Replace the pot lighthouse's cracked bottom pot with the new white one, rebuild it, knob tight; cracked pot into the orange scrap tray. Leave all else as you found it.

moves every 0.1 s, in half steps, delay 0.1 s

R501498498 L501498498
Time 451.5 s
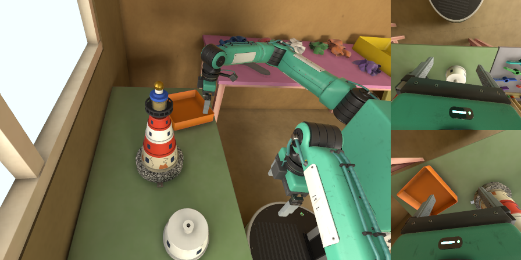C545 R525649438501600500498500400110e602606488 L570633327500600500498500400110e570590234

B504500500
B515500500
B525500500
B527500500
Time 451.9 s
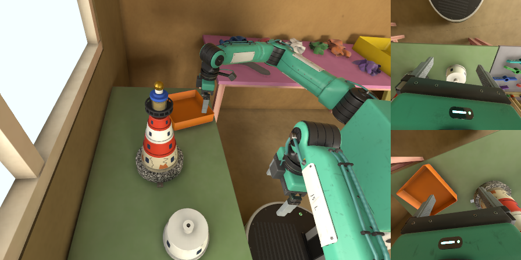C545 R521649438500600500498500400110e597606488 L565633327499600500498500400110e565590235

L498502499 B519500500
hold
hold
hold
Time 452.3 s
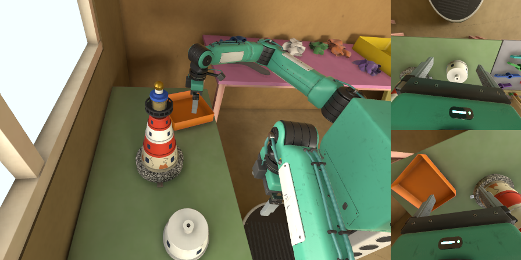C545 R515649438501600500498500400110e592606489 L560633327500600500498500400110e560590235

hold
hold
hold
R504496499
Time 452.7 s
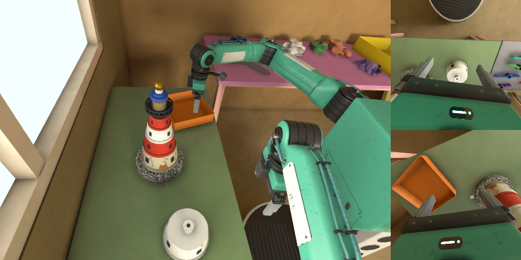C545 R515650438501600500498500400110e592606488 L560634327500600500498500400110e560590235

hold
hold
hold
R499490494500508500460 L493500504500494494467
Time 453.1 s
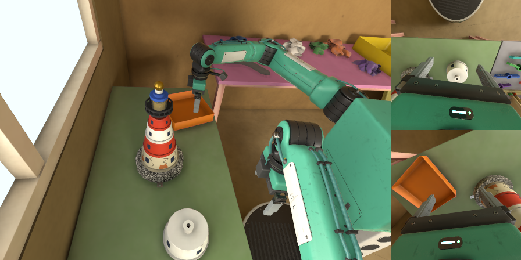C545 R515649438501600500498500400110e592606489 L560633327500600500498500400110e560590235

R495478489500516500460 L482500509501488487500
R492466484500524500460 L471500516501484481500
R489458482500530500473 L466498519500480477500
R486450479500536500500 L461498524502476475500
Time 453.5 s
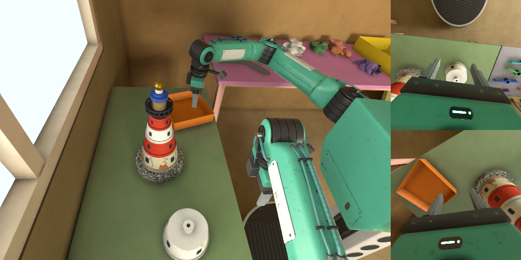C545 R513644435501600500482500402049e590604486 L554633330512599501509500400077e558593238

R486450477500538500500 L459498527503474472500
R488448476500540500500 L455500528507474471500
R488448476500538500500 L455498528507474471500
R486448477500538500500 L453496528510474473500
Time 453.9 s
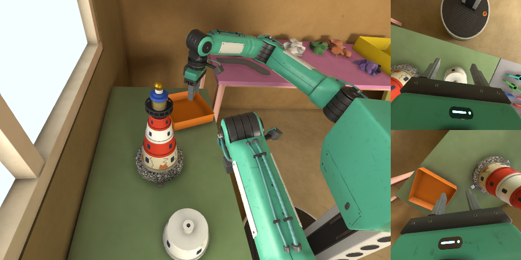C545 R510633431501600500456500410049e585600482 L545633336532594509528500404077e554597244

R486448477500538500500e474468471 L453496528510474473500
R487450474500540500500 L454498530512474474500
R488448476500540500500 L454496530512474474500
R488450476500538500500e480458470 L454494530515474476500
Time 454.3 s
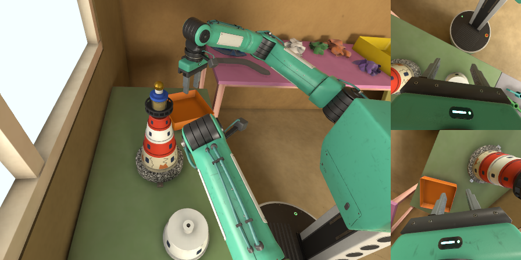C545 R507623426501600500432501427049e580594477 L534633343547585523545500411077e552603249

R486448477500538500500e484450469 L452496531515472476500
R485448475500538502500 L452496532516472475500
R487448474500538500500e484460467 L451496533517472477500
R486450477500538500500e487454466 L450494531519474479500
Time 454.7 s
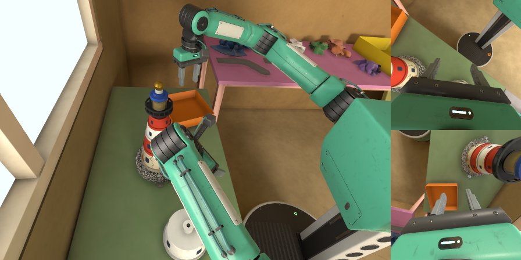C545 R503613422501600499415501448049e578584471 L524632350555572542562500421077e550609253

R486450477500538500500e487458464 L450492531519474479500
R485452475500540500500 L448494532521474478500
R485454475500540500500 L447494534522474480500
R485456473500538500500e487460458 L447494534522472482500e496528524
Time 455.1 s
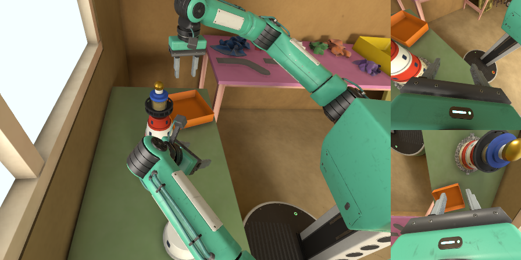C545 R500603417501600499403501474049e575577464 L512631357555556562575500434077e549616259

R484460471500538500500e489456455 L448492532523472484500
R482462469500538502500e484466454 L448490530525472484500
R482468467500538502500e480480451 L446492530525472485500e500554535
R480474468500538500500e477484450 L444494531525474485500
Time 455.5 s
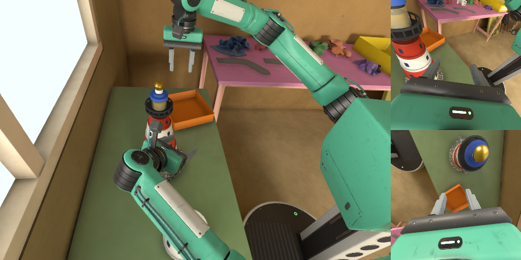C545 R496596411501600499400501502049e573569456 L500629363546537580587500450077e548623263

R477476467500538500500 L444494532528474487500e501554539
R477478465500538500500 L444490531528472489500e503552538
R478482460500540500500 L443492529528472489500
R476486461500540500500 L449490525525476492500
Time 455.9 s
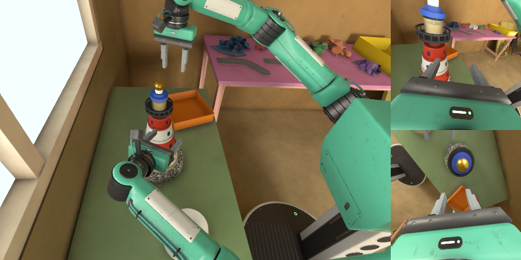C545 R490592404501600499405501530049e569566446 L488628370533517593594500467077e549633270

R473490459500538502500 L454492522523478494500
R474494461500536502500 L462492520519480495500e505530536
R476498463500532500500 L470494514516484496500
R482498469500526500500 L485496508
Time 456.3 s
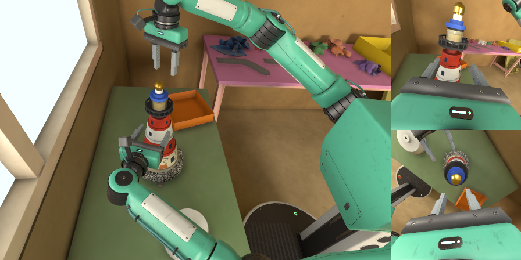C545 R484591396500600499415501553049e565565435 L479627374520502598598499480077e550639276

R488498476500520500500 L496496501504496501500
R497498488
R501500496 L506498499500500500500
hold
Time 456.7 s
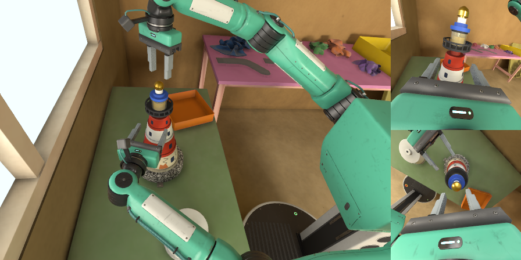C545 R482591393500600499421501561049e563565430 L479627374519500598598500481077e550639276

hold
L502498500
hold
R506496499
hold
R506496499
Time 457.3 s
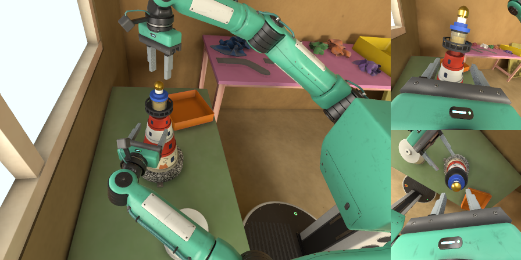C545 R483591393500600499420501561049e563565430 L479627374519501598598500481077e550639276

hold
hold
R501512498 L505494519
R501526498502502501500 L508488541
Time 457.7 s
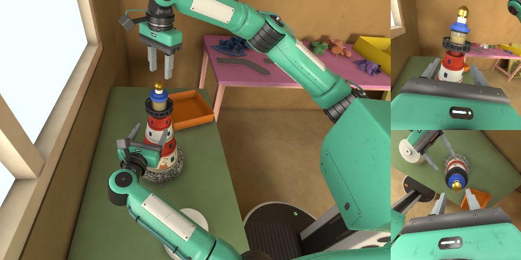C545 R483591393500600499420501561049e563565431 L479627375519501598598500481077e550639277

R500542500 L510488557
R500546500e492520510 L511490561
R500542498e493516506 L514494563
R501530496500500500460 L515496558
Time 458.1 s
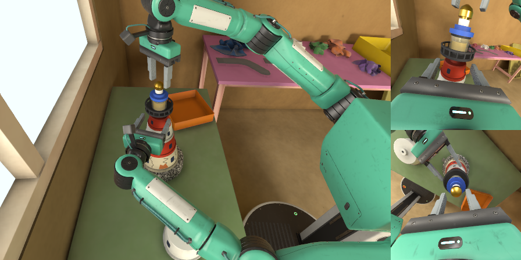C545 R482600393500600500421500561049e563568434 L480625388519501598598500481077e550637286

R503514497500500500460 L515496550
R503502497500500500460 L512496540
R505498497500500500471 L508498523
hold
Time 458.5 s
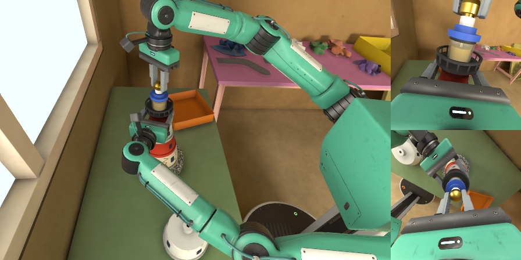C545 R482602393499600500421499561029e563569435 L482625397519501598598500481077e550636292

hold
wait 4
L505496497
L507494496
L507494496
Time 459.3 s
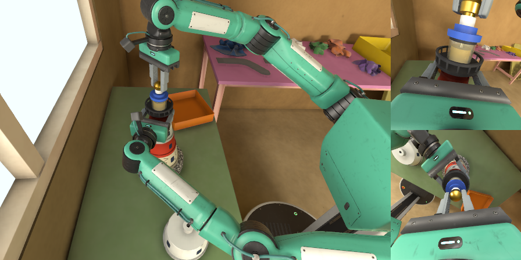C545 R482602393499600500421499561029e563569435 L482625397519501598598500481077e550637292

hold
hold
R505498497500452500500
R505498497500406500500
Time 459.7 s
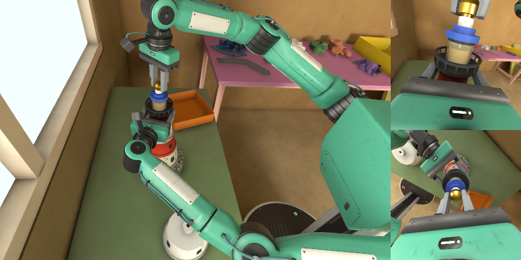C545 R482602393499600500420499559030e563570435 L483625397519501598598500481077e550637291

R505498497500384500500e490512492
R505496497500382500500
R507496496500380500500
R507496496500380500500e489512490
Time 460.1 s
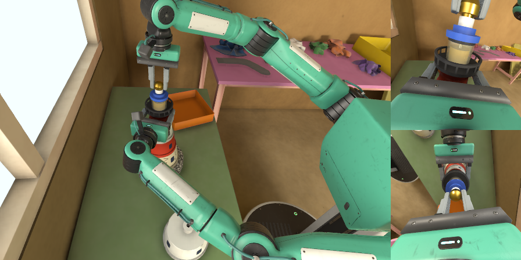C545 R481603393500600500401500483029e562572436 L482625397519501598598500481077e550637291

R507496496502384500500e493508489 L505496497
R507496496502382500500e493510489
R507496496500382500500e491512490
R509496496500380500500e492512492
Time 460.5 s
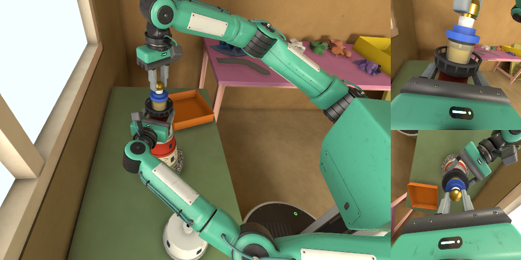C545 R481602393500600500446500416029e561573435 L482625397519501598598500481077e550637291

R510496498502382500500e494510491
R510496498502380500500e494510491
R510496498502380500500e493510489
R508496500502382500500e493510489
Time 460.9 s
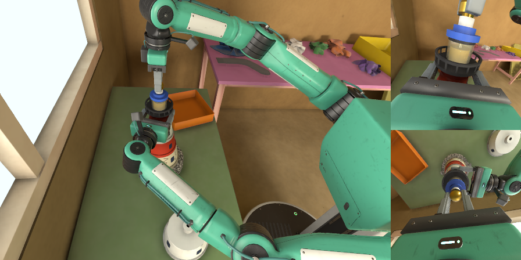C545 R481602392500600500527500404029e560575435 L482625397519501598598500481077e550637291

R508496500502384500500e494510491
R508496500502384500500e494510491
R508496500502382501500e494508493
R508496500502382501500e494508493
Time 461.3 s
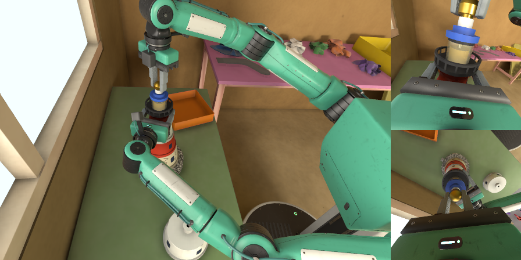C545 R481602392500600500589499455029e560576435 L482625397519501598598500481077e550637291

R506496500502382501500e496508493
R506496500500384502500
R506496500500382502500
R504496501500382502500e497506495
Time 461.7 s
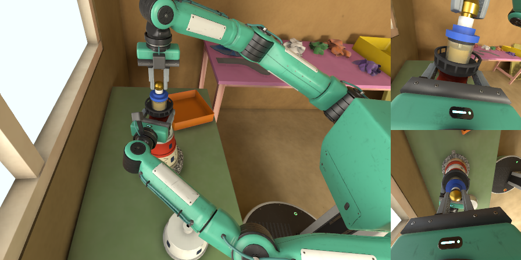C545 R482602392500600500594500535029e559577435 L483625397519501598598500481077e550637291

R504496501500380502500
R504496501500384502500
R504496501500384502500e497506497
R504496501500392502512
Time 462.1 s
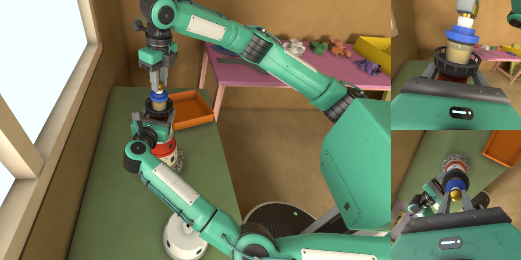C545 R482602392500600500535500594029e559578435 L483625397519501598598500481077e550637291

R504496499500430502500
hold
R501500498500496500500
R501498498500508500500
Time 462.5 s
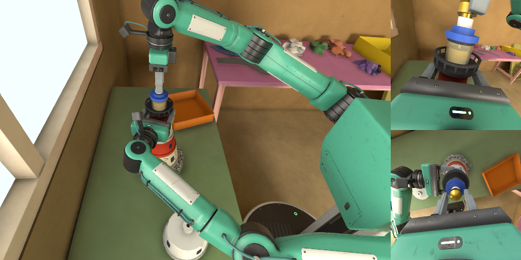C545 R482602393500600500494500600041e559579436 L483625397519501598598500481077e550637291

R504498499500546500500
R504498499500590500500e500496494
R504498499498612500500
R501496498498616500500
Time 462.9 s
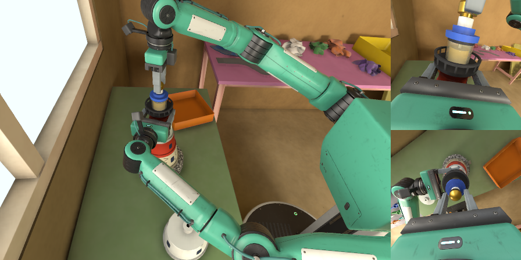C545 R482602393500600500536500593041e559578436 L483625397519501598598500481077e550637291

R503498497500616498500e497496486
R503498497500616498500
R504496499500618500500
R504498499500616500500e498496492
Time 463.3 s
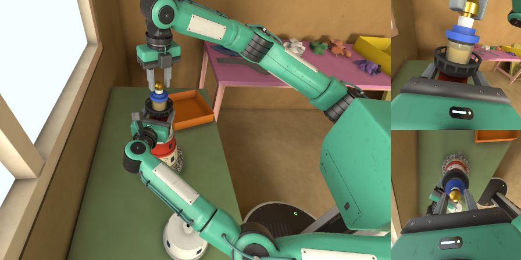C545 R482602392500600500593500536041e559577436 L483625397519501598598500481077e550637291

R502498500500616500500
R501498498500618500500
R503498497500616498500e500500490
R503500497500618498500
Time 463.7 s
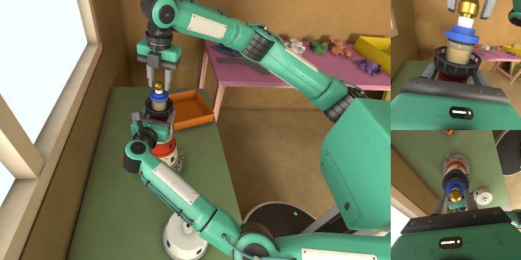C545 R482602393500600501590500456041e560576435 L483625397519501598598500481077e550637291

R504498499500616500500e500494492
R504498499500614500500
R504496499498616500500
R503498497500616500500e500494492
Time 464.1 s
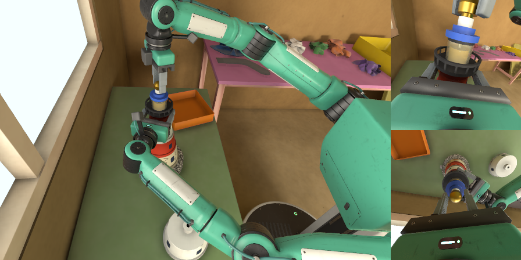C545 R482602393500600500527500404041e560575435 L483625397519501598598500481077e550637291

R502498500500616500500
R503496497500616500500
R504498499498616500500e499496494
R503500497500616498500
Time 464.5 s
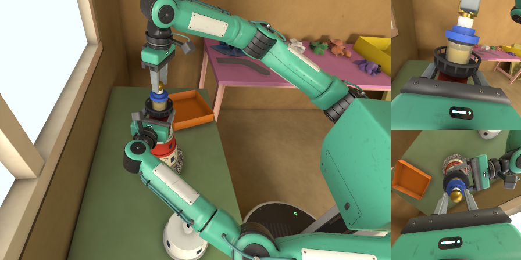C545 R482602392500600500447500415041e561573435 L483625397519501598598500481077e550637291

R502498500500616498500
R503498497500618500500e500494492
R504498499500616500500
R504496499500616500500
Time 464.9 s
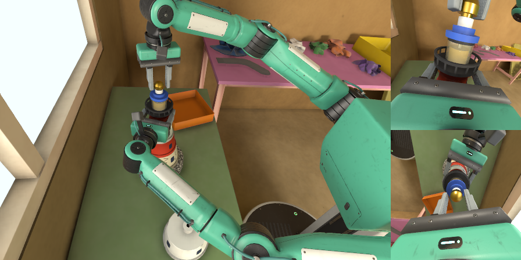C545 R482602392500600500401500483041e562571435 L483625397519501598598500481077e550637291

R501498498500616500500e500496490
R501498498500608500500
R503498497500568500500
R504498499500528500500
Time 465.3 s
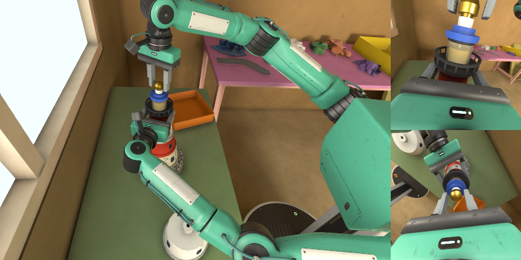C545 R482602393500600500418500557041e562570435 L483625397519501598598500481077e550637291

hold
R504498499500500502460
hold
hold
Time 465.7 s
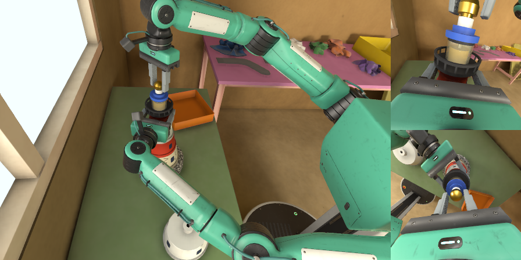C545 R482602393500600500421500562029e562570435 L483625397519501598598500481077e550637291

R505496497
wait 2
R505496497500452500500e493504489
R505496497500406500500
R505496497500382500500
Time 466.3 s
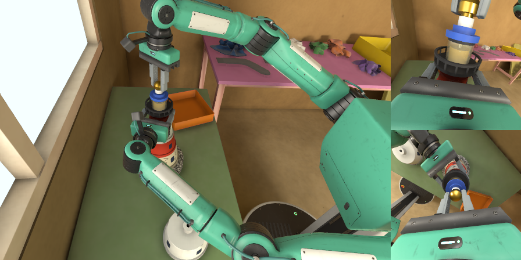C545 R482602393500600500410500543029e562571435 L483625397519501598598500481077e550637291

R505496497500384500500e491510490
R505496497500382500500
R507496496500382502500
R507496496500382502500e492510492
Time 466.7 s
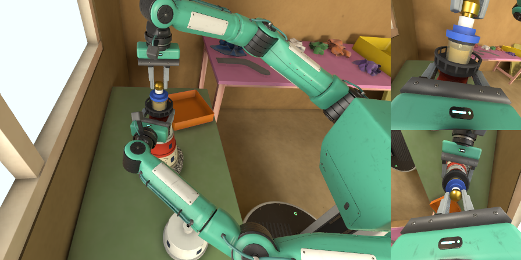C545 R481602393500600500407500464029e561572435 L483625397519501598598500481077e550637291

R507496496500380500500e493508489
R507496496500380500500e494510491
R507496496500382500500e492512492
R508496498500382500500e491510490
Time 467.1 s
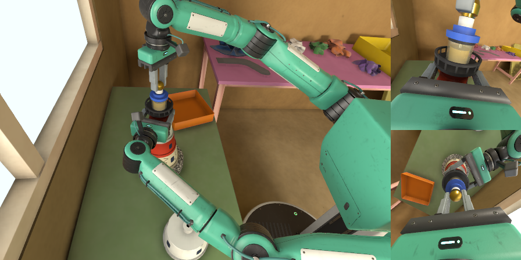C545 R481602393500600500465500406029e561574435 L482625397519501598598500481077e550637291

R508496498500382500500e494510491
R508496498500380500500e494510491
R508496498500382500500e494510491
R508496500502382501500e492510492
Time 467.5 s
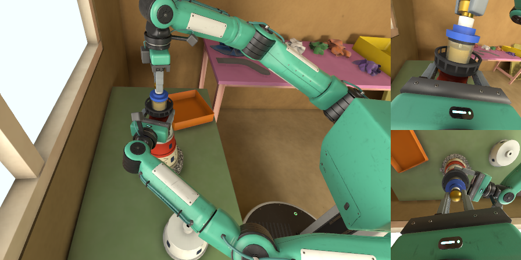C545 R481602392500600500546500411029e560575435 L483625397519501598598500481077e550637291

R508496500502382501500e494510493
R508496500502382501500e494508493
R506496500502382500500e496508491
R506496500500382502500
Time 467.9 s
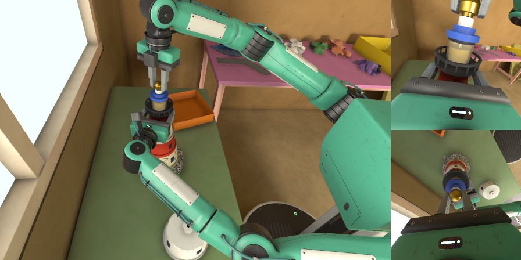C545 R481602392500600500597500474029e560576435 L482625397519501598598500481077e550637291

R506496500500382502500
R506496500502382501500e496506493
R506496500500382502500
R504496501500382502500
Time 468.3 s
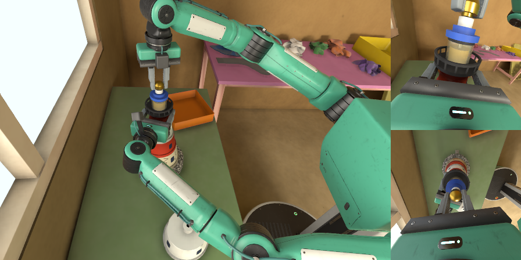C545 R482602392500600500584500554029e559577436 L483625397519501598598500481077e550637291

R504496501500382500500e496506491
R504496501500382500500
R504496499500390502512
R504496499500428502500
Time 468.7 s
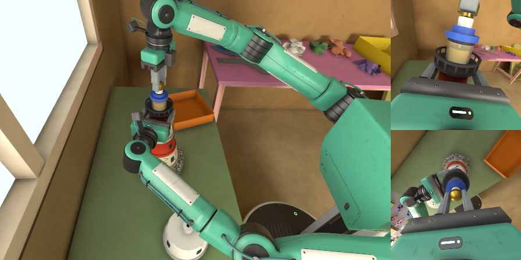C545 R482602392500600500516500599031e559579435 L483625397519501598598500481077e550637291

R504498499500472500500
hold
R501498498500508500500
R503498497500548500500e498494492
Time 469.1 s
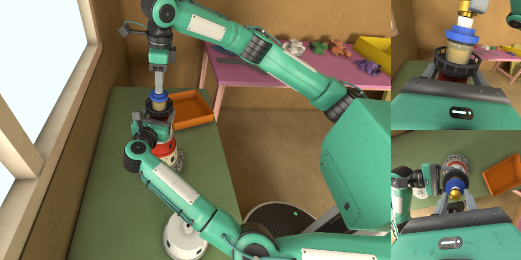C545 R482602393500600500495500600041e559579435 L483625397519501598598500481077e550637291

R504498499500588500500
R504498499500612500500
R504498499500616500500e498496490
R501498498500616500500
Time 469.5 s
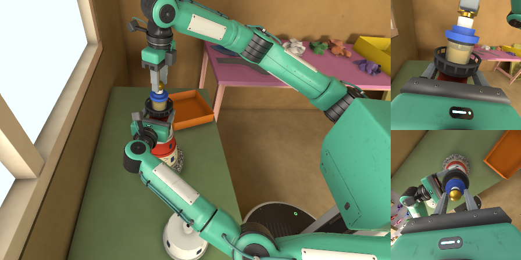C545 R482602393500600500554500584041e559578436 L483625397519501598598500481077e550637291

R503496497500616500500
R503496497500616498500e500496490
R504498499500618498500
R502498500500618500500
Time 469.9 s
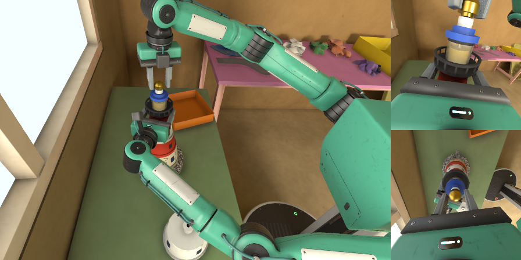C545 R482602393500600500599500516041e560576435 L483624397519501598598500481077e550637291

R504500499500616500500e498498492
R504498499500616500500
R503496497500614500500
R503498497500616500500e498496490
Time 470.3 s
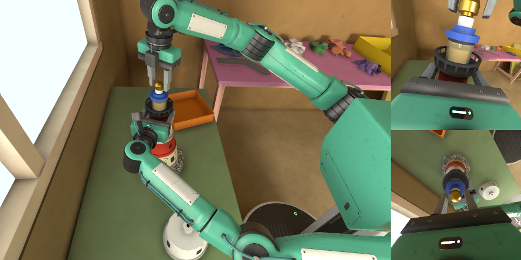C545 R482602393500600501578500438041e560576435 L483625397519501598598500481077e550637291

R501500498498616499500
R504498499498616500500
R504498499500616500500e500494492
R504496499500618500500
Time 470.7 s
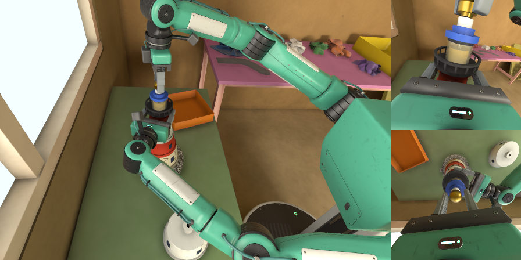C545 R482602393500600500507500400041e560574435 L483625397519501598598500481077e550637291

R503496497500618500500
R503498497500616498500e500498490
R501500498500618498500
R502498500500616500500
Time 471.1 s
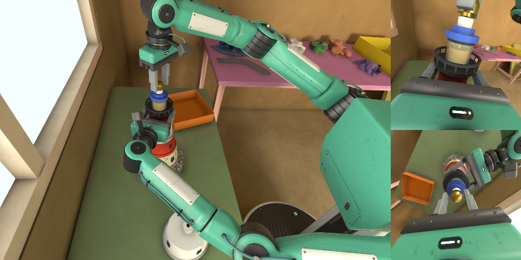C545 R482602393501600500430501429041e561573435 L483625397519501598598500481077e550637291

R503498497500614500500e502494493
R504498499500616500500
R504496499500616500500
R502498500500616500500e500494492
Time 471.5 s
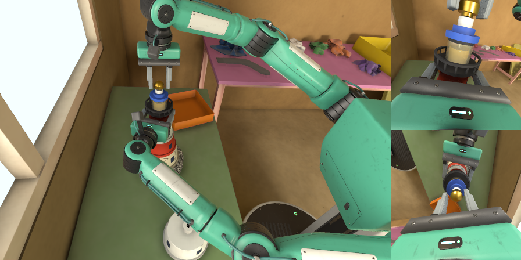C545 R482602393501600500400501504041e562571435 L483624397519501598598500481077e550637291

R501498498500608500500
R503498497500570500500
R503498497500528500500
hold
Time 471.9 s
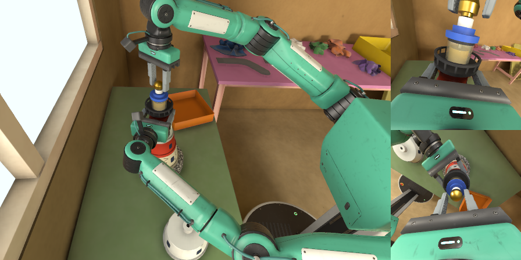C545 R482602392500600500421500561041e562570435 L483625397519501598598500481077e550637291

R504498499500500502460
hold
hold
R505496497
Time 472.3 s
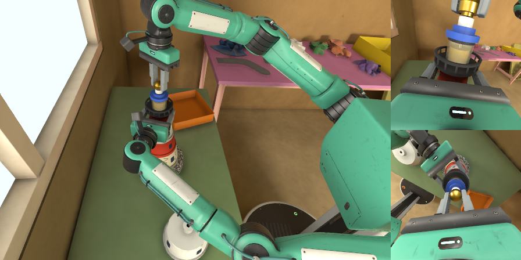C545 R482602393500600500421500561029e562570435 L483625397519501598598500481077e550637291

hold
hold
R505496497500454500500
R505496497500406500500e493510489
R505496497500386500500
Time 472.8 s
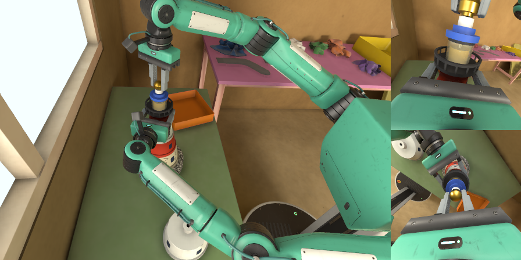C545 R482602393500600500406500534029e562570435 L483625397519501598598500481077e550637291

R505496497500382500500
R505496497500382500500e492510492
R507496496500380502500
R507496496500382502500
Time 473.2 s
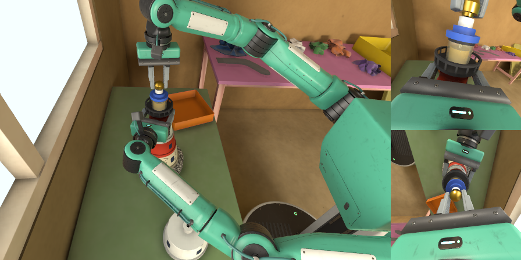C545 R481602393500600500411500454029e561572435 L483625397519501598598500481077e550637291

R507496496500380500500e493512489
R507496496500380500500e493508489
R508496498500382500500e494508491
R508496498500382500500e492510492
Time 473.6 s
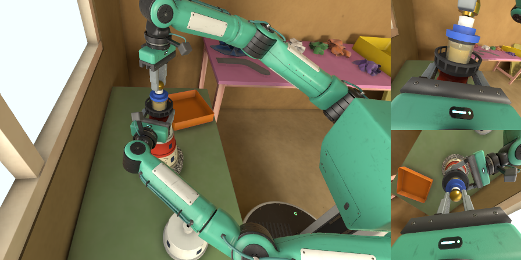C545 R481602393500600500475500403029e561573435 L482625397519501598598500481077e550637291

R508496498500382500500e494512491
R508496498500380500500e494512491
R508496498502380500500e493512489
R508496500502380501500e492510494
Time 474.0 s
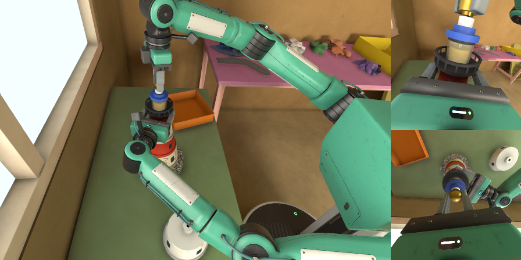C545 R481602392500600500555500416029e560575435 L483625397519501598598500481077e550637291

R508496500500382502500e492506494
R508496500500384500500e494506491
R506496500502382500500e493508487
R506496500502382501500
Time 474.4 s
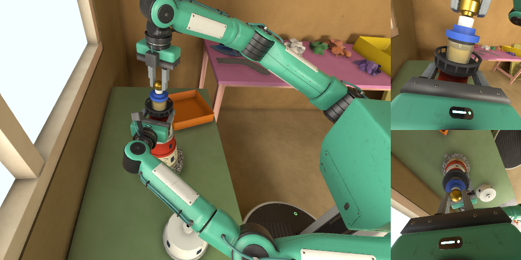C545 R481602392500600500599500484029e560576435 L483625397519501598598500481077e550637291

R506496500502382501500
R506496500500384502500e494504493
R506496500500382502500
R506496500500380502500
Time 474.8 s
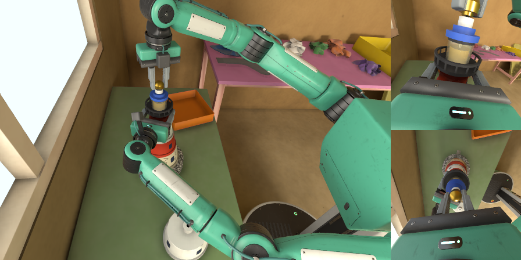C545 R482602392500600500578500563029e559577435 L483625397519501598598500481077e550637291

R504496501500382502500e494506493
R504496499500380502500
R504496499500388502512
R504496499500430500500
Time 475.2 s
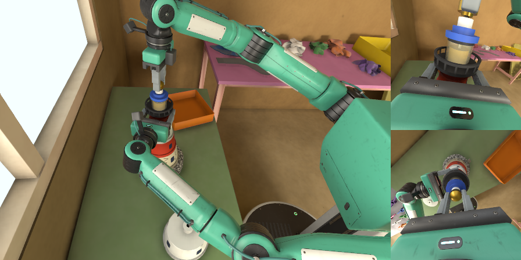C545 R482602393500600500507500600037e559578435 L483625397519501598598500481077e550637291

R504496499500472500500
hold
R503498497500506500500
R504498499500546500500e500496494
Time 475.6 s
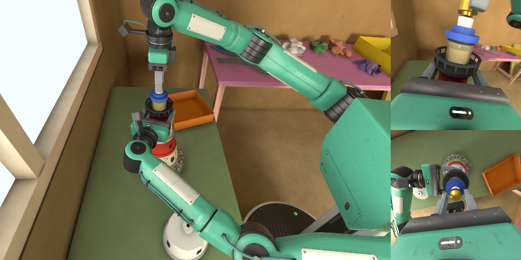C545 R482601393500600500497500600041e559579435 L483625397519501598598500481077e550637291

R504498499500588500500
R502498500500612500500
R501498498500616500500e500498492
R503498497500616500500
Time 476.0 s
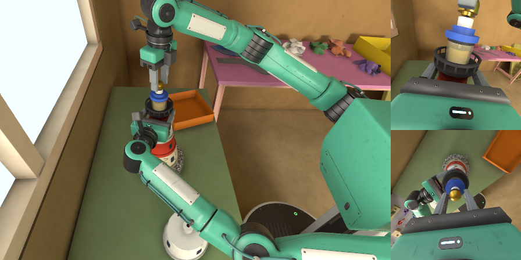C545 R482602393500600500563500578041e559578435 L483625397519501598598500481077e550637291

R503496497500616500500
R504498499500616500500e498496492
R504500499500616500500
R504498499500618500500
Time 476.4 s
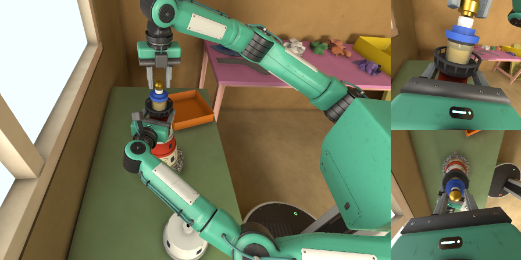C545 R482601393500600501600500506041e560576435 L483625397519501598598500481077e550637291

R503498497498616499500e500496490
R501498498498616499500
R504496499500616500500
R504498499500616500500e496496491
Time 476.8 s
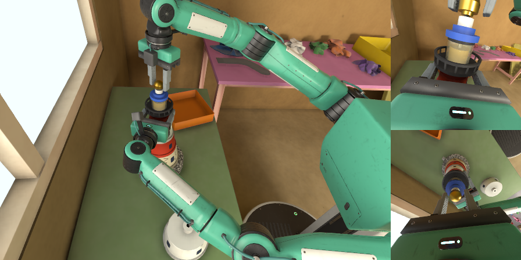C545 R482601393500600500571500430041e560575435 L483625397519501598598500481077e550637291

R504498499500616500500
R503498497500616498500
R503498497500616498500e499496488
R501498498500616500500
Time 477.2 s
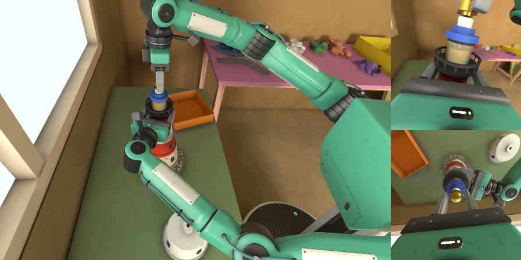C545 R482602392501600500496500400041e560574435 L483625397519501598598500481077e550637291

R502496500500616500500
R504498499500616500500e498496492
R504500499500616500500
R503498497500616500500
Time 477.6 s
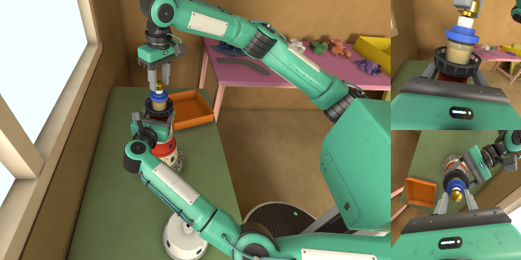C545 R482601393500600500423501436041e561573435 L483624397519501598598500481077e550637291

R503498497498616500500e500494494
R503498497498616500500
R504496499500614500500
R502498500500616500500e497494488
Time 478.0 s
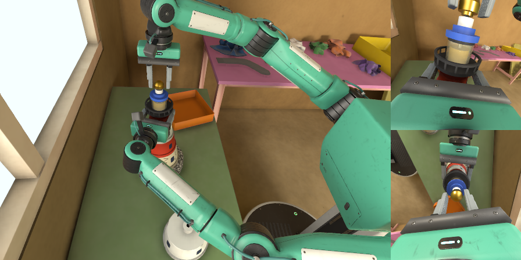C545 R482601393500600500401500514041e562571435 L483625397519501598598500481077e550637291

R501498498500608500500
R503498497500570500500
R504498499500528500500
hold
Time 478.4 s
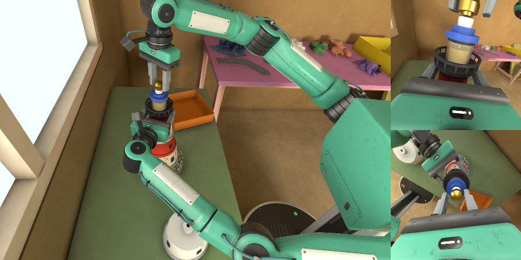C545 R482602392500600500421500561041e562570435 L483625397519501598598500481077e550637291

R504498499500500500460
R503498497
hold
hold
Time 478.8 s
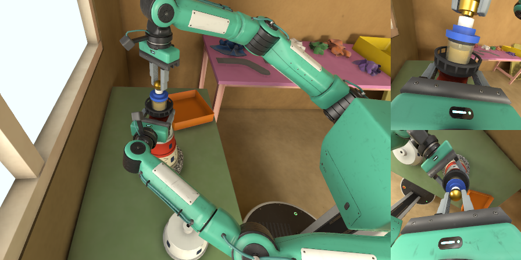C545 R482602393500600500421500562029e562570435 L483625397519501598598500481077e550637291

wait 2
R505498497500452500500
R505498497500406500500e494508491
R505496497500384500500
R505496495500382500500
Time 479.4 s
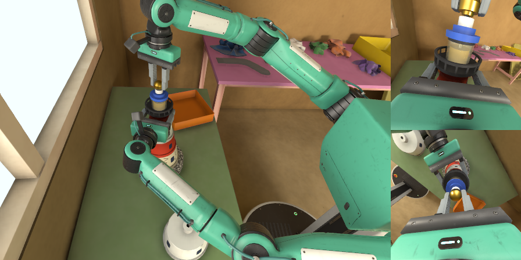C545 R482602393500600500403500524029e562571435 L483625397519501598598500481077e550637291

R505496495500384502500e492512494
R507496496500382502500
R507496496500382502500
R507496496500382500500e496510493
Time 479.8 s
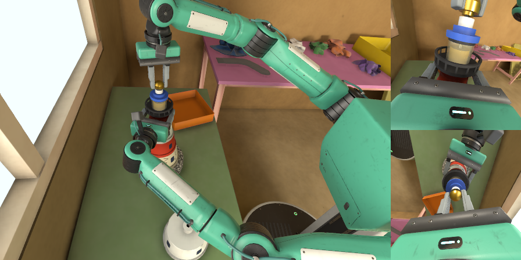C545 R481601393500600500416500445029e561573435 L482625397519501598598500481077e550637291

R507496496500380500500e496506491
R509496496500382500500e494508491
R510496498500380500500e492512494
R510496498500382500500e492512494
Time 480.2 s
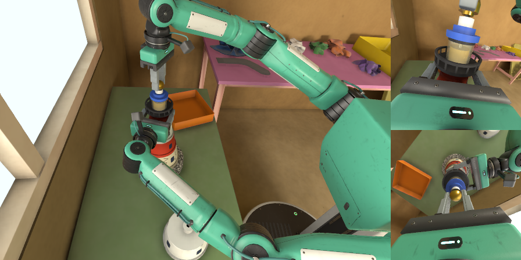C545 R481601393500600500484500401029e561574435 L482625397519501598598500481077e550637291

R510496498500380500500e492510492
R510496500500382500500e494508493
R508496500502384500500e494510491
R508496500502382500500e494510491
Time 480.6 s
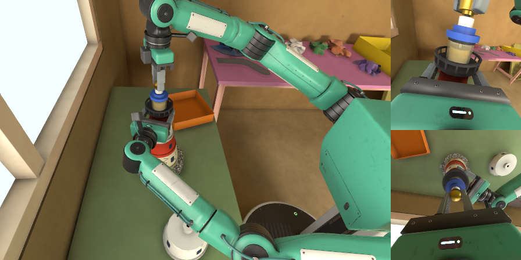C545 R481601392500600500563500422029e560575435 L482625397519501598598500481077e550637291

R508496500502382500500e493510489
R508496500502382501500e494508491
R507496502502382501500e494508493
R507496502500382502500
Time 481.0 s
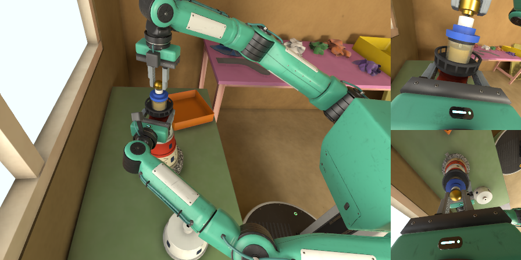C545 R481601392500600500600500495029e560576435 L482625397519501598598500481077e550637291

R507496502500382502500
R504496501500382502500e499506494
R504496501500384502500
R504496501500382502500
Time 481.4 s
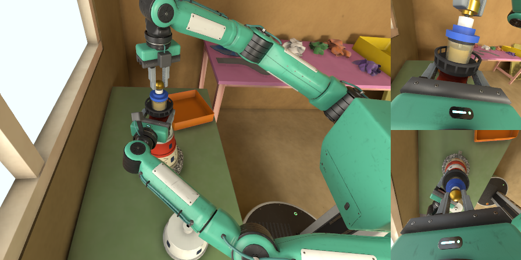C545 R482601392501600500571499570029e559577435 L483625397519501598598500481077e550637291

R504496501500382502500e497506497
R504496501499390502512
R504496499499428502500
R504496499500472500500
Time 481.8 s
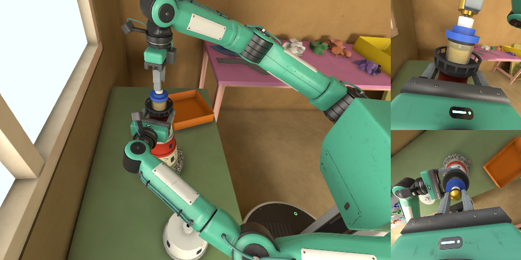C545 R482601393500600500500500600041e559578436 L483624397519501598598500481077e550637291

R501500498
R501500498500508500500
R501500498500546500500
R504498499500588500500e500496494
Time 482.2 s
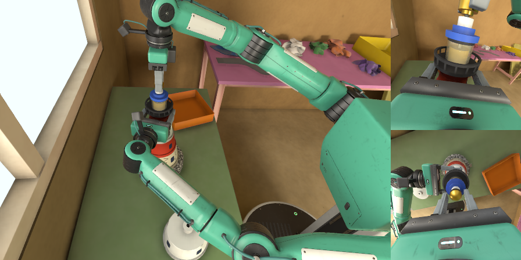C545 R482601393500600500500500600041e559579435 L483625397519501598598500481077e550637291

R504498499500612500500
R504496499500616500500
R503498497500618500500e498496490
R501498498500614500500
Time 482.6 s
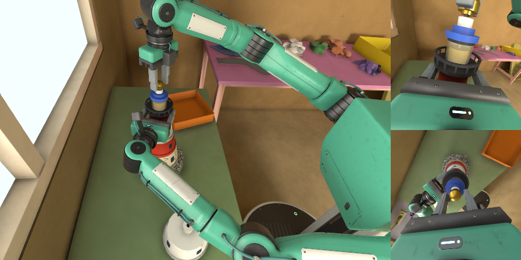C545 R482601393500600500571500570041e559577435 L483625397519501598598500481077e550637291

R503496497500614500500
R504498499500616500500e500496492
R504498499500616500500
R504496499500616500500
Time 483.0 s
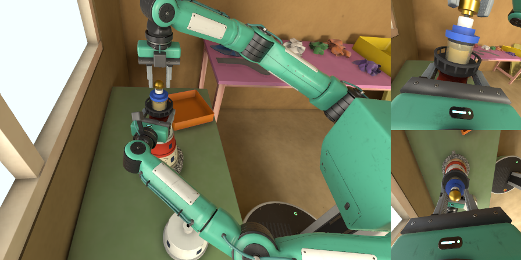C545 R482601393500600501600500495041e560576435 L483625397519501598598500481077e550637291

R503498497498616499500e498498490
R501500498498614499500
R502498500500616500500
R504498499500616500500e498494492
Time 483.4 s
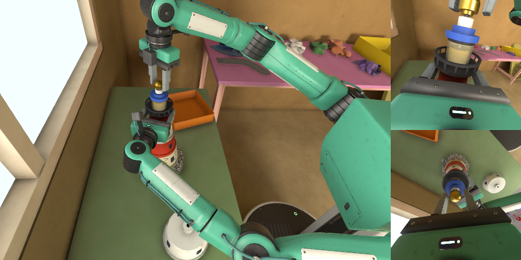C545 R482601393500600500564500423041e560575435 L483625397519501598598500481077e550637291

R504498499500618500500
R503496497500616500500
R503498497500618498500e500498490
R503498497500614498500
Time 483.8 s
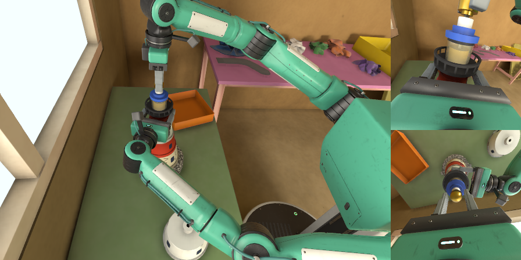C545 R482601392500600500486500401041e561574435 L483624397519501598598500481077e550637291

R504498499500616500500
R504498499500616500500e500496494
R502498500500618500500
R501496498498616500500
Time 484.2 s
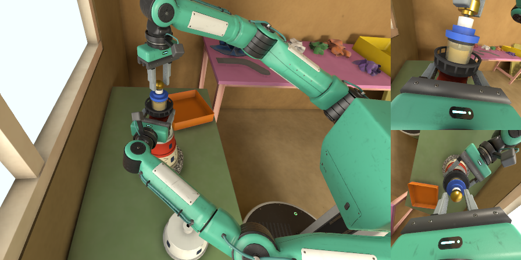C545 R482601393501600500417501445041e561572435 L483625397519501598598500481077e550637291

R503498497500614500500e500494492
R504498499500616500500
R503498497500616500500
R501498498500608500500e501494489
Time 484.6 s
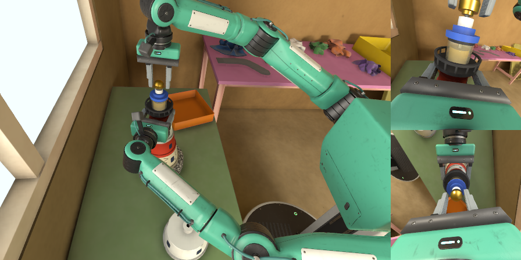C545 R482601393500600500403500524041e562571435 L483625397519501598598500481077e550637291

R502498500500570500500
hold
R504498499500504500500
R503498497500500500460
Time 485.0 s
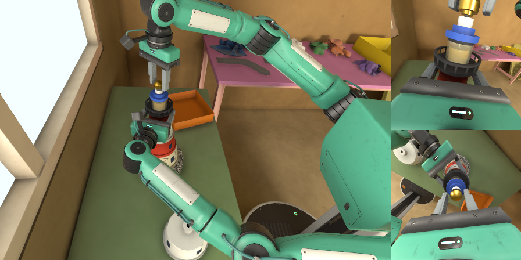C545 R482601393500600500421500561041e563569434 L483625397519501598598500481077e550637291

hold
hold
hold
hold
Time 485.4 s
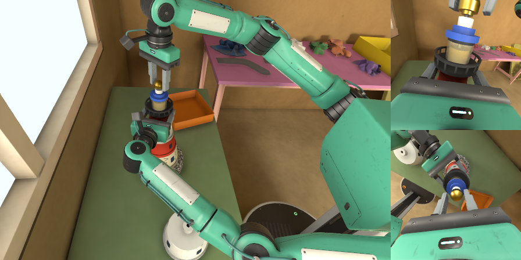C545 R482601392500600500421500561035e562569434 L483625397519501598598500481077e550637291

hold
hold
hold
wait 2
R505498497500454500500
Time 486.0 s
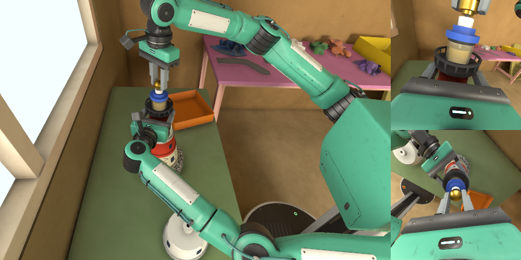C545 R482601393500600500421500561029e563569434 L483625397519501598598500481077e550637291

R505498497500406500500
R505498497500384500500e492512494
R505498497500384500500
R505498497500382500500
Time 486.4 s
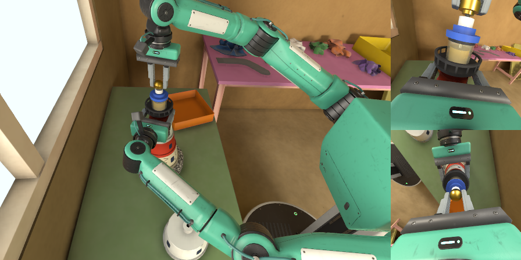C545 R481601393500600500400500494029e562571435 L483625397519501598598500481077e550637291

R505498497500382502500e492512494
R507498496500382502500
R507498496500382500500
R508498498500382500500e492510492
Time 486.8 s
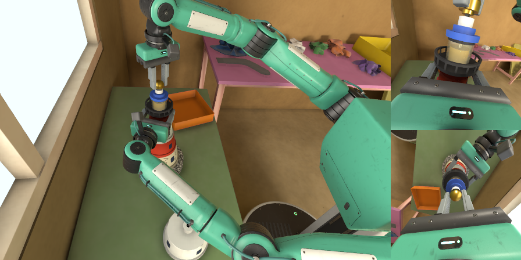C545 R481601393500600500438500421029e561573435 L482625397519501598598500481077e550637291

R508498498500382500500e494508491
R508498498500384500500e492510492
R508498498500384500500e492510492
R508498498502382500500e494510491
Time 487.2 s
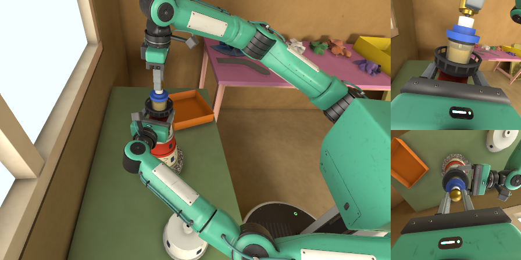C545 R481601392500600500516500401029e560574435 L482625397519501598598500481077e550637291

R508498498502382500500e494510491
R508498498502382500500e494510491
R508498500502382500500e494510491
R506498500502382501500e494508491
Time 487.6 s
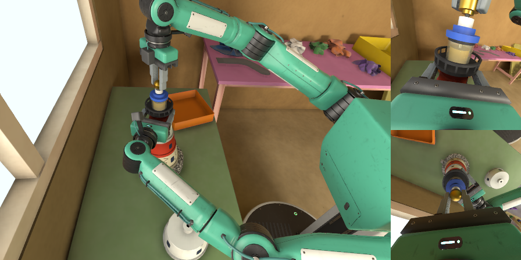C545 R481601392500600500584500445029e560575435 L482625397519501598598500481077e550637291

R506498500502382501500
R506498500502384501500
R506498500500382502500e495506497
R506498500500382502500
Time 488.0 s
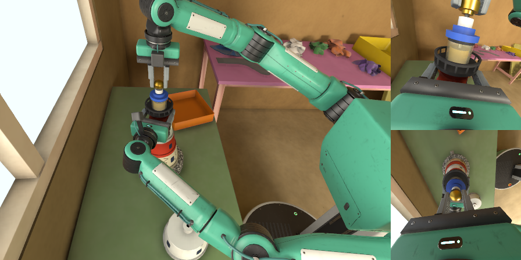C545 R482601392500600500597500525029e559577435 L483625397519501598598500481077e550637291

R506498500500380502500
R506498500500382500500e494508493
R506498500500382500500
R504498499500384502500
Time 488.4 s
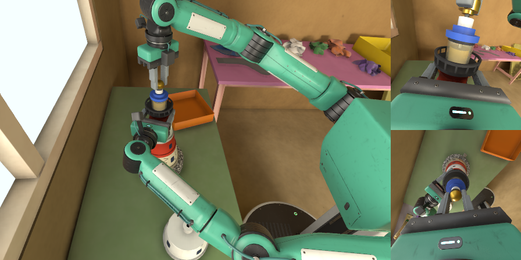C545 R482601392500600500545500589029e559577435 L483624397519501598598500481077e550637291

R504496499500392502500e496504491
R504494499500428500500
R504492499
R504492499
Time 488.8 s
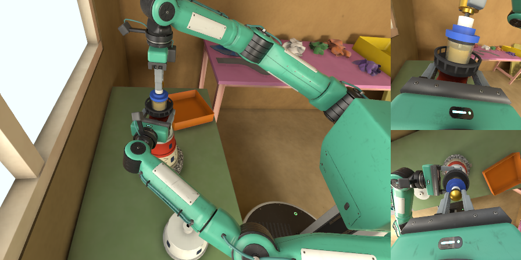C545 R482600393500600499495501600029e559578435 L483625397519501598598500481077e550637291

hold
hold
hold
R504476499
R504454501
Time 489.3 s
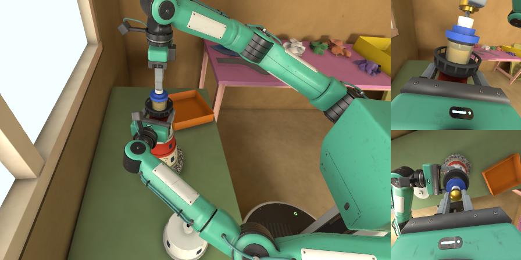C545 R482600393500600499495501600029e559577434 L483625397519501598598500481077e550637291

R504440516500506502500
R503448536502514501500
R503464569500526500500 L503496497
R502488590500534500500e513496534 L501494498
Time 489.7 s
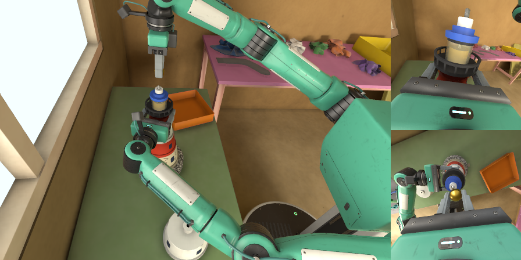C545 R482589398499600500502500600029e561572433 L483624397519501598598500481077e550637291

R500506601500538500500e513504544 L501492498
R502516592500538500500e509512543 L504492499500500502460
R502534576500540500500e507524546 L505494495500500502460
R502552559502540500500 L503496495502500500460
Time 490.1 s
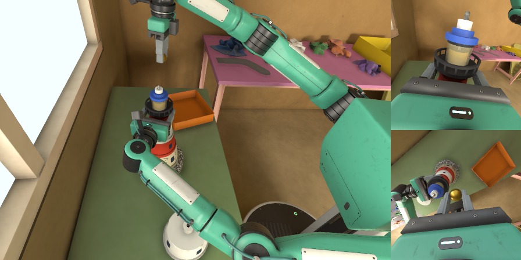C545 R482591418500600500529501596029e564574445 L483624397519501598598500481058e550636291

R501574539502540500500 L503496497502500500460
R502590524500540500500 L504498499500500500468
R502604516498540500500e502556543
R503604512498540500500e503554536
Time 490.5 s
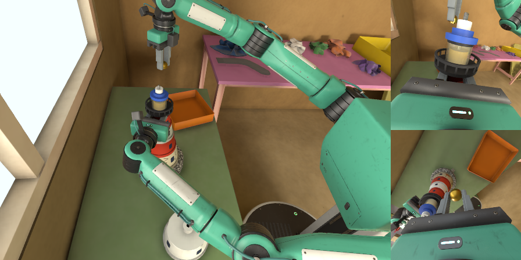C545 R481608426500600500555500583029e566584455 L483623396519500598598500481031e550637291

R504604507500540500500e503550528 L503498497
R504604507500540500500e502552524
R502606508500540500500e501552520
R500608510500540500500e500552516
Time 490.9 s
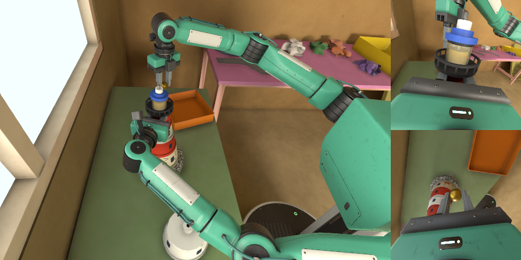C545 R482631428500600500577500564029e568595462 L483623396519500598598500481031e550637291

R502606510500540500500e499552513
R502604510500540500500e502548510
R502606510500540500500
R502606510500538500500
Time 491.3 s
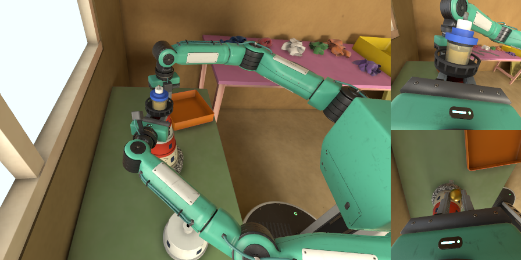C545 R482654431500600501592500539029e569605466 L483623396519500598598500481031e550637291

R502608510500540500500
R502608510500540500500
R502606508500536500500e494548491
R502606508500532500500e495546489
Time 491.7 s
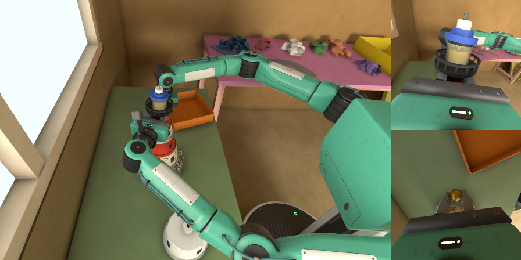C545 R482677433501600500599499511029e569616466 L483623396519500598598500481031e550637291

R501594504500520502500e497542488
R502580501500510502500e495540487
R502552500
R502530500500502500521
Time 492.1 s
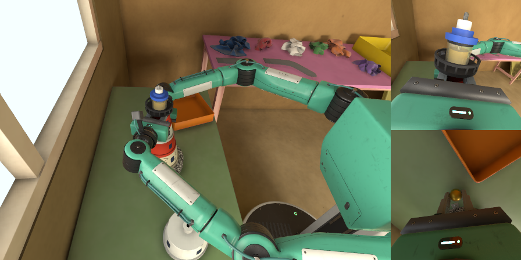C545 R482696434500600501600500498029e568623465 L483623396519500598598500481031e550637291

R501512498500500500500
hold
hold
hold
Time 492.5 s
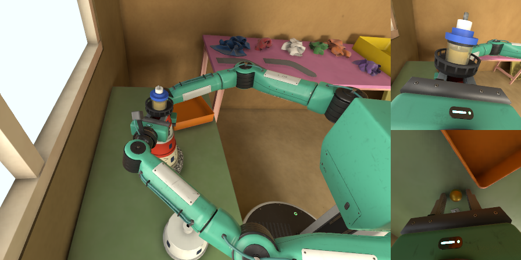C545 R482699434500600500600500498050e568624464 L483623396519500598598500481031e550637291

hold
hold
hold
R500496498
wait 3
R502476500500500500512 L503488497
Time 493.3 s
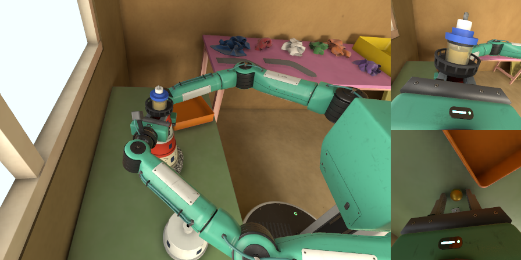C545 R481699434500600500600500498050e568624464 L483623396519500598598500481031e550637291

R504452499 L503476497
R516430496504496501500 L503456497
R533420494508490500500 L503444497
R558418492516484500500e522452532 L503430497
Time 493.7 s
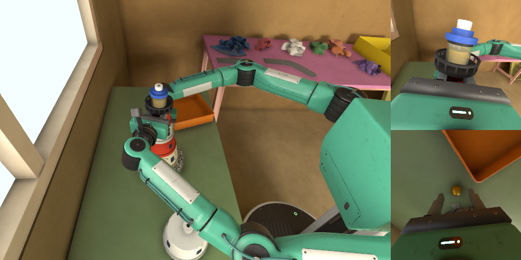C545 R483689434500600502600500500062e570618468 L483618396519500598598500481031e549633291

R577424487523476500500e528450536 L504420499
R589428484528472503500e532452535 L503414497
R593426485528470503500 L503414497e492442510
R591426485528472505500 L503414497
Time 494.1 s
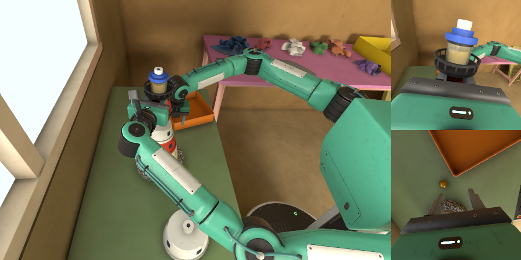C545 R498674432496598518598501517062e578608476 L483603396519501598598500481031e547624291

R589426484526472506500 L501414498
R586430481526470506500 L501420496
R577432479527472508500 L502426493
R565434473525472510500 L500438482502498500500
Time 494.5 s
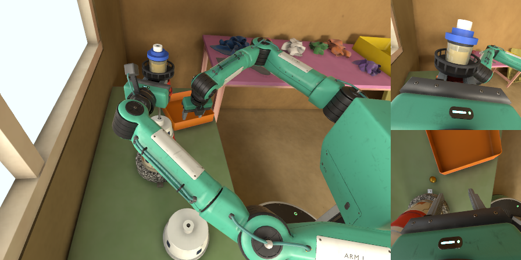C545 R516659428486593534593501538062e584600481 L482586396519501598598500481031e547613294

R552436468526470512500 L498454468502496500500
R532444461524470513500 L491474449500494500500
R514450455524472513500 L490486436500492500500
R495454448522472515500 L487494425500492500500e497510437
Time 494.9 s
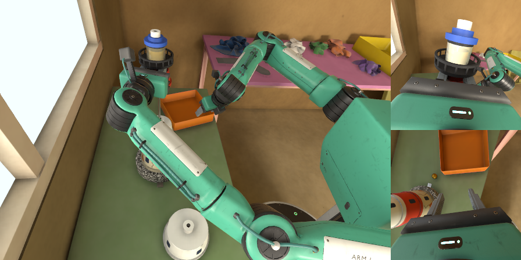C545 R525647422469584545583501556062e583594479 L481578389516501599599500484031e546612286

R482460443521472517500e468454454 L486498419502492500500e500510434
R466464436521470519500e463444441 L485496417500490500500
R450468432519470520500e460454438 L487496417500490500500
R434474424517472520500e452474434 L487496417500492502500
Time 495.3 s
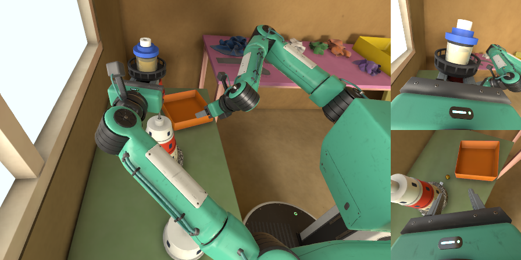C545 R519639410449571548569500572062e575584469 L478578373509500600600500491031e547614271

R423478422516472521500e451490430 L484500419500492502500
R419482421516472521500e456492433 L484498421500490500500
R422484427514474521500 L486496421500490500500
R438484441511478518500 L488496419500492500500
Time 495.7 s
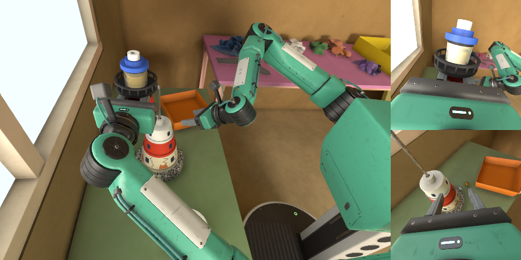C545 R503635394431557544553500585062e567582455 L474578356502500600600500498031e549616259

R459488461505486513500 L488496419500492500500
R481494480502492508500 L486498421500490500500
R494498493 L486496421500490500500
L486498421500492500500
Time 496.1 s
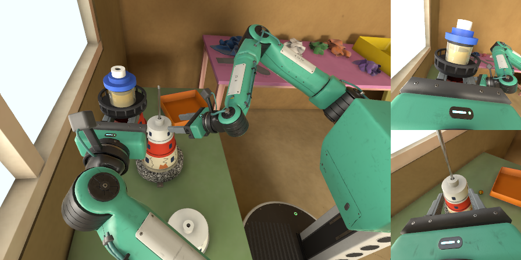C545 R495633387423550540545500589062e564582451 L470578339496500600600500504031e551617249

L486498421500492500500
L485498423500490500500e513498468
L488496427500490500500e511492468
L490496436500492500500
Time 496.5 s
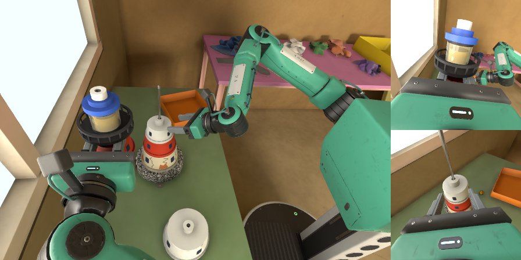C545 R495633387423550539545500589062e564582451 L467578323489500599599500511031e554617241

L493496448500494500500
L493498465500496502500
L496496474500496502500
L500498485
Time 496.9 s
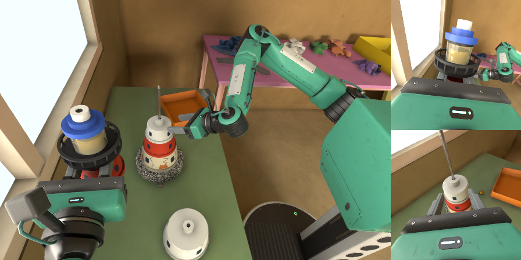C545 R495633387423550539545500589062e564582451 L465578312485500599599500515031e556617238

L503496495
hold
hold
hold
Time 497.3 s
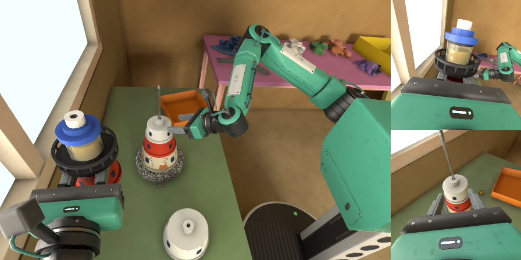C545 R495633387423550539545500589062e564582451 L464578311484500599599500516031e556617238

hold
L505496503
R503498503 L503496505
hold
L503498503
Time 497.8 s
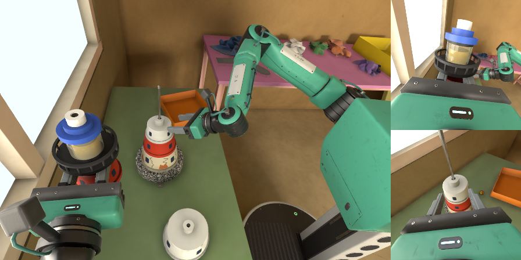C545 R495633387423550539545500589062e564582451 L464578312484500599599500516031e556617238

hold
hold
R485504508
R465510515
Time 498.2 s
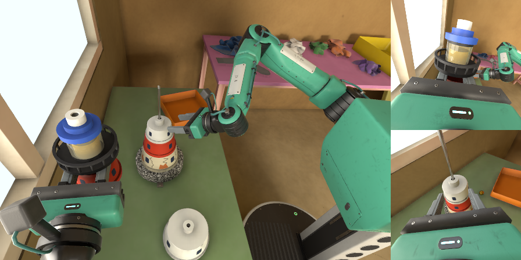C545 R494634387422549539545500589062e564582451 L464578312484500599599500516031e556617238

R445512526
R434512531
R439506530
R460502520
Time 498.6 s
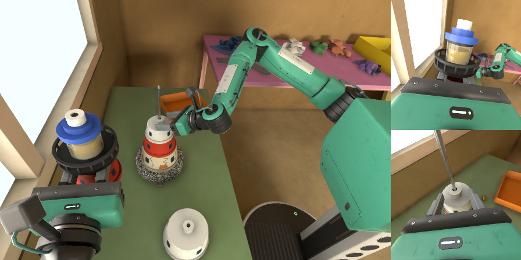C545 R481637393423550540546500589062e564586452 L464578312484500599599500516031e556617238

R482498511
hold
hold
R502498500500500500460
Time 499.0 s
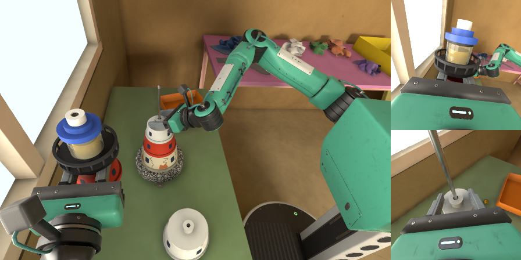C545 R478637394423550539545500589062e564586453 L464578312484500599599500516031e556617238

R502498501500500500460
R502498501500500500460
R502498501498500500467
hold
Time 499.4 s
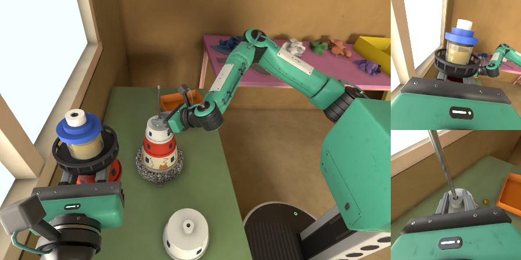C545 R478637394423550539545500589033e564586453 L464578312484500599599500516031e556617238

R502498500500500500500
hold
hold
hold
R502478501
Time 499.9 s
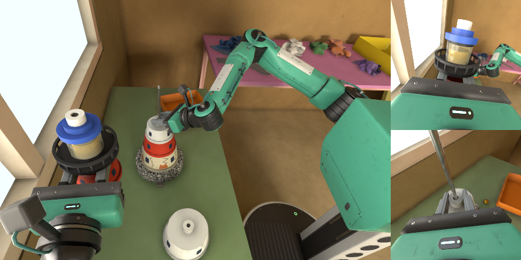C545 R478637394423550539545500589033e564586452 L464578312484500599599500516031e556617238

R502454501e508476498
R502422501
R504400499
R504388499
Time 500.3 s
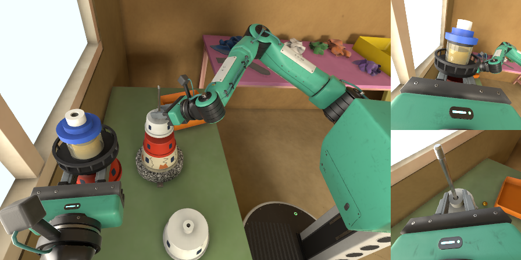C545 R478623394423550539545500589033e566579453 L464578312484500599599500516031e556617238

R504388501
R502384501e516452492
R502386501e518452491
R504384501e515456486
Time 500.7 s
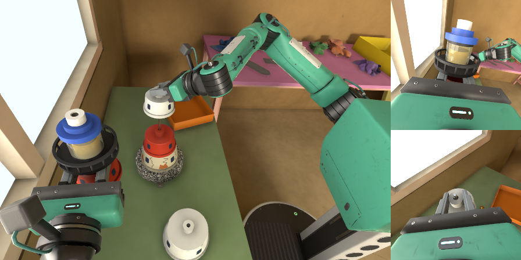C545 R478600394423550539545500589033e570569452 L464578312484500599599500516031e556617238

R507388502e516462488
R516404515e521468501
R530420530500498502500e530474519
R552452553
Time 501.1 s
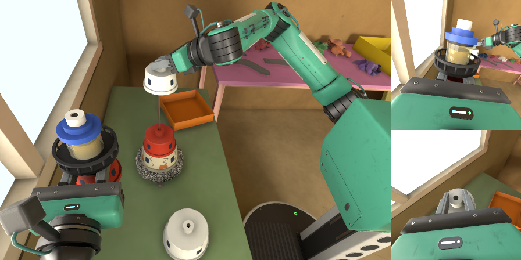C545 R481580397423550539545500589033e576562453 L464578311484500599599500516031e556617238

R569480569500498500500
R575512576500498500500
R567540570500498500500
R552572553500498500500
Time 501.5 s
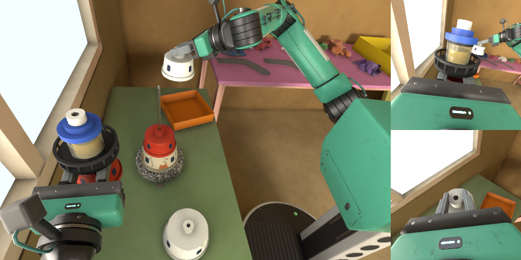C545 R495581411422549538543500590033e587565469 L464578312484500599599500516031e556617238

R536594538500498500500e523546552
R525606525500496500500e512546538
R521608519e506548532
R520608516500498498500e500550527
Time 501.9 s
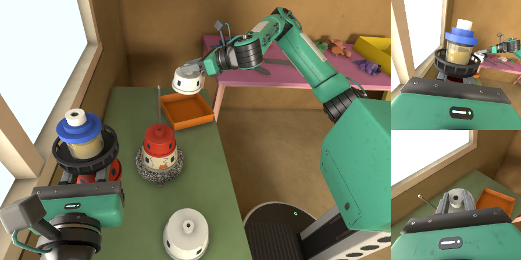C545 R500602417421549536541500591033e591575479 L464578312484500599599500516031e556617238

R521610517500498498500e500552523
R519606518e501550522
R520606516500496500500e503548520
R520608516
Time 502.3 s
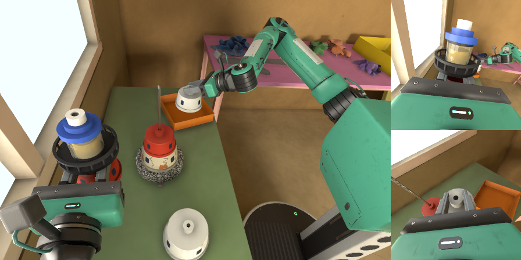C545 R504625421420550534540500592033e592585484 L464578312484500599599500516031e556617238

R520608516
R519606518500498500500
R519606518500496500500
R519608518e500548510
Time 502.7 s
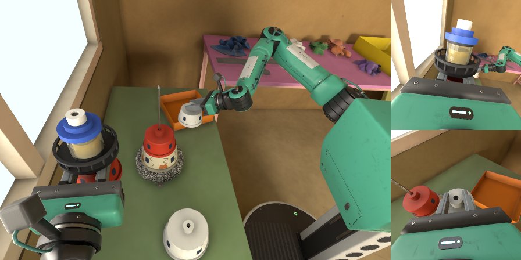C545 R508648425420550533538500593033e592596487 L464578312484500599599500516031e556617238

R518608516500498500500e495544503
R516604515500498500500e492542500
R516604513
R510590508500498498500
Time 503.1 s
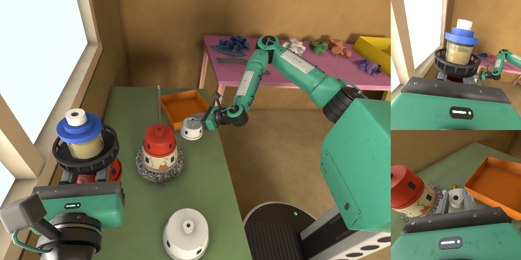C545 R511670428419550532537500593033e591605488 L464578312484500599599500516031e556617238

R507572502
R504548499
R503530497500500502529
R501512498
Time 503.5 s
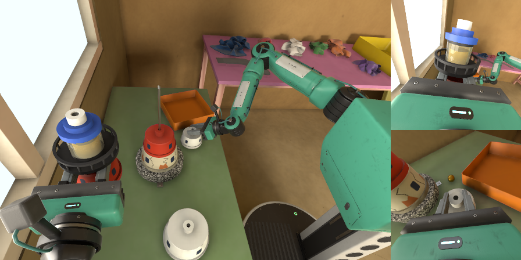C545 R511682428419550531536500593043e589611487 L464578312484500599599500516031e556617238

hold
hold
hold
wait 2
R508480498
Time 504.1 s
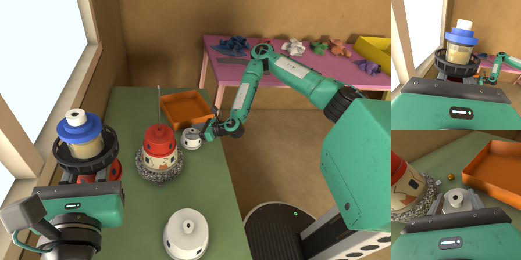C545 R511683428419550531536500593062e589612486 L464578312484500599599500516031e556617238

R515458494
R519434485e505466503
R516420473
R497416453500502500500
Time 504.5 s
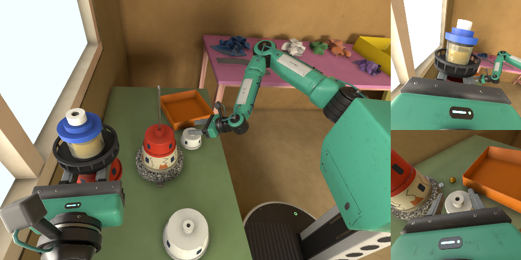C545 R514671425419550531536500593062e590606487 L464578312484500599599500516031e556617238

R476422438500506500500
R464428429500506500500
R458426424500506500500
R461428425500506500500
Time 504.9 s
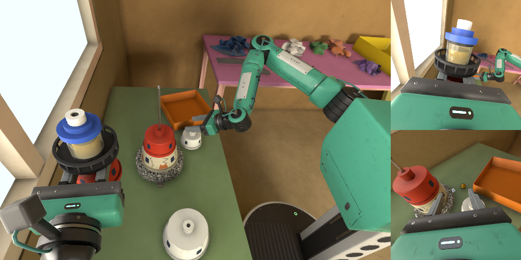C545 R507656411420550534539500592062e579599477 L464578312484500599599500516031e556617238

R460432423500506500500e439462422
R457454420500506500500
R453476419500506500500
R448502433500504500500
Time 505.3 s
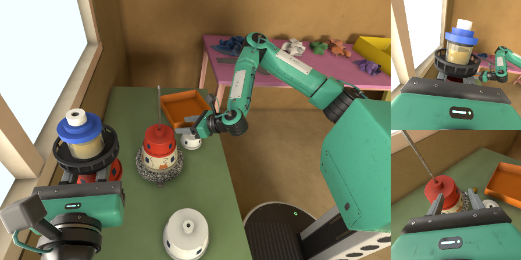C545 R498646395422550538544500590062e567593460 L464578312484500599599500516031e556617238

R444516456500504500500
R434516492
R429512520
R438506532
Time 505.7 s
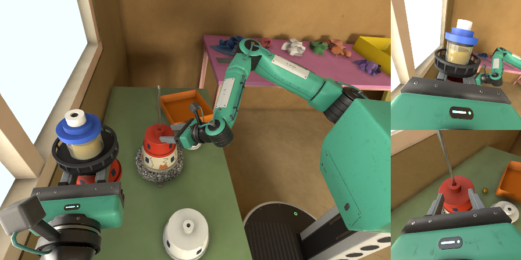C545 R484650391423551539546500589062e561596452 L464578312484500599599500516031e556617238

R457504525e500502502
R479500514
R495498505500500502500
hold
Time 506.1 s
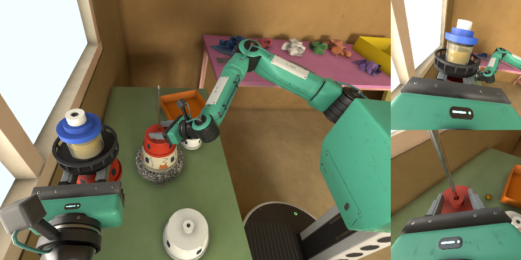C545 R478650394423550539545500589062e561596452 L464578312484500599599500516031e556617238

R503498503500500500460
R502498501500500500460
R502498501500500500460
hold
hold
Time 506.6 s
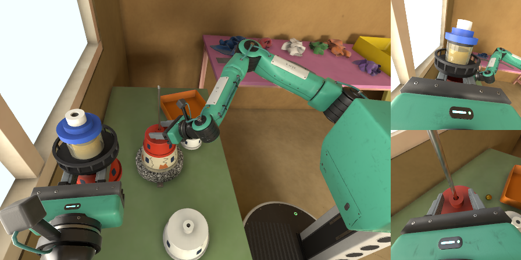C545 R478650394423550539546500589062e561596453 L464578312484500599599500516031e556617238

hold
R502498500500500500460
R502498500500500500467
hold
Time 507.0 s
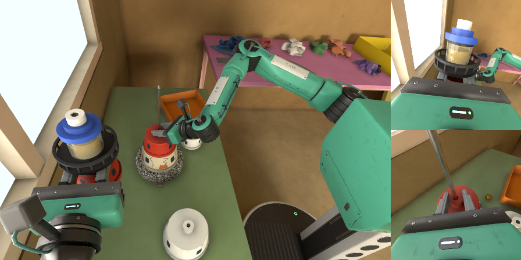C545 R478650394423550539546500589033e561596452 L464578312484500599599500516031e556617238

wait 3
R502476501
R502450501
R502418500
R504396499500500502500
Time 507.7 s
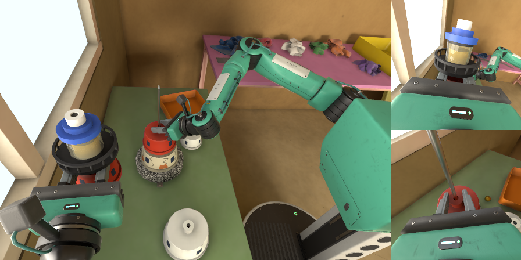C545 R478642394423550539545500589033e563592453 L464578312484500599599500516031e556617238

R504384501
R504380501e516446500
R502380501e516446496
R502380500e515448492
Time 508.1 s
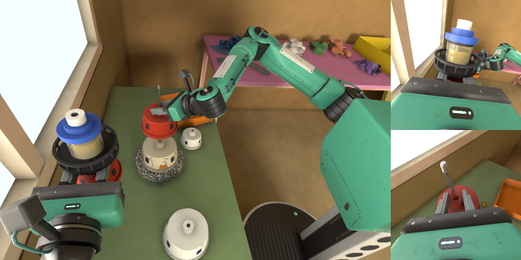C545 R478618394423550539545500589033e566581454 L464578312484500599599500516031e556617238

R504382499e514452490
R504380499e514454488
R504378499e516454488
R504382499e512458483
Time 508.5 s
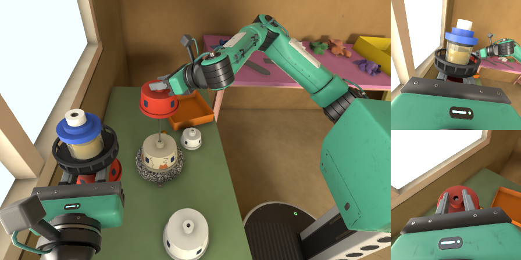C545 R478594394423550539545500589033e570571452 L464578312484500599599500516031e556617238

R513392493e512460481
R526412479e511462479
R549438459500498502500
R572466441
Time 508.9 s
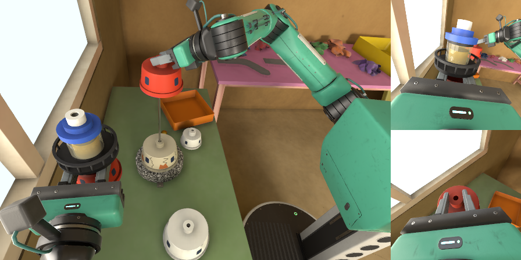C545 R483576390423550539545500589033e573562448 L464578312484500599599500516031e556617238

R581498430500496500500
R581522430
R570556441500498500500
R554582453500498500500e479518483
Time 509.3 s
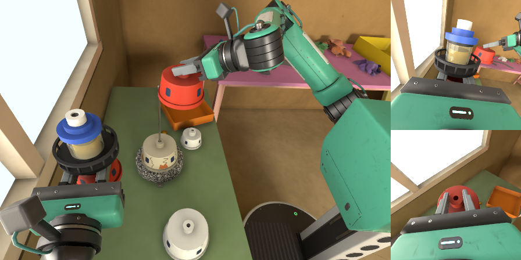C545 R499580376422550537543500590033e571560443 L464578312484500599599500516031e556617238

R538602470500496500500e477530489
R528610479e474540494
R521614484e469548493
R521612484500498498500e468548489
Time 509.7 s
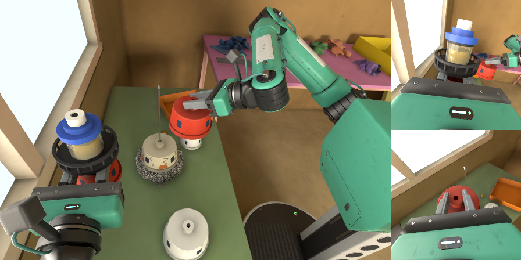C545 R505602370421549536541500591033e567567442 L464578312484500599599500516031e556617238

R521612484500496498500e470548487
R521610484
R521610484500498500500
R521610484500498500500
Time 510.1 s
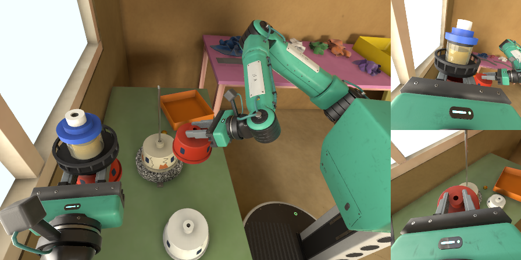C545 R509626367420550534539500592033e560577438 L464578312484500599599500516031e556617238

R519610485500496500500
R519610485
R521610484
R521608486500498500500
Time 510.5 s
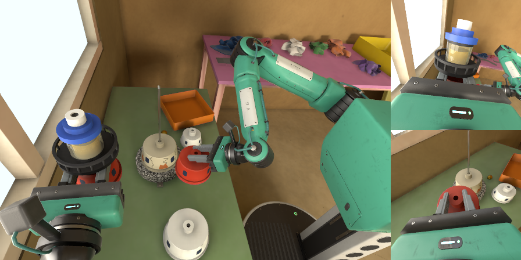C545 R512650363420550533538500593033e554590433 L464578312484500599599500516031e556617238

R519612487500496500500e480566470
R516610490e484564467
R513594493
R507574496
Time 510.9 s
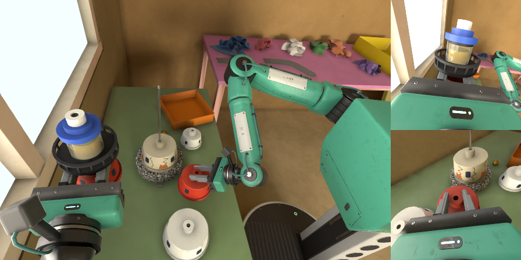C545 R515672361419549531536500593033e551604426 L464578312484500599599500516031e556617238

R504552499
R502534501500500500529
R502514501
hold
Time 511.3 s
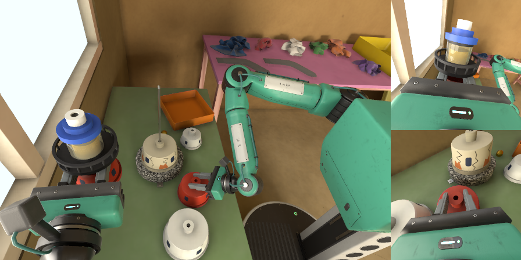C545 R515681360419549531536500593058e550609425 L464578312484500599599500516031e556617238

hold
hold
hold
R508480498
R514462497
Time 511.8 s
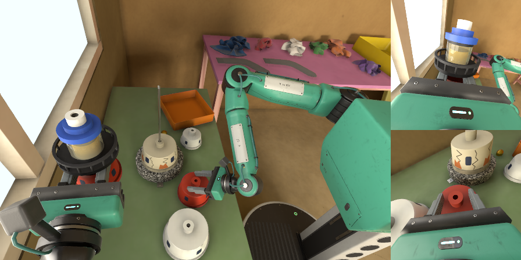C545 R516679360419550531536500593062e550609425 L464578312484500599599500516031e556617238

R518446498
R514440505
R495450522500502500500
R471468540500506500500
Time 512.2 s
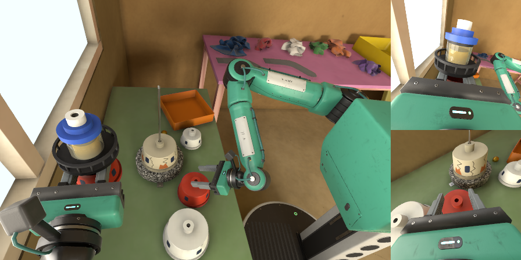C545 R517669361419550532536500593062e551602428 L464578311484500599599500516031e556617238

R449482558500508500500
R435488570498508500500
R429490578498508500500e521484559
R427492578500508500500
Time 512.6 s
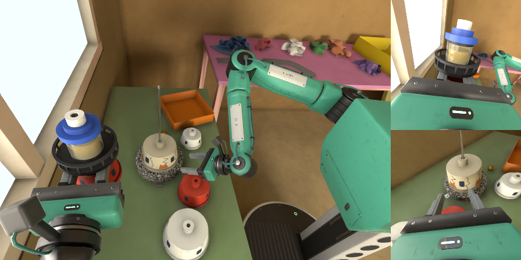C545 R504666375421550536542500591062e555599439 L464578312484500599599500516031e556617238

R426492574500506500500
R422496569500506500500
R422500559
R425504548
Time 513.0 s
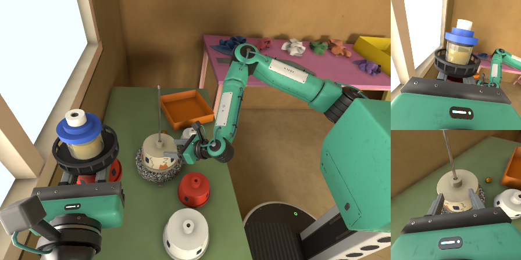C545 R488666389423550539546500589062e558598447 L464578312484500599599500516031e556617238

R440504533
R460502522
R482500509
hold
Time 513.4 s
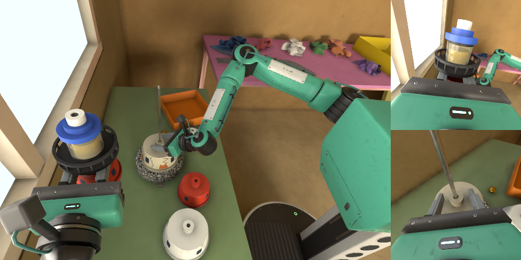C545 R478667394423550539546500589062e559600449 L464578312484500599599500516031e556617238

R502498500
R502498501500500500460
R502498501500500500460
R502498500500500500460
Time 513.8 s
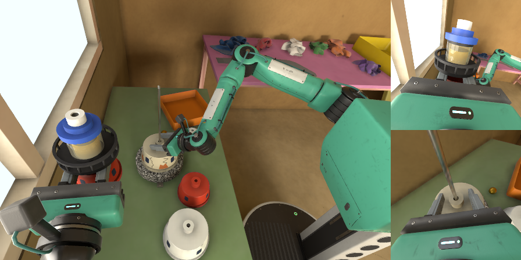C545 R478667394423550539545500589039e559600449 L464578312484500599599500516031e556617238

R502498500500500502461
hold
hold
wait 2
R502478500e502484500
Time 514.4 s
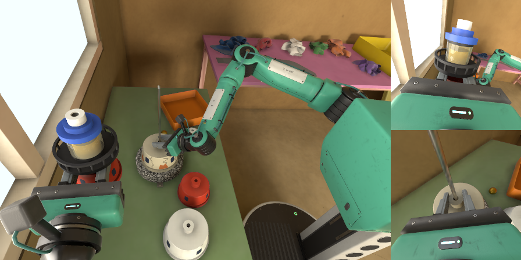C545 R478667394423550539545500589033e559600448 L464578312484500599599500516031e556617238

R502452500
R502420500
R504398501
R504384501
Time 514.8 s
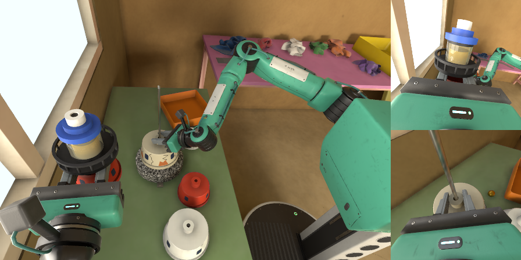C545 R478656394423550539545500589033e561592450 L464578312484500599599500516031e556617238

R502382501e518444506
R502384500e519444503
R502382500e519446501
R504382501e519452501
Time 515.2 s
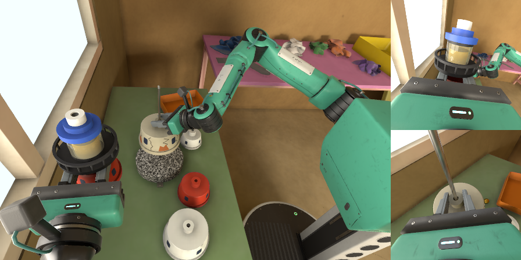C545 R478633394423550539545500589033e565580452 L464578312484500599599500516031e556617238

R502382501e520452499
R502382501e519454495
R502382500e519456493
R504382499e516458492
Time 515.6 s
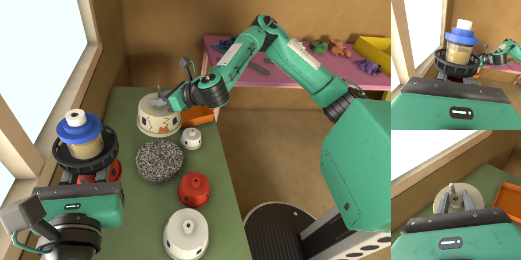C545 R478609394423550539546500589033e570570452 L464578312484500599599500516031e556617238

R504382501e516458488
R504382501e517458485
R503386505e517462485
R507400521e520472499
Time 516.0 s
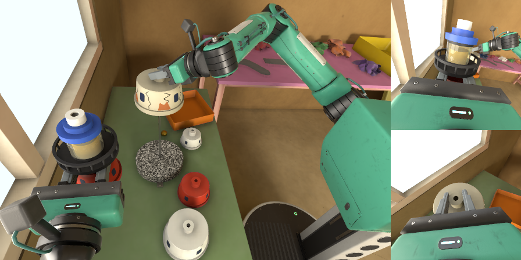C545 R478585394423550539546500589033e574561449 L464578312484500599599500516031e556617238

R515420542e525482518
R522450573e534496547
R528476596e542510570
R531494608500500500500e547522581
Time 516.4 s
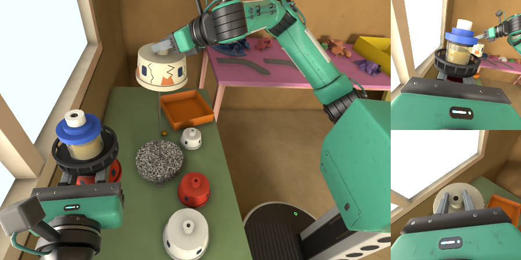C545 R481572405423550540546500589033e582559458 L464578312484500599599500516031e556617238

R533500609500498500500e549528581
R533510607e550536578
R532524605e551542574
R528542596e548548568
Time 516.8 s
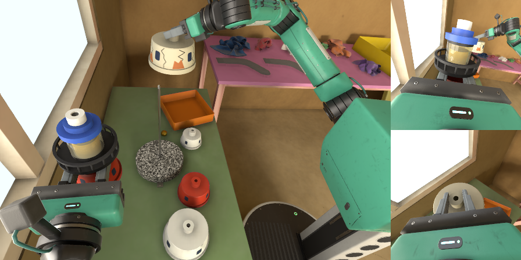C545 R487573427422550539545500590033e593566475 L464578312484500599599500516031e556617238

R528558588e545552563
R523574575e538556554
R520586565e537558549
R518594555e533556541
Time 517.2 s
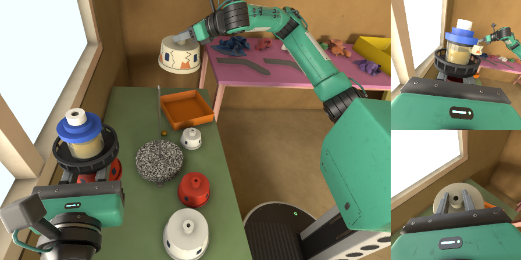C545 R492587445422550538545500590033e603577488 L464578312484500599599500516031e556617238

R518598549e530554536
R518598547e529552532
R516598546e530550530
R516600548e532550527
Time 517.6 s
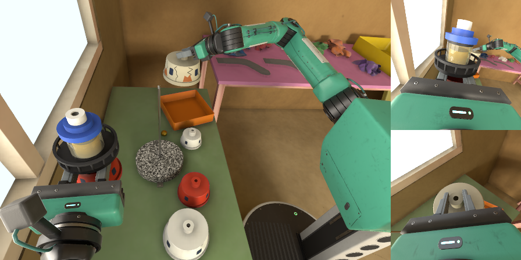C545 R495608456422550539545500590033e610589495 L464578312484500599599500516031e556617238

R516596546e528546522
R516596546e530540519
R516596546
R516596546500498500500
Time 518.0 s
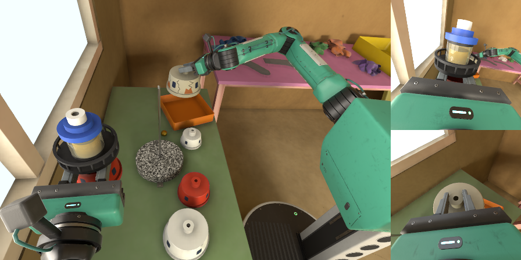C545 R498629466422550539545500590033e617598500 L464578312484500599599500516031e556617238

R516598548
R516598548
R517598545
R516598539e502520501
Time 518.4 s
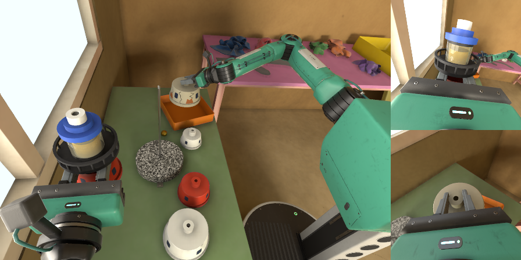C545 R500651476422550538544500590033e623606502 L464578312484500599599500516031e556617238

R513598534
R509584520
R506570509
R504546499
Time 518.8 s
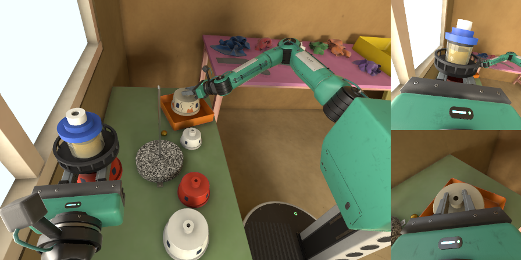C545 R502671482422550538544500590033e622609502 L464578312484500599599500516031e556617238

R501530498500500500529
R501512498
R503502497
hold
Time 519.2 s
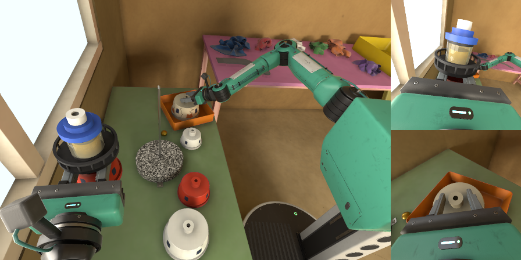C545 R502677482422550538544500590062e620610502 L464578312484500599599500516031e556617238

hold
R502498500
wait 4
R501496498
hold
hold
R501496498
hold
hold
R509478496
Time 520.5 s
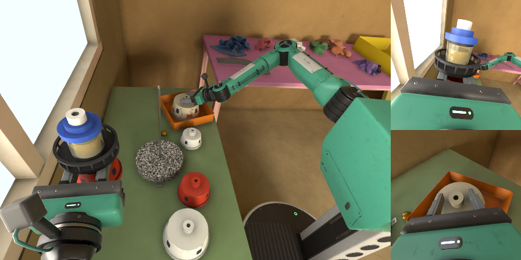C545 R502677482422550538544500590062e620610502 L464578312484500599599500516031e556617238

R516458492
R522440482
R525438467
R520452441
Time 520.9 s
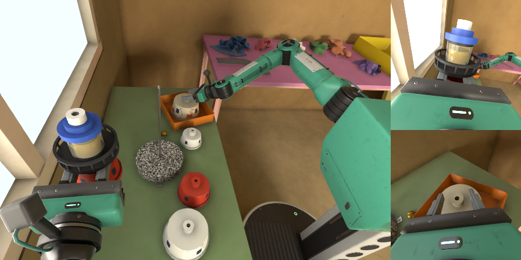C545 R505668480422550538544500590062e625609503 L464578312484500599599500516031e556617238

R515476420500498500500e464486488
R510492401500496500500e439482480
R508498393
R511500386500498500500
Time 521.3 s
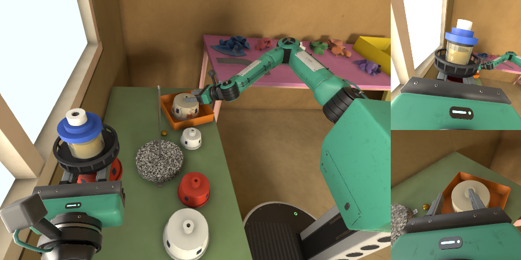C545 R508664462421550536542500591062e616606500 L464578312484500599599500516031e556617238

R511500388500496500500
R511500386
R509500386500496500500e407490451
R508500385e403490442
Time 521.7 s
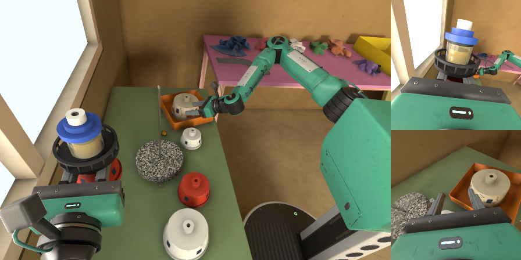C545 R510664439421550535540500591062e599605493 L464578312484500599599500516031e556617238

R511500386500498500500e403494434
R511502386500496500500e408502430
R509498388e411500423
R512500390500498500500
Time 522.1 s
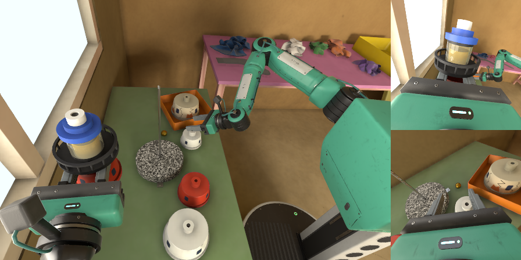C545 R511665416420550533538500592062e580604478 L464578312484500599599500516031e556617238

R510500390500498500500
R511502388500496500500
R509500388500496500500
R511500388500496500500e437512396
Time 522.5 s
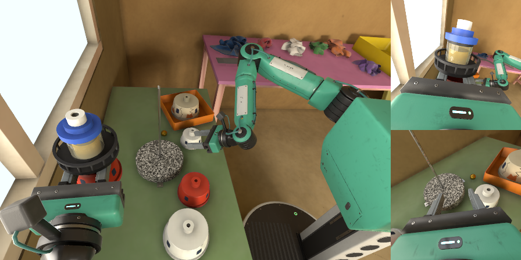C545 R513665393419550531536500593062e564606460 L464578312484500599599500516031e556617238

R511498386500496500500e443506395
R509500388
R509500388500496500500
R512502392
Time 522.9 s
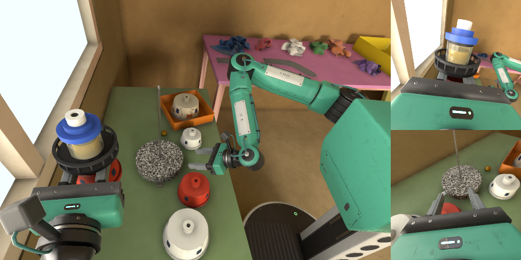C545 R515665369419550530535500594062e554609438 L464578312484500599599500516031e556617238

R512500390500496500500
R511500388
R510500390498496500500
R510498392498496500500
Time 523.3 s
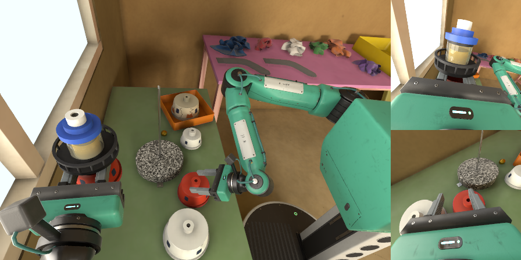C545 R517666345418550528533500595062e549612416 L464578312484500599599500516031e556617238

R511498394
R510500399500496500500
R509500413
R507500428
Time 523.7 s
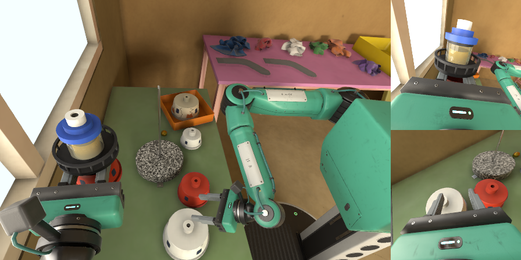C545 R518666324418550527531500595062e549615396 L464578311484500599599500516031e556617238

R505498447e507500447
R505498470498498500500
hold
hold
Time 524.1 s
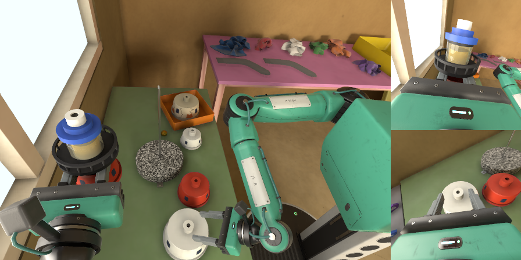C545 R519666314417550526530500595062e550615389 L464578311484500599599500516031e556617238

R501498504
hold
hold
R501498504
R501498506
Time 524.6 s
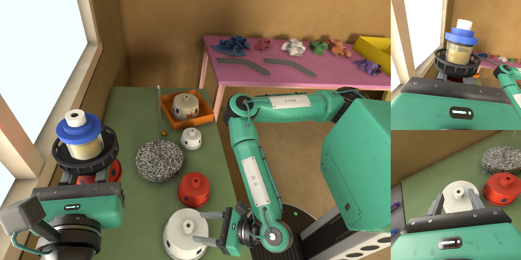C545 R519666314417550525530500596062e550615389 L464578311484500599599500516031e556617238

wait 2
R502498501
hold
R497504505
R488514509
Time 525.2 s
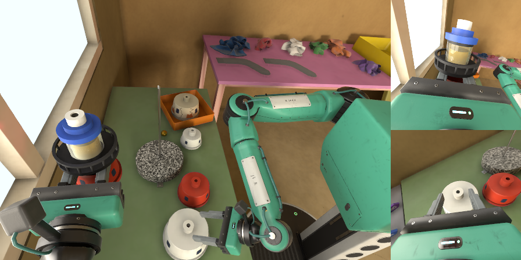C545 R519666314417550525530500596062e550615389 L464578312484500599599500516031e556617238

R475528515
R463538517
R463538517
R470530514
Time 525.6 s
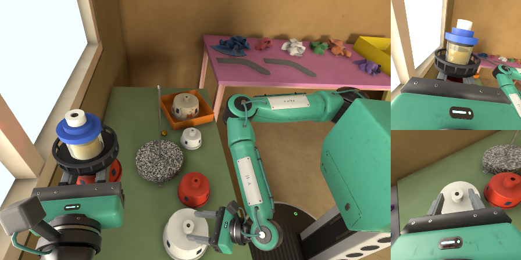C545 R513673317417550526530500595062e550619392 L464578312484500599599500516031e556617238

R484518508
R495506503
hold
hold
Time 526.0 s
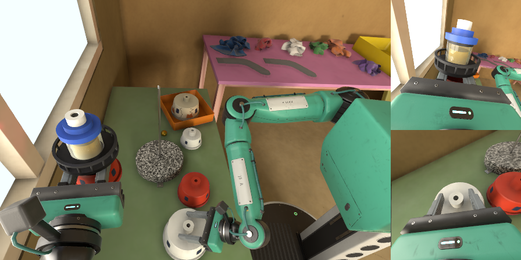C545 R509677318417550526530500596062e550620393 L464578312484500599599500516031e556617238

R502498501500500500460
R502498501500500500460
R502498501500500500460
R502498501500500500461
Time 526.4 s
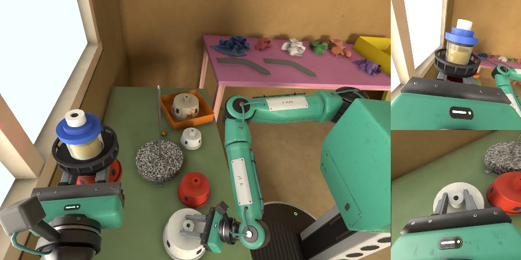C545 R509677318417550526530500596034e550620393 L464578312484500599599500516031e556617238

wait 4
R502476501
R500452502
R498420509500500502500
R498400517
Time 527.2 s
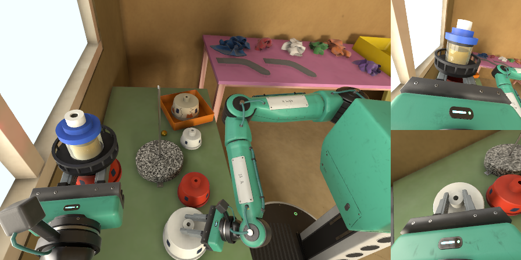C545 R509671318418551526529500596034e549615394 L464578311484500599599500516031e556617238

R493390529500502502500
R487390538500504500500
R484390545500504500500
R484392545499504502500e505438544
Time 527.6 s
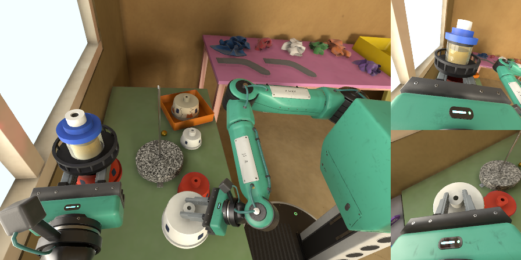C545 R507649325418550527531499595034e549603403 L464578312484500599599500516031e556617238

R486394545499504502500e508438539
R486392543500504502500e514426538
R484390545500504500500e521412534
R484390545500506500500e523420533
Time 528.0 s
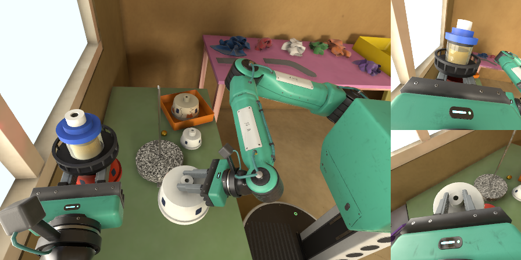C545 R503628333418550529533500594034e552587411 L464578312484500599599500516031e556617238

R484390545
R484392545500504502500
R485392547500504502500
R486392545500504502500
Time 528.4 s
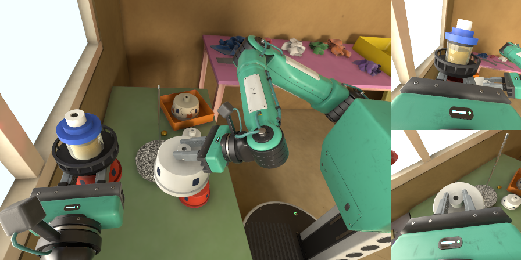C545 R499606342419550532536500593034e556575418 L464578312484500599599500516031e556617238

R485392547500504502500
R484396549500504502500
R480404561498504500500
R475416572498506500500
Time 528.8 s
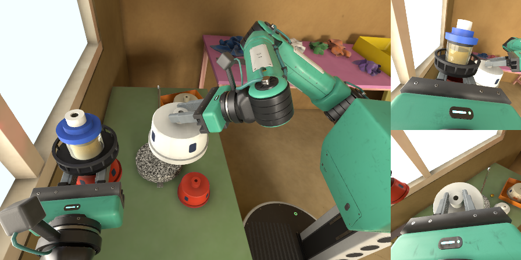C545 R495584352420550534539499592034e561567425 L464578312484500599599500516031e556617238

R468434586
R463450598500504502500e520492557
R460472605500504502500e519502561
R462488604500506502500e515512560
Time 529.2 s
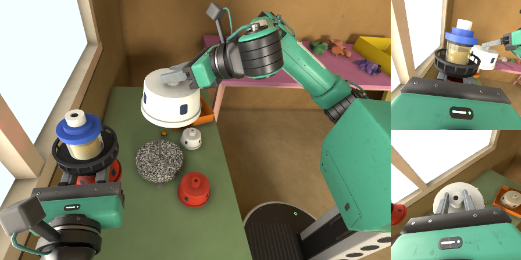C545 R487572370421550536542500591034e566565436 L464578312484500599599500516031e556617238

R462502602
R464514596500504500500
R474542570
R486566545
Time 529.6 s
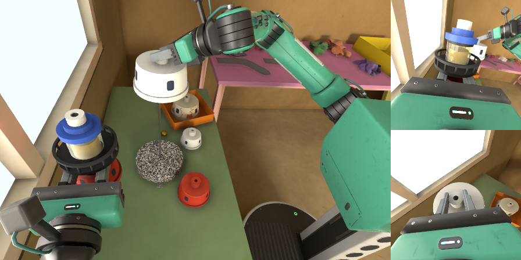C545 R479574391423550539545500589034e568570448 L464578312484500599599500516031e556617238

R496582517
R501582506500502500500
R504564499e491528504
R504542499e494516501
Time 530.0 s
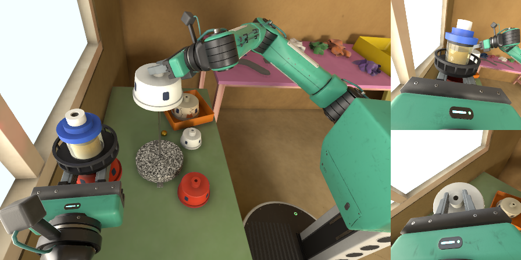C545 R478591394423550539545500589034e567578453 L464578312484500599599500516031e556617238

R504524501
R504518501
hold
hold
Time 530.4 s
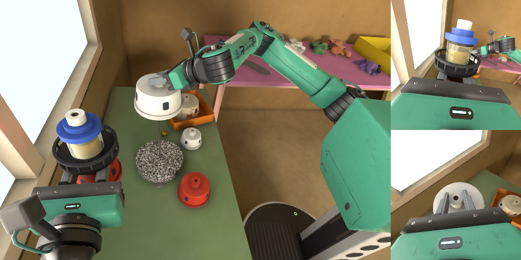C545 R478597395423550539545500589034e567580453 L464578312484500599599500516031e556617238

R504496499
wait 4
R504496499
hold
hold
hold
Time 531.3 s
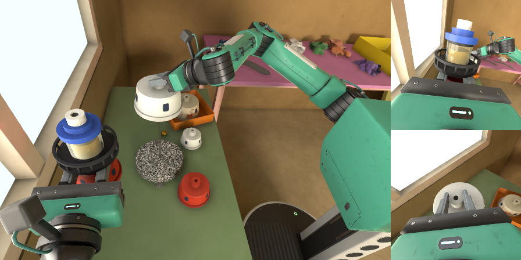C545 R478597394423550539545500589034e566579453 L464578312484500599599500516031e556617238

R504516501
R504538501
R502568501
R502586500
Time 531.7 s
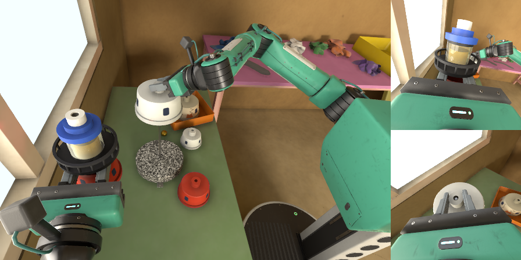C545 R478605394423550539545500589034e566583454 L464578312484500599599500516031e556617238

R502600501
R502604501e488548501
R502606501e490546502
R504606499
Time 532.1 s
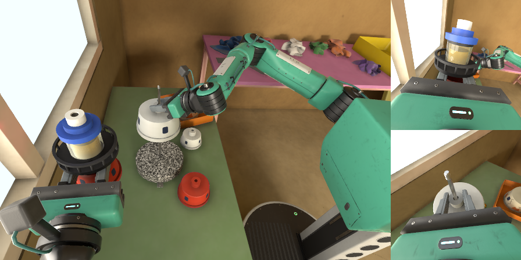C545 R478628394423550539545500589034e563593455 L464578312484500599599500516031e556617238

R504604499
R504606499
R502604501
R502602501
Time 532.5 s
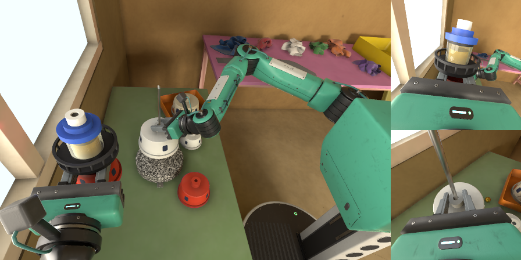C545 R478650394423550539545500589034e561605455 L464578312484500599599500516031e556617238

R502586501
R504564499e493532489
R504544499e496520491
R504530499500500500528
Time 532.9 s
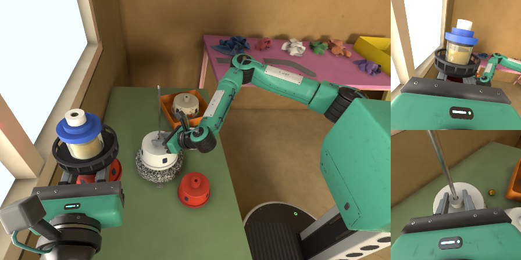C545 R478666394423550539545500589034e560612453 L464578312484500599599500516031e556617238

R502514501
hold
hold
hold
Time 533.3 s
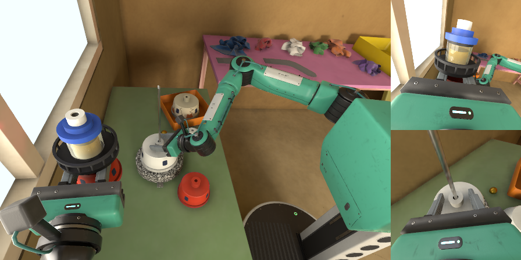C545 R478668394423550539545500589062e560613453 L464578312484500599599500516031e556617238

hold
R519496493
R537492483
R560490468
R576490458
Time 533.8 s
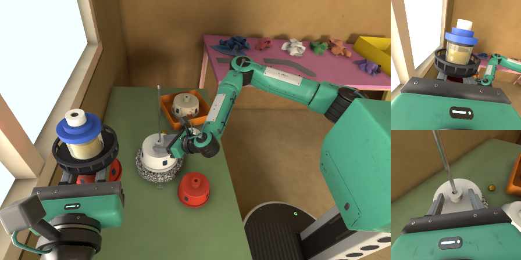C545 R484667391423550539545500589062e560613453 L464578312484500599599500516031e556617238

R586494448500498500500
R583500438500496500500
R582504432500494500500e481510455
R581506430500492500500e480512451
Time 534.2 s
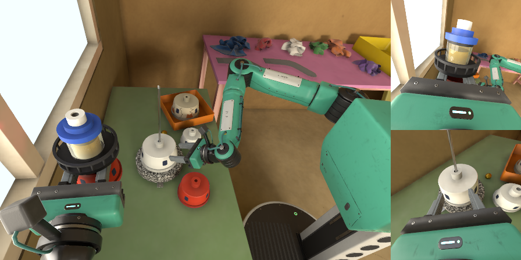C545 R501667379422550537543500590062e557615447 L464578312484500599599500516031e556617238

R583508430500492500500e479514448
R581512430500494500500
R574504434500494500500
R569506439500494500500e481504433
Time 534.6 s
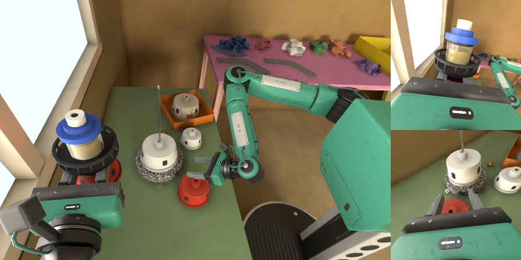C545 R518669364420550533538500593062e553618435 L464578312484500599599500516031e556617238

R554504453500496500500e483480440
R537502468e486468454
R519500487
R508500498
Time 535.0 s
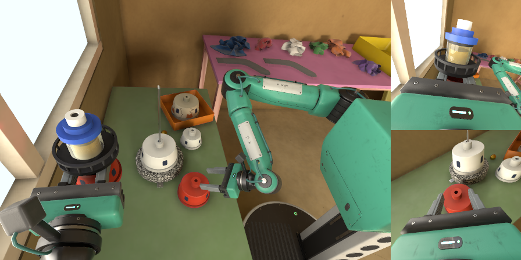C545 R526669356419549531536500593062e550614425 L464578311484500599599500516031e556617238

hold
hold
R502498501500498500500
hold
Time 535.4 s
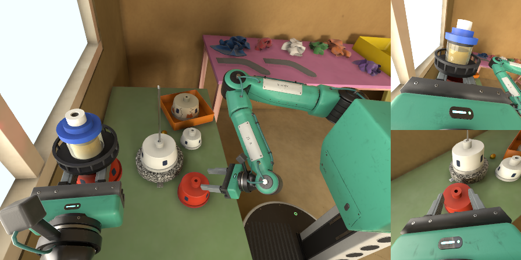C545 R526669357419550531536500593062e550614426 L464578312484500599599500516031e556617238

R495504503e500488500
R483514506e500478498
R470526512e500480500
R458538515
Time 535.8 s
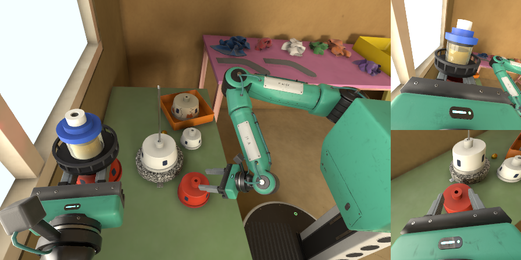C545 R523673358419550531535500594062e550611425 L464578312484500599599500516031e556617238

R459540516
R468532514
R482518511
R493508506
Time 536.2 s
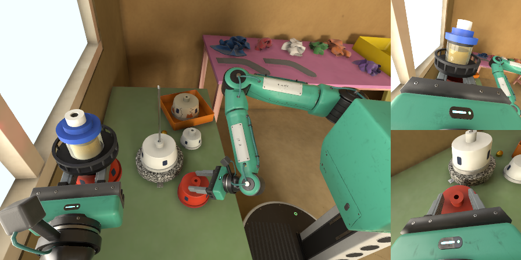C545 R515680360419550531536500593062e551613427 L464578312484500599599500516031e556617238

hold
hold
R502496500500500500460
R502496501500500500460
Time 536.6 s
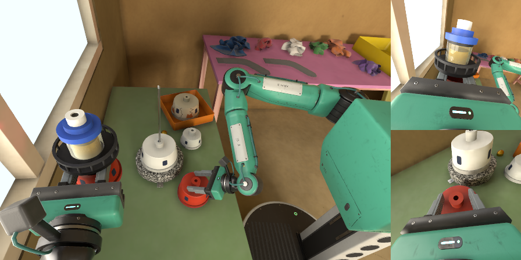C545 R515680360419550531535500594060e551613427 L464578312484500599599500516031e556617238

R502498501500500500460
R502498501500500500462
hold
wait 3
R502478501
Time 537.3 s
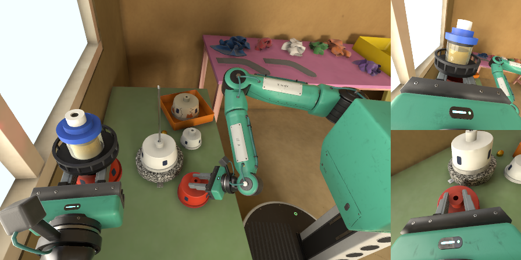C545 R515680360419550531536500593033e551613427 L464578312484500599599500516031e556617238

R502452501
R499420504
R496398507
R491384513500502500500
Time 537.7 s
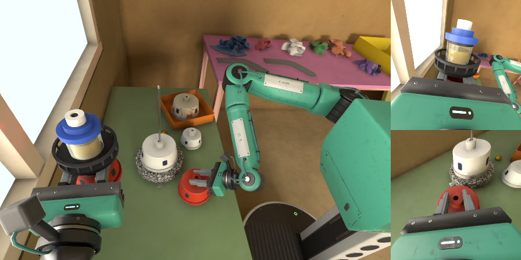C545 R515669361419550531535500594033e552605431 L464578312484500599599500516031e556617238

R487384516500504500500e515430527
R484382518e518430524
R484384518500502502500e521436526
R484384518500502502500e522440523
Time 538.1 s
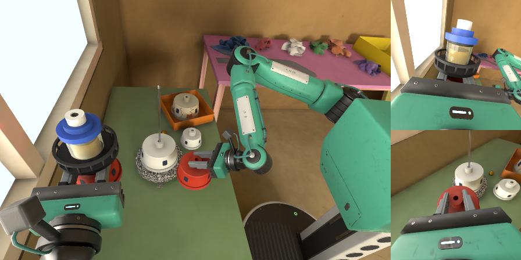C545 R511645364420551532537500593033e555590436 L464578312484500599599500516031e556617238

R484382518500504502500
R484384518
R484384518500504500500
R484382518
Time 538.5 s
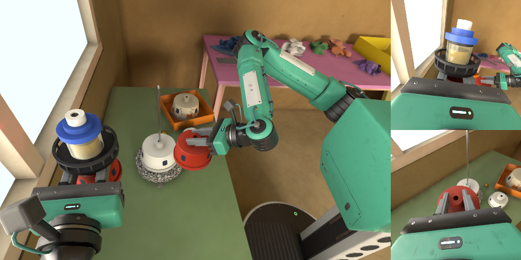C545 R508621367420550534539499592033e561579441 L464578312484500599599500516031e556617238

R484382518
R484382518499502502500
R484386518500504502500e525452502
R481386523500504502500
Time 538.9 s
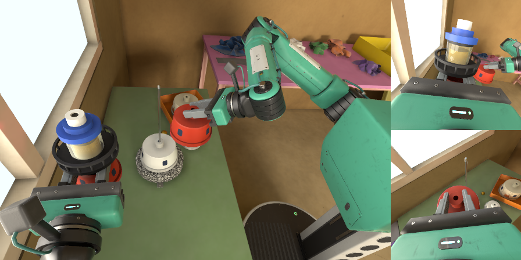C545 R504597371421551535541500591033e566568443 L464578312484500599599500516031e556617238

R472390530
R455412544500502502500
R437436561500504500500
R425466572
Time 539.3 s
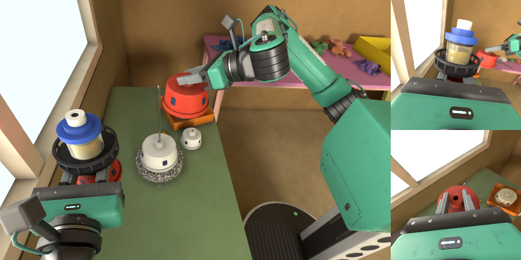C545 R496577378422550537543499590033e570563445 L464578312484500599599500516031e556617238

R422492575499502502500
R435524564
R452552547500502502500e492532518
R475574525
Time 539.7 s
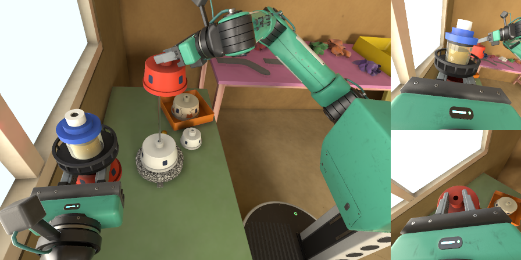C545 R480578392422550538544500590033e570568450 L464578312484500599599500516031e556617238

R492582510
R502568501
R504546499
R504528499
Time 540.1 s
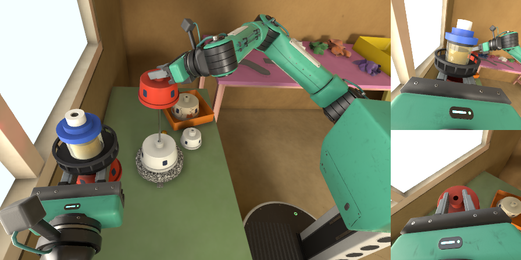C545 R478593394422550539545500589033e568575453 L464578312484500599599500516031e556617238

R504520499
R502508501
hold
hold
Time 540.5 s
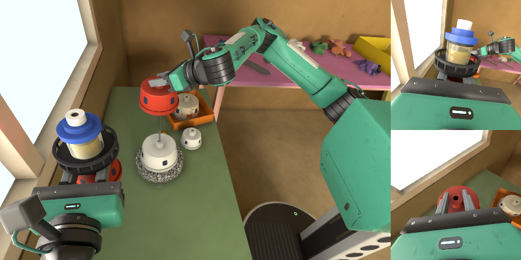C545 R478597394423550539545500589033e568576453 L464578312484500599599500516031e556617238

hold
R504514501
R504536501
R502562501
R502580500e488532501
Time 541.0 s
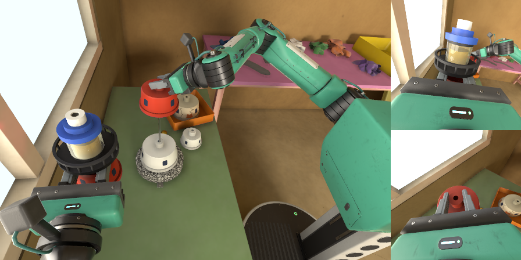C545 R478602394423550539545500589033e567580454 L464578312484500599599500516031e556617238

R502592500
R504596499
R502600501
R502600501
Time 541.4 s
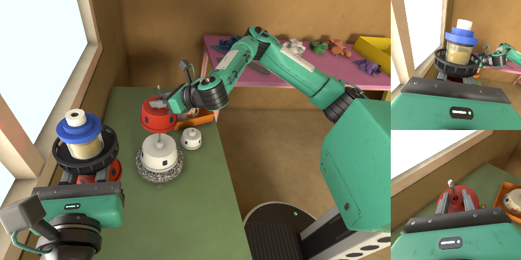C545 R478622394422550539545500589033e565588455 L464578312484500599599500516031e556617238

R502598501
R504590499e485542489
R504576499
R504558499
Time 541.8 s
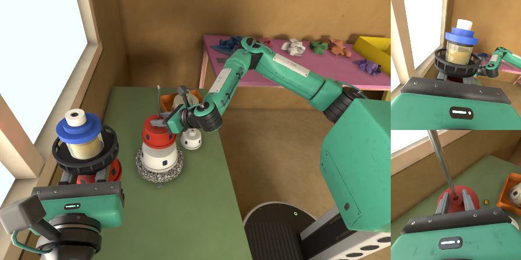C545 R478643394422550539545500589033e562597454 L464578312484500599599500516031e556617238

R502540501
R502528501500500500529
hold
R504502499
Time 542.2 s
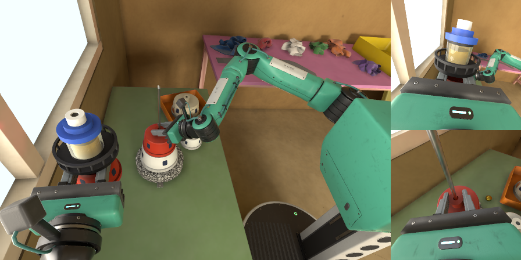C545 R478651394422550539545500589043e561601454 L464578312484500599599500516031e556617238

hold
hold
hold
R519496493
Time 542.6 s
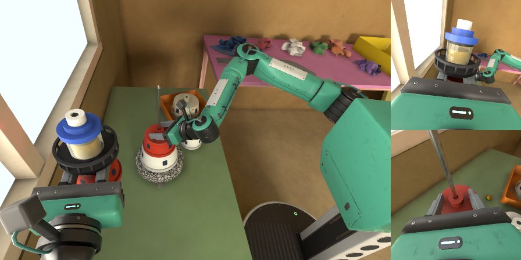C545 R478651394422550539545500589062e561601454 L464578312484500599599500516031e556617238

R539492482
R562488474
R574484475
R575482502
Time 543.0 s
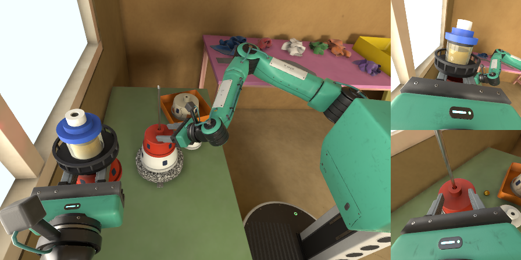C545 R489649390422550539545500590062e562600454 L464578312484500599599500516031e556617238

R568480533500498500500e530482546
R565492562500496500500
R564510575500494500500
R560538576500494498500
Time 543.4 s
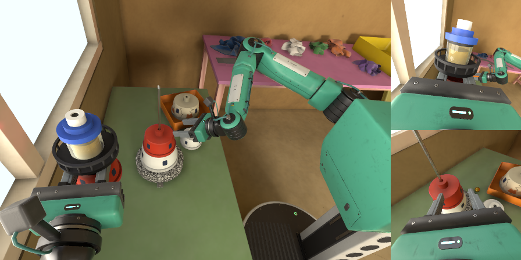C545 R502648400421549537542500591062e570598467 L464578312484500599599500516031e556617238

R557558570500494498500
R554570569500496500500
R553568565500496500500
R553566563500496500500
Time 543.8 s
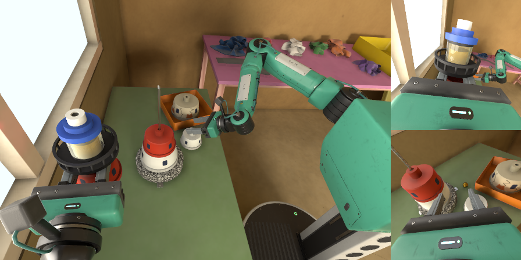C545 R514661414420550533538500592062e582605481 L464578312484500599599500516031e556617238

R548560558500494500500e557524546
R538546544e543516533
R526530531500498500500
R514514515
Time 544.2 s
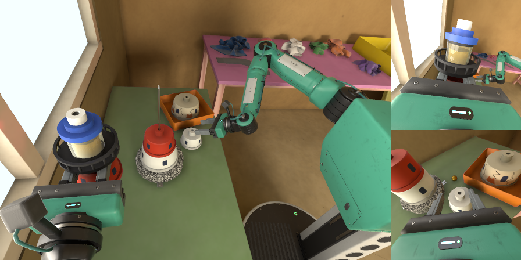C545 R521672424419550531536500593062e593610489 L464578312484500599599500516031e556617238

R505504505
hold
hold
hold
hold
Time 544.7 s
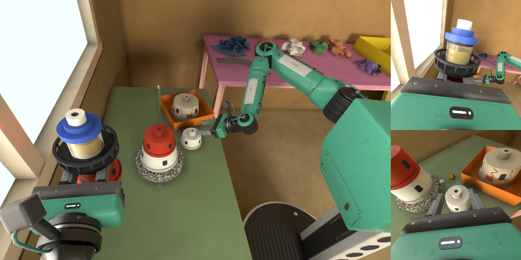C545 R522672424419550531536500593062e593610489 L464578312484500599599500516031e556617238

hold
R500496498
hold
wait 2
R491510504
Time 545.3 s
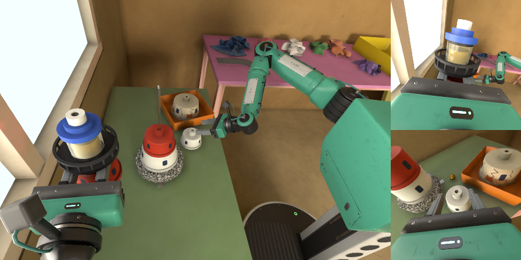C545 R522672424419550531536500593062e593610489 L464578312484500599599500516031e556617238

R477522508
R464534513
R458540515
R464536513
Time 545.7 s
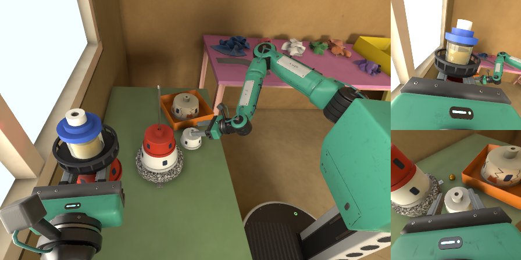C545 R515679427419550531536500593062e591612488 L464578312484500599599500516031e556617238

R476526510
R489512505
hold
hold
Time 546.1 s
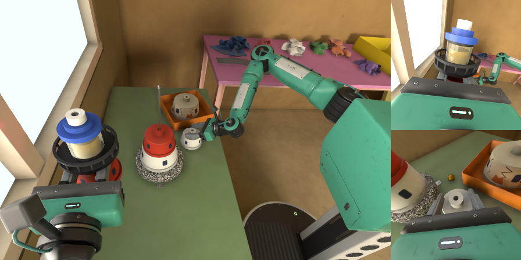C545 R511683428419550531536500593062e590614487 L464578312484500599599500516031e556617238

R504498499500500500460
R502498500500500500460
R502498500500500500460
R502498500500500500466
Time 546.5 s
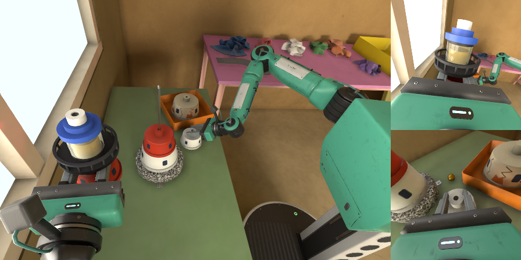C545 R511683428419550531536500593033e590614487 L464578312484500599599500516031e556617238

hold
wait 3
R502476500
R502452500
R499420496e510464506
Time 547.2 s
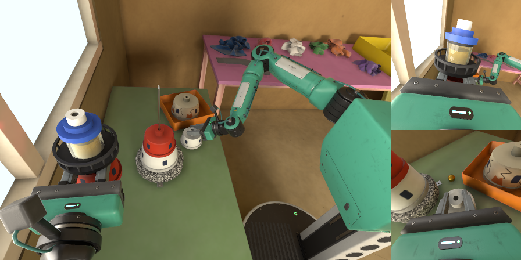C545 R511679428419550531536500593033e591612488 L464578312484500599599500516031e556617238

R499404494e509458504
R493390489500502502500e504452501
R488386484e496452491
R485386481500502502500
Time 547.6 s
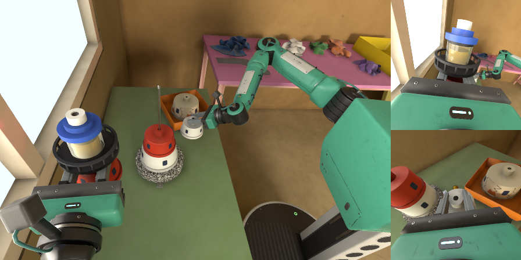C545 R509658426419550531536500593033e593602489 L464578312484500599599500516031e556617238

R483386482500504500500
R483384482
R485386483
R485386483500502502500e491446480
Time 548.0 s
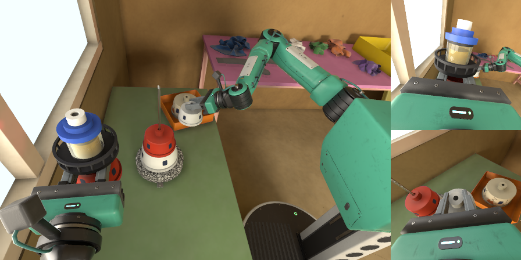C545 R506634422420551533538500592033e592593486 L464578312484500599599500516031e556617238

R485386483500504502500
R487388481
R485390481500502500500
R485388483500504502500
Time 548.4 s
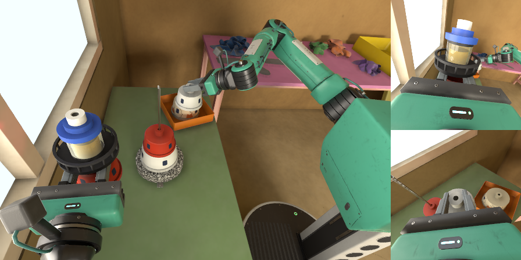C545 R502611419421550535540500592033e590582482 L464578312484500599599500516031e556617238

R485388483e487448466
R484386479500502502500
R482390476500502500500
R468404465500504500500
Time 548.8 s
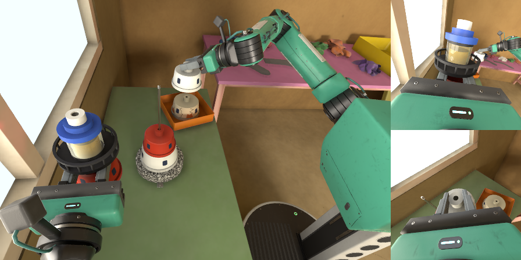C545 R498588415422550536542500591033e588572475 L464578312484500599599500516031e556617238

R452422450
R438452433500502502500
R432482426500502502500e441480412
R438514433e445494421
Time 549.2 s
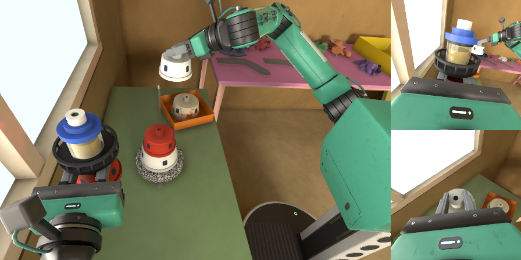C545 R485578402423550538544500590033e578565459 L464578312484500599599500516031e556617238

R452538448500502502500
R472562472
R488574486
R500562498
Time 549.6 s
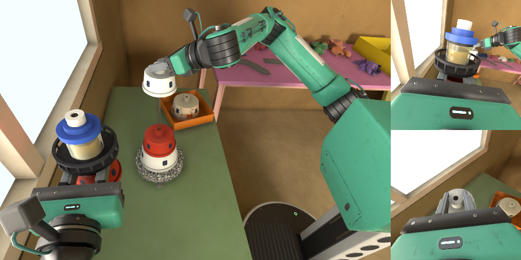C545 R478589394423550539545500589033e571568452 L464578312484500599599500516031e556617238

R504542501
R504526501
R504518501
R502510501
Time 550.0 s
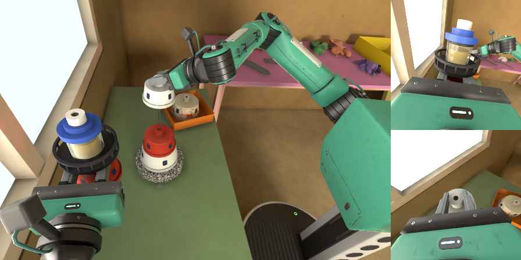C545 R478597394422550539545500589033e570572452 L464578312484500599599500516031e556617238

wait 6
R504496501
hold
hold
R502498501
R502500501
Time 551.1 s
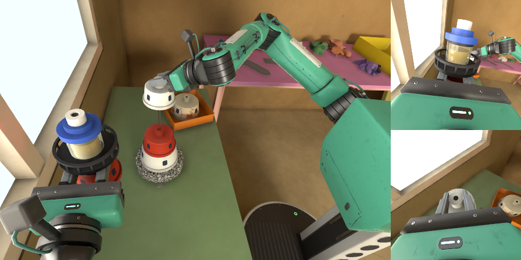C545 R478597394423550539545500589033e569572453 L464578312484500599599500516031e556617238

R502514501
R504532501
R502556501e490522500
R502574501e487528499
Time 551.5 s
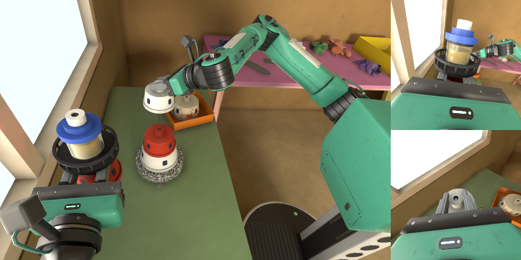C545 R478604394423550539545500589033e569574453 L464578312484500599599500516031e556617238

R502586500
R504592499
R502590501
R502588501
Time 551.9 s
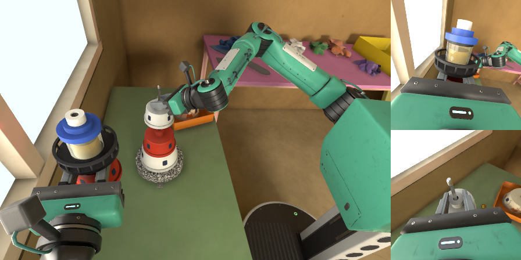C545 R478623394422550539545500589033e566583454 L464578312484500599599500516031e556617238

R502570500
R504552499
R504536499e492514494
R504524501500500500529
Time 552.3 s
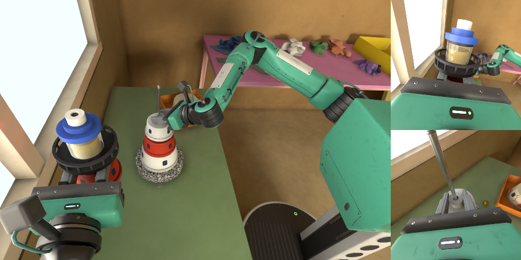C545 R478636394422550539545500589033e564589454 L464578312484500599599500516031e556617238

R502510501
hold
hold
hold
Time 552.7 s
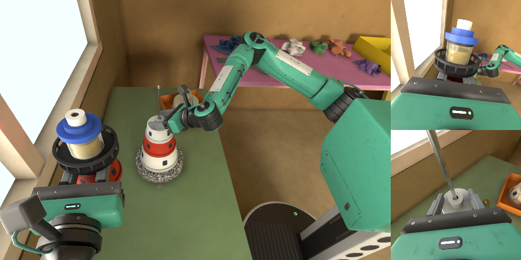C545 R478637395422550539545500589062e564589454 L464578312484500599599500516031e556617238

R504498499
hold
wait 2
R519496493500500500493 L505496511500502500500
R539492484 L508496523
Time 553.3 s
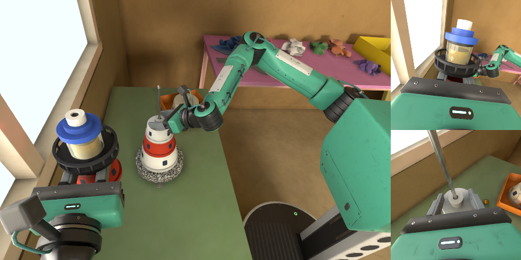C545 R478637394423550539545500589061e564589453 L464578312484500599599500516031e556617238

R562490474500502498500 L511496536500504500500
R575490477499504496500 L516498546500504500500
R581496500496508493500 L516498558500506500500
R581502533493516487500 L517496568500508500500e486494534
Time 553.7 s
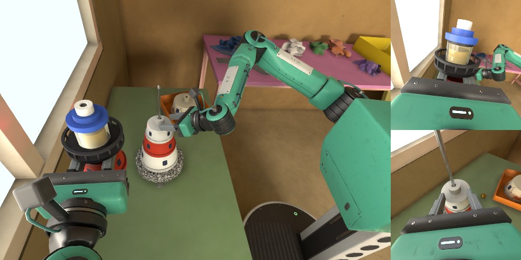C545 R491636390424551540546499589055e564587454 L466578320487500599599500513031e554618242

R580508563487522483500 L519494576500510500500
R581512579486528479500 L520496580500510500500
R583512584484530479500e545506565 L520498580500508500500
R580514581484528479500 L519498576500508500500
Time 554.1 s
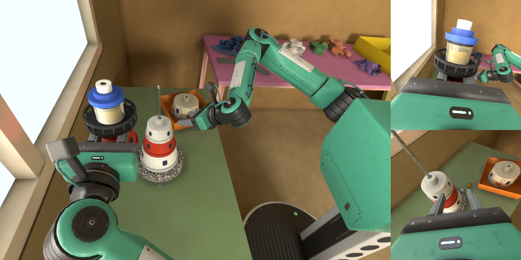C545 R508638402438564546560500580055e572588466 L469578335494500600600500506031e551617250

R573516577483528480500 L521496575500508502500
R562522573481530480500 L521496575500510502500
R543528564479530481500 L519498576500510500500e487490555
R529532557479530483500 L519498576500508500500e488488552
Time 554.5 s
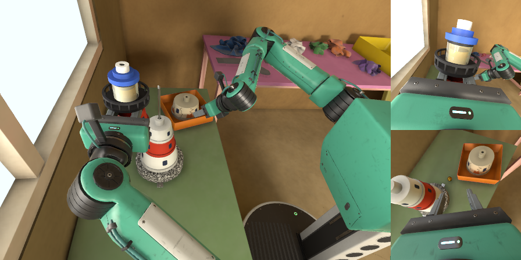C545 R521642418457577548575500566055e582592478 L473578351501500600600500499031e548616260

R510536549480530484500 L519496576500508500500e491490556
R496542540480528484500 L520496573502508500500e490490558
R477550531478526485500 L518498572502508500500
R461554526476528487500 L520496573500510500500
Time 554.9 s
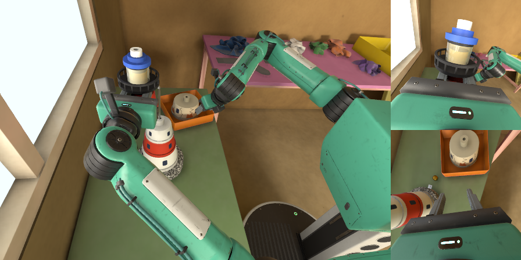C545 R522651428477588542587500549055e586597483 L476578367507500600600500493031e547614270

R445560518477528489500 L520498573500510500500
R431562513475528492500 L520496573500508500500
R424564509476528494500 L517496570500508500500
R419564508476528494500 L519498567500508500500
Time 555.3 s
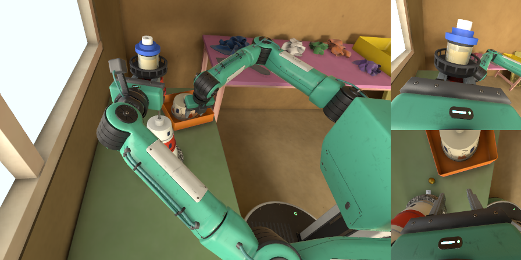C545 R510664432491595529595499531055e581605479 L479578383513500599599500487031e546612284

R419564506474526496500e460538463 L519506559500506502500
R419566506475526498500e457540459 L516516546500506502500
R421560505475526500500e458538455 L511530528
R425556504477524500500 L508542516
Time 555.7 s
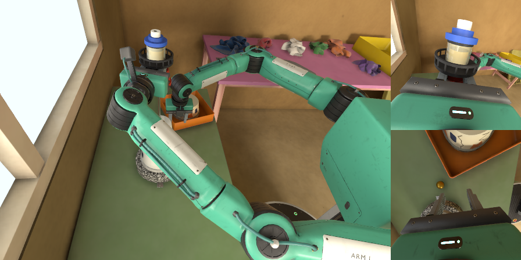C545 R493678434499599512599499511055e573613472 L482581395519501598598501481031e547612294

R441542502482518500500 L505548505
R463528501488512501500 L506542499502502500500
R482512500495508503500 L505534497e501512504
L506524499e501506504
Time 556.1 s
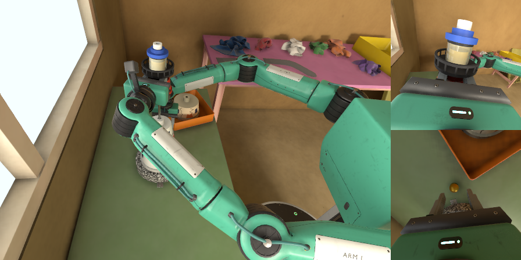C545 R482687435501600500600499499055e569618466 L482590397519500598598500481031e547618293

R501496498500500502500 L505518497e500506502
L505514497e501508506
L503506497e502506510
hold
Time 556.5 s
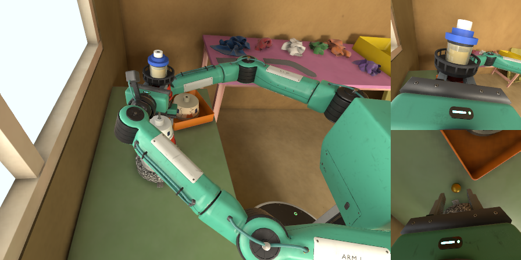C545 R482687435500600500600500498055e569618466 L483595397519500598598500481031e547620292

L504496499500500500500
hold
hold
hold
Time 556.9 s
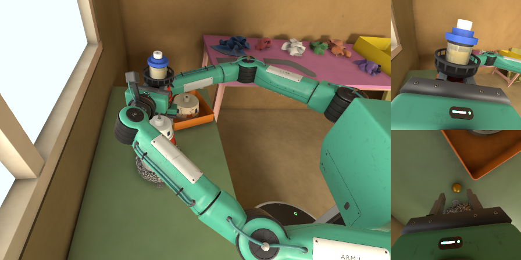C545 R481687435500600500600500498055e569618466 L482595397519500598598500481031e547620293

R501496498 L505496495
R501496496
hold
hold
hold
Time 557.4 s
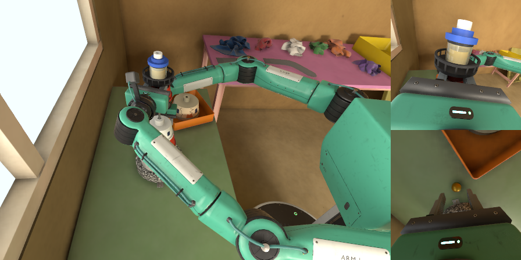C545 R481687434500600500600500498055e569618466 L482595397519500598598500481031e547620292

R504510499 L505506497
R504524499 L505518495
R504540501 L503528495
R504546499 L501534498
R504542499 L503534497
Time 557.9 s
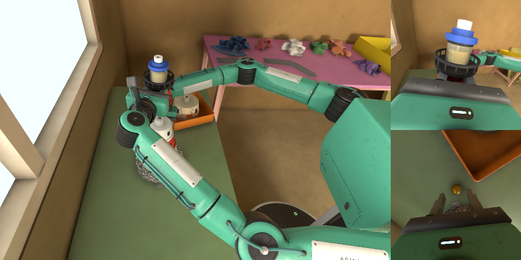C545 R482693435500600500600500498055e569622465 L483599396519500598598500481031e547624292

R502528500500500500460 L505536497
R504514499500500500460 L505534497
R503502497500500500460 L503534497
L503534497
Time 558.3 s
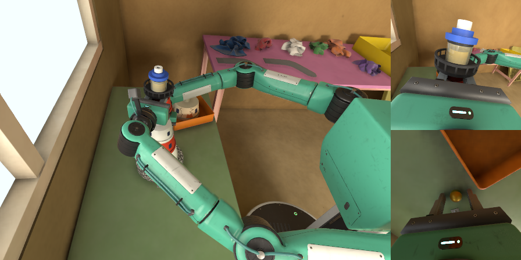C545 R482699435500600500600500498055e569624465 L483607397519500598598500481031e548629291

L503536497
L503536497
R501498498500500502460 L503534497
L505534497e503512503
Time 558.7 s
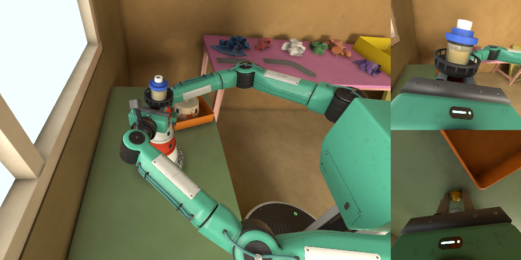C545 R482699435500600500600500498029e569624465 L482616396519500598598500481031e549633291

L506534499
L503528497
L503520497
L503510497
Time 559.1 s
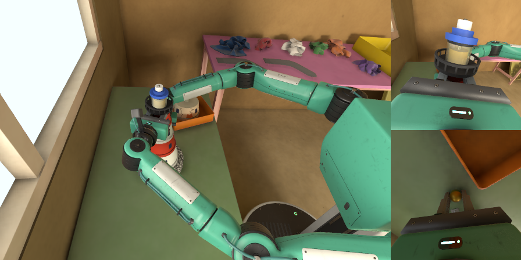C545 R482699435500600500600500498029e569624465 L483623396519500598598500481031e550636291

hold
hold
R502478500 L501500498500500500540
R502454500e496476499 L501500498500500500540
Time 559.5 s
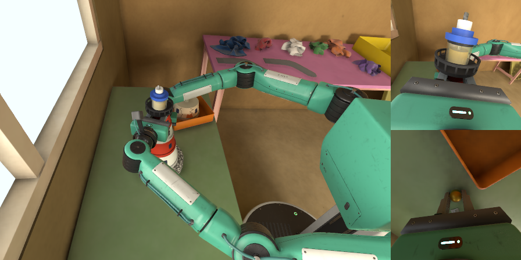C545 R482699435500600500600500498029e569624465 L483623396519500598598501481031e550636291

R501422498500494500500 L503498497500500500536
R503400495502488500500
R503388489500480500500
R503384487500472500500
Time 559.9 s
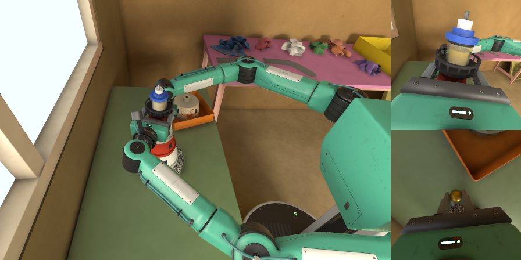C545 R482683434500600500600500504029e569615467 L483624396519501598598500481077e550636291

R503384487500468500500e494450491 Le500496508
R503386487502466500500e490446486
R502386485502466500500 L503500497
R502384485500466500500 L503504495
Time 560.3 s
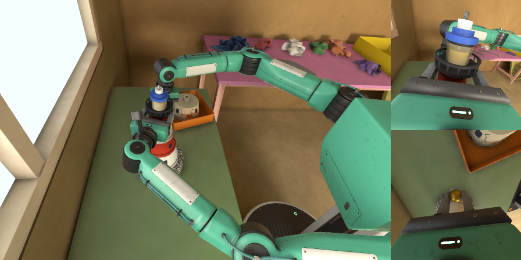C545 R482660432500600500596500527029e569604466 L483624396519500598598500481077e550637291

R502384485500466500500 L500504482
R503384487500466500500e487452474 L497502464
R502384485500466500500e488446470 L493498440
R502386485500466500500e487448466 L491496422
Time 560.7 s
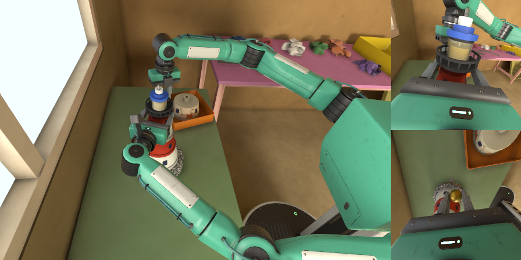C545 R482636429500600500587500550029e568594463 L482625392519500598598500481077e550638286

R502386485500466500500e488450462 L487492417
R502388483502466500500e486452454 L489482424
R503388481502464500500e487448448 L491460440
R505396470500464502500e486448446 L495436454
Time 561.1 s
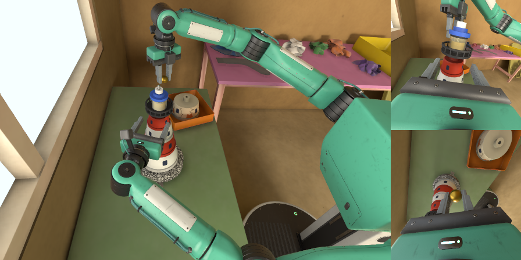C545 R482613426500600500572500570029e566583455 L479623376519501598598500481077e549637276

R503406456500462502500 L497420464
R504420443500462500500 L496424466
R502440425502462500500 L497438472
R502456411500462500500 L500458482
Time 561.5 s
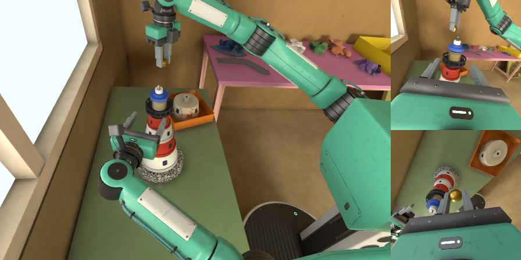C545 R482594417500600500550500586029e563574443 L477608369519501598598501481077e548629273

R502474403500464500500 L502476491
R503488404500468500500
R503496423500476502500e487494448
R503500446500484500500e492496459
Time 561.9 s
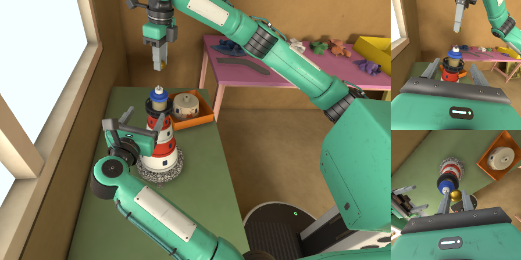C545 R482590397500600500527500596029e560572431 L477604367519500598598500481077e548628273

R504498474500492500500 L504498499
hold
R504498499
hold
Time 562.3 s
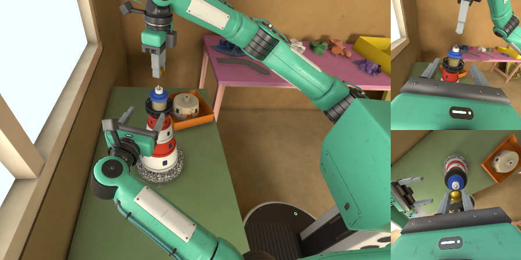C545 R482590392500600500522500598029e560572429 L477604367519500598598500481077e548628273

hold
hold
R504500501
L502498500
hold
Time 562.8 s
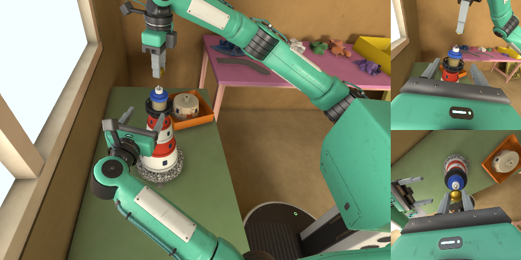C545 R482590393500600500522500598029e560572429 L477604367519500598598500481077e548628273

hold
L504498499
hold
R504506499
R504522499
R504534499498500500500
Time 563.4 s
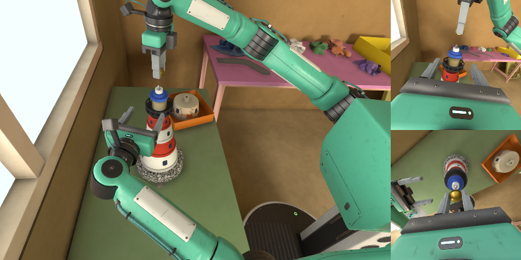C545 R482592392500600500522500598029e560573430 L477604367519500598598500481077e548628273

R502536500
R502530500
R504522499
R504512499500508500500
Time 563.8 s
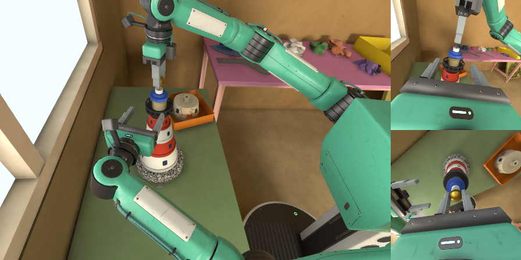C545 R482599393500600499522501598029e559577434 L477604367519500598598500481077e548628273

R502504500500524500500
R502500500500536500500
R503500497502538500500e500496490
R505498497
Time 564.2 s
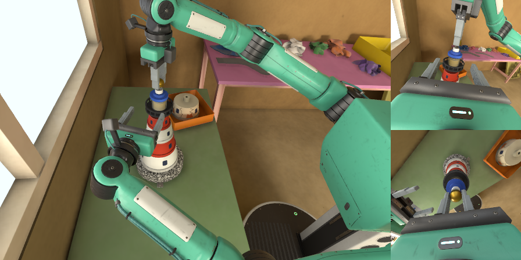C545 R482600393500600500542500591029e559577434 L477604367519500598598500481077e548628273

R508498498500492502500
R506498500498470500500
R505498503500462498500
R504498501500460498500
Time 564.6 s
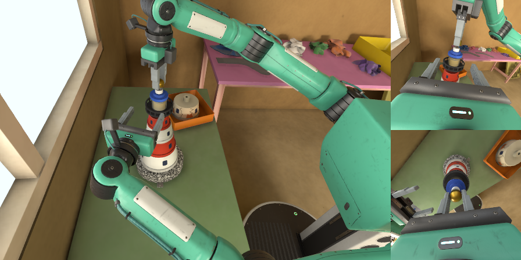C545 R482600393500600500530500596029e559577435 L477604367519500598598500481077e548628273

R502500500500460500500
R502500500500460502500
R504502499500460502500
R506500499500470500500
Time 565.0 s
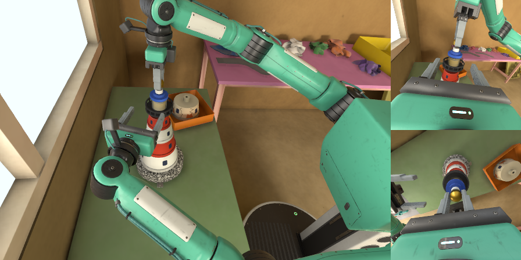C545 R482601393499600500502500600029e559578435 L477604367519500598598500481077e548628273

R506500499500484500500
hold
hold
hold
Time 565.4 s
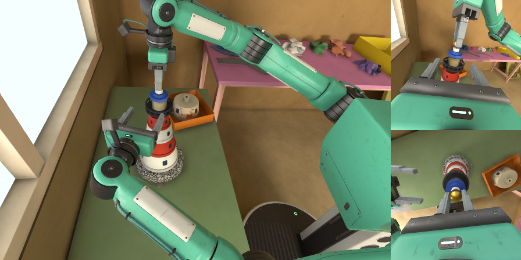C545 R482601393499600500494500600029e559579436 L477604367519500598598500481077e548628273

R506500499
R506502499500508498500e498498490
R506500499500546498500e498496490
R506500499500586498500
R506500499500610498500
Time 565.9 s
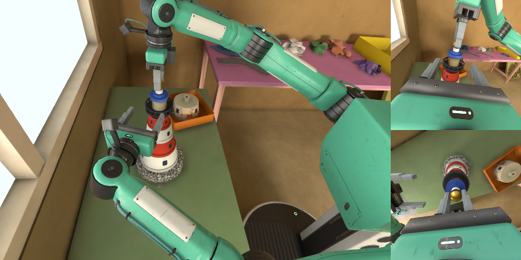C545 R481601393499600500525500597029e559578436 L477604367519500598598500481077e548628273

R506500499500614498500e498498490
R506500499500614498500
R506500499500616498500
R506500499498616499500e500498494
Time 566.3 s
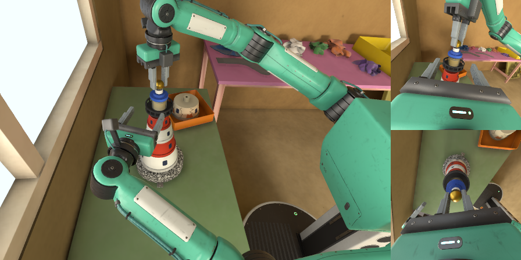C545 R481601393499600501587500549029e559577435 L477604367519500598598500481077e548628273

R506500499498616499500
R506500499500614498500
R506500499500616498500e500498492
R506500499500616498500
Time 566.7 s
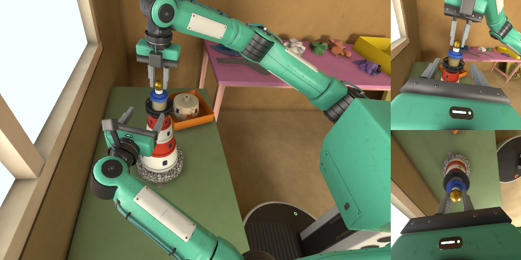C545 R481601393499600500595501470029e560576435 L477604367519500598598500481077e548628273

R506500499500616498500
R506500499500616498500e500500492
R506500499498616499500
R506500499498616499500e500496494
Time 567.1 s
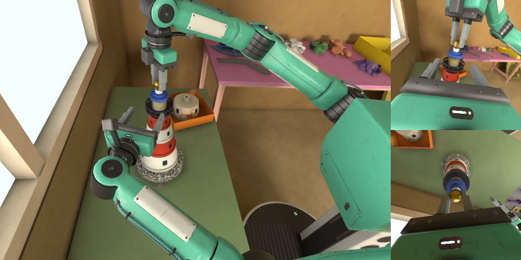C545 R481601393500600501543501410029e560575435 L477604367519500598598500481077e548628273

R506500499498616499500
R506500499500614498500
R506500499500616498500e498498490
R506500499498618499500
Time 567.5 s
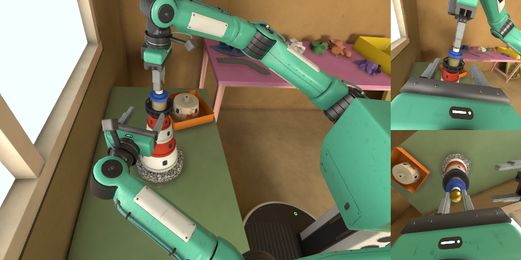C545 R482601393500600501464501407029e561573435 L477604367519500598598500481077e548628273

R506500499498618499500e500496492
R506500499498616499500
R506500499500616498500
R506500499500616498500e500496492
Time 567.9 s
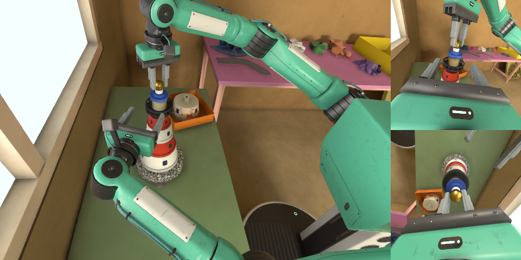C545 R482602392500600500407500463029e561572435 L477604367519500598598500481077e548628273

R506500499500616500500
R506500499500616500500
R506500499500610498500e500496490
R506500499500582498500
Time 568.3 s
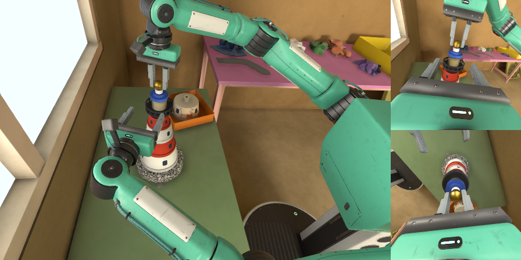C545 R481602392500600500409500541029e562570435 L477604367519500598598500481077e548628273

R506500499500550500512
R506500499500522500500
hold
hold
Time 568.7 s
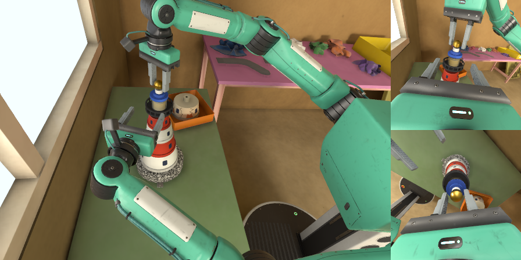C545 R482602392500600500420500561041e563570435 L477604367519500598598500481077e548628273

R502498500500494500500
R504498499500454500500
R504498499500412500500e492510492
R504498499500388500500
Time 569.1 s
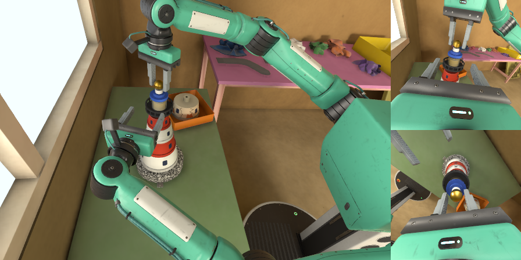C545 R482602392500600500406500533041e562571435 L477604367519500598598500481077e548628273

R502498500500386500500
R502500500500384500500e494512491
R504500499500382500500
R504496499500382502500
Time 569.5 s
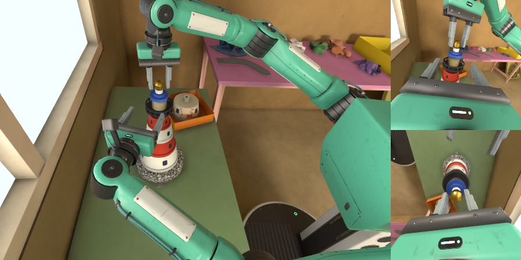C545 R482602392501600500412500452041e561572435 L477604367519500598598500481077e548628273

R504498499500384502500e494510493
R502498500500384502500
R502498500500386500500
R504498499502386500500e494510491
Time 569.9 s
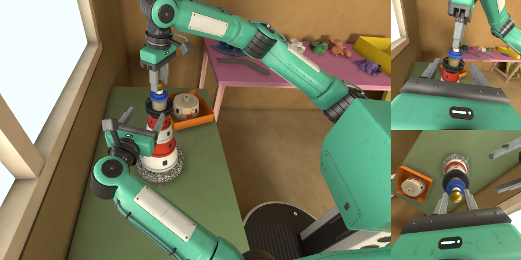C545 R482602393500600500475500403041e561574435 L477604367519500598598500481077e548628273

R504500499502382501500
R504498499500382502500e494506493
R502498501500384500500
R502496500500384500500
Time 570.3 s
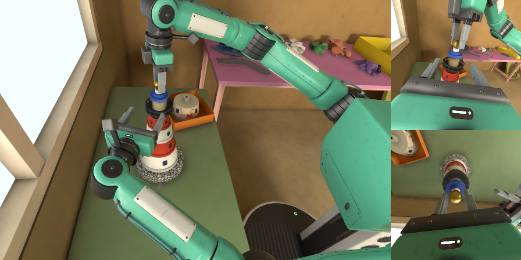C545 R482602393500600500555500417041e560575435 L477604367519500598598500481077e548628273

R504498499500382502500e492506494
R504500499500384502500
R504498499500384502500
R501500498502382501500e493506489
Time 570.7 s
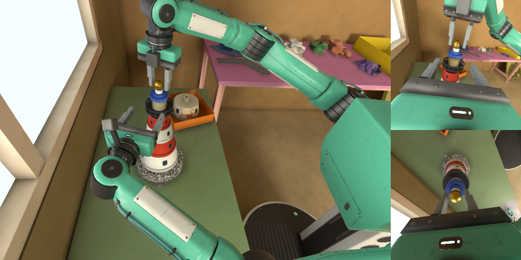C545 R482602393500600500599500485041e560577436 L477604367519500598598500481077e548628273

R501498498502382501500
R504496499500386500500
R504498501500384500500e496508493
R502500501500384502500
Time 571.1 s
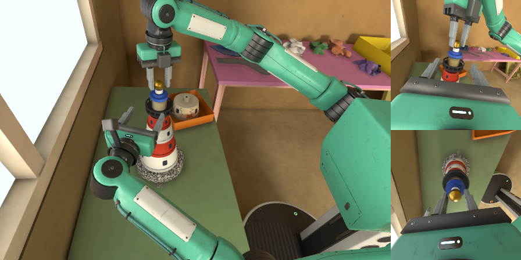C545 R482602393500600500577500564041e559578436 L477604367519500598598500481077e548628273

R502498500500386502500
R503498497500384500500e496504491
R503498497500390500500
R504498499500430502500
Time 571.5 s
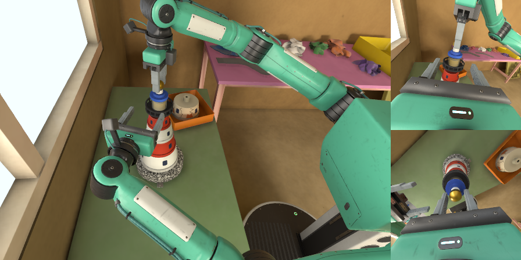C545 R482602392500600500506500600041e559578436 L477604367519500598598500481077e548628273

hold
hold
R502498500500500500460
hold
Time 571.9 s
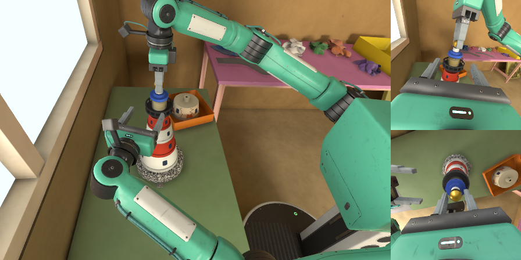C545 R482602393500600499494500600031e559579436 L477604367519500598598500481077e548628273

hold
hold
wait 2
R502498500500546500500
R502498500500592500500e498498490
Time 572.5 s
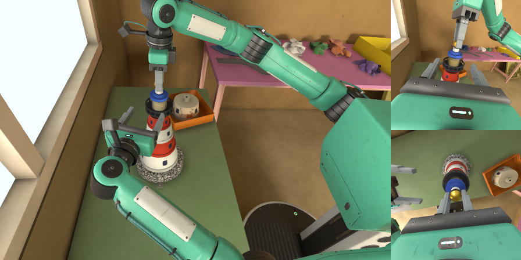C545 R482602392500600500497500600028e559579436 L477604367519500598598500481077e548628273

R502498500500612500500
R502498500500614498500
R502498501500614498500e500498492
R502498501500612500500
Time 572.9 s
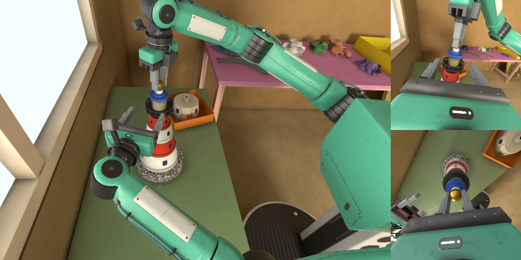C545 R482602392500600500569500572028e559578435 L477604367519500598598500481077e548628273

R504498501500614500500e500494494
R504498501500614500500
R505498503500614500500
R505498503500614498500e500498492
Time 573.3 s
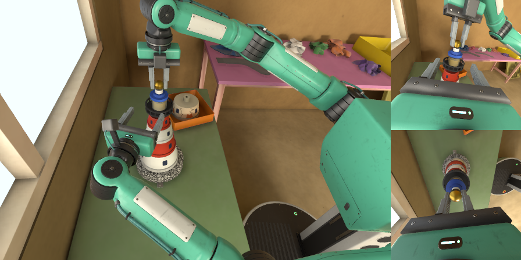C545 R481602392499600500600501499028e559577435 L477604367519500598598500481077e548628273

R507498502500614498500
R507498502500614498500e500494492
R507498502500616498500
R509498502500616498500
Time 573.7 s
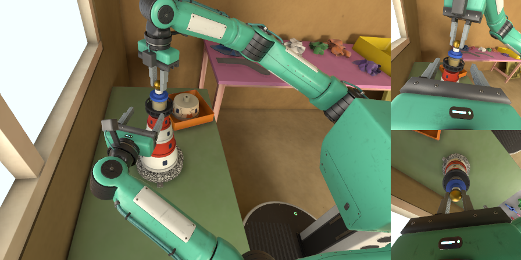C545 R481602392500600501568501427028e560575435 L477604367519500598598500481077e548628273

R508498500498614499500e498498492
R508498500498614499500e500494492
R508498500498616499500e500496492
R508498500500614498500e500498492
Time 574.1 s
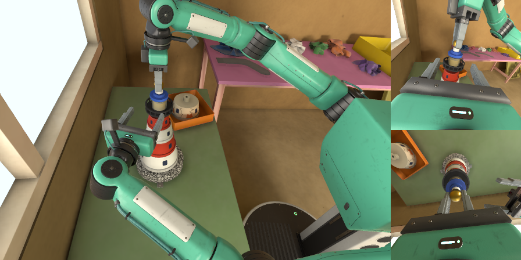C545 R481602393500600501493500400028e561574435 L477604367519500598598500481077e548628273

R510498500498614499500e497498495
R510498498498614499500e496498493
R508498498498616499500e498498490
R508498498498612499500e498498492
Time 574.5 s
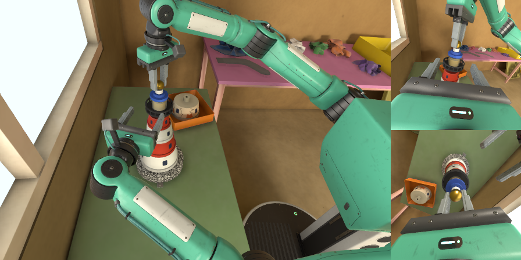C545 R481602393500600500422500438028e561572435 L477604367519500598598500481077e548628273

R507498496500612498500e498500490
R507498496500614498500e500498492
R507498496500616498500e500494490
R505498497500608498500e501494489
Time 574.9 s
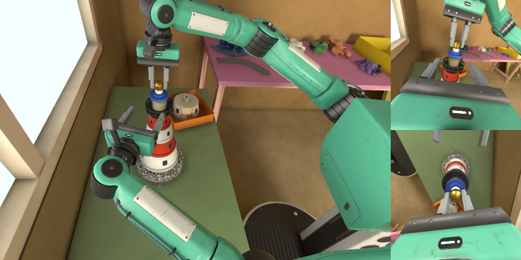C545 R482602393500600500401500514028e562571435 L477604367519500598598500481077e548628273

R505498497500582498500
R505498497498548499513
R505498497498520499500
R505498497500506498500
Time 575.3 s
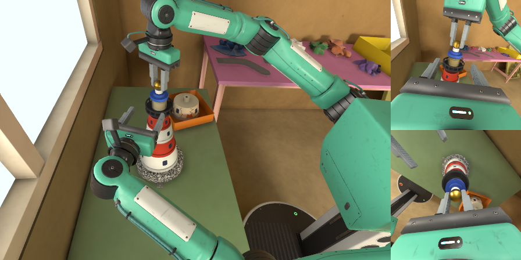C545 R482602393500600500420500560040e563570435 L477604367519500598598500481077e548628273

hold
R502498500500492500500
R502498500500454500500
R504498501500412502500
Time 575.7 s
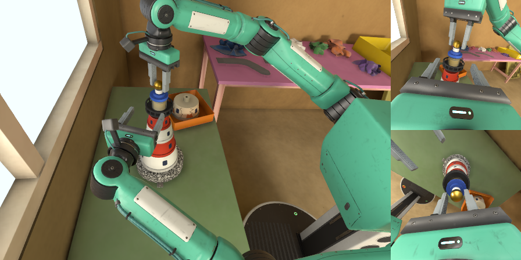C545 R482602392500600500418500557041e562570435 L477604367519500598598500481077e548628273

R504500499500390502500e492510494
R502500500500384500500
R502498500500382500500
R504498499500382500500e492510492
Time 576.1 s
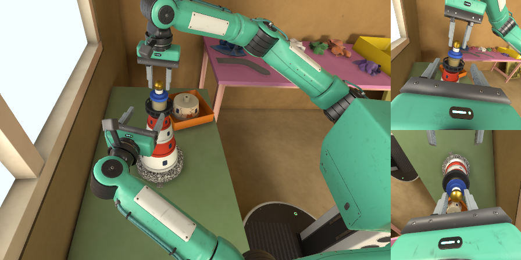C545 R482602393500600500402500483041e561573435 L477604367519500598598500481077e548628273

R504498499500384502500
R504496499500384502500
R504498499500384500500e494510491
R502500500500384500500
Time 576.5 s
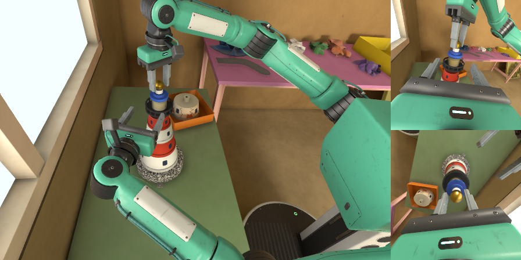C545 R482602393500600500447500415041e561574435 L477604367519500598598500481077e548628273

R502498500500384502500
R502498500500384502500e494508491
R504498499502384501500
R504498499502384501500
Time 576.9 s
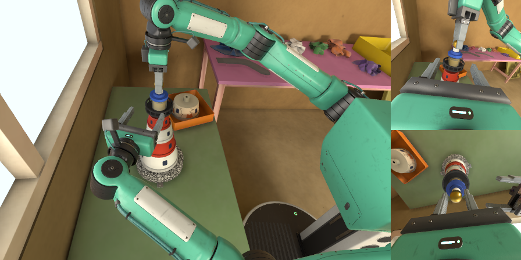C545 R482602393500600500528500404041e560575436 L477604367519500598598500481077e548628273

R504498499500386500500e494508491
R502498500500384500500
R502498500500384502500
R504500499500384502500e494508493
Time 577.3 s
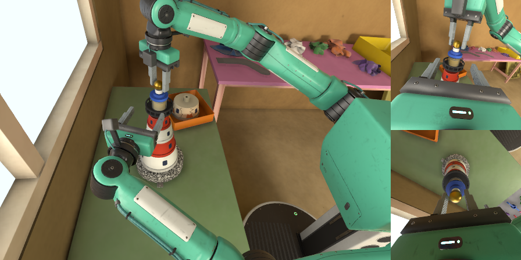C545 R482602393500600500590500456041e560577436 L477604367519500598598500481077e548628273

R504498499500386502500
R504496499500382502500
R502498500502384500500e495506489
R502498500502382500500
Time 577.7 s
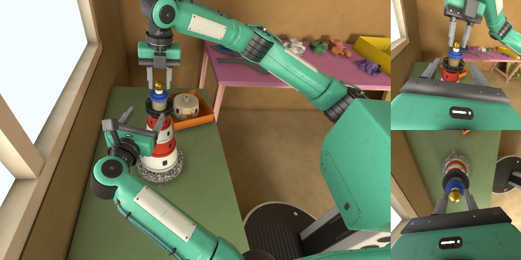C545 R482602393500600500593500537041e559578436 L477604367519500598598500481077e548628273

R503498497500384502500
R504498499500384502500e497506495
R502498501500386502500
R502498500500392500500
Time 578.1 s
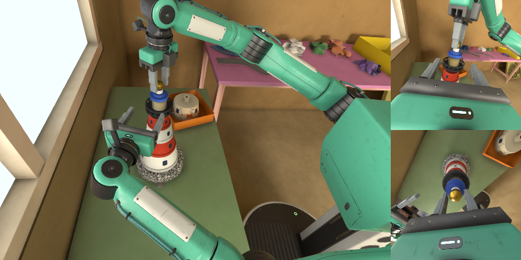C545 R482602393500600500535500594041e559578436 L477604367519500598598500481077e548628273

R503500497500430500500
hold
hold
R504496501500500500460
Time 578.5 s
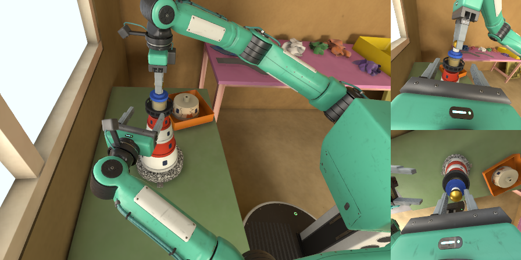C545 R482602392500600500494500600041e559579436 L477604367519500598598500481077e548628273

hold
R502498500
hold
hold
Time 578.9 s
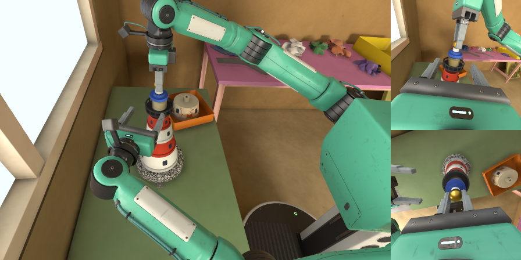C545 R482602393500600500494500600028e559579436 L477604367519500598598500481077e548628273

hold
R502498500500546500500e500494494
R502498500500592500500
R502498500500614500500
R502498500500616500500e500498492
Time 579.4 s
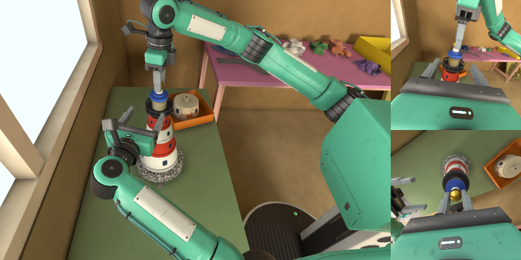C545 R482602392500600500535500594028e559578436 L477604367519500598598500481077e548628273

R502498501500614500500
R502498501500614500500
R502498501498612500500e499496494
R505498503498614500500
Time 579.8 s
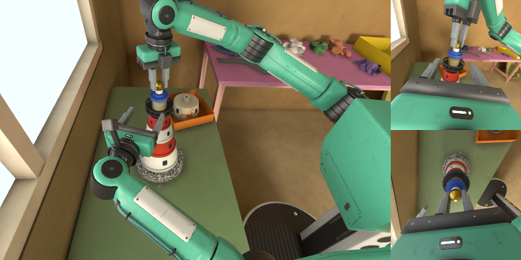C545 R482602392500600500592500539028e559577435 L477604367519500598598500481077e548628273

R505498503500614500500
R505498503500616498500e500498492
R507498502500616498500
R507498502500616498500
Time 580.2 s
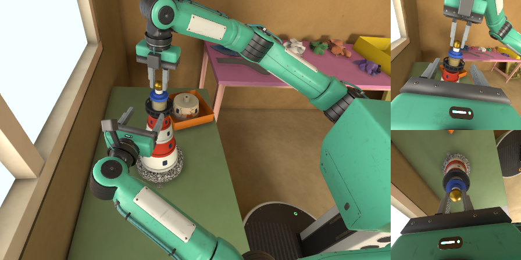C545 R481602392499600500591501459028e560576436 L477604367519500598598500481077e548628273

R507498502500612498500e497496488
R509498502500612498500
R509498502500614498500
R508498500498614499500e498498492
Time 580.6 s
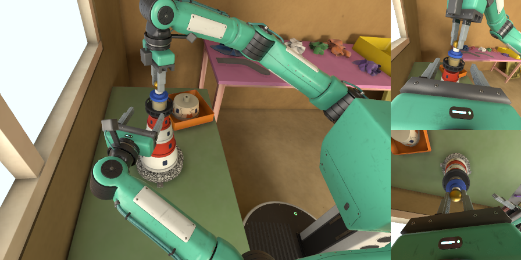C545 R481602392499600501533501406028e560575435 L477604367519500598598500481077e548628273

R510498500498616499500e500494494
R510498500498614499500e500496494
R510498500498612499500e499498494
R510498498498614499500e498498492
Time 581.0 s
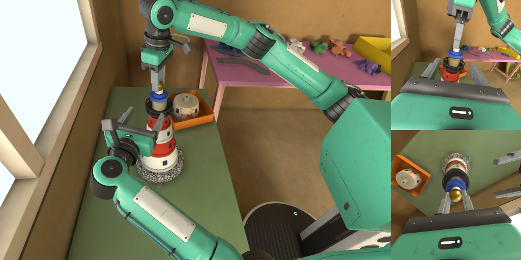C545 R481602393500600501453501412028e561573435 L477604367519500598598500481077e548628273

R510498498498612499500e498498492
R509498496498612499500e498498492
R507498496498614499500e498498492
R507498496498614499500e498498492
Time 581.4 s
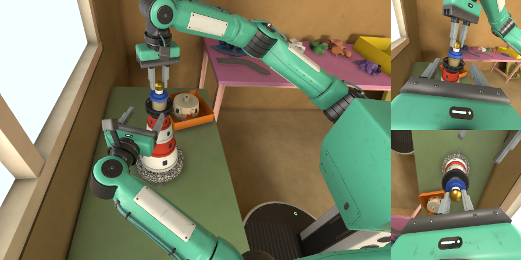C545 R481602393500600500404500474028e562572435 L477604367519500598598500481077e548628273

R507498496500614500500e498498492
R505498497500608498500e500496490
R505498497500580498500
R505498497500546500513
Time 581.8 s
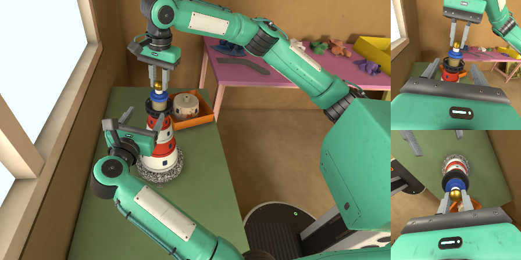C545 R482602393500600500413500549028e562570435 L477604367519500598598500481077e548628273

R505498497500522500500
hold
hold
R502498500500492498500
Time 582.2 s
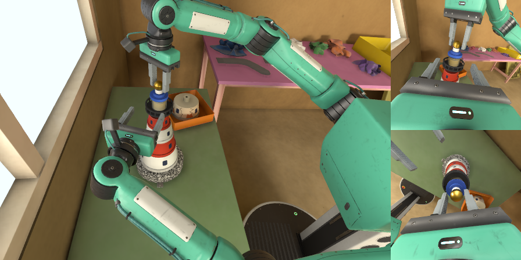C545 R482602393500600500421500561041e563570435 L477604367519500598598500481077e548628273

R502498500500454500500
R502498500500410500500
R504500499500388500500e492512492
R504500499500384500500
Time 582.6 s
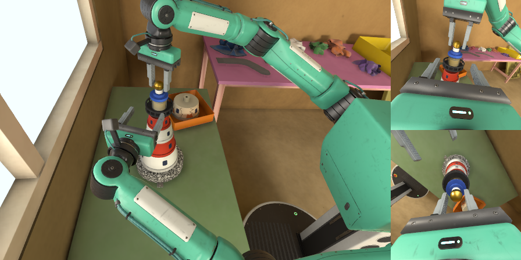C545 R482602393500600500403501523041e562572435 L477604367519500598598500481077e548628273

R504498499500384502500
R504498499500384502500e492508492
R502498500500386502500
R504498499500386500500
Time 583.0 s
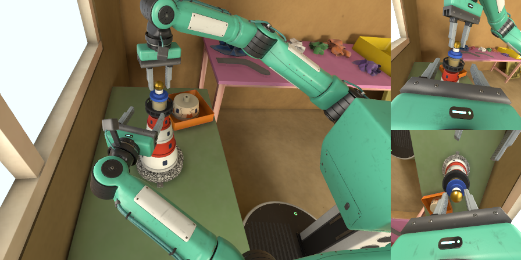C545 R482603393500600500417500444041e561573436 L477604367519500598598500481077e548628273

R504498499502384500500e493510489
R502498500500384502500
R502498500500384502500
R502500500500384500500e494510491
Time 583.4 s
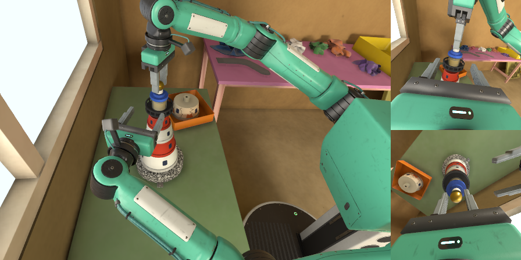C545 R482602393500600500486500401041e560575436 L477604367519500598598500481077e548628273

R504498499502386500500
R504496499500386502500
R504498499500384502500e494508493
R502500500500382502500
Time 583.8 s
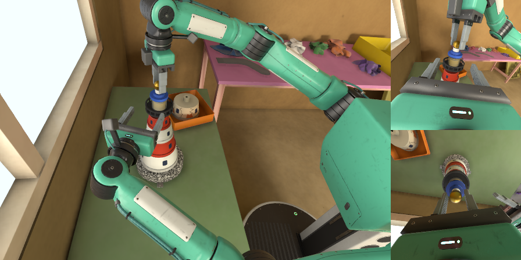C545 R482602393500600500564500423041e560576436 L477604367519500598598500481077e548628273

R501498498502384501500
R502498500502384500500e495506489
R504498499500384500500
R504496499500384502500
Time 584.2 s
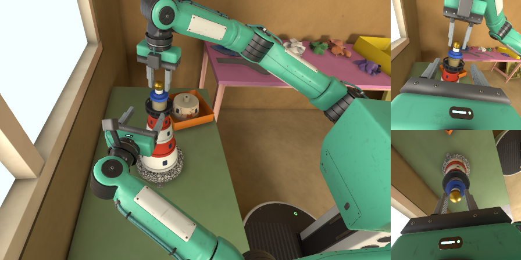C545 R482603393500600500600500496041e559577436 L477604367519500598598500481077e548628273

R504498499500386502500e494506493
R502498500500384500500
R504498499500384500500
R504500499500382502500e494504493
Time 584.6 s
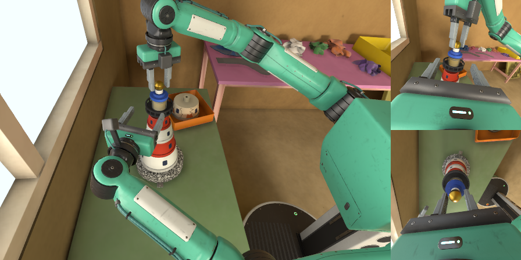C545 R482602393500600500570500571041e559579436 L477604367519500598598500481077e548628273

R502498500500384502500
R502498500500392502500
R503498497500430500500
R504500499500472500500
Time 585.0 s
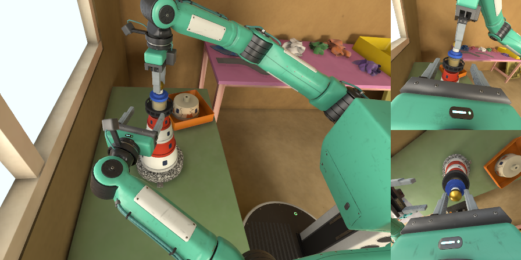C545 R482602392500600500500500600041e559579436 L477604367519500598598500481077e548628273

hold
R504498499500500502460
hold
hold
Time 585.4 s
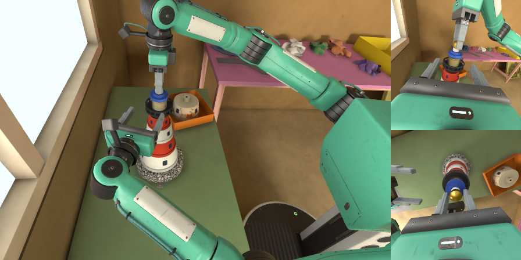C545 R482603393500600500494500600029e559579436 L477604367519500598598500481077e548628273

hold
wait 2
R502496500500546500500e498496490
R502498500500592498500
R502498500500612498500
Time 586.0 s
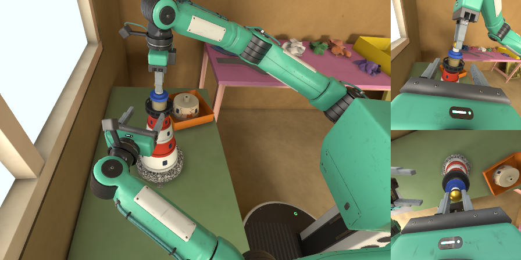C545 R482603392500600500515500599029e559579436 L477604367519500598598500481077e548628273

R502498500500614500500e500494490
R502498501500616500500
R502498501500614500500
R502498501500612500500e498496492
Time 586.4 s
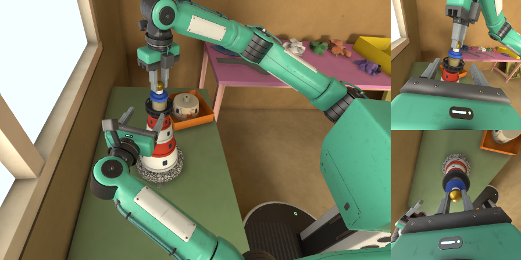C545 R482603392500600500583500556029e559578436 L477604367519500598598500481077e548628273

R504498501500614498500
R505498503500614498500
R505498503500614498500e500498492
R507498502500614498500
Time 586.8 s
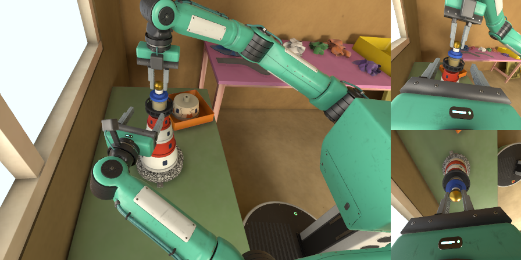C545 R481603392499600500598501478029e560577436 L477604367519500598598500481077e548628273

R507498502500614498500
R507498502500614498500e497496488
R509498502498612499500
R509498502498614499500
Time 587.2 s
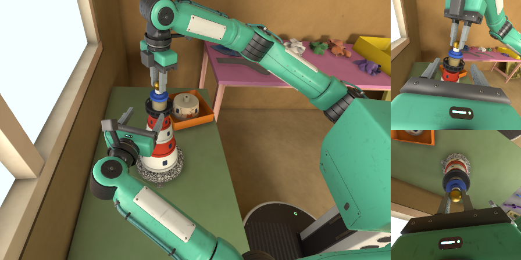C545 R481603392499600501551501414029e560575436 L477604367519500598598500481077e548628273

R508498500498614499500e498498492
R508498500500614498500e500494490
R510498500498614499500e498496492
R510498498498614499500e498498492
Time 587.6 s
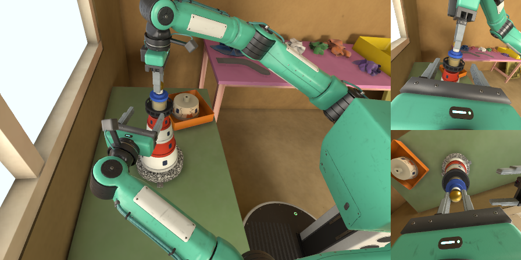C545 R481603393499600501472501404029e561574436 L477604367519500598598500481077e548628273

R510498498498612499500e498498492
R508498498498612499500e498498490
R508498498498614499500e498498492
R507498496498614499500e498498492
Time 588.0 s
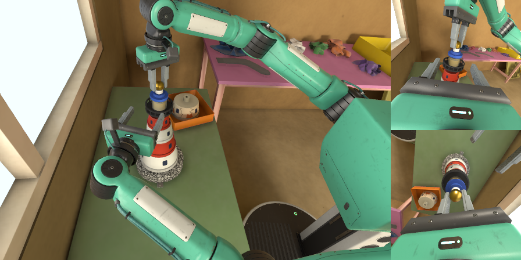C545 R481603393500600500411500455029e561572435 L477604367519500598598500481077e548628273

R507498496498614499500e498496492
R507498496500614498500e500496490
R505498497500608498500e500498490
R505498497500580498500
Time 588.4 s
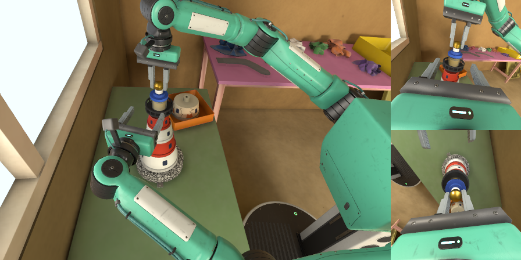C545 R482603393500600500406500534029e562571436 L477604367519500598598500481077e548628273

R505498497500546498512
R505498497500520498500
hold
hold
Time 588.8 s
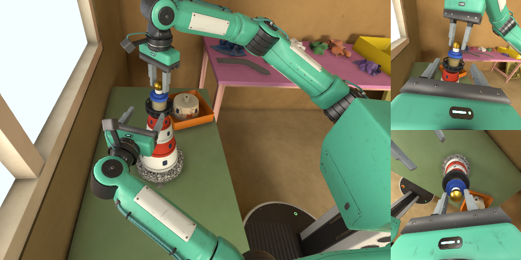C545 R482603392500600500421500561041e562571435 L477604367519500598598500481077e548628273

R502498500500492500500
R502498500500454500500
R504498499500412502500e495508495
R504500499500388502500
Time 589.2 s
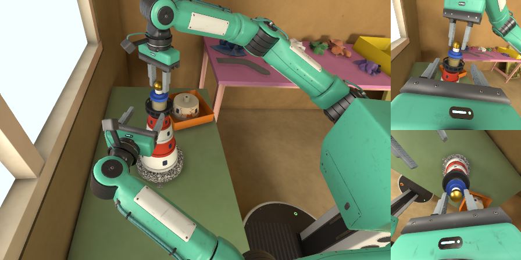C545 R482603392501600500410501543041e562571435 L477604367519500598598500481077e548628273

R504498499500382500500
R502498500500382500500e491512490
R502498500500384500500
R504498501500384502500
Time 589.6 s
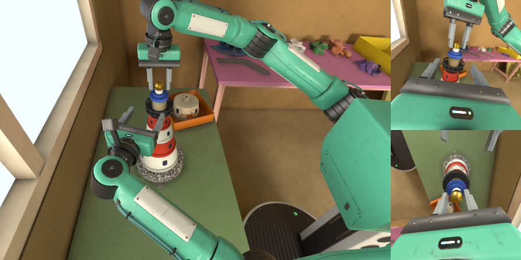C545 R482603392500600500407500463041e561573435 L477604367519500598598500481077e548628273

R504498499500382502500e492510492
R502498500500384500500
R502498500502382500500
R502500500500384502500e492508494
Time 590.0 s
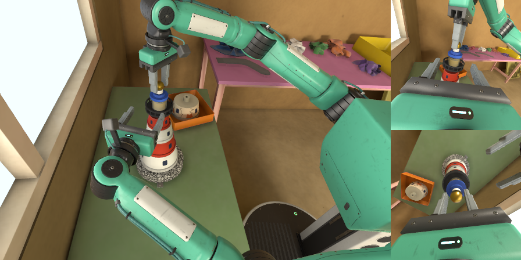C545 R482603393501600500465500406041e560575435 L477604367519500598598500481077e548628273

R504498499500384502500
R504496501500384502500
R504498499502384500500e493508487
R501500498502384500500
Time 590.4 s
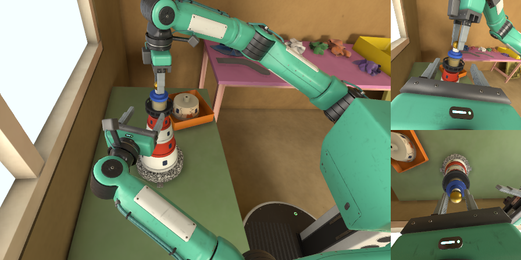C545 R482603393500600500547500412041e560576436 L477604367519500598598500481077e548628273

R501498498500384502500
R504498499500384502500e495506495
R504498501500384500500
R504498499500384500500
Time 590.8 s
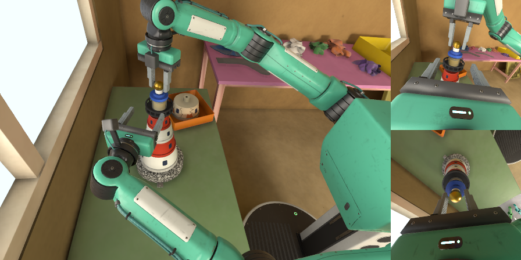C545 R482603393500600500597500475041e560577436 L477604367519500598598500481077e548628273

R501500498500384502500e494506491
R502498500500384502500
R504496499500384502500
R504496499500382502500e494506491
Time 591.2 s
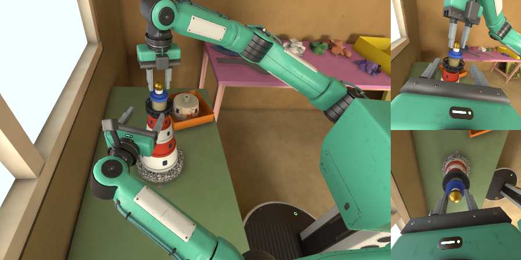C545 R482603393500600500583500555041e559579436 L477604367519500598598500481077e548628273

R504498499502384501500
R504498499502384501500
R504500499500390500500e494506491
R502500500500430500500
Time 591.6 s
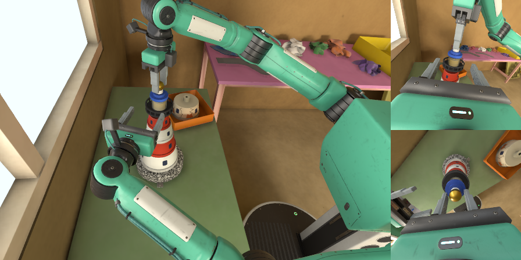C545 R482603392500600500516500599041e559579436 L477604367519500598598500481077e548628273

hold
hold
R504498499500500500460
hold
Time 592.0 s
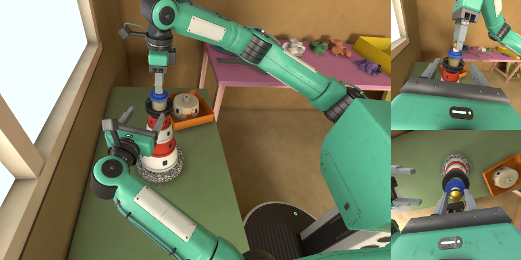C545 R482603393500600500495500600041e559579436 L477604367519500598598500481077e548628273

R502498500
hold
hold
hold
R502498500500548500500
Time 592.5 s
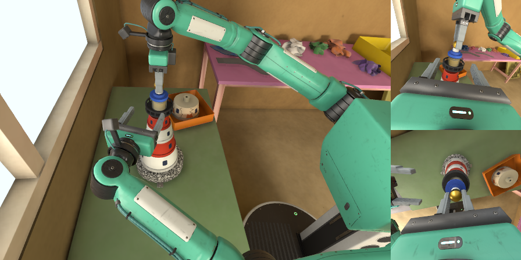C545 R482603393500600500494500600029e559579436 L477604367519500598598500481077e548628273

R502498500500594500500e498498492
R502498500500616500500
R502498500500616500500
R502498501500618500500e498496492
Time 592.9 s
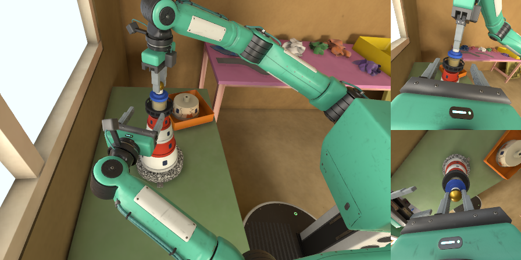C545 R482603392500600500554500584029e559579436 L477604367519500598598500481077e548628273

R502498501498618500500
R502498501498618499500
R505498503498616499500e500496494
R505498503500618500500
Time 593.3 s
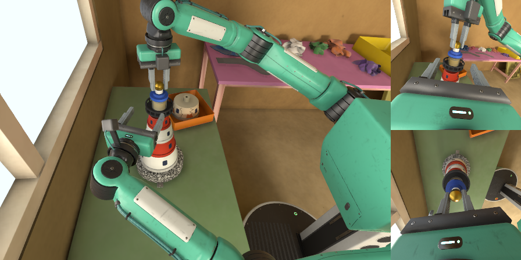C545 R482603392500600500599500517029e559578436 L477604367519500598598500481077e548628273

R505498503500618498500
R507498502500618498500e498496490
R507498502500616498500
R507498502500614498500
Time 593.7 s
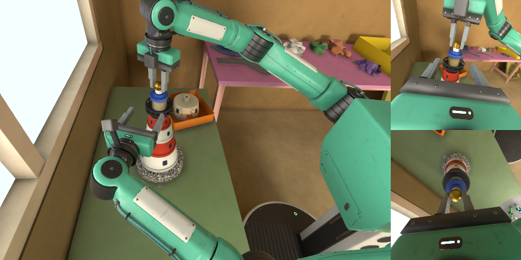C545 R481603392499600500578501437029e560576436 L477604367519500598598500481077e548628273

R509498502500616498500e498496490
R509498502500618498500e500494492
R508498500497616497500e498498490
R510498500497616497500e498498492
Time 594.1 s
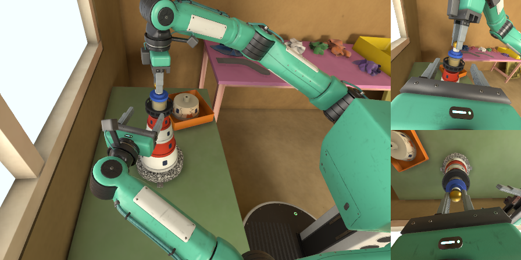C545 R481603393499600501507501400029e560575436 L477604367519500598598500481077e548628273

R510498500498616499500e499498494
R510498498498616499500e499498494
R510498498498618499500e498498492
R508498498500618498500e498498490
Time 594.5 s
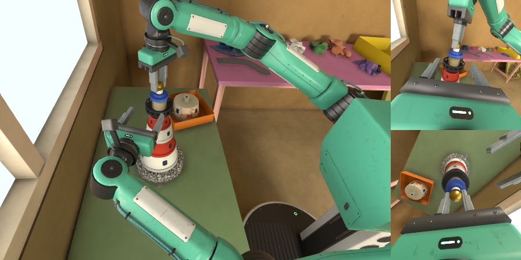C545 R481603393500600500431500427030e561573436 L477604367519500598598500481077e548628273

R506498499500620498500e498498490
R505500503500620500500
R505500503500618500500
R505500505500618498500e500496492
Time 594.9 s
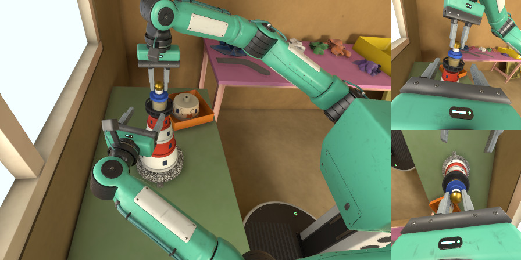C545 R481603392500600500400500501029e561572435 L477604367519500598598500481077e548628273

R507498502498614499500
R507498502500574500500
R506498500500530500500
hold
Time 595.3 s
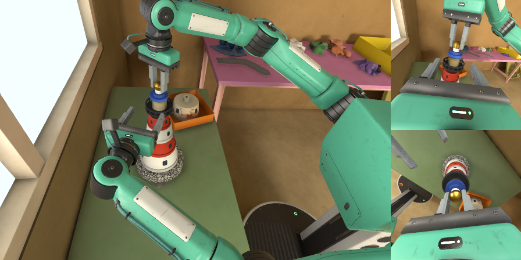C545 R482603393500600499420500560029e562571436 L477604367519500598598500481077e548628273

hold
R506498499500502500538
hold
hold
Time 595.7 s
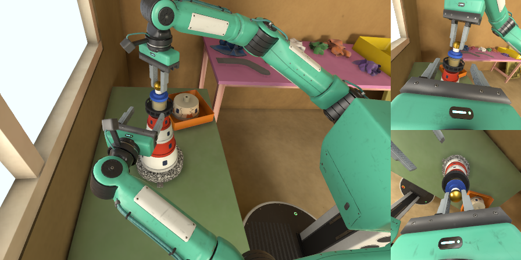C545 R482603393500600499420500560039e562571436 L477604367519500598598500481077e548628273

hold
R502496500
R502484500
R504466499
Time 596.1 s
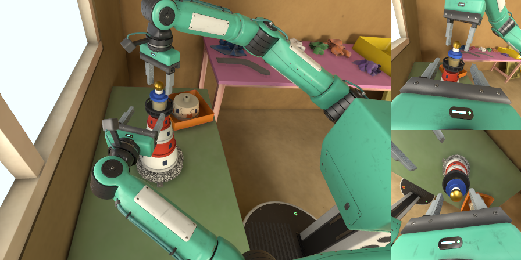C545 R482603393500600499421500561067e562571435 L477604367519500598598500481077e548628273

R508448498
R512436499500498500500e504472468
R529444501500492500500
R548456502502486500500e525470518
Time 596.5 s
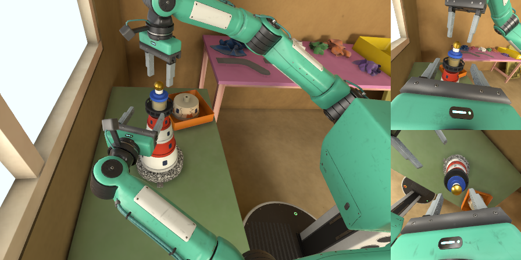C545 R483592393500600499420500560067e564565433 L477604367519500598598500481077e548628273

R565474506502482500500e535466541
R571482505500480500500e544460545
R561490503500484500500e540466535
R542492502500490500500e527472518
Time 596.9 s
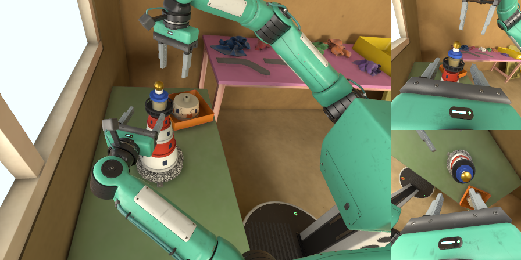C545 R496587394500600500413500549067e573557442 L477604367519500598598500481077e548628273

R520496499500494498500e514486505
hold
hold
R502498500
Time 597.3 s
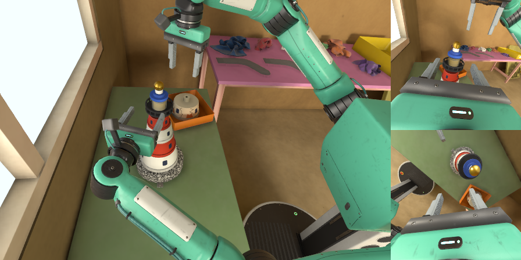C545 R499587394500600500411501546067e575555444 L477604367519500598598500481077e548628273

hold
hold
hold
hold
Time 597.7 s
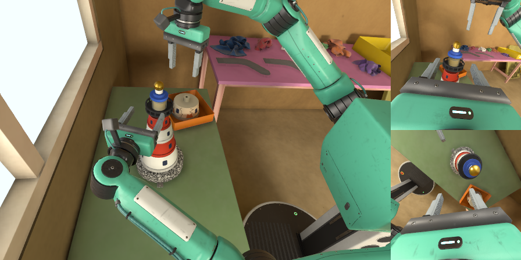C545 R499587394501600500411501546067e575555444 L477604367519500598598500481077e548628273

hold
hold
hold
hold
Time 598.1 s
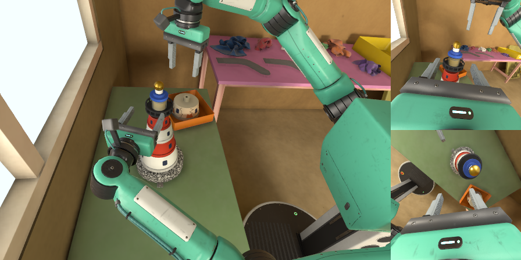C545 R499587394501600500411501546067e575555444 L477604367519500598598500481077e548628273

done
